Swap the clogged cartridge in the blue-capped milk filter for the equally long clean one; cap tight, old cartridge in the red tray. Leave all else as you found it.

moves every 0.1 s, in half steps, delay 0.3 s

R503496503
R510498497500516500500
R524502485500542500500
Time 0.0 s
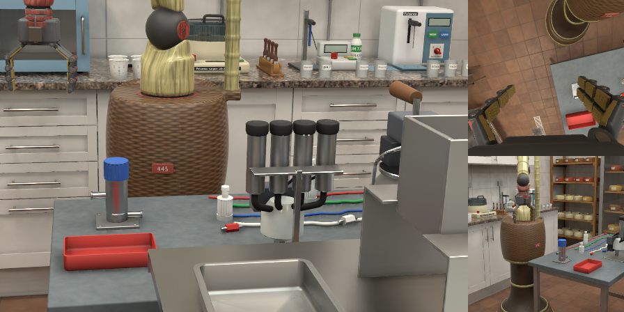C515 R384595726500600501600500502132e433462793

R544508471500566500500
R563512457500580500500
R575514450498590501500
R581514447497598500500
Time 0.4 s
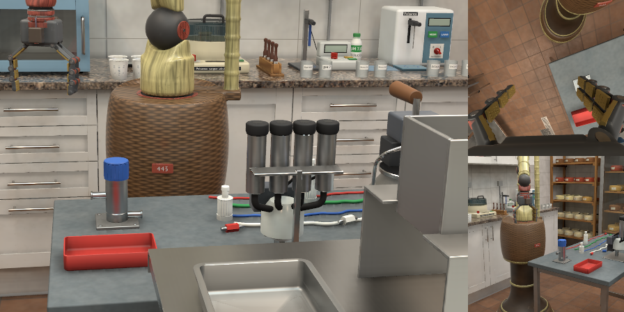C515 R387596724500600501599500483132e433462793

R581516447497604500500
R581516447497606497500
R580518446497608497500
R580520446499608498500
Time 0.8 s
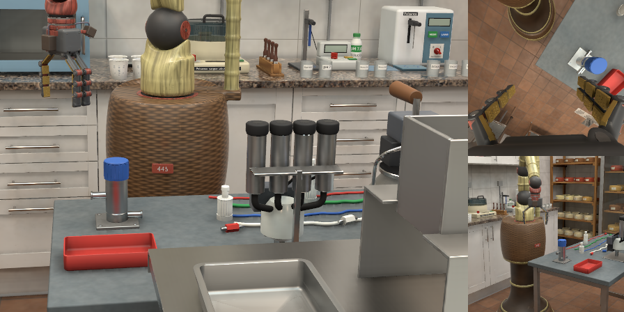C515 R402600713499600501568501427132e437463788

R578524447499608498500
R577530448499604498500
R573532450496600498500
R566534455497594497500
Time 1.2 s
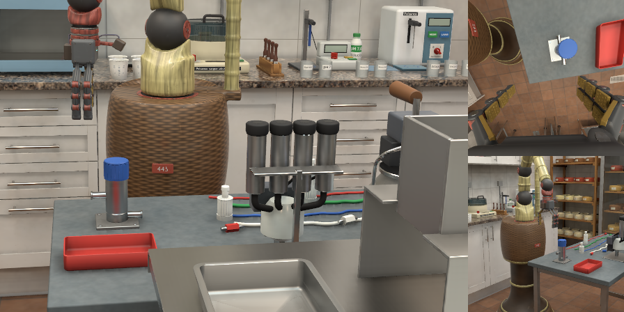C515 R418604702499600501498501400132e440466780

R554528465497584497500
R539522475499574498500
R522510486497552500500
R509502495497524500500
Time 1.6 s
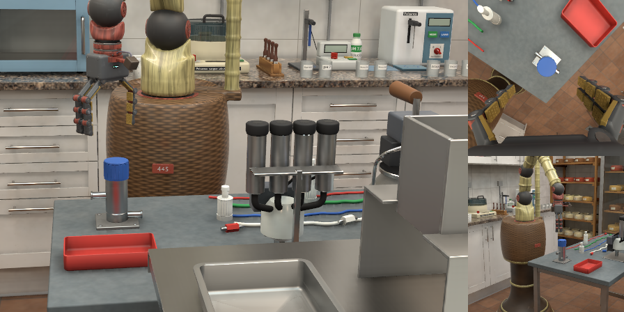C515 R432611691500600501434500425132e445470770

R500496500499506498500
R497496503
R498498501500500500460
R497510500500500500460
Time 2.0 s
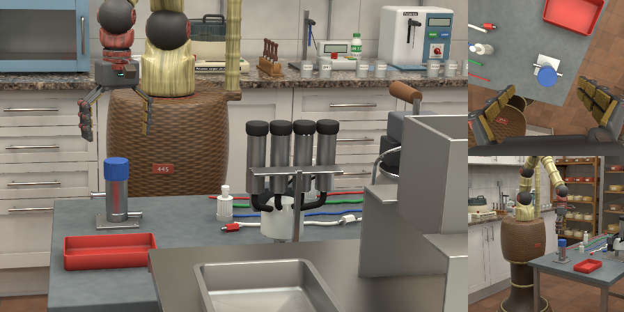C515 R436614688499600500415499448132e447473766

R497530497500498500460
R496550495
R497564497
R497564500499500498460
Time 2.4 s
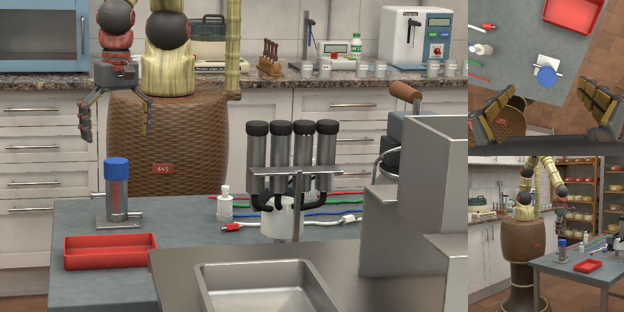C515 R436615688500600500415500448132e446473765

R500554503497500500460
R500532503497500500464
hold
hold
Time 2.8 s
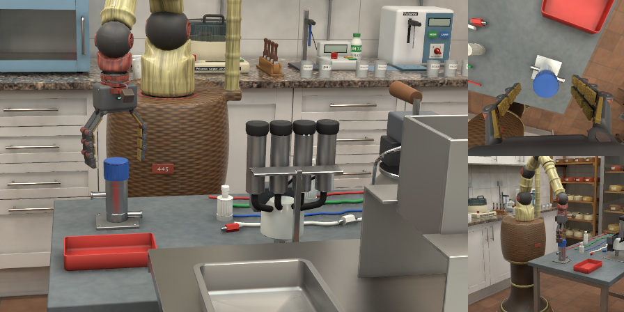C515 R436629687500600501415501447108e445479758

R498496501500500500460
R498498501500500500464
hold
hold
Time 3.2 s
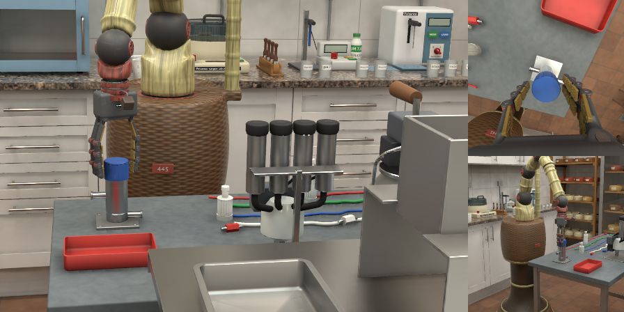C515 R436631688500600500415500447075e445481756

hold
R498496501
hold
hold
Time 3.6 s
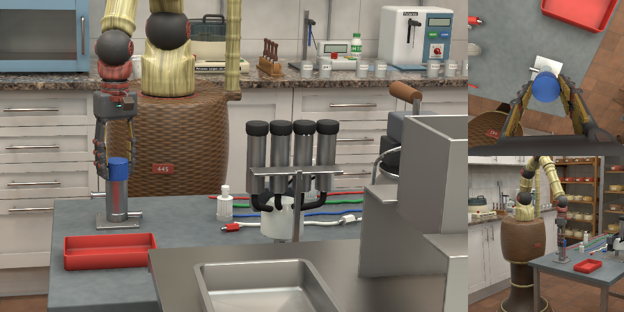C515 R436632687500600500415500447056e445482756

R498496501498456501500
R498496501498410501500
R498496501498384501500
R498496501498382501500
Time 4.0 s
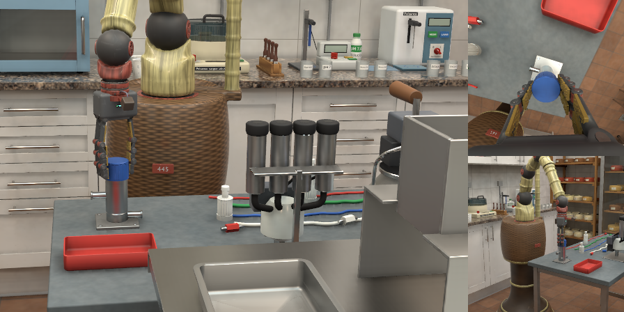C515 R436632687500600500416500446055e445482756

R498496501498382501500
R498496501498382501500
R498496501498382501500
R498496501498384501500
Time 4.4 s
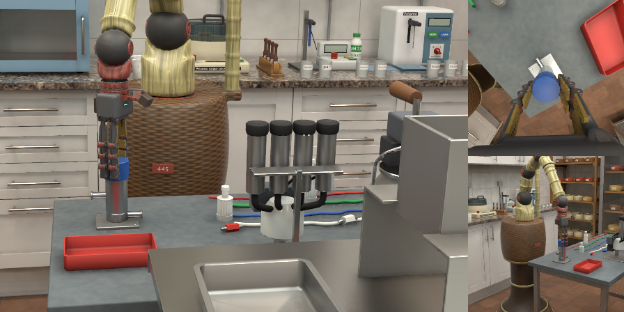C515 R436632688501600500479501402055e445482755

R500496500497384500500
R500496500497384500500
R500496500497384500500
R500496500497384500500
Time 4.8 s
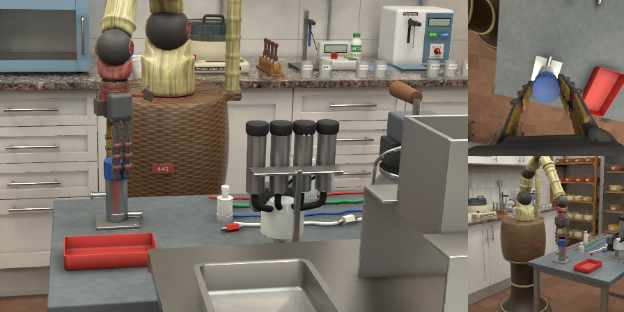C515 R436631688500600501558501418055e445482755

R500496500499384498500
R500496500499384498500
R500496500499384498500
R500496500500384500500
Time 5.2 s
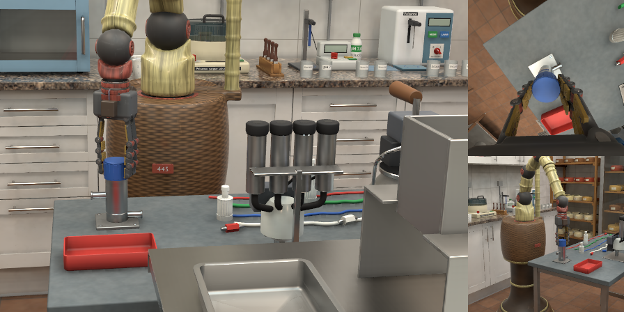C515 R436631688500600500599500487055e445482756

R500496500500384500500
R500496500499384498500
R501496502499384498500
R500496503498382501500
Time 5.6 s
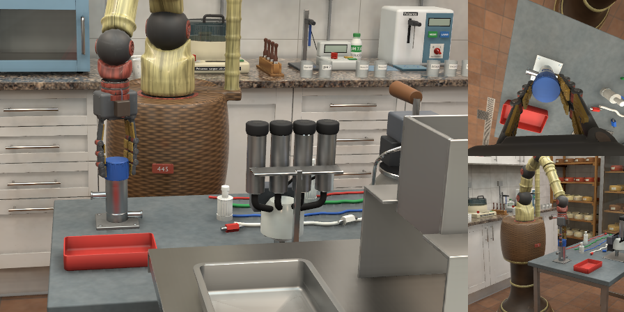C515 R436631687500600500577500563055e445482756

R500496503498382501500
R500496503498384501500
R500496503498384501500
R500496503498384501500
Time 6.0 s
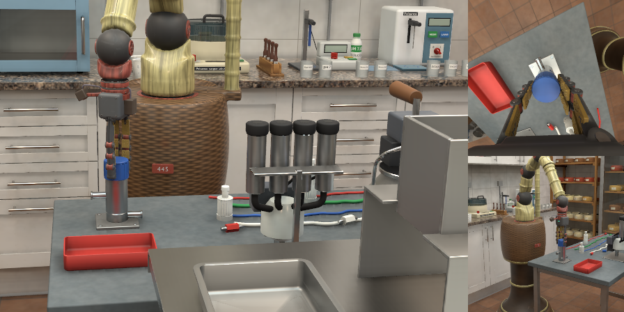C515 R436631687500600500506500600055e445482756

R500496503498384501500
R498496501498390501500
R498496501500428500500
hold
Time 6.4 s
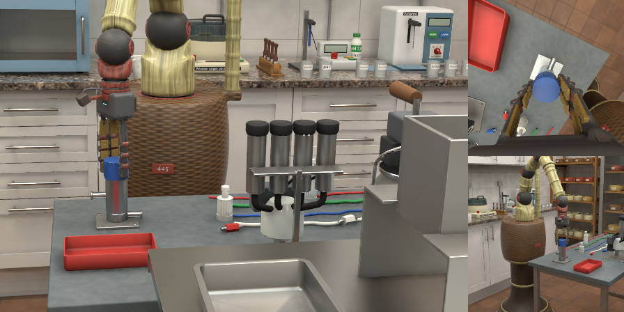C515 R436631687500600500431500573055e445482756

hold
hold
R498496501499500498514
hold
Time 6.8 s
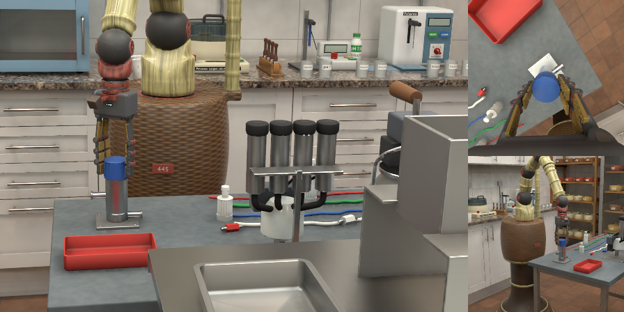C515 R436631687500600500408500538055e445482756

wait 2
R500498503500500500500
hold
R500498503500524500500
R500496503500570500500
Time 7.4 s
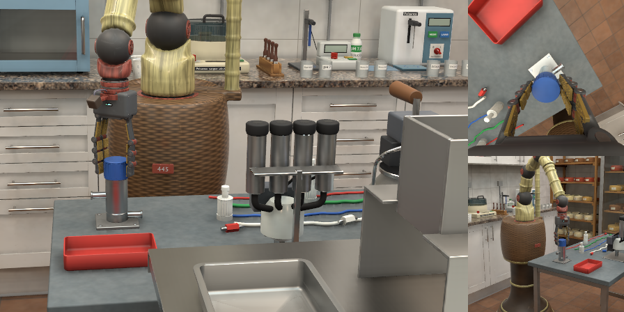C515 R436631687500600500408500538066e445482756

R500496503500604500500
R500496503500616500500
R500498503500618500500
R498498501499620498500
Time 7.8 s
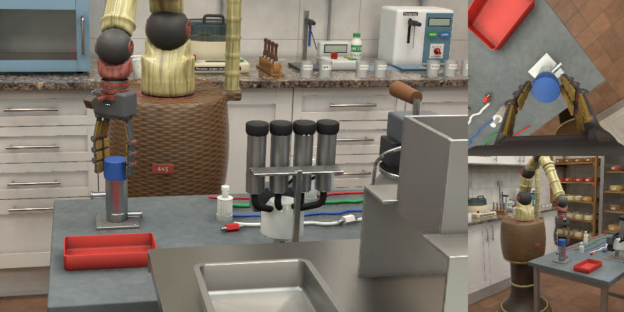C515 R436631687500600500418500557069e445482756

R498498501499620498500
R498496501502618499500
R500496503502618499500
R501496502500618500500
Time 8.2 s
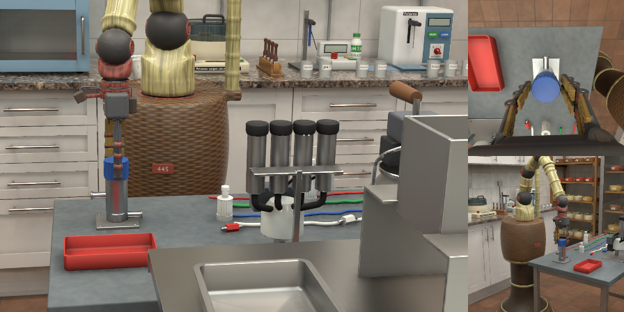C515 R436631687500600500486500599069e445482756

R500496503500618500500
R500496503500618500500
R498498501500620500500
R498498501499620498500
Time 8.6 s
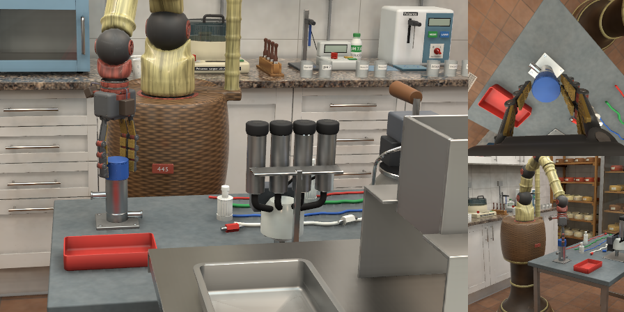C515 R436631687500600500564500577069e445482756

R498498501499618498500
R500496503500618497500
R500496503502618499500
R500496503502618499500
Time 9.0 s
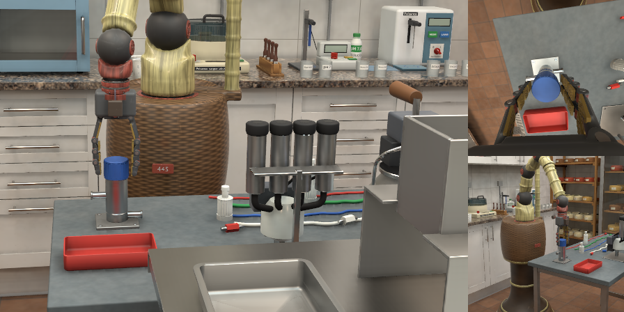C515 R436631687500600500600500503069e445482756

R498496501500618500500
R498496501500620500500
R500498503500618500500
R501498502499618498500
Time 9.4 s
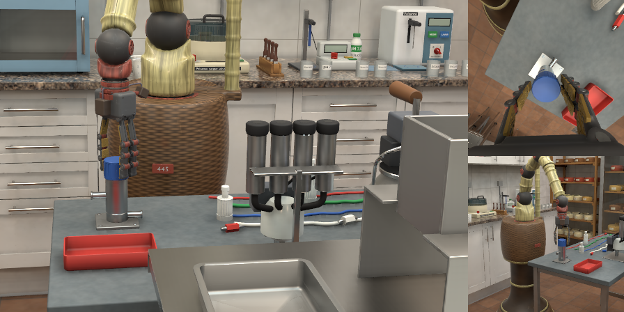C515 R436631687500600500570500428069e445482756

R501498502499594498500
R498496501500550500500
hold
hold
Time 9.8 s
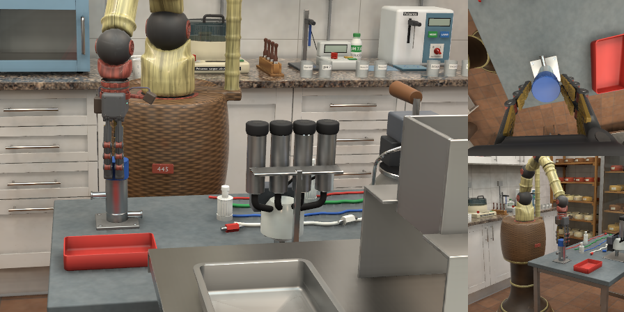C515 R436631687500600500493500400069e445482756

R500496503500498500471
hold
hold
hold
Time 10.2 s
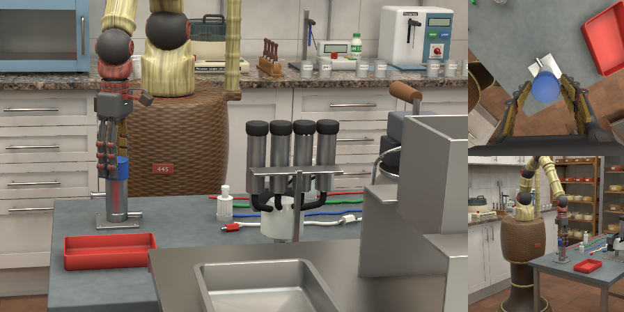C515 R436631687500600500472500404069e445482756

hold
hold
hold
hold
hold
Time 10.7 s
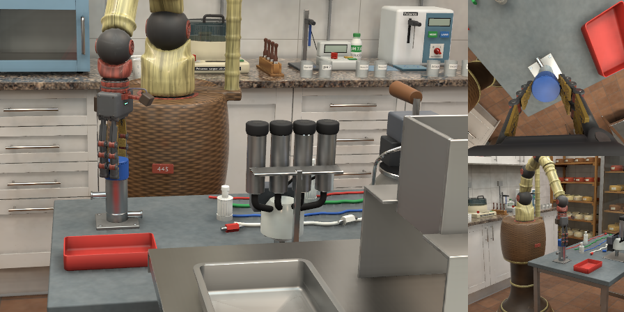C515 R436631688500600500472500404056e445482756

hold
R500498500499476498500
R500498500499432498500
R500498500498396501500
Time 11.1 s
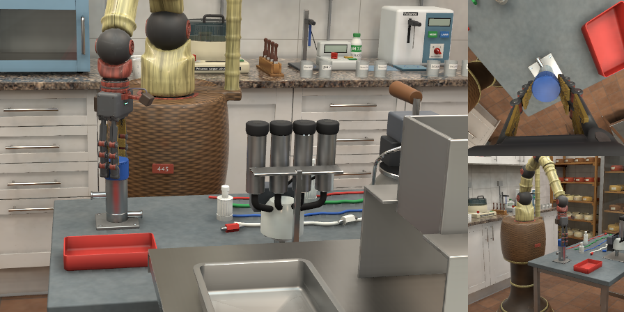C515 R436631688500600500472500404055e445482756

R500498500498382501500
R501498502498380501500
R501498502498380501500
R501498502500380500500
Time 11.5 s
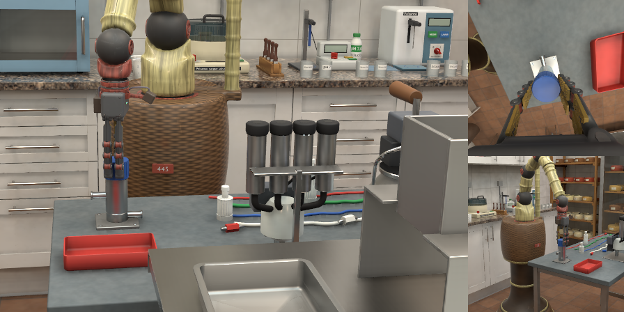C515 R436631688500600500512500401055e445482756

R500498503500380500500
R500498503500380500500
R500498503500382500500
R500498503500382500500
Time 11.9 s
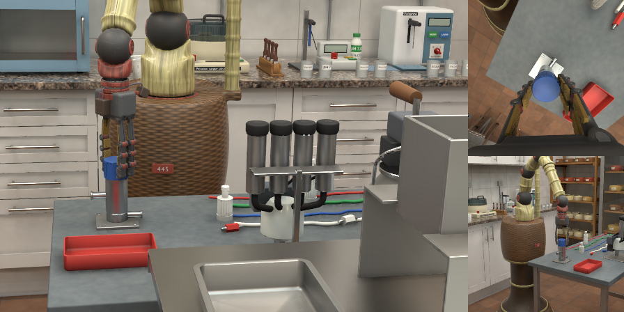C515 R436631687500600500582500443055e445482756

R500498503498382501500
R500498503498380501500
R500498503500380500500
R500498503498380501500
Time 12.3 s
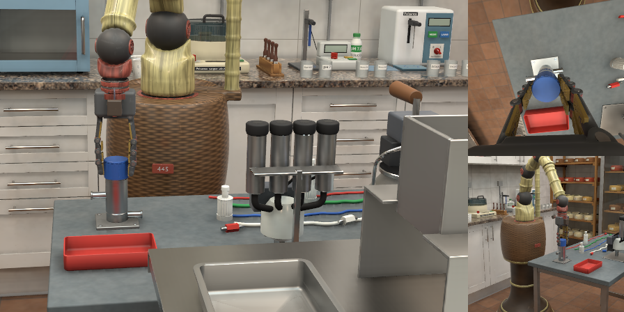C515 R436631687500600500597500522055e445482756

R500498503498382501500
R500498503498382501500
R500498503498382501500
R498498501498380501500
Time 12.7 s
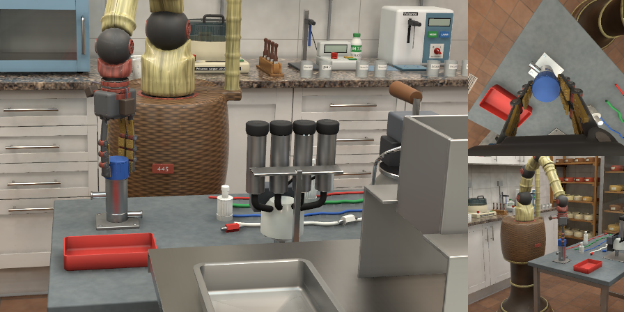C515 R436631687500600500548500588055e445482757

R498498501498380501500
R498498501498382501500
R498498501497382500500
R498498501497406500500
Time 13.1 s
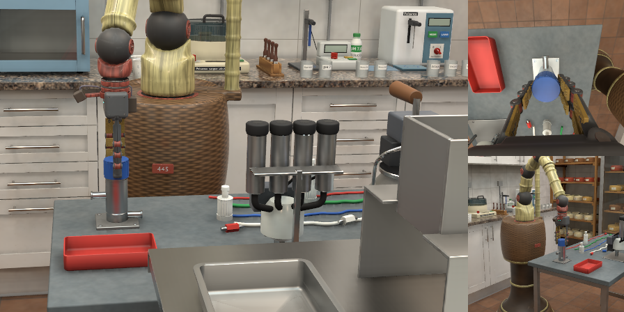C515 R436631687500600501467499595055e445482757

R498498501497450500500
hold
hold
hold
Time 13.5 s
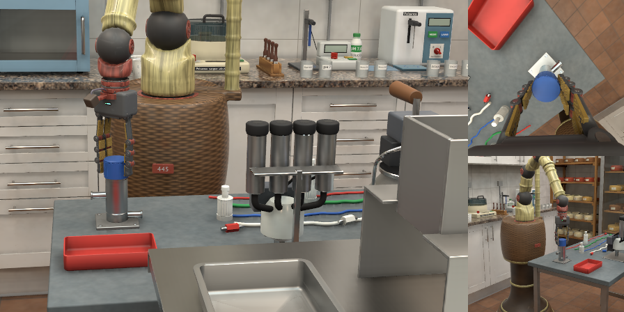C515 R436630688500600501410500544055e445482757

R498498501499500498514
hold
hold
hold
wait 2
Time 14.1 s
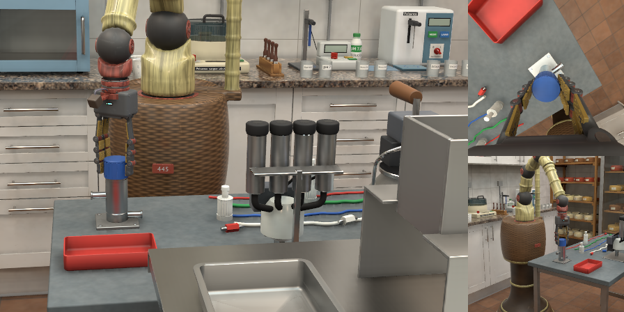C515 R436630688500600501408500538055e445482757

hold
hold
R498496501500524500500
R498496501500570500500
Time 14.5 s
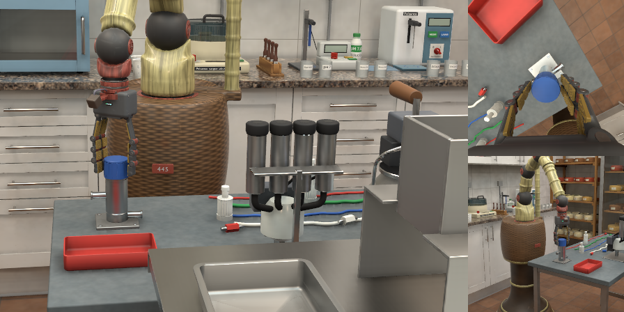C515 R436631687500600500408500538069e445482757

R498496501500604500500
R500498503500618500500
R501498502500618500500
R501498502500618500500
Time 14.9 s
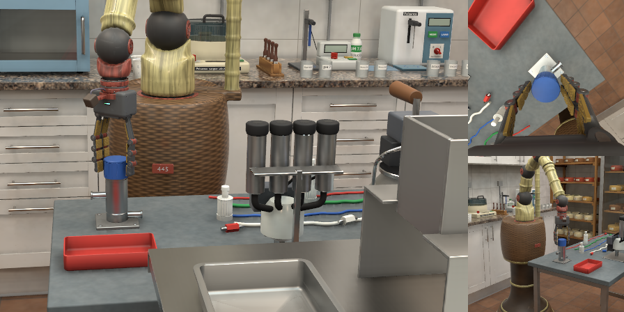C515 R435631687500600500417500556069e445482757

R498496501500618500500
R500496503500620500500
R500496503499620498500
R500498503500618497500
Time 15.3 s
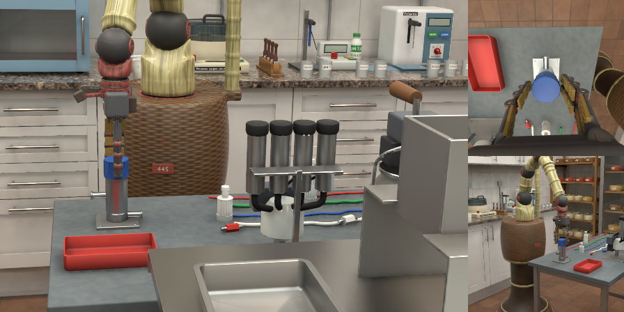C515 R436631687500600500486500599069e445482757

R498498501500618497500
R498496501502618499500
R498496501500618500500
R500496503500618500500
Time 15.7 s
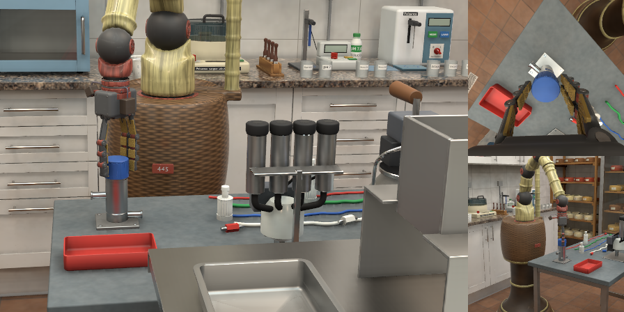C515 R436631688500600500564500577069e445482757

R500498503500618500500
R500496503502620499500
R498496501502620499500
R498496501499618498500
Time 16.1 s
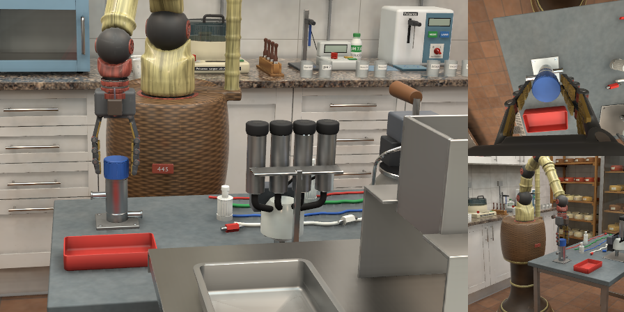C515 R436631687500600500600500504069e445482757

R500498503500618500500
R501498504500618500500
R501496502500618500500
R500496503499618498500
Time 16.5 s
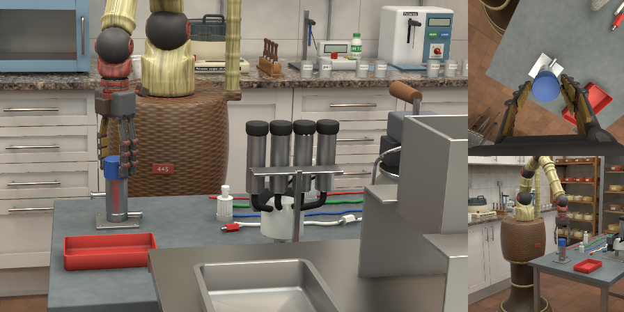C515 R436630687500600500569500428069e445482757

R498496501499594498500
R498498501500550500500
R498498501500514500500
hold
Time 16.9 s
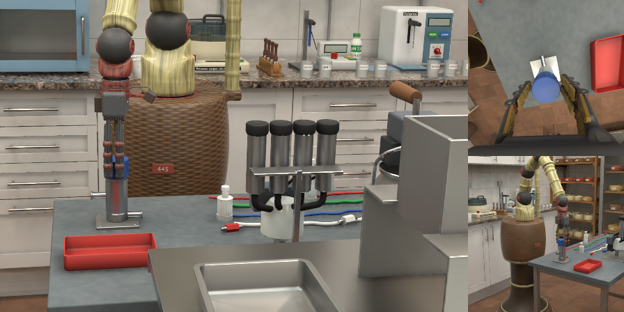C515 R436630687500600500493500400069e445482757

R500496503500498500471
hold
R501496502500500500500
R500498503
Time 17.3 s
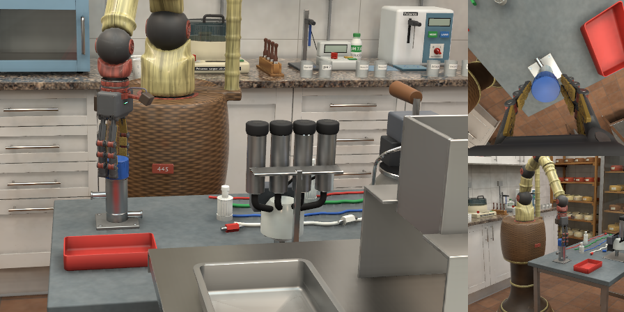C515 R436631687500600500471500404069e445482757

hold
hold
hold
hold
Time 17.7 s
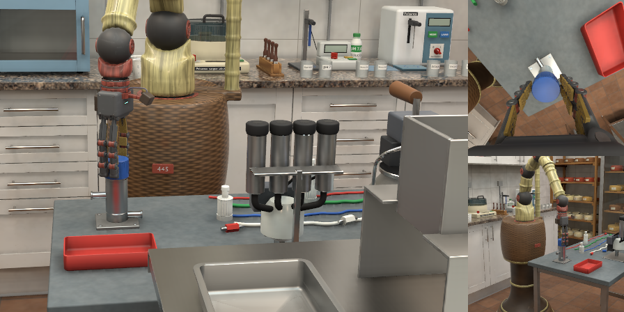C515 R436631687500600500472500404061e445482757

hold
hold
R498496501500474500500
R498496501500430500500
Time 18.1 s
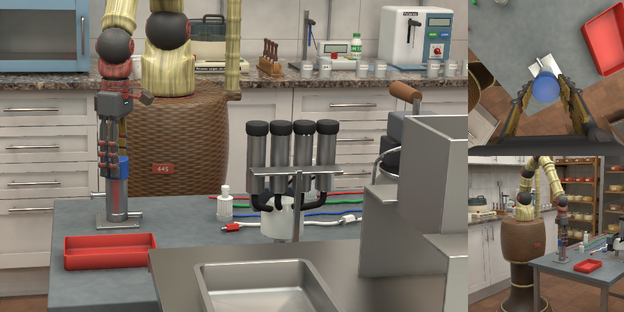C515 R436631687500600500472500404055e445482757

R498496501500396500500
R498496501500384500500
R498496501500382500500
R498496501498382501500
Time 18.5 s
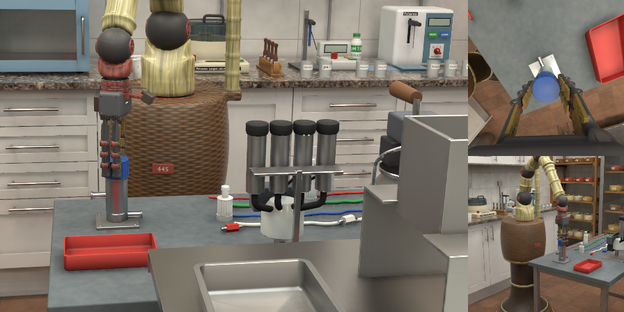C515 R436631687500600500493500400055e445482757

R498496501498380501500
R498496501498380501500
R498496501500382500500
R498496501500382500500
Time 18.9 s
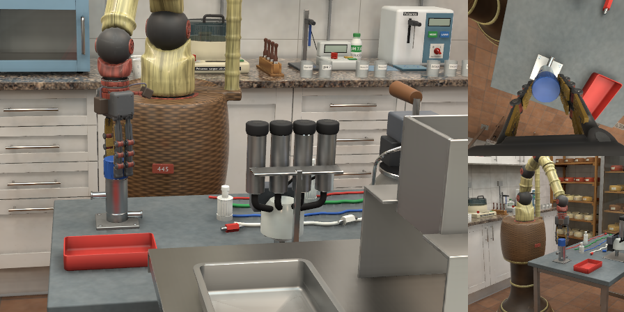C515 R436630687500600500568500427055e445482757

R498496501498380501500
R498496501498380501500
R498496501498382501500
R498496501498382501500
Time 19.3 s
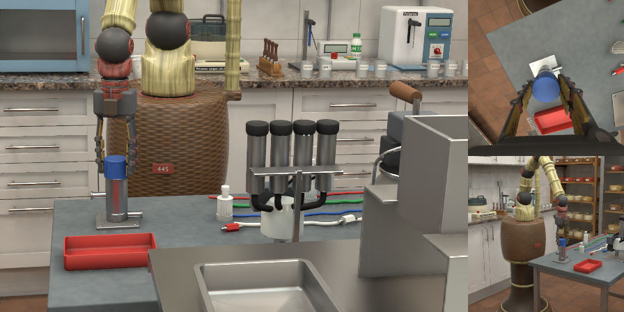C515 R436630687500600500600500502055e445482757

R498496501498382501500
R498496501498380501500
R498496501498380501500
R498496501498380501500
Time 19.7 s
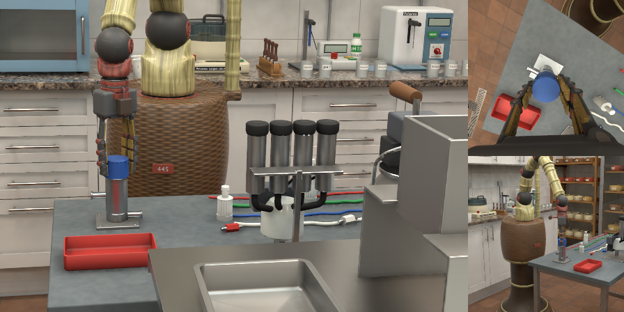C515 R436630687500600500566500575055e445482757

R500496503498382501500
R500496503497382500500
R500496503497382500500
R500496503497380500500
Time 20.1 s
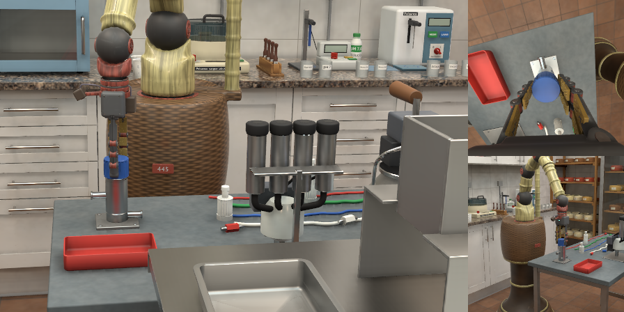C515 R436630687500600501487499599055e445482757

R500496503497406500500
R500496503497450500500
Re497496481
hold
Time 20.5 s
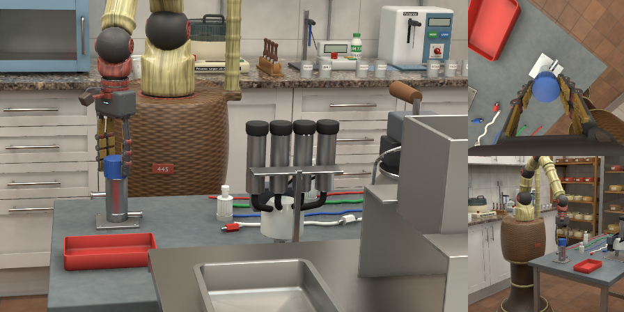C515 R436630687500600501418499557055e445482757

hold
hold
R498496501499502498514
hold
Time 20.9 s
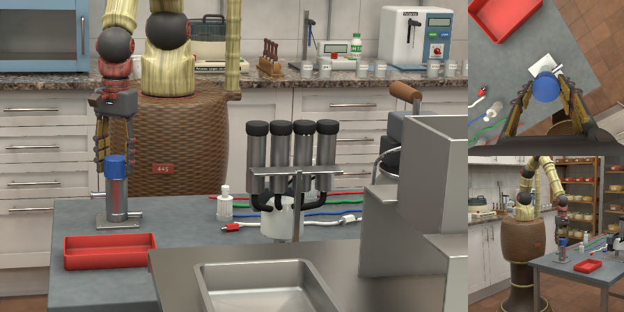C515 R436630687499600500407499538055e445481757

hold
hold
R500498503
hold
R500498503500524500500
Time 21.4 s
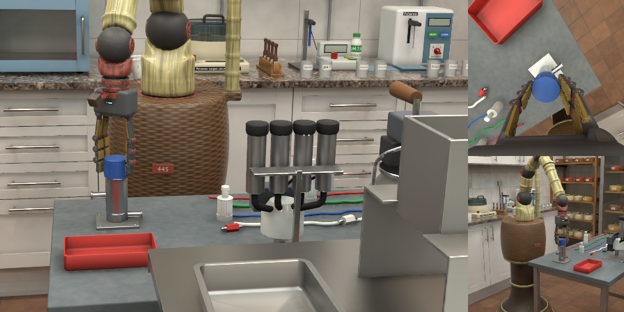C515 R436630687500600500408500538061e445481757

R500498503500568500500
R500498503500604500500
R500496503500618500500
R498496501499618498500
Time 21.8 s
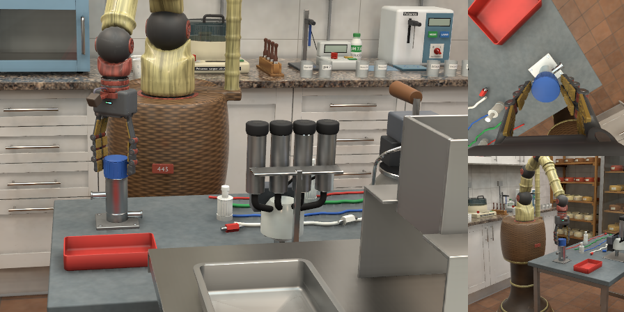C515 R436630687500600500410500543069e445481757

R500496500499618498500
R500498503502618499500
R500498503502618499500
R498498501500620500500
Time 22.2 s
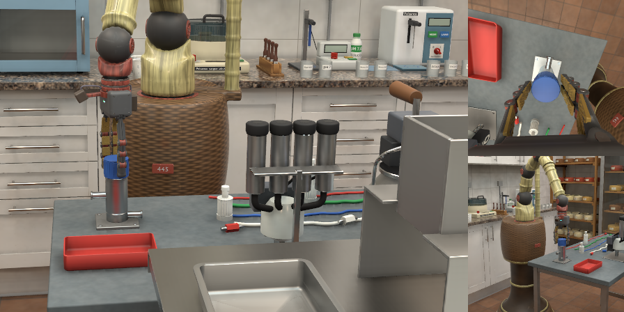C515 R436630687500600500466500594069e445481757

R498496501500620500500
R500496503499618498500
R500496503499618498500
R500496503502618499500
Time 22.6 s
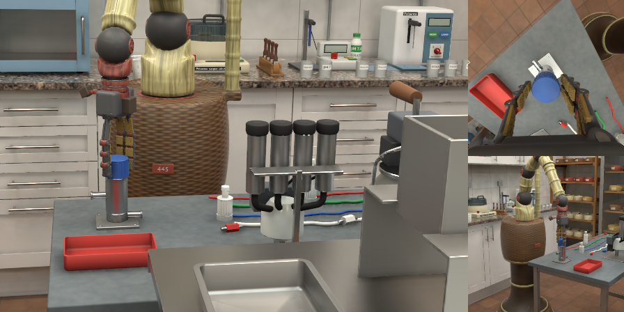C515 R436630687500600500547500588069e445481757

R500496500502618499500
R500498500500618500500
R500498503500618500500
R500496503499620498500
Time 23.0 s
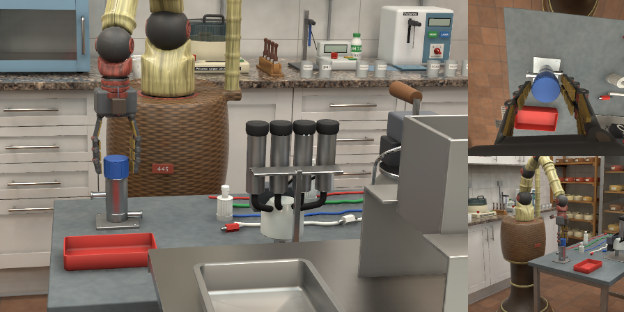C515 R436630688500600500597500524069e445481757

R500496503499620498500
R500496503502618499500
R498498501502618499500
R498498501500618500500
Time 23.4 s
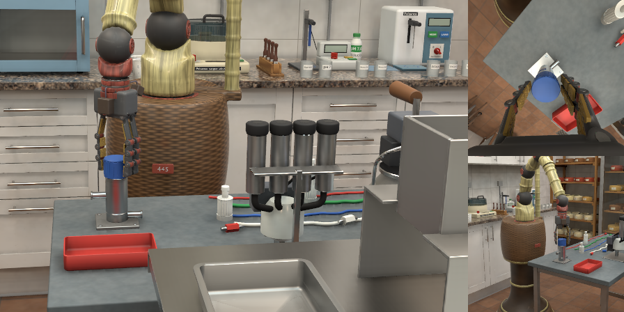C515 R436630687500600500583500444069e445481757

R500498503500618500500
R500496503499594498500
R500496503499550498500
hold
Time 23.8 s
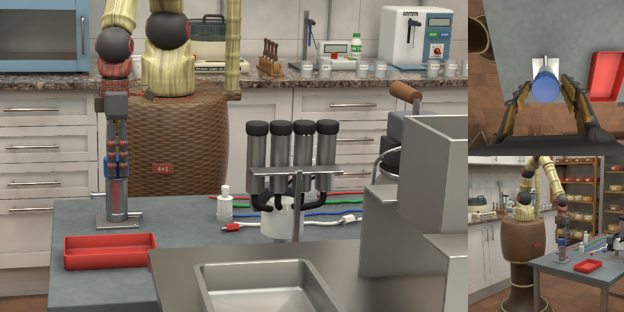C515 R436630687500600500514500401069e445481757

hold
R500496500500498500471
hold
hold
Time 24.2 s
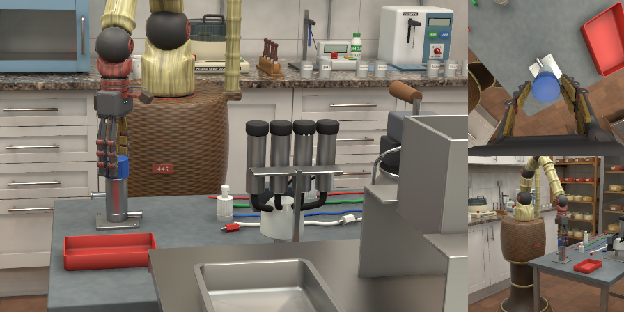C515 R436630688500600500471500404069e445481757

hold
hold
hold
R498498501
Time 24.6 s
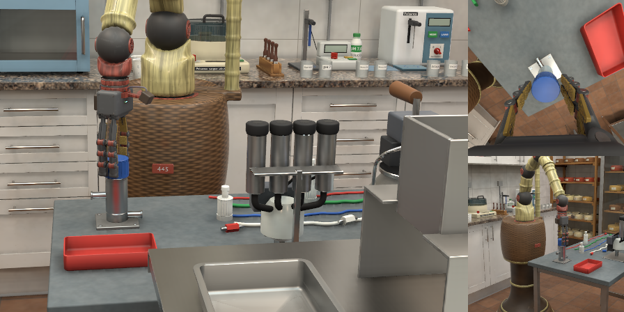C515 R436630687500600500472500404068e445481757

hold
hold
hold
R498498501500476500500
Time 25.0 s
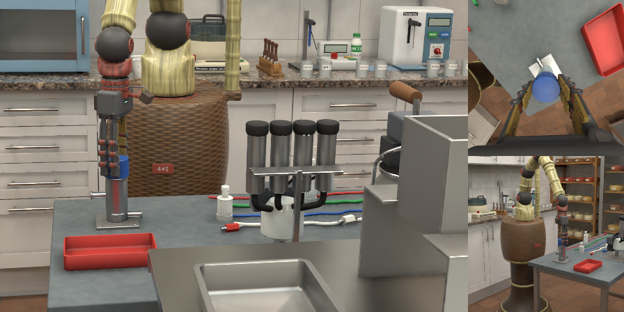C515 R436630687500600500472500404055e445481757

R498498501498432501500
R498498501498396501500
R498498501498382501500
R498498501498380501500
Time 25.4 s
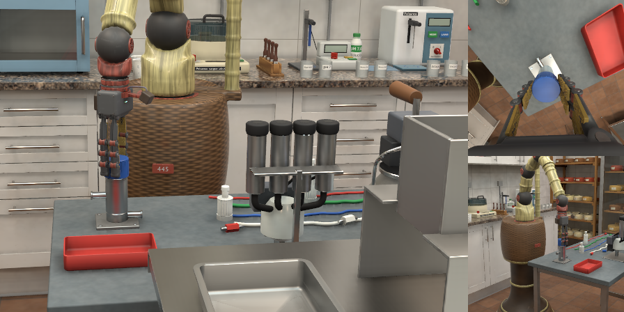C515 R436630687500600500477500403055e445481757

R498498501498380501500
R498498501498380501500
R498498501498382501500
R498498501498382501500
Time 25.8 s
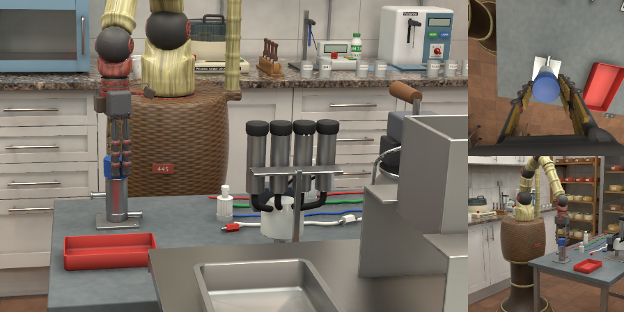C515 R436630688500600500551500414055e445481757

R500498500498382501500
R500498500498380501500
R500498500498380501500
R500498500498382501500
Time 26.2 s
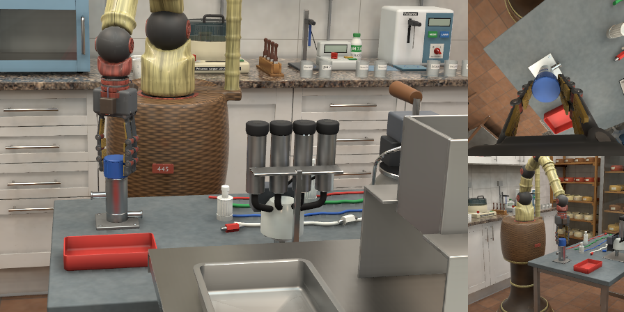C515 R436630688500600500598500481055e445481757

R500498500498382501500
R500496500498380501500
R501496502497380500500
R501496502497382500500
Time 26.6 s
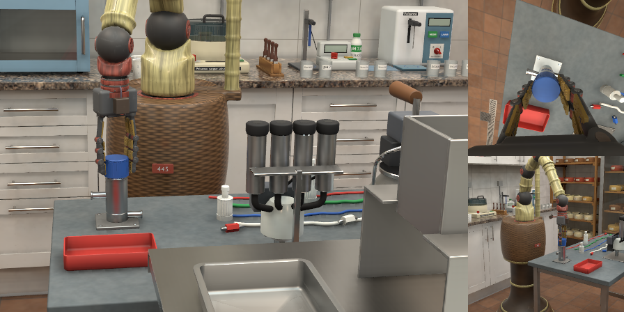C515 R436630687500600501580500560055e445482757

R501494502497382500500
R500494503497382500500
R500494503497380500500
R500492503497380500500
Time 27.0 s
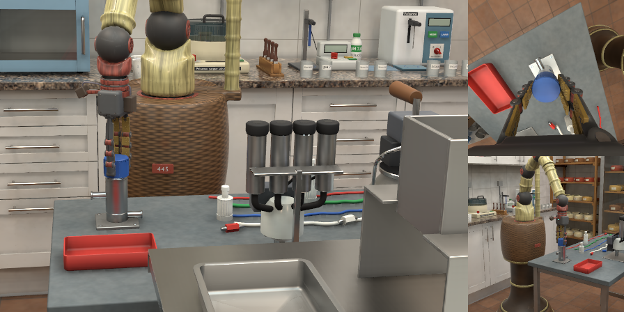C515 R436630687500600501509499600055e445481757

R500492503497382500500
R500492503497408500500
R500492503499450498500
hold
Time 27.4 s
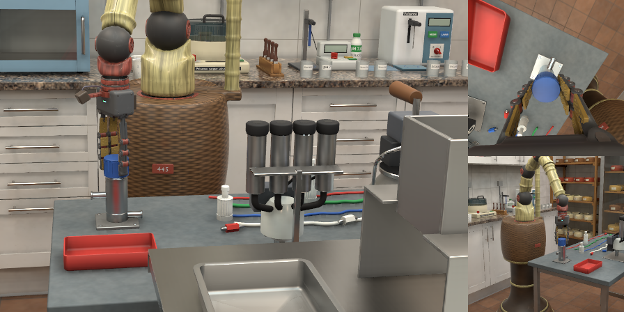C515 R436630687500600501431499573055e445481757

hold
hold
hold
hold
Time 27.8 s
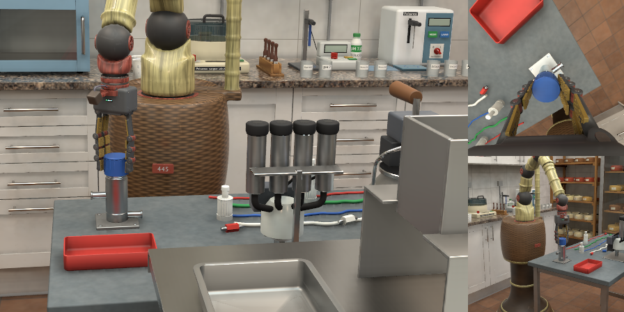C515 R436629687501600500407501538055e445481758

R500494506
hold
R498494504
hold
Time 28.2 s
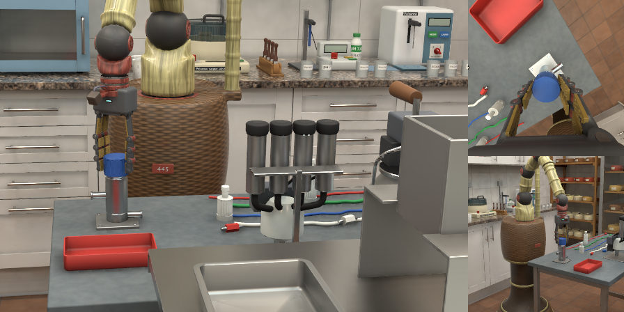C515 R436629687501600500407500538055e445481758

hold
R500476503
R501458504
R511444507
R523450518
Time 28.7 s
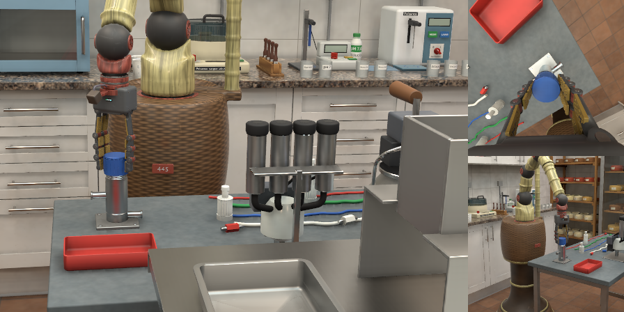C515 R436628688501600500408500538055e445481758

R543470526
R563496538
R578520547
R582534548
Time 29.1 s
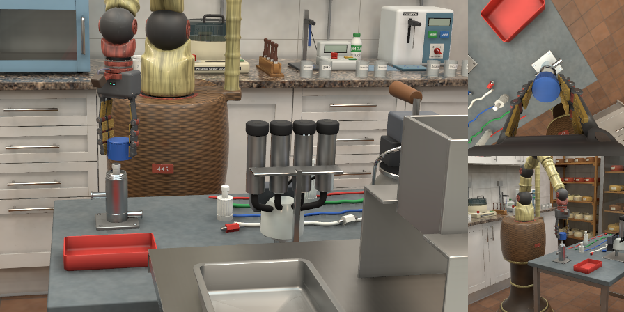C515 R438619690500600500408500538055e447476764

R575552546
R565568540
R551582530
R540592526
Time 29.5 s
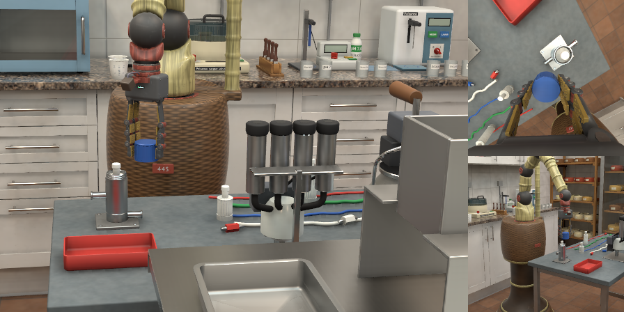C515 R454624699500600500407500538055e453474768

R523596518
R511594509
R501580504
R498562501
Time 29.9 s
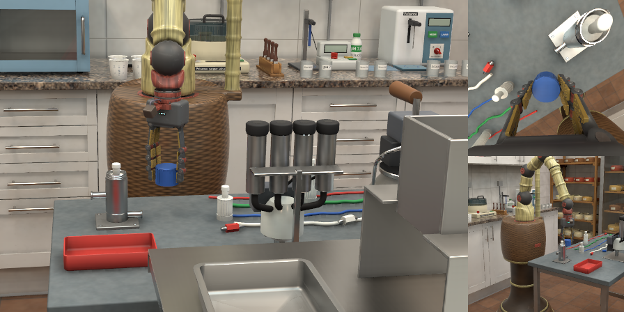C515 R465641704500600501407500538055e459481761

R497538500
R498520501
R498508504
hold
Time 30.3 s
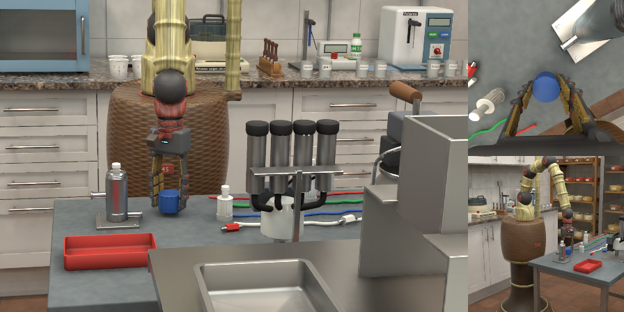C515 R466657705500600500407500538055e461492751

hold
hold
hold
R498498501500500500517
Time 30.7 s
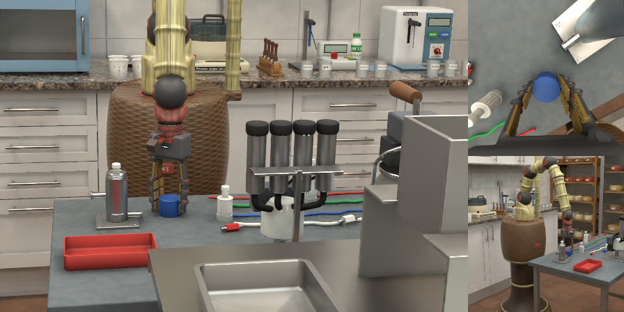C515 R466659705500600500407500538055e461494749

hold
hold
hold
hold
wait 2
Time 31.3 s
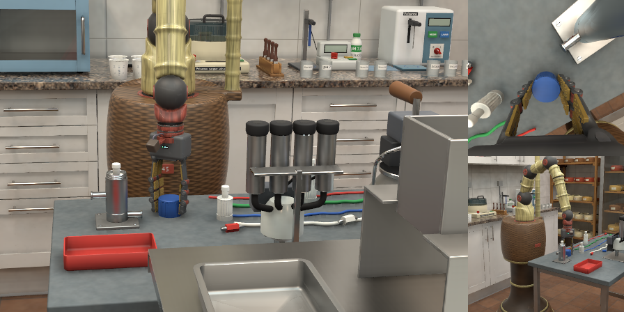C515 R466659705500600500407500538055e461494749

hold
R498484501
R498464501
R496436501
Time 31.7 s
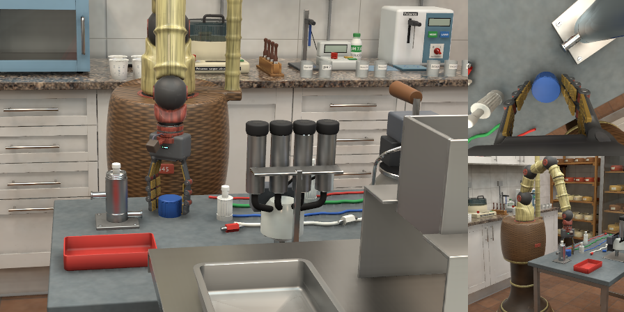C515 R466659705500600500408500538072e461494749

R494414502
R488396495500500500468
R475392489500500500500
R463396481
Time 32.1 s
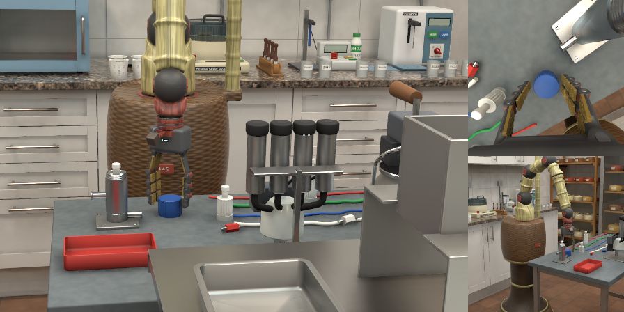C515 R466653705500600500408500538072e461490753

R454402476
R443414469
R431434461
R420460458
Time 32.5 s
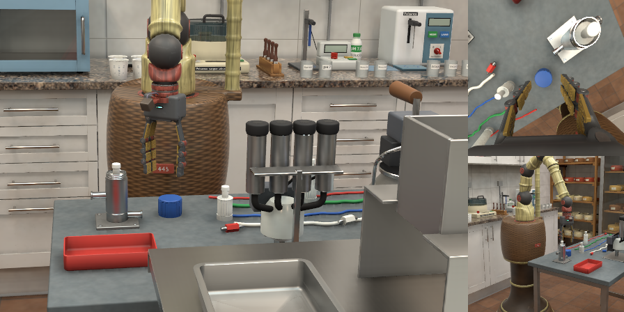C515 R462633703500600499408501538066e457478765

R413480453
R421494459
R440498469
R465496483
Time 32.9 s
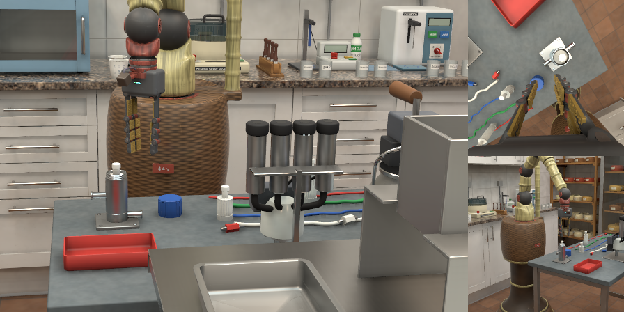C515 R449619695501600500408501538040e451474768

R485496494
hold
hold
hold
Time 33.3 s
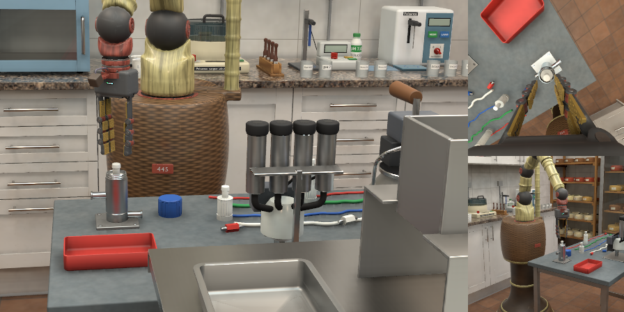C515 R436619688501600500408501538040e446476764

hold
hold
R500498500
hold
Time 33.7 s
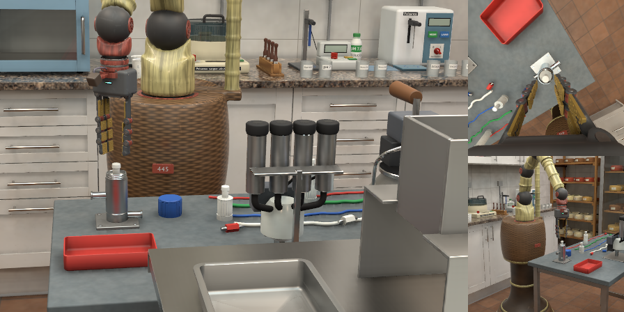C515 R436619688500600500408500538040e446476764

hold
hold
R500516503500500500496
R500536503
R500548503
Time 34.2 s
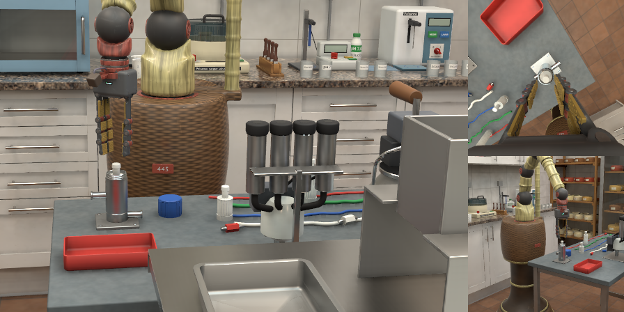C515 R436619688500600500408500538040e446476763

R499540498
R498522501
hold
R500496503
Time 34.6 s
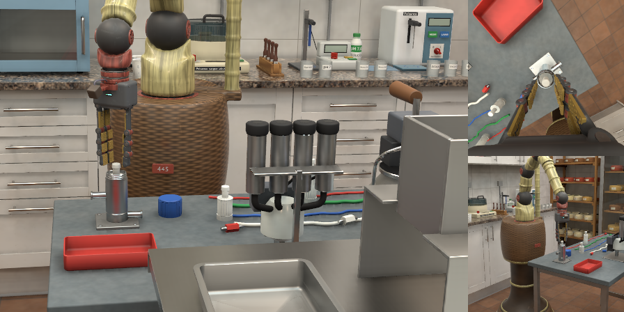C515 R436626687500600500408500538039e445479760

R500496503498500501472
hold
hold
hold
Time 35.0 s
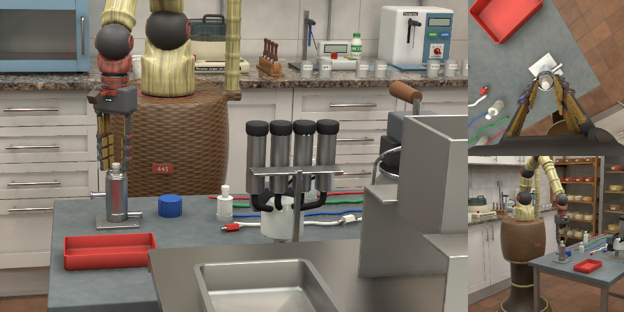C515 R436628688500600500408500538035e445481758

hold
hold
hold
hold
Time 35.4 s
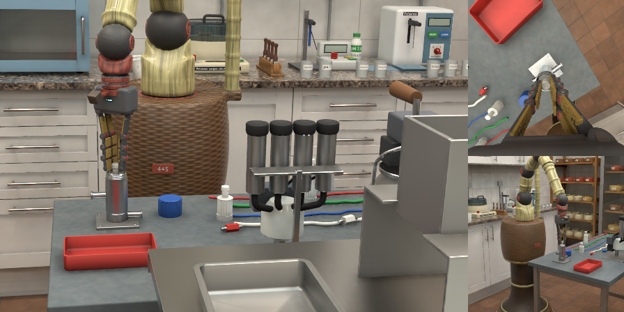C515 R436629688500600500408500538018e445481758

R500476503
R500452503
R500420500
R500402503
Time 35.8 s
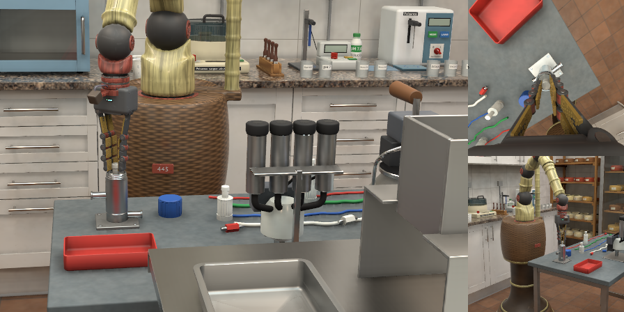C515 R436628688500600500408500538017e445481758

R500394500
R500404497
R502430480
R505460462502500499500
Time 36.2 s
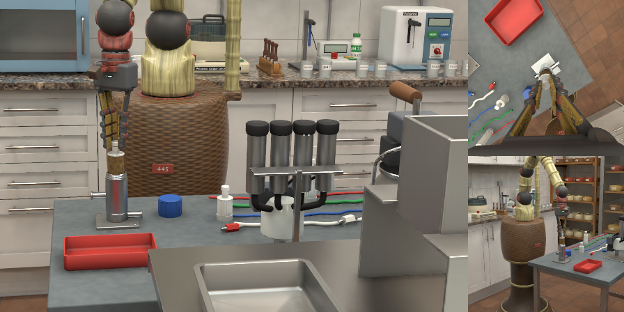C515 R436612688499600499408500538017e446474766

R506492435
R509516414
R510530403
R513532400
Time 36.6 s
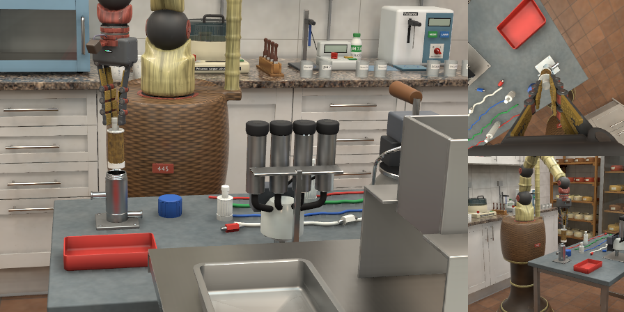C515 R436600682500600500408500538017e447471770

R511530402
R511530402
R510532400
R512532399
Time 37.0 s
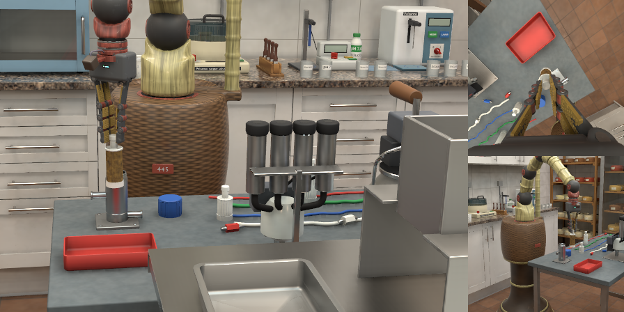C515 R438607662500600501408499538017e447481754

R511538407
R508544423
R504542452
R502536477
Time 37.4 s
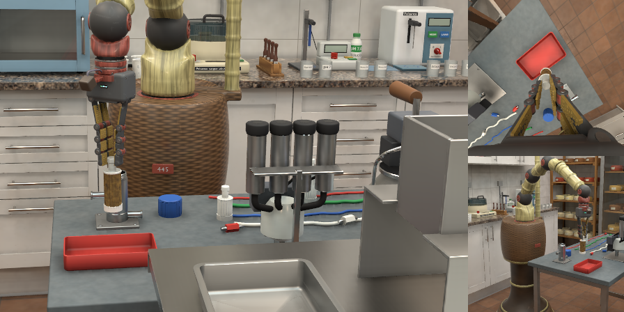C515 R441614641500600501408499538017e447495737

R499518496
R500504503
hold
hold
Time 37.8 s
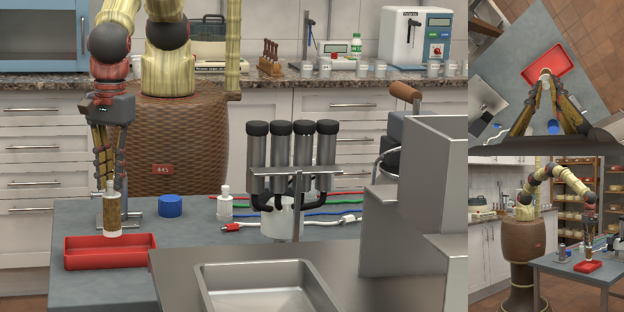C515 R442623632500600501408500538017e448507728

R498520501
R498538501
R500552503
R498544501
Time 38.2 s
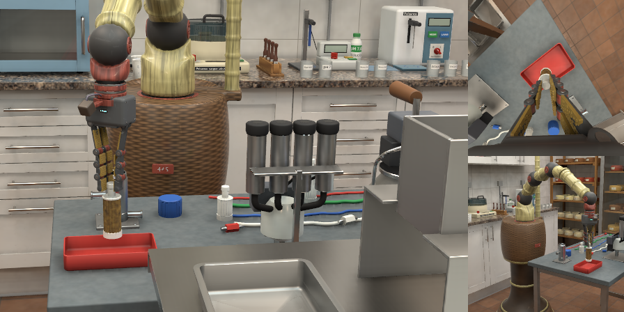C515 R442623632500600500408500538017e448508728

R498532504
R498518504
R500506503
hold
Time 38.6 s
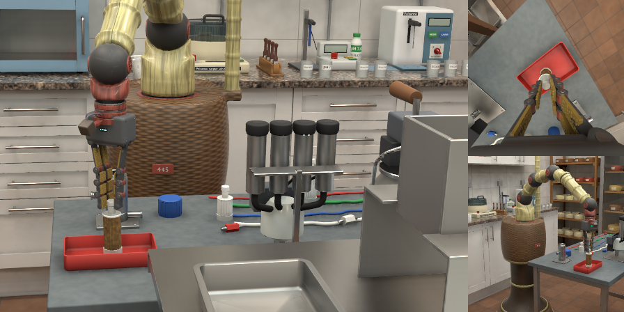C515 R442634632500600500408500538017e448513725

hold
R500498503500500500523
hold
hold
hold
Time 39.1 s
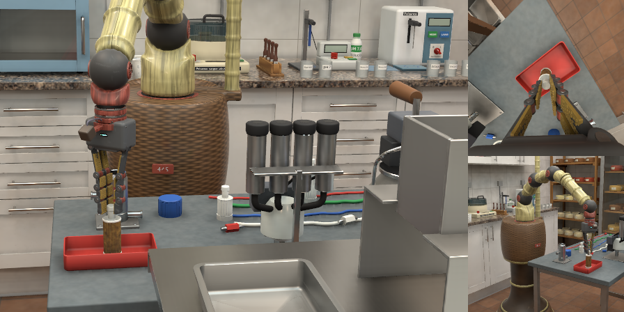C515 R442635632500600500408500538017e448514725

hold
R498496501
hold
hold
R500484503
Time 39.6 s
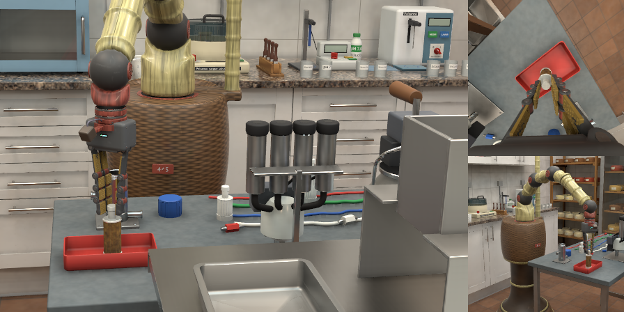C515 R442636632500600500408500538028e448514725

R501462504
R510444512
R524440529
R546454548
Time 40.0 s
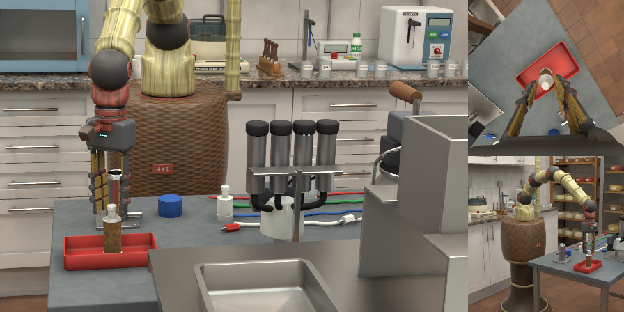C515 R442635632500600500408500538040e448514725

R565474565
R578492578
R582500582
R582500582
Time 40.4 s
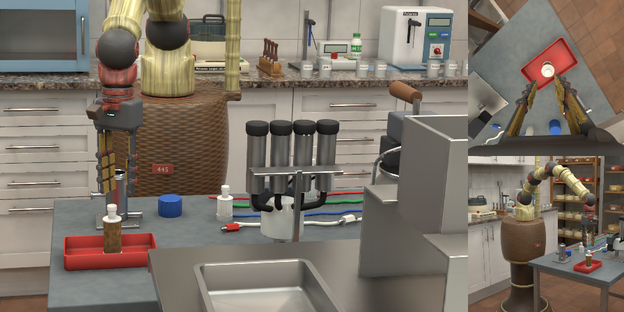C515 R446625637500600500408500538040e450504731

R582498585
R582498585
R581498584
R581500584
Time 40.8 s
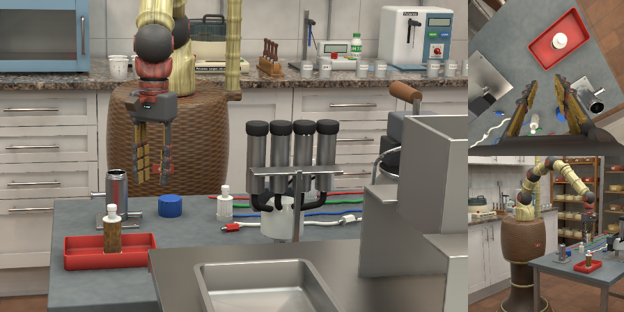C515 R463625652499600499408500538040e459494740

R582500582
R582498582
R582498585
R581498584
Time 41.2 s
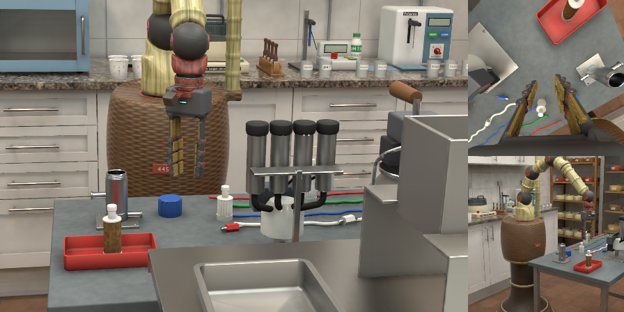C515 R480625669499600499408499538040e467487750

R581498584
R582498582
R582498582
R582500582
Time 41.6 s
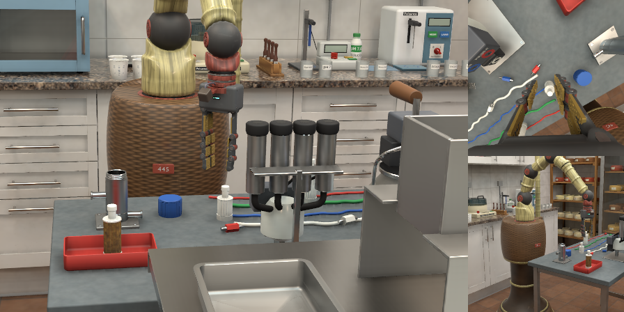C515 R498625686499600499408499538040e475482759

R582500585
R584498584
R582498582
R582498582
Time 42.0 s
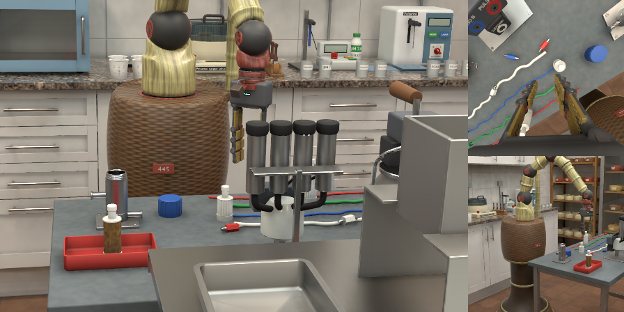C515 R515625703499600499408499538040e482479768

R581498584
R581498584
R580498579
R569498570
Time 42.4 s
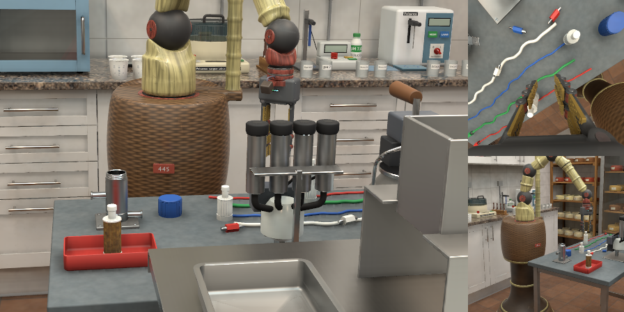C515 R532626719499600499408499538040e490477776

R551498551
R531498531
Re518494490
hold
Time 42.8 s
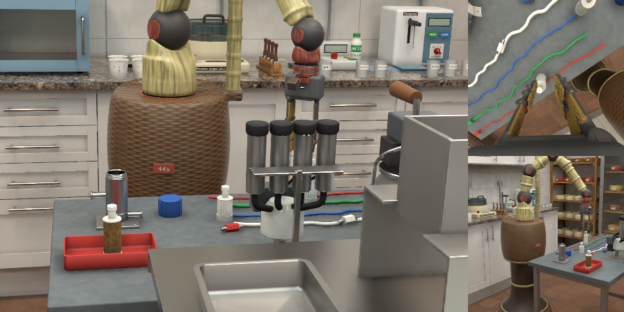C515 R548626735499600499408499538040e497477783

R497496500
hold
hold
hold
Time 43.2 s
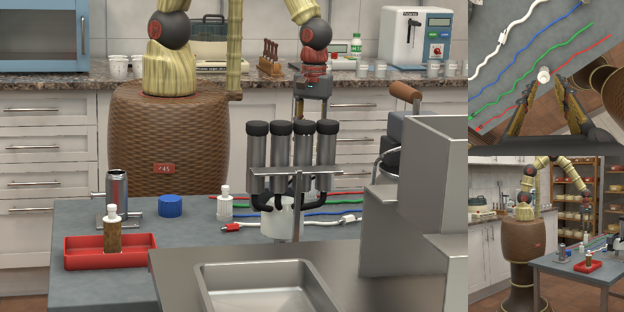C515 R552626739499600500408499538040e500477784

R497496503
hold
hold
hold
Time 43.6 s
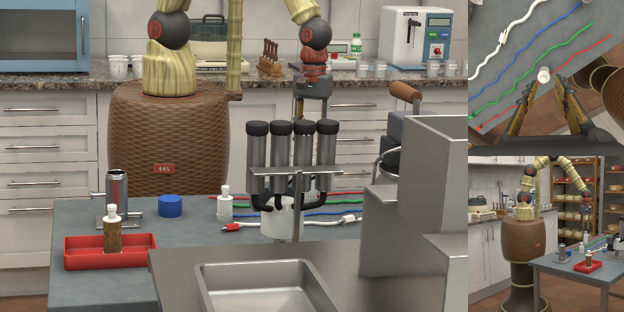C515 R552626739499600500408500538040e499477784

R506516500502502499496
R510536499
R507548499e537530472
R504542499e530524477
R498524501
hold
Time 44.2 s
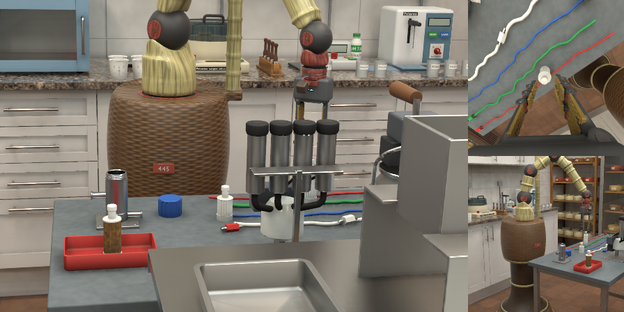C515 R553630739500600501408500539040e502479782

R497494503
R497494503499500498471
hold
hold
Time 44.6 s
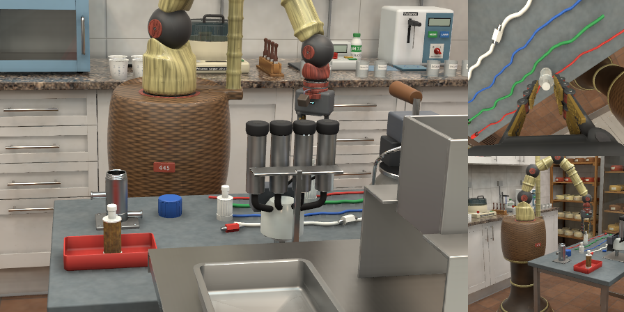C515 R554636738500600501408499539036e505482779

hold
hold
hold
hold
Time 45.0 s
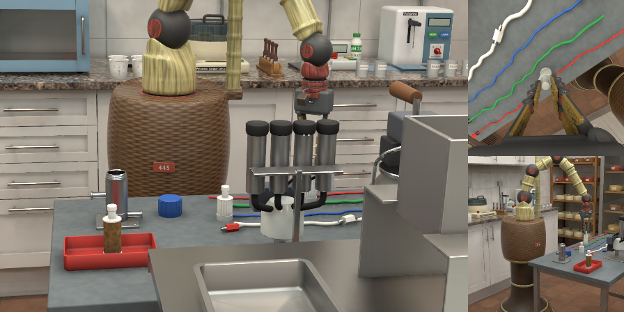C515 R554636738500600500408500539019e505482779

hold
hold
hold
R498474501
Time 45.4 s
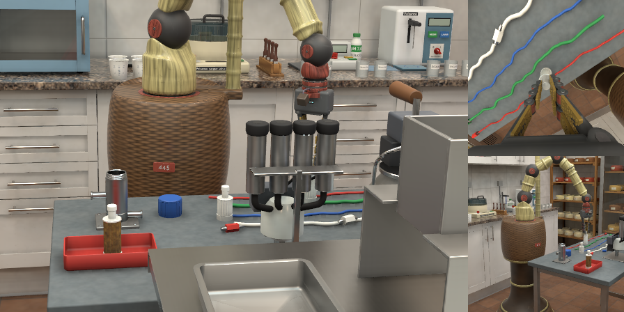C515 R554636738500600500408500539017e505482779

R496450501
R486430496
R467428489
R440442475
R418460464500500503500
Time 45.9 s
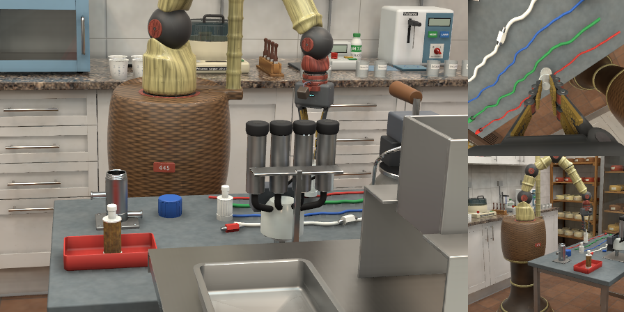C515 R554630738501600500408500539017e503479781

R402472457
R397472456501500504500
R396474457
R396476457501500504500
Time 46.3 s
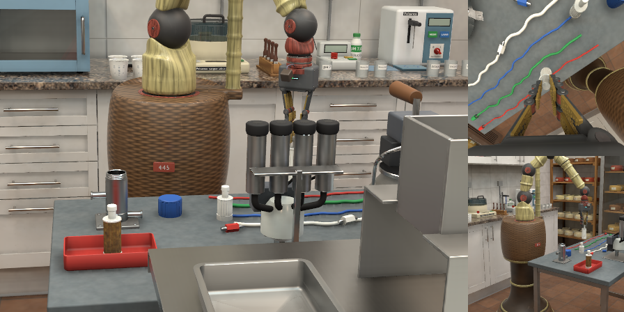C515 R541620733500600500408500539017e492473783

R396476457500500506500
R395474455500500506500
R396474454500500506500
R396474454
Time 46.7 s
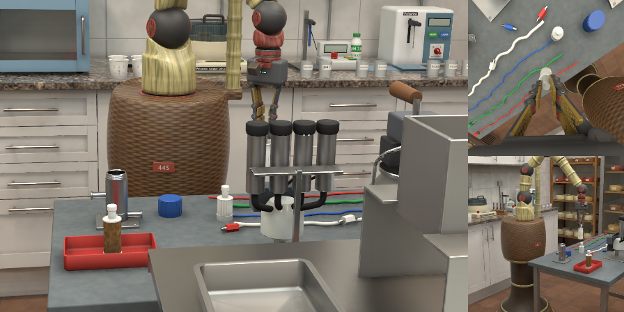C515 R520615723499600502408498539017e482469782

R395474455500500506500
R395474455500498506500
R395474455502498506500
R396474454501500504500
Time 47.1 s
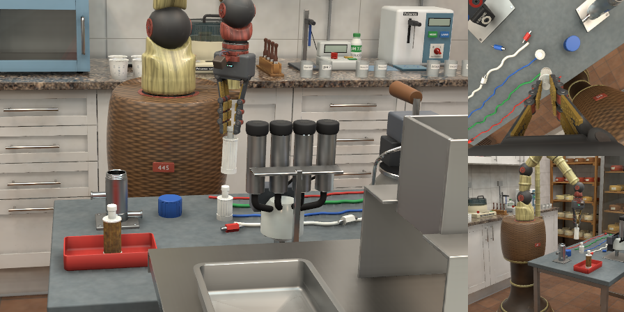C515 R499610714497600502408496539017e472467781

R396474454500500506500
R396474454500500506500
R396474454
R396472454501500504500
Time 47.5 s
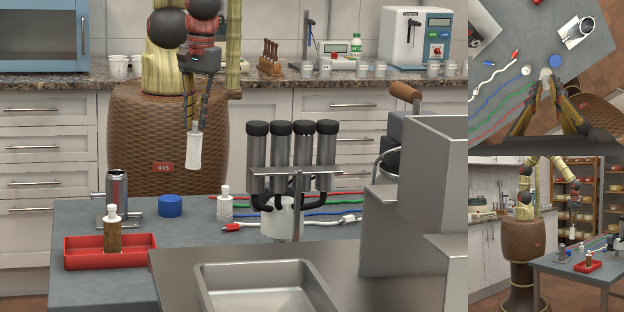C515 R478606705495600503408494538017e465466779

R395474455500500506500
R397476456500500506500
R408484459500500506500
R425498466501500504500
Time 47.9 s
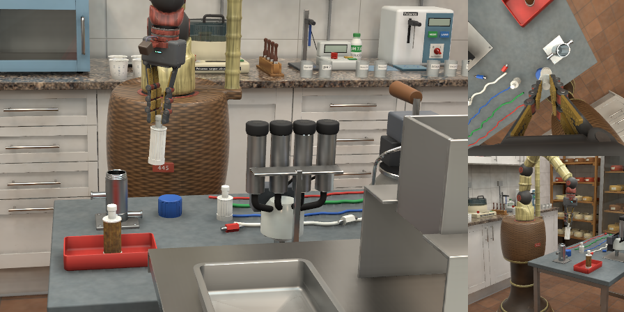C515 R457601695493600504408492538017e458466776

R451514479501500504500
R474526488
R492520496
R498508501
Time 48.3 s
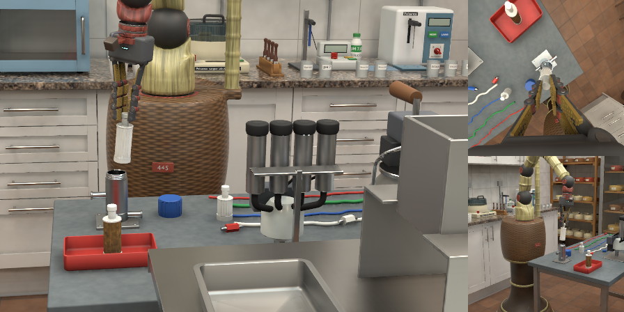C515 R440599688490599505408489538017e452468771

hold
hold
R498500501
R499506498
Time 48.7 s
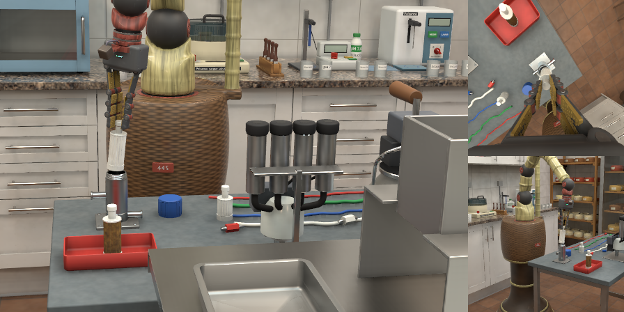C515 R438603687489599505408488538017e451470768

R499510498
R500508500498500501500
R501504502
R504500502
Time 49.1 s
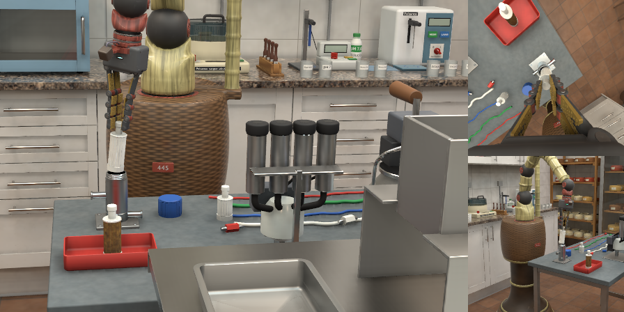C515 R438604686489599505408488538017e451470767

R506498500
R503500500
R497504503500500497500
R493510504498500494500
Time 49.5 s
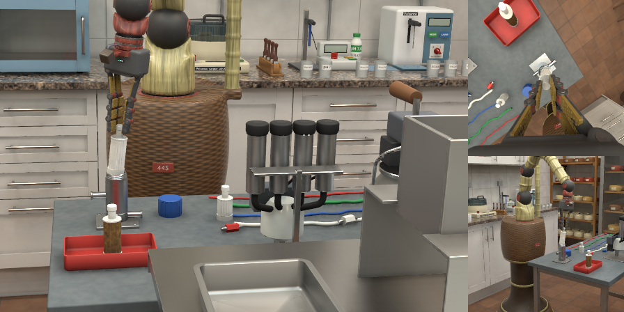C515 R439605686489599504408488538017e451471767

hold
hold
R500496503
hold
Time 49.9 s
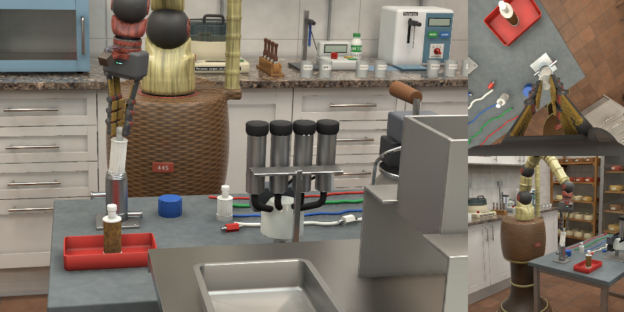C515 R438607686491600504408490538017e450471766

hold
hold
R490518506498500491500
R482540510494500484500
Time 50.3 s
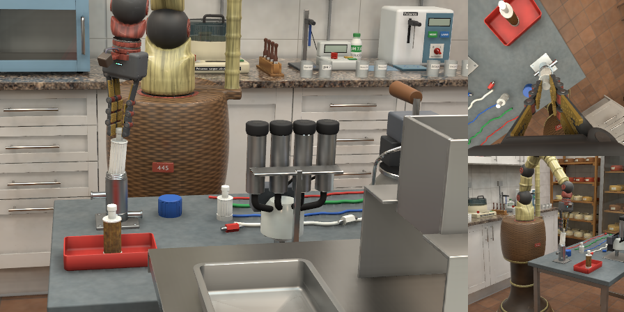C515 R438607686491600503408490538017e450471766

R481560508493500485500
R488564505495500491500
R495566504
R498558501
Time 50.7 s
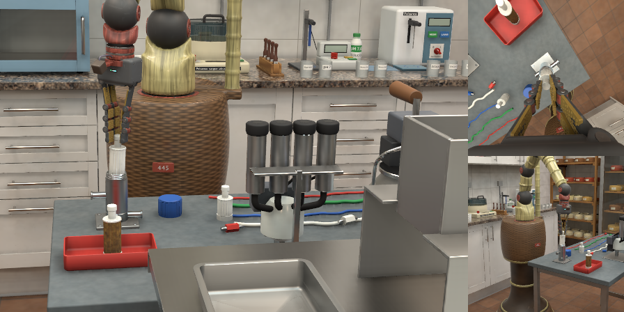C515 R436613687498600501408497539017e448473765

R500544503
R500524503
R500508503
hold
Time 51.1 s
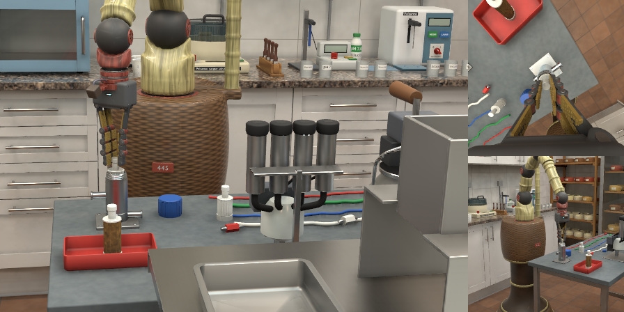C515 R435626687500600501408500539017e445478759

R500498503
hold
hold
hold
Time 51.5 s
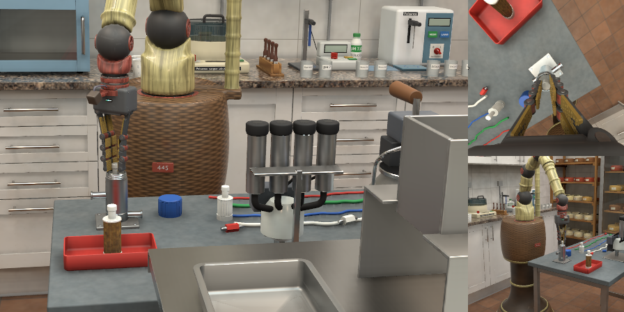C515 R435629687500600500408500539017e445480757

R500498503500500500519
hold
hold
hold
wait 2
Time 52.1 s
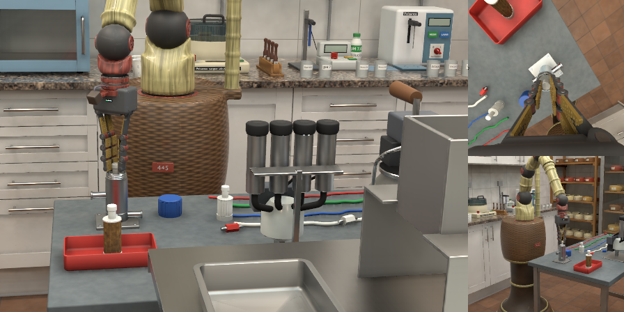C515 R436629687500600500408500538019e445480757

hold
hold
R500486503
R500468503
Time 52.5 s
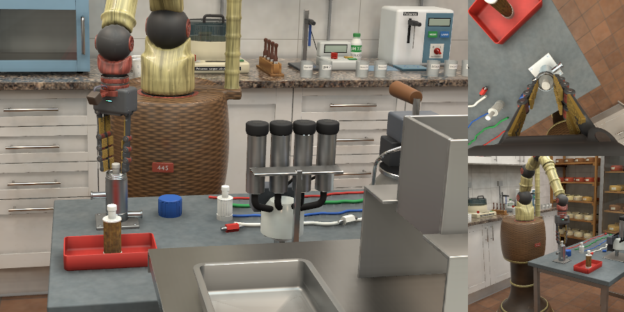C515 R436629688500600500408500538036e445480757

R508454506500500500540
R520450515500500500540
R539464525500500500540
R559490536500500500540
R577518545500500500540
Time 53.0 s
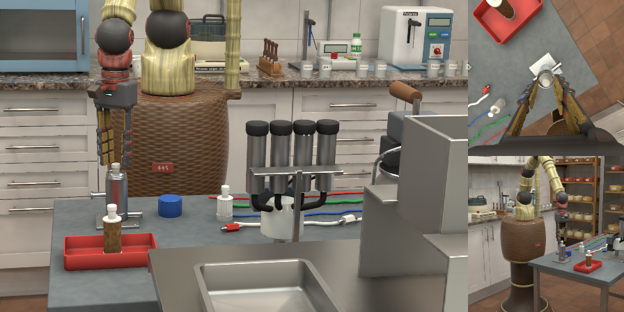C515 R436624688500600500408500539036e446477760

R582534548500500500540
R578546547
R570556543
R556564536
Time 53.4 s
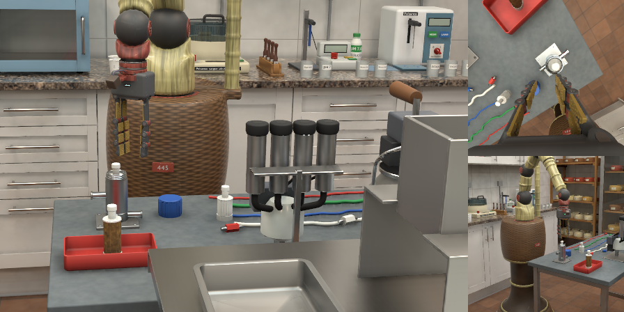C515 R447621694499600500408500539047e451474765

R540566526
R524560516
R509548508
R501532504
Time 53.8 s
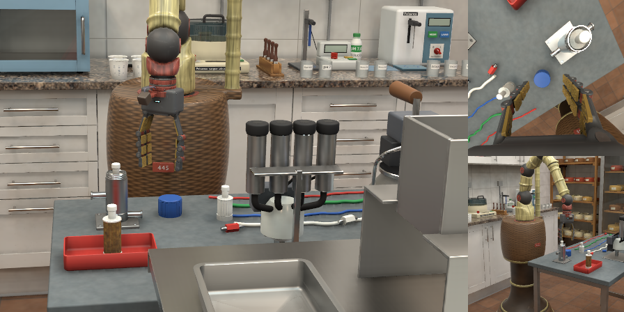C515 R462633703499600500408499539080e458477763

hold
hold
hold
R500514503499500498494
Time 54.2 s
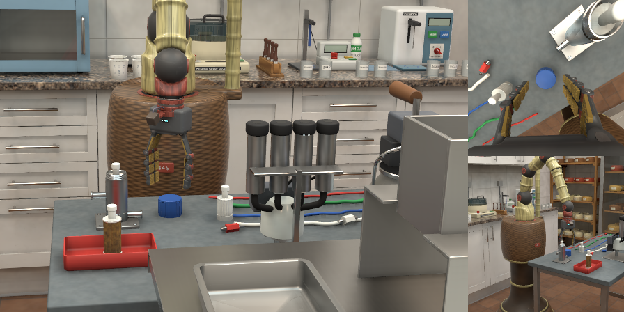C515 R465644705499600500408499539080e460483757

R500534503
R500554503
R498558501
R500552503
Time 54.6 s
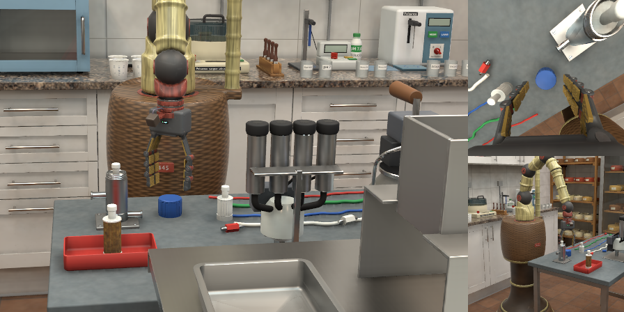C515 R466645705500600499408500539080e460484756

R498536504
R498518504
hold
hold
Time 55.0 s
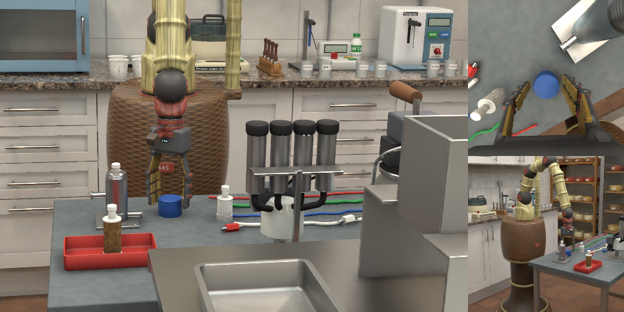C515 R466657705500600500408500539074e461492749

R500496500500500500466
hold
hold
hold
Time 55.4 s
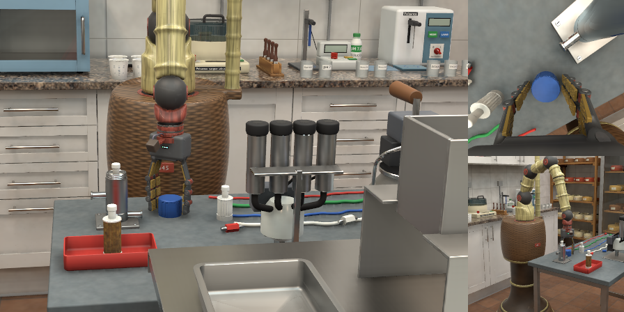C515 R466659705500600500408500539074e461493748

R497496503
hold
hold
hold
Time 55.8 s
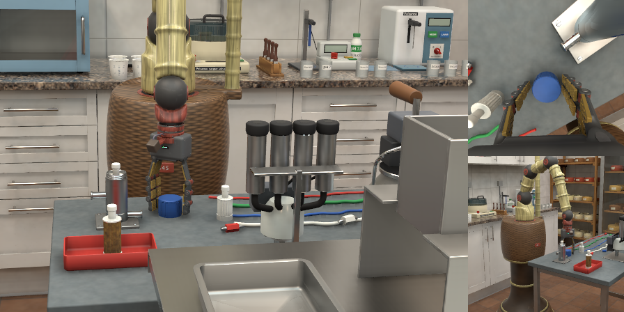C515 R466659705500600500408500539072e461494748

hold
hold
hold
hold
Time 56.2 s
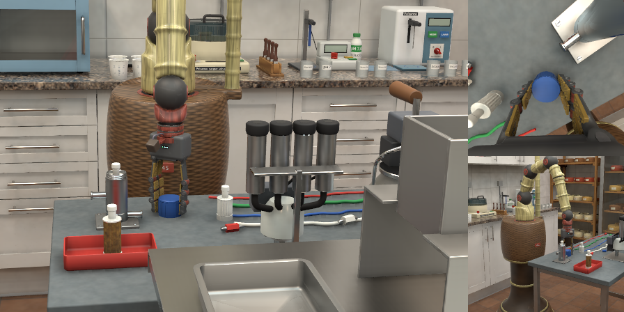C515 R466659705500600500408500539056e461493748

R498474501
R498446501
R494414500
R489396499
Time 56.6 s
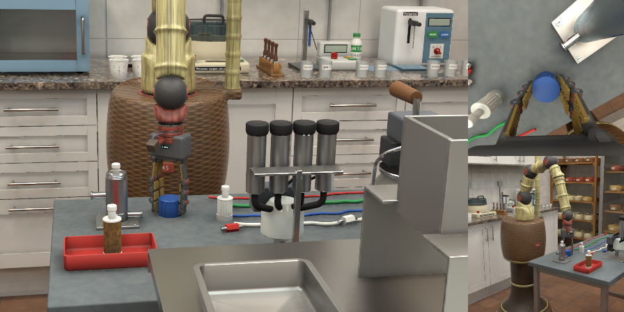C515 R466659705500600500408500539055e461493748

R475386489
R462388480
R446396470
R435408463
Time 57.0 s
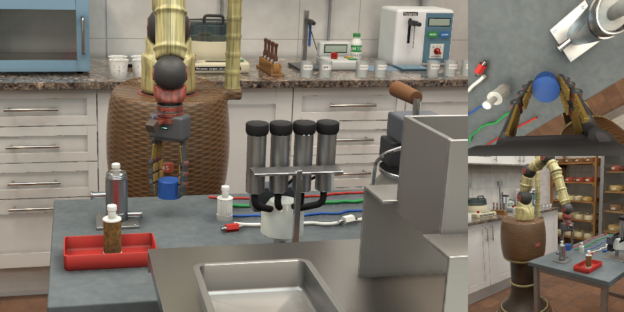C515 R465645705500600499408500539055e460483757

R420428455
R411450450
R413472453
R425490461
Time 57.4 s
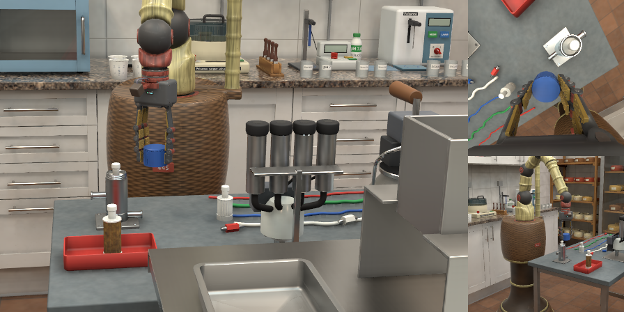C515 R456624699501600499408501539055e454473767

R450510474
R474526488
R492522496
hold
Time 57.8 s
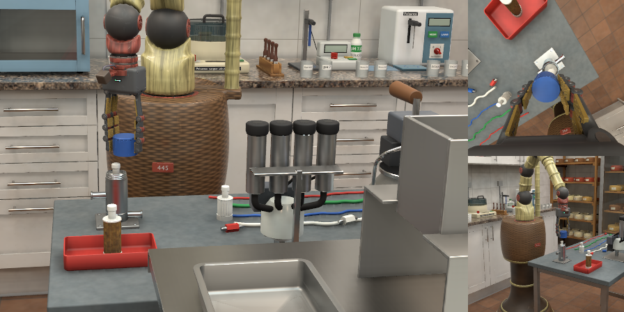C515 R439618689501600500408501539055e447474764

hold
hold
R500514503
R500530503
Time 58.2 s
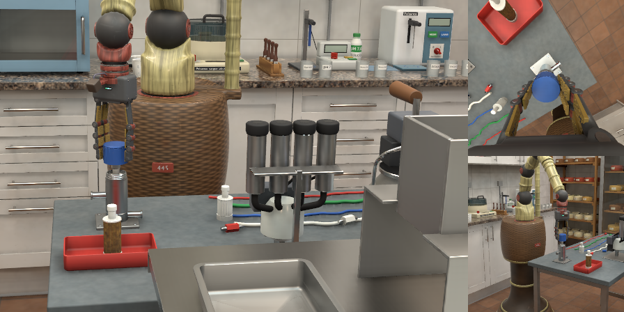C515 R435622687500600500408500539055e445477761

R500534503
R498524501
R500516503
R500512506
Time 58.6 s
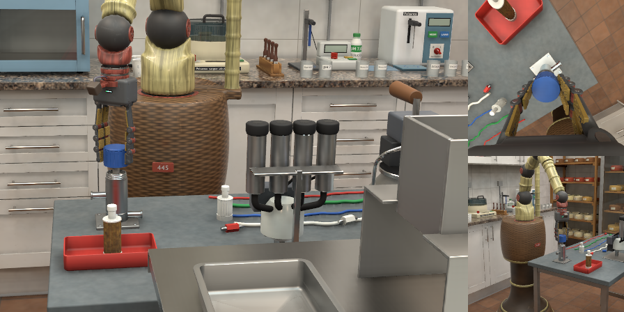C515 R436625688500600500408500539055e445478759

R500506503
hold
hold
R500498503500544500500
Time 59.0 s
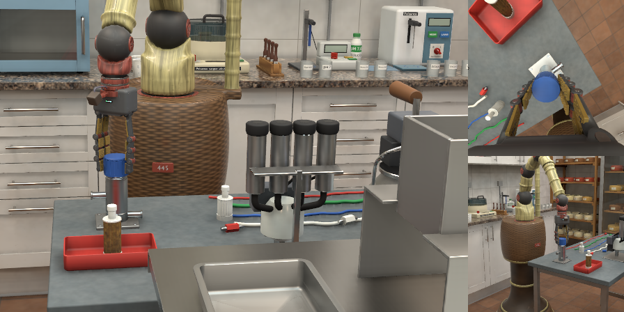C515 R436629688500600500408500539055e445480757

R500498503500590500500
R500498503502616499500
R500498503500616497500
R500498503500616497500
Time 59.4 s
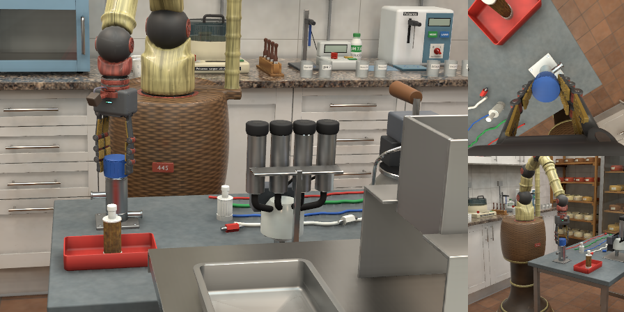C515 R436630687500600500412500547055e445481757

R500498503500616497500
R500498503500618497500
R500498503499618498500
R500498503500618500500
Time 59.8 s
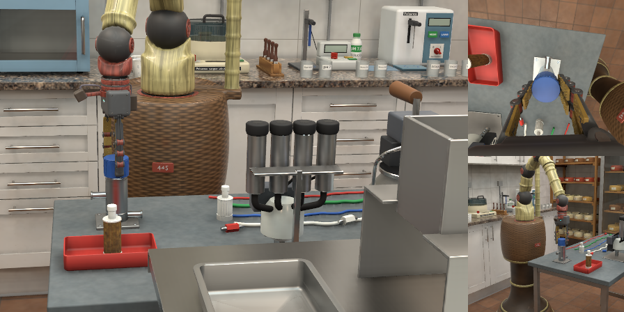C515 R436630687500600500474500596055e445481757

R500498503502616499500
R500498503499616498500
R500498503499616498500
R500498503500618497500
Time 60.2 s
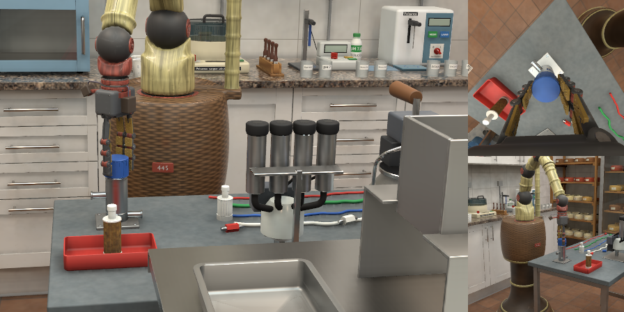C515 R436630687500600500554500584055e445481757

R500498503502616499500
R500498503500616497500
R498498501500616497500
R498498501500618497500
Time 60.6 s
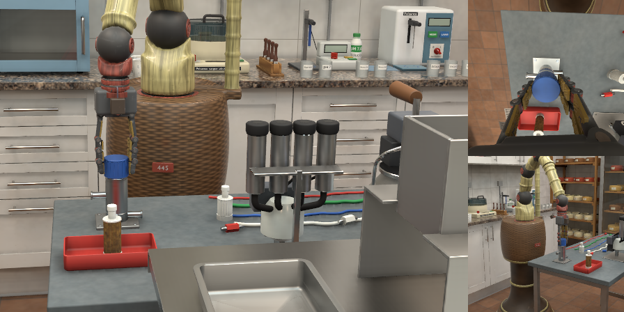C515 R436630687500600500598500518055e445481757

R498498501500618497500
R498498501500618497500
R498498501499616498500
R500498503499616498500
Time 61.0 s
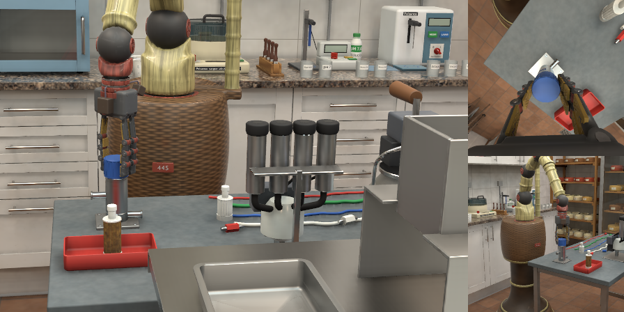C515 R436630687499600500581501441055e445481757

R500498503499616498500
R498498504499616498500
R498498504499616498500
R498498504499618498500
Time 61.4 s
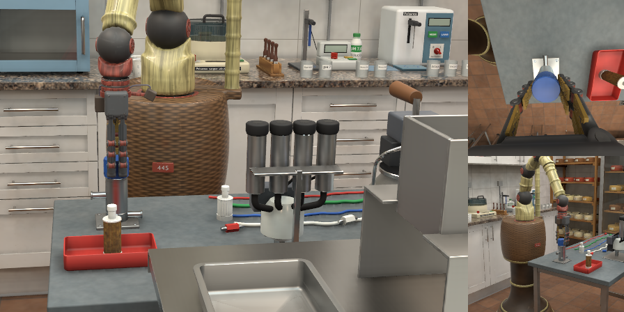C515 R436630687500600501511501401055e445481756

R498498504499618498500
R498498504500616500500
R500498503500608500500
R500498503500570500500
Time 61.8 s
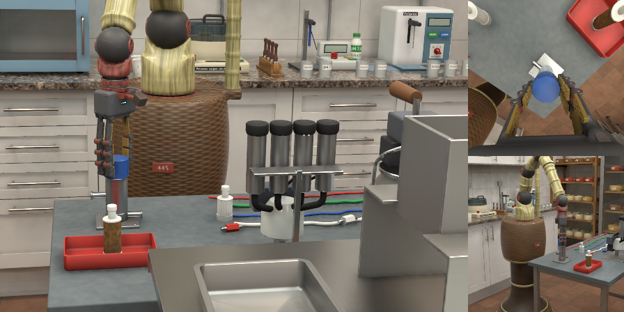C515 R436630687500600500435501424055e445481756

R498496504500530500500
hold
hold
R498498504500498500514
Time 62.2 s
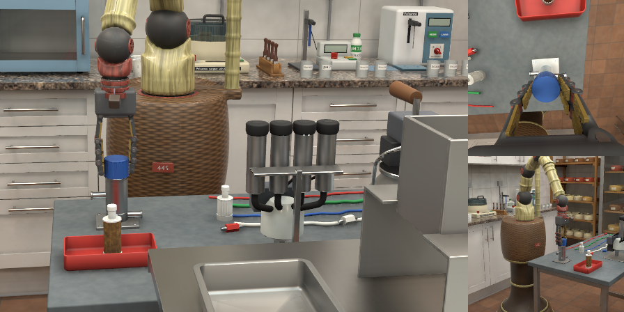C515 R436630687500600500401500485055e445481757

hold
hold
hold
R498496501500500500500
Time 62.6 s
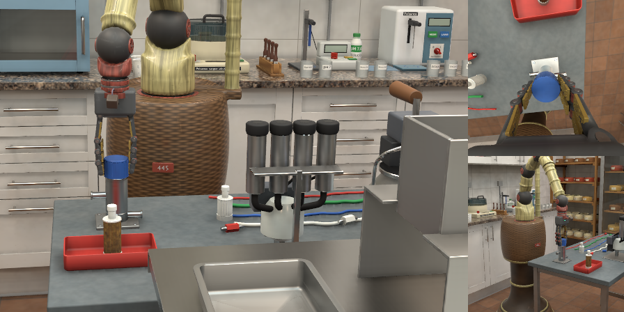C515 R436630687500600500401500487055e445481757

R500496500
R500496500500492500500
R501496502500454500500
R498496501500414500500
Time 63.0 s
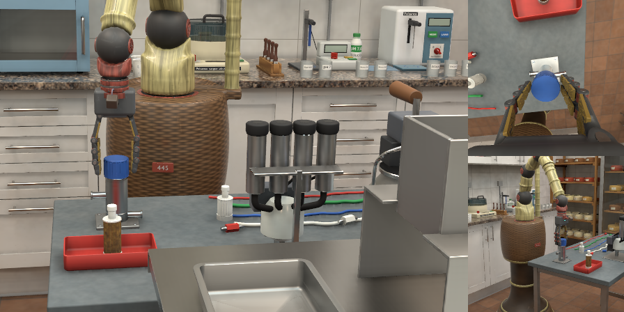C515 R435630688500600500401500487069e445481757

R498498501498390501500
R498498501498386501500
R500496503500386500500
R500496503500386500500
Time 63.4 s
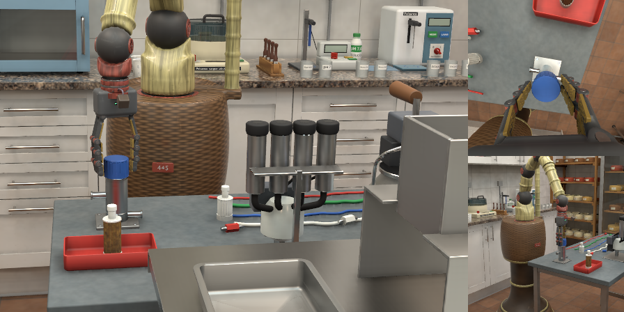C515 R436630688500600500414500450069e445481757

R500498503500386500500
R500498503500386500500
R498496501500386500500
R498496501498386501500
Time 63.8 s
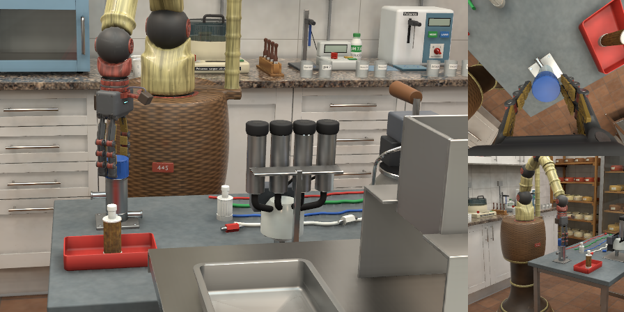C515 R436630688500600500477500403069e445481757

R500496503498386501500
R500498503500386500500
R501498502500386500500
R498498501500386500500
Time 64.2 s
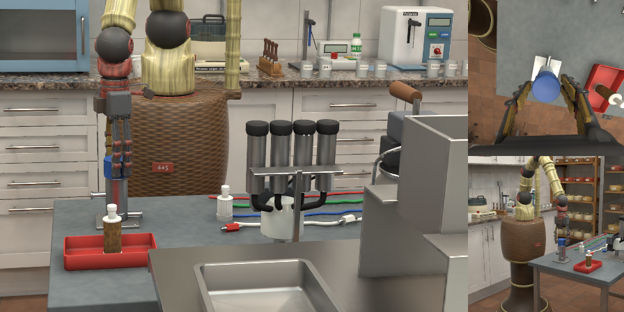C515 R435630688500600500554500416069e445481757

R498496501500384500500
R498496501498386501500
R500496503498386501500
R500498503500386500500
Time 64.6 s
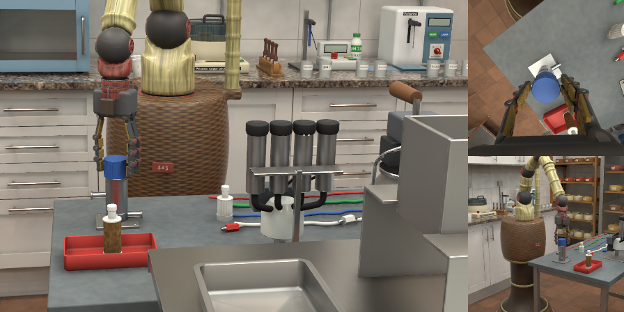C515 R436630688500600500598500481069e445481757

R500498503500386500500
R498498501500386500500
R500496503498386501500
R500496503498392501500
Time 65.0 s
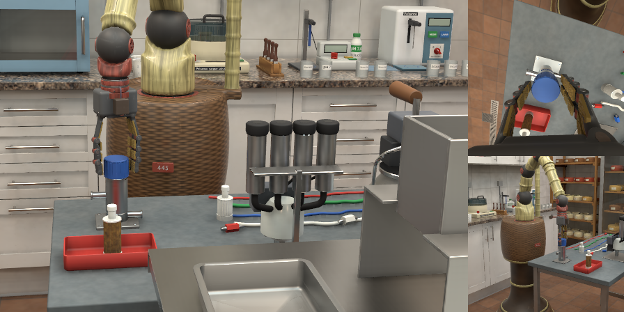C515 R436630688500600500582500558069e445481757

R500496503500430500500
R500496500500472500500
hold
R500498503500500500471
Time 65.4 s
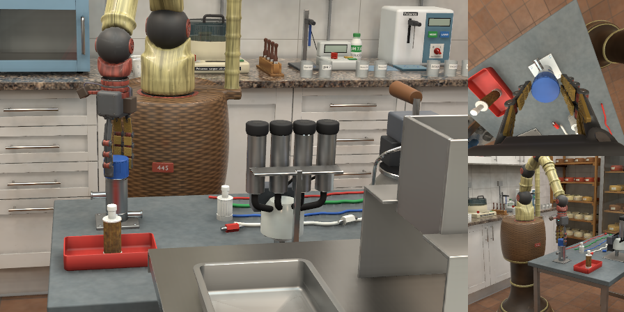C515 R436630688500600500518500598069e445481757

hold
hold
hold
hold
hold
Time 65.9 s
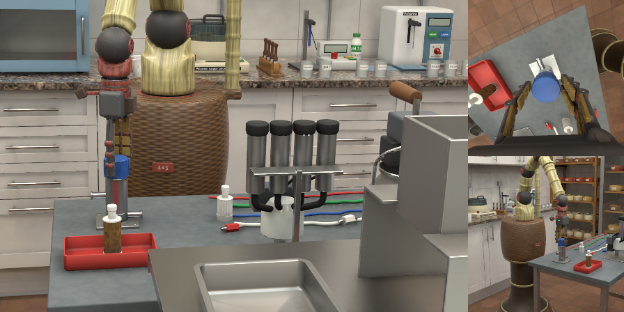C515 R436630688500600500513500599069e445481757

hold
hold
hold
hold
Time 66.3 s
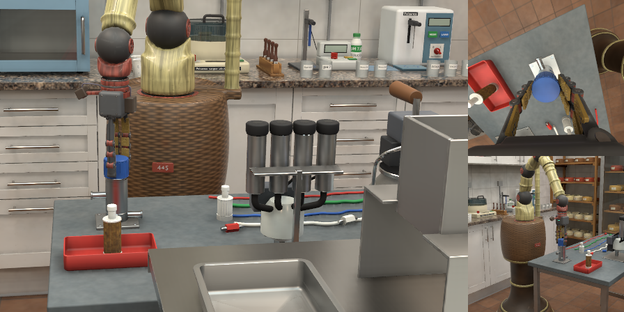C515 R436630687500600500513500599056e445481757

R500498503500508500500
R500498503500546500500
R500498503499586498500
R500498503499610498500
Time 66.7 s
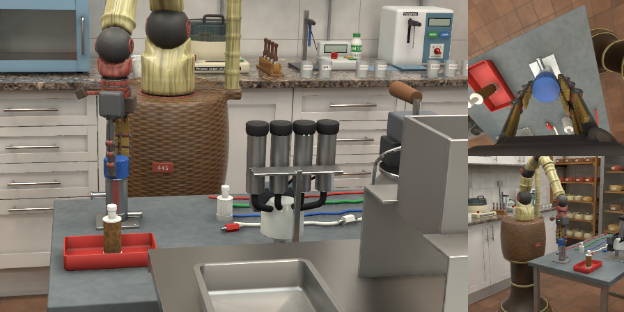C515 R436630687500600500513500599055e445481757

R500498503500614500500
R500498503502614499500
R500498503500614497500
R500498503500614497500
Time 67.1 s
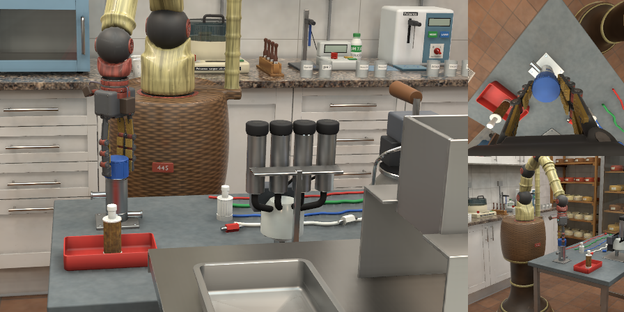C515 R436630687500600500559500581055e445481757

R500498503500616497500
R500498503500616497500
R500498503500614497500
R500498503500614497500
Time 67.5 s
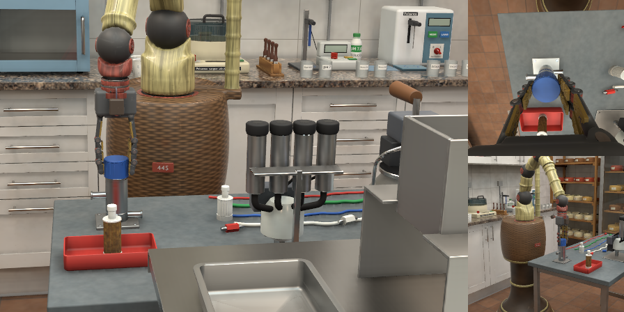C515 R436630688500600500599500513055e445481757

R500498503500614497500
R498498501499616498500
R498498501499616498500
R498498501499614498500
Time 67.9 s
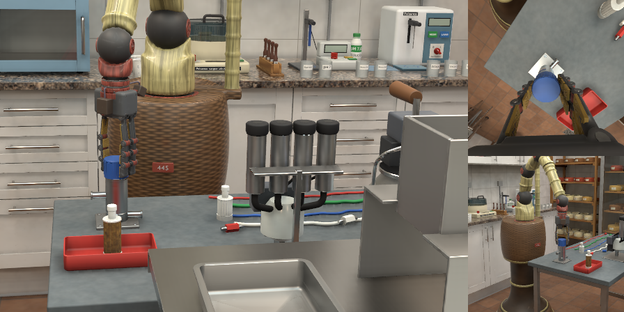C515 R436630688499600500578501437055e445481757

R498498501499614498500
R498498501499614498500
R498498501499614498500
R498498501500614500500
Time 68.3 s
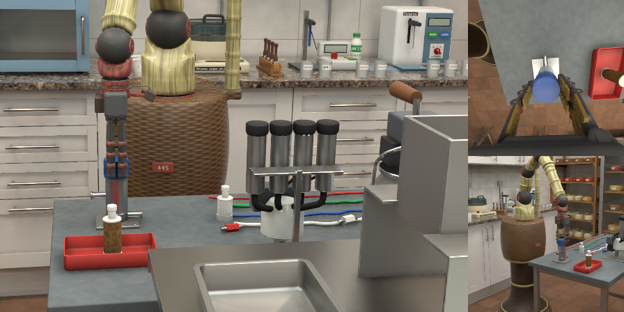C515 R436630688500600501508501400055e445482756

R498498501500614500500
R500498503500614500500
R498498504500608500500
R498498504500570500500
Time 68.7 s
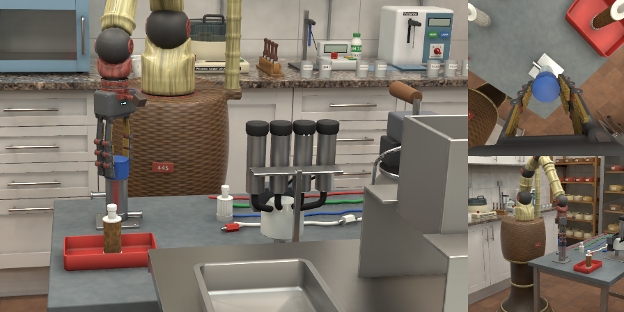C515 R436631687500600500434500425055e445482756

R498498504500528500500
hold
hold
R498498504500500500514
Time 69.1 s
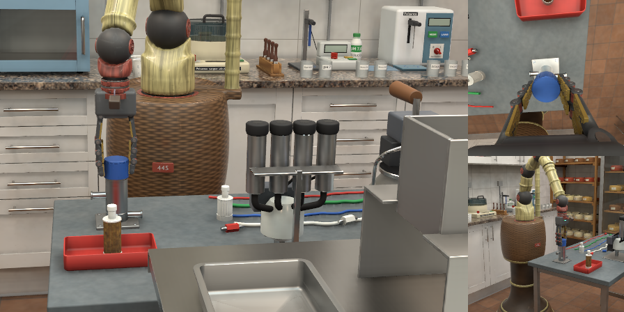C515 R436631687500600500401500485055e445481757

hold
hold
hold
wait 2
R500496500
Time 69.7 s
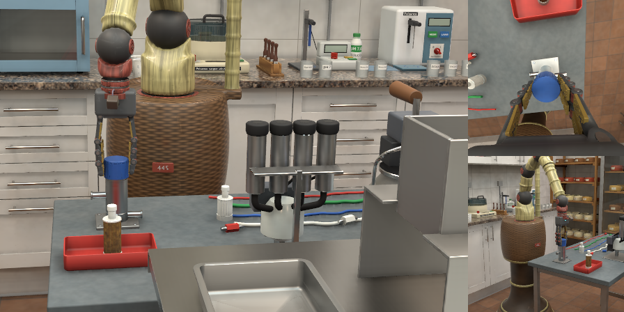C515 R436631687500600500401500487055e445481757

hold
R500496500500492500500
R498496501500456500500
R498496501500414500500
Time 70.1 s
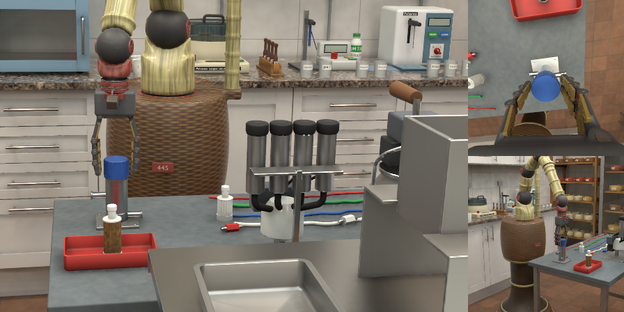C515 R436631688500600500401500487069e445481757

R500498503500390500500
R500498503500386500500
R500498503498386501500
R500496503498386501500
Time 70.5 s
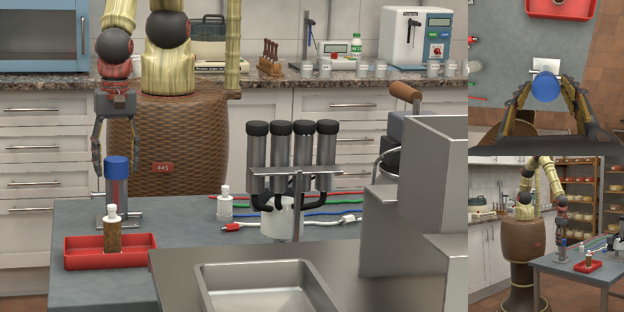C515 R436631687500600500409500459069e445481757

R500496503500386500500
R498496501500386500500
R498498501500386500500
R500498503500384500500
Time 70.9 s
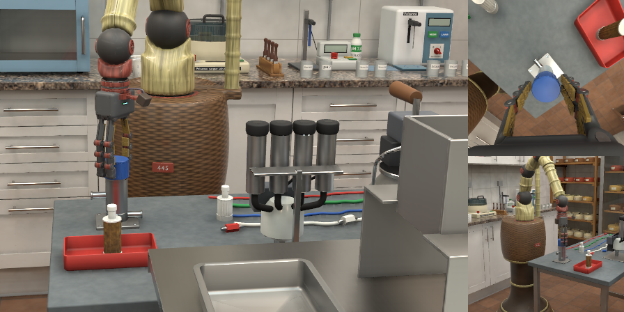C515 R436631688500600500457500409069e445481757

R500496503500384500500
R498496501498386501500
R498496501498386501500
R500498503500386500500
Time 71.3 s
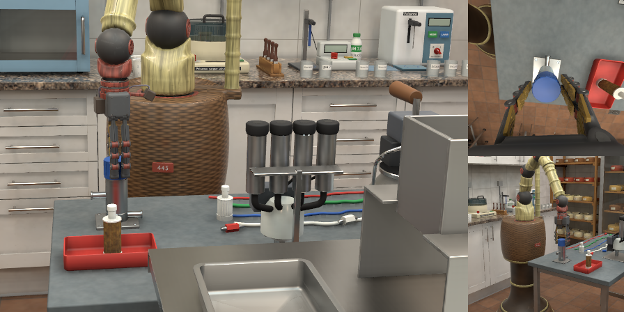C515 R436631688500600500545500411069e445482757

R500498503500386500500
R498498501500386500500
R498496501498386501500
R498496501498386501500
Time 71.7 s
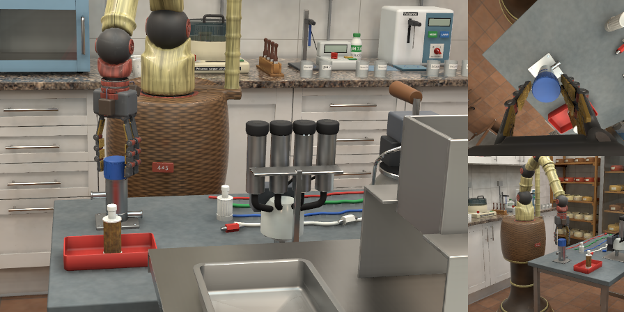C515 R436631688500600500596500472069e445482757

R500496503500386500500
R501496502500386500500
R501498502498386501500
R500498503498392501500
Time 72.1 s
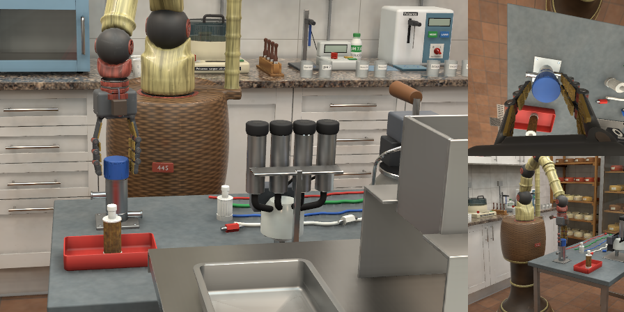C515 R435631688500600500587500549069e445482757

R500496503500430500500
R498496501500472500500
hold
R500498503500500500471
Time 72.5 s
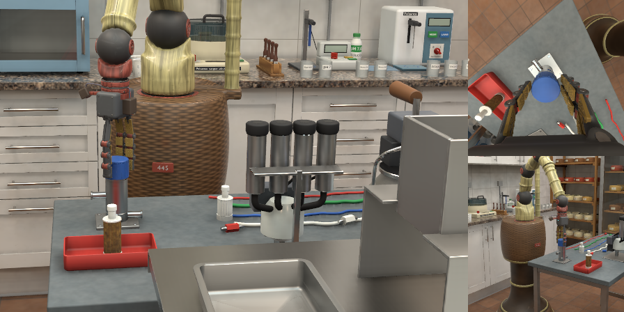C515 R436631688500600500526500597069e445482757

hold
hold
hold
hold
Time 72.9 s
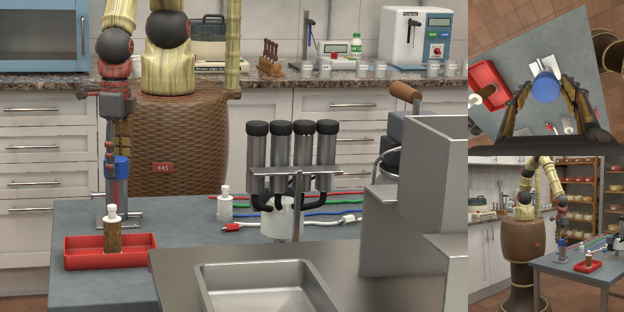C515 R436631688500600500513500599069e445482757

hold
hold
hold
R500498503500508500500
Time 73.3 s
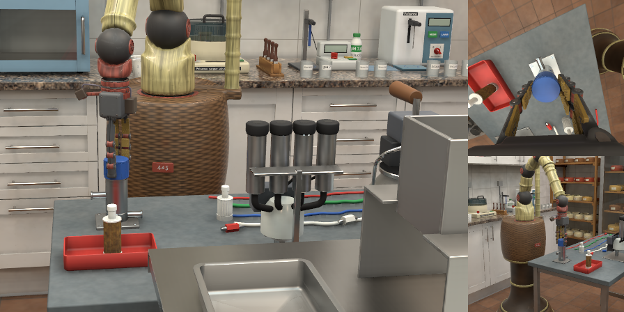C515 R436631687500600500513500599056e445482757

R500498503500546500500
R500498503500586500500
R500498503499610498500
R500498503500614497500
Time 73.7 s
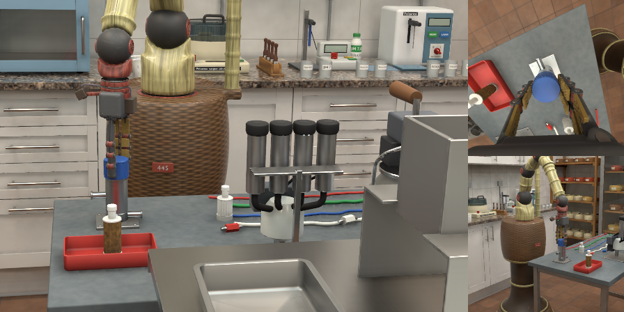C515 R436631687500600500515500599055e445482757

R500498503500614497500
R500498503502614499500
R500498503502616499500
R500498503500616497500
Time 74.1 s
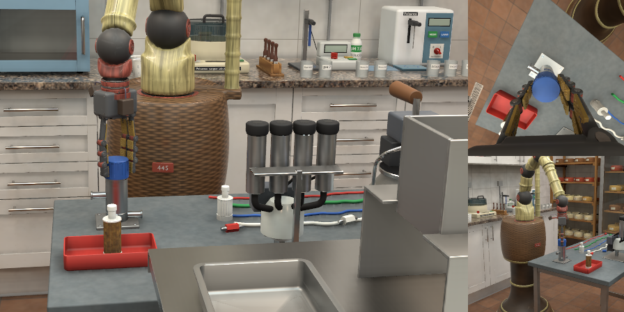C515 R436631687500600500574500567055e445482757

R500498503500614497500
R500498503500614497500
R500498503500614497500
R500498503499616498500
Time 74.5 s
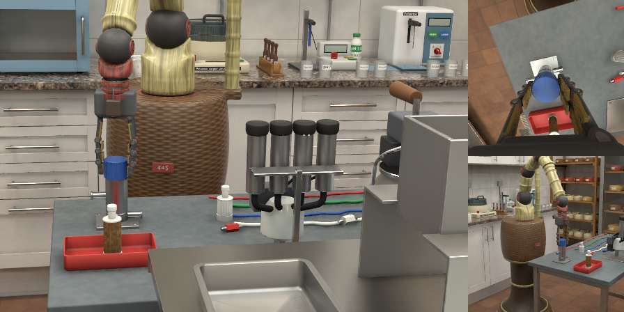C515 R436631687500600500600500492055e445482757

R500498503499616498500
R500498503499614498500
R500498503499614498500
R500498503499614498500
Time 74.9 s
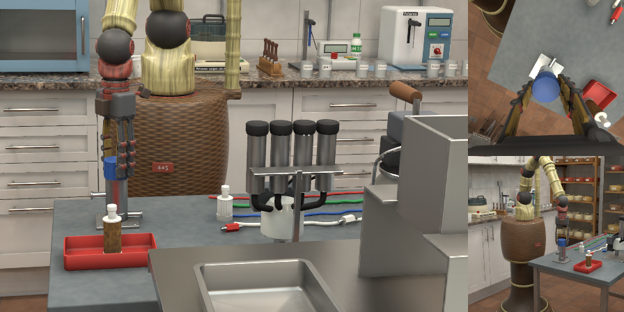C515 R436631687500600501564501423055e445482756

R500498503499614498500
R500498503499614498500
R500498503499616498500
R500498503500616500500
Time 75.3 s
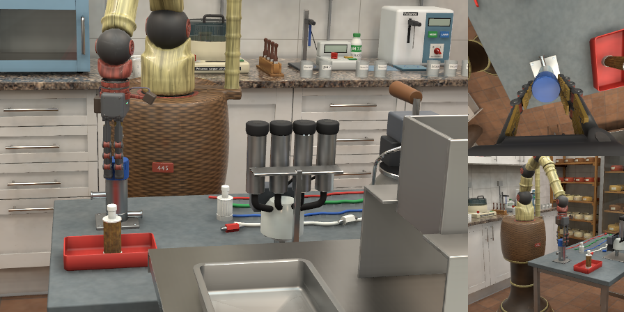C515 R436631687500600501488501401055e445482756

R500498503500614500500
R500498503500606500500
R500498503500570500500
hold
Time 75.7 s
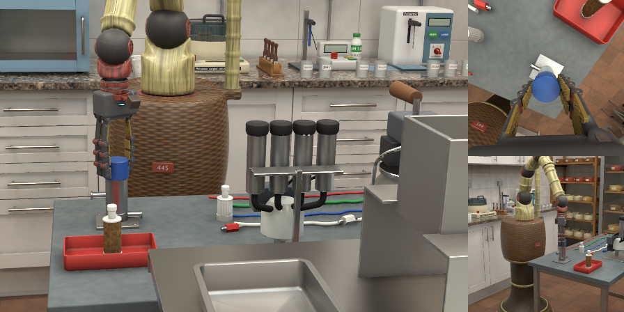C515 R436631688500600500420500440055e445482757

hold
hold
R500498503500500500514
hold
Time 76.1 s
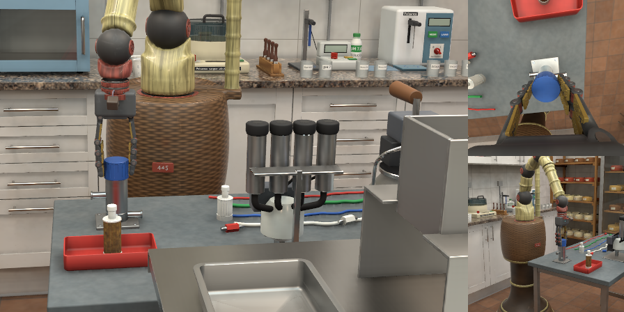C515 R436631688500600500401500487055e445482757

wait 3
R498496501
hold
hold
R498496501500476500500
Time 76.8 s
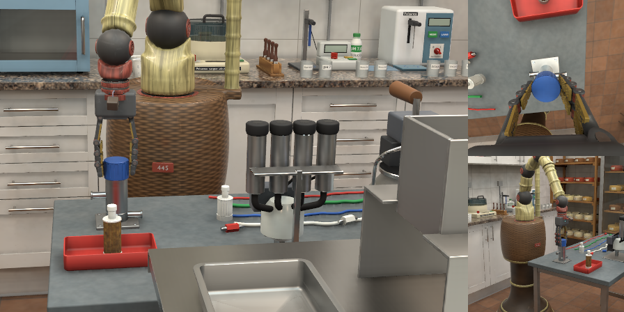C515 R436631688500600500401500487063e445482757

R498496501500430500500
R501496502500396500500
R501498502500384500500
R500498503500382500500
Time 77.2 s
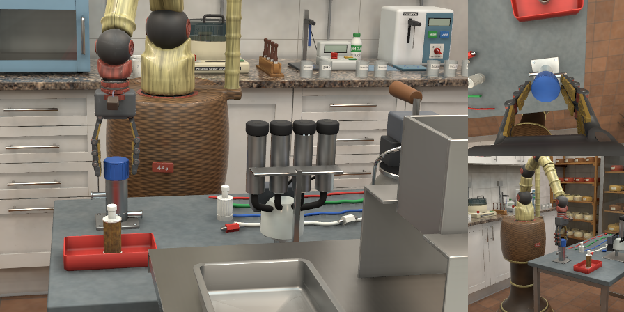C515 R436631688500600500402500482069e445482757

R498498501498380501500
R498496501498380501500
R500496503500382500500
R500496503500382500500
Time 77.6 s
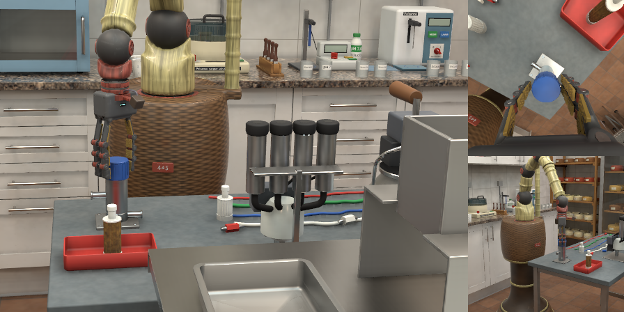C515 R436631688500600500442500418069e445482756

R498498501500382500500
R498498501498382501500
R500496503498382501500
R500496503500380500500
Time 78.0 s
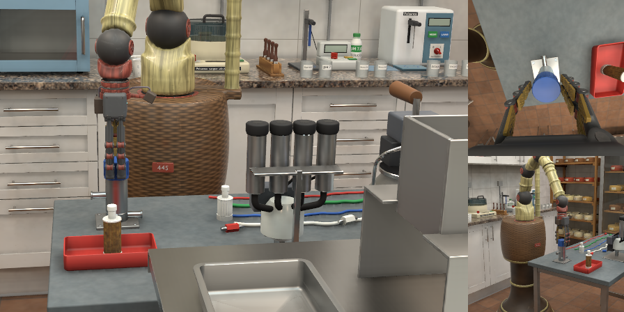C515 R436631688500600500522500403069e445482757

R500496503500380500500
R498498501500382500500
R498498501498382501500
R498496501498382501500
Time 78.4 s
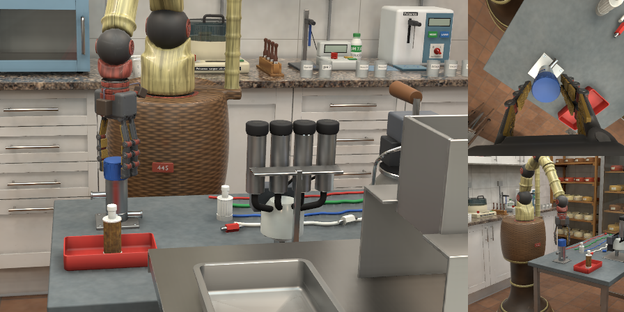C515 R436631688500600500588500452069e445482757

R500496503498382501500
R500496503500382500500
R500498503500382500500
R500498500498380501500
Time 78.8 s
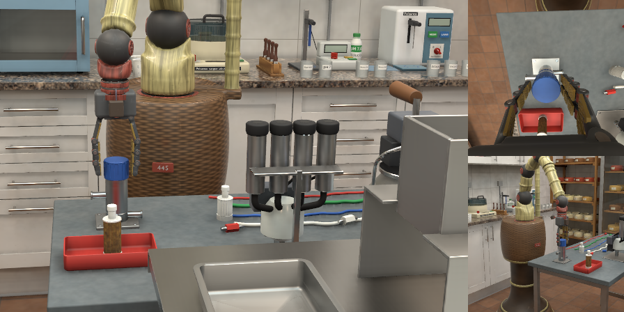C515 R436631688500600500594500533069e445482757

R498498501498380501500
R500496503500406500500
R500496503500452500500
hold
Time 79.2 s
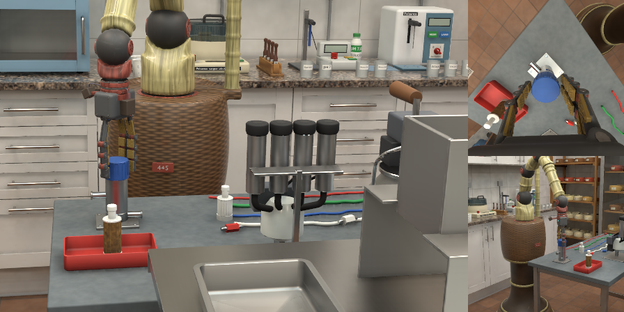C515 R436631688500600500539500592069e445482757

hold
R498496501500500500471
hold
hold
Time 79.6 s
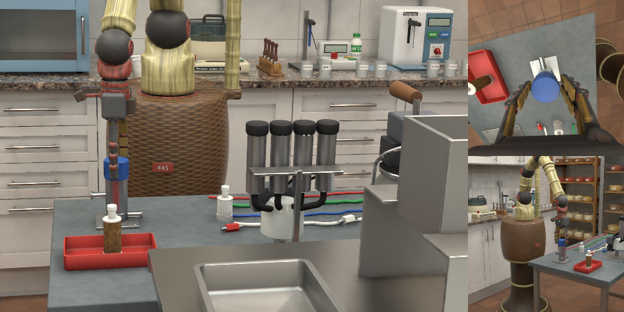C515 R436631688500600500497500600069e445482757

hold
hold
hold
hold
hold
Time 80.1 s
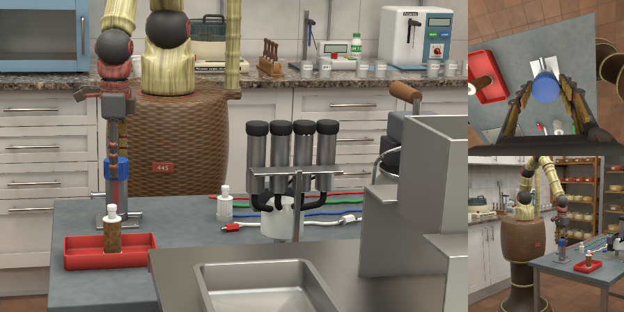C515 R436631687500600500497500600057e445482757

R500498503500526500500
R500498503500568500500
R500498503500600500500
R500498503500612500500
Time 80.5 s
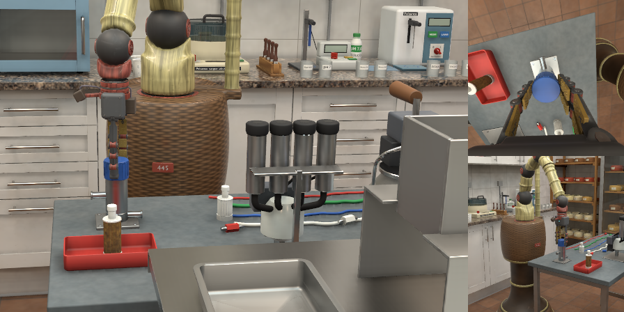C515 R436631687500600500497500600055e445482757

R500498503500614500500
R500498503500616497500
R500498503500616497500
R500498503500614497500
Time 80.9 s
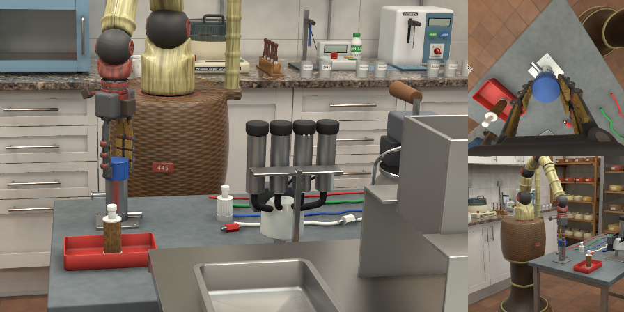C515 R435631687500600500554500584055e445482757

R500498503502614499500
R500498503500614497500
R498498501500616497500
R498498501500616497500
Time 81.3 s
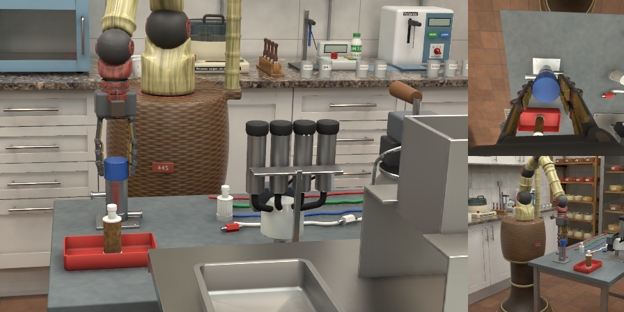C515 R436631688500600500598500519055e445482757

R498498501499614498500
R498498501499614498500
R498498501499614498500
R498498501499614498500
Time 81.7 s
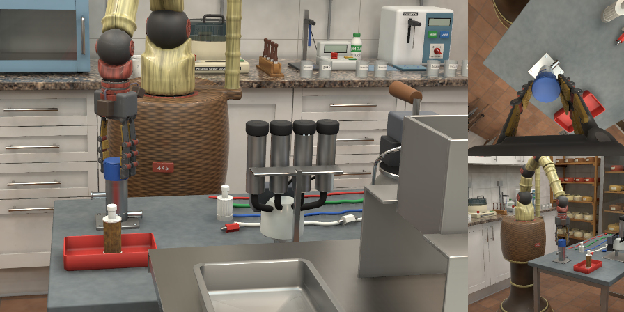C515 R436631688500600500587501451055e445482756

R498498501499614498500
R498498501499616498500
R498498501500616500500
R497498503500614500500
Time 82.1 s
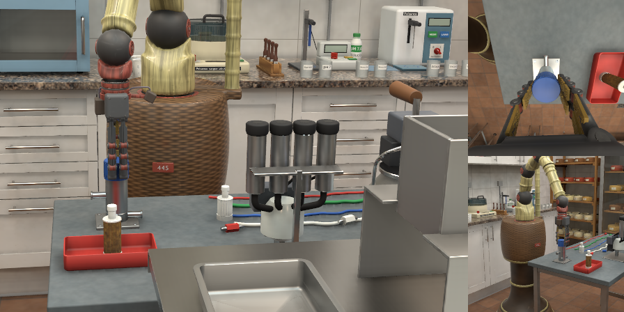C515 R436631688500600501515501401055e445482756

R497498503500614500500
R497498503500614500500
R498498504500592500500
R498498504500550500500
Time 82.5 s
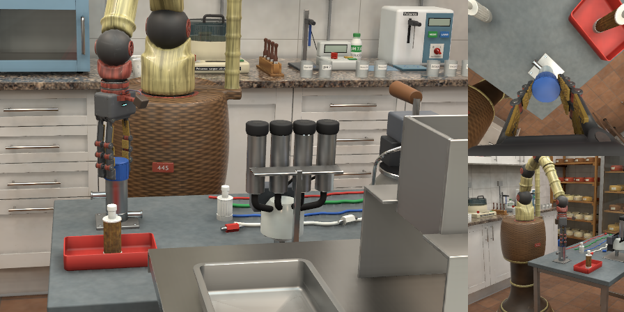C515 R436632687501600500438500421055e445482756

hold
hold
hold
R498498504502504499519
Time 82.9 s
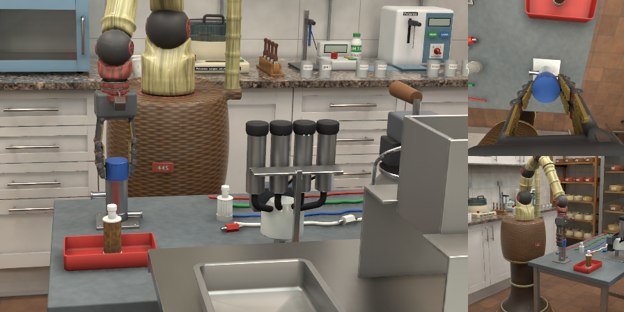C515 R436632687500600499405500469055e445482757

hold
hold
hold
hold
hold
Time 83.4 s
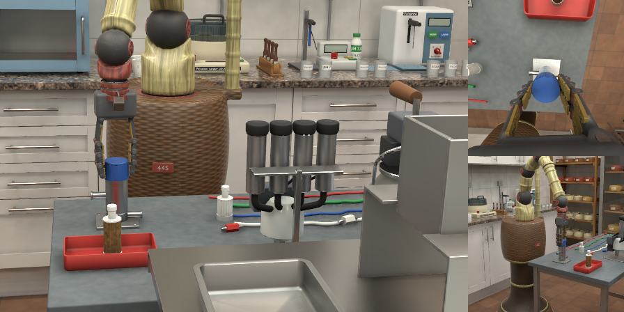C515 R436632687501600500405500470058e445482757

R500496503
hold
R500486503498500501526
R500468503
R500440503
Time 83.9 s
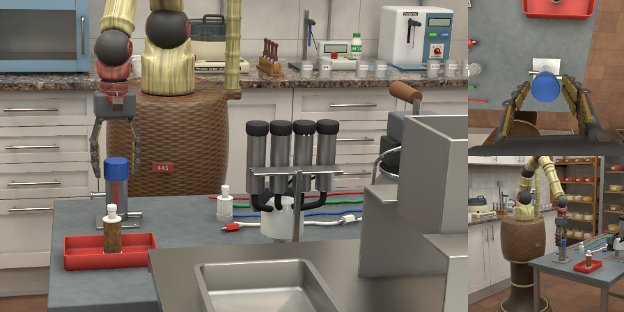C515 R436632687501600500404501471074e445482756

R500416503
R500402503
R500400503
R500414503
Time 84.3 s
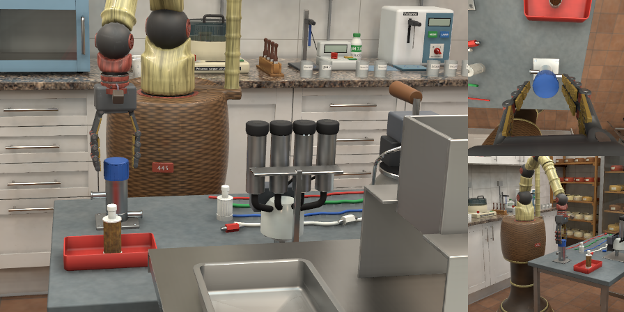C515 R436626688500600499404500471075e445479760

R500436500
R500462500
hold
R498494501
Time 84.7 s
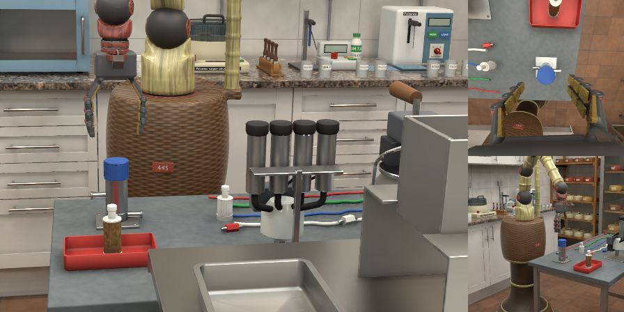C515 R436607688500600499404500471100e447471770

hold
hold
hold
hold
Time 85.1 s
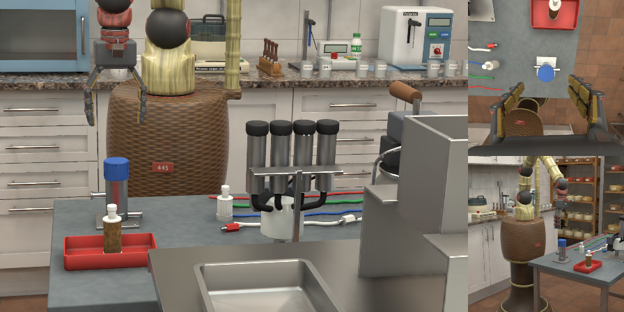C515 R436603687500600499404500471100e447469772

hold
hold
hold
hold
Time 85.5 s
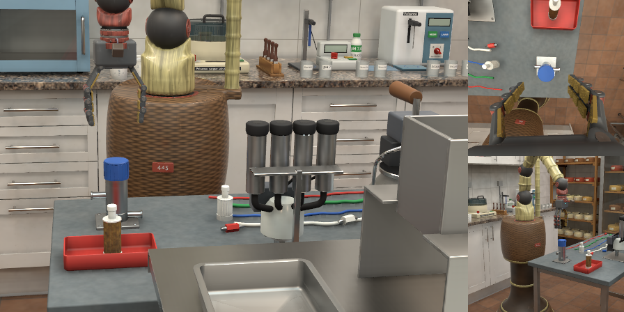C515 R436602687500600499404500471100e447469772

hold
hold
hold
hold
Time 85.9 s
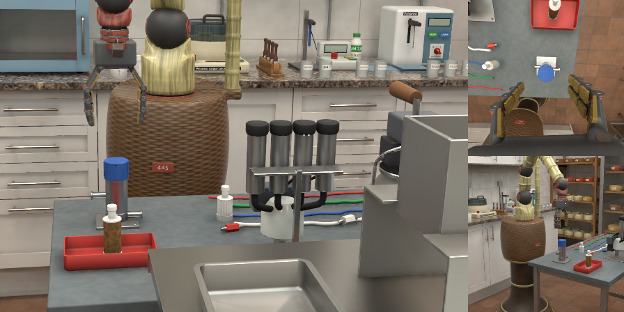C515 R436603687500600500404500471100e447469772

done
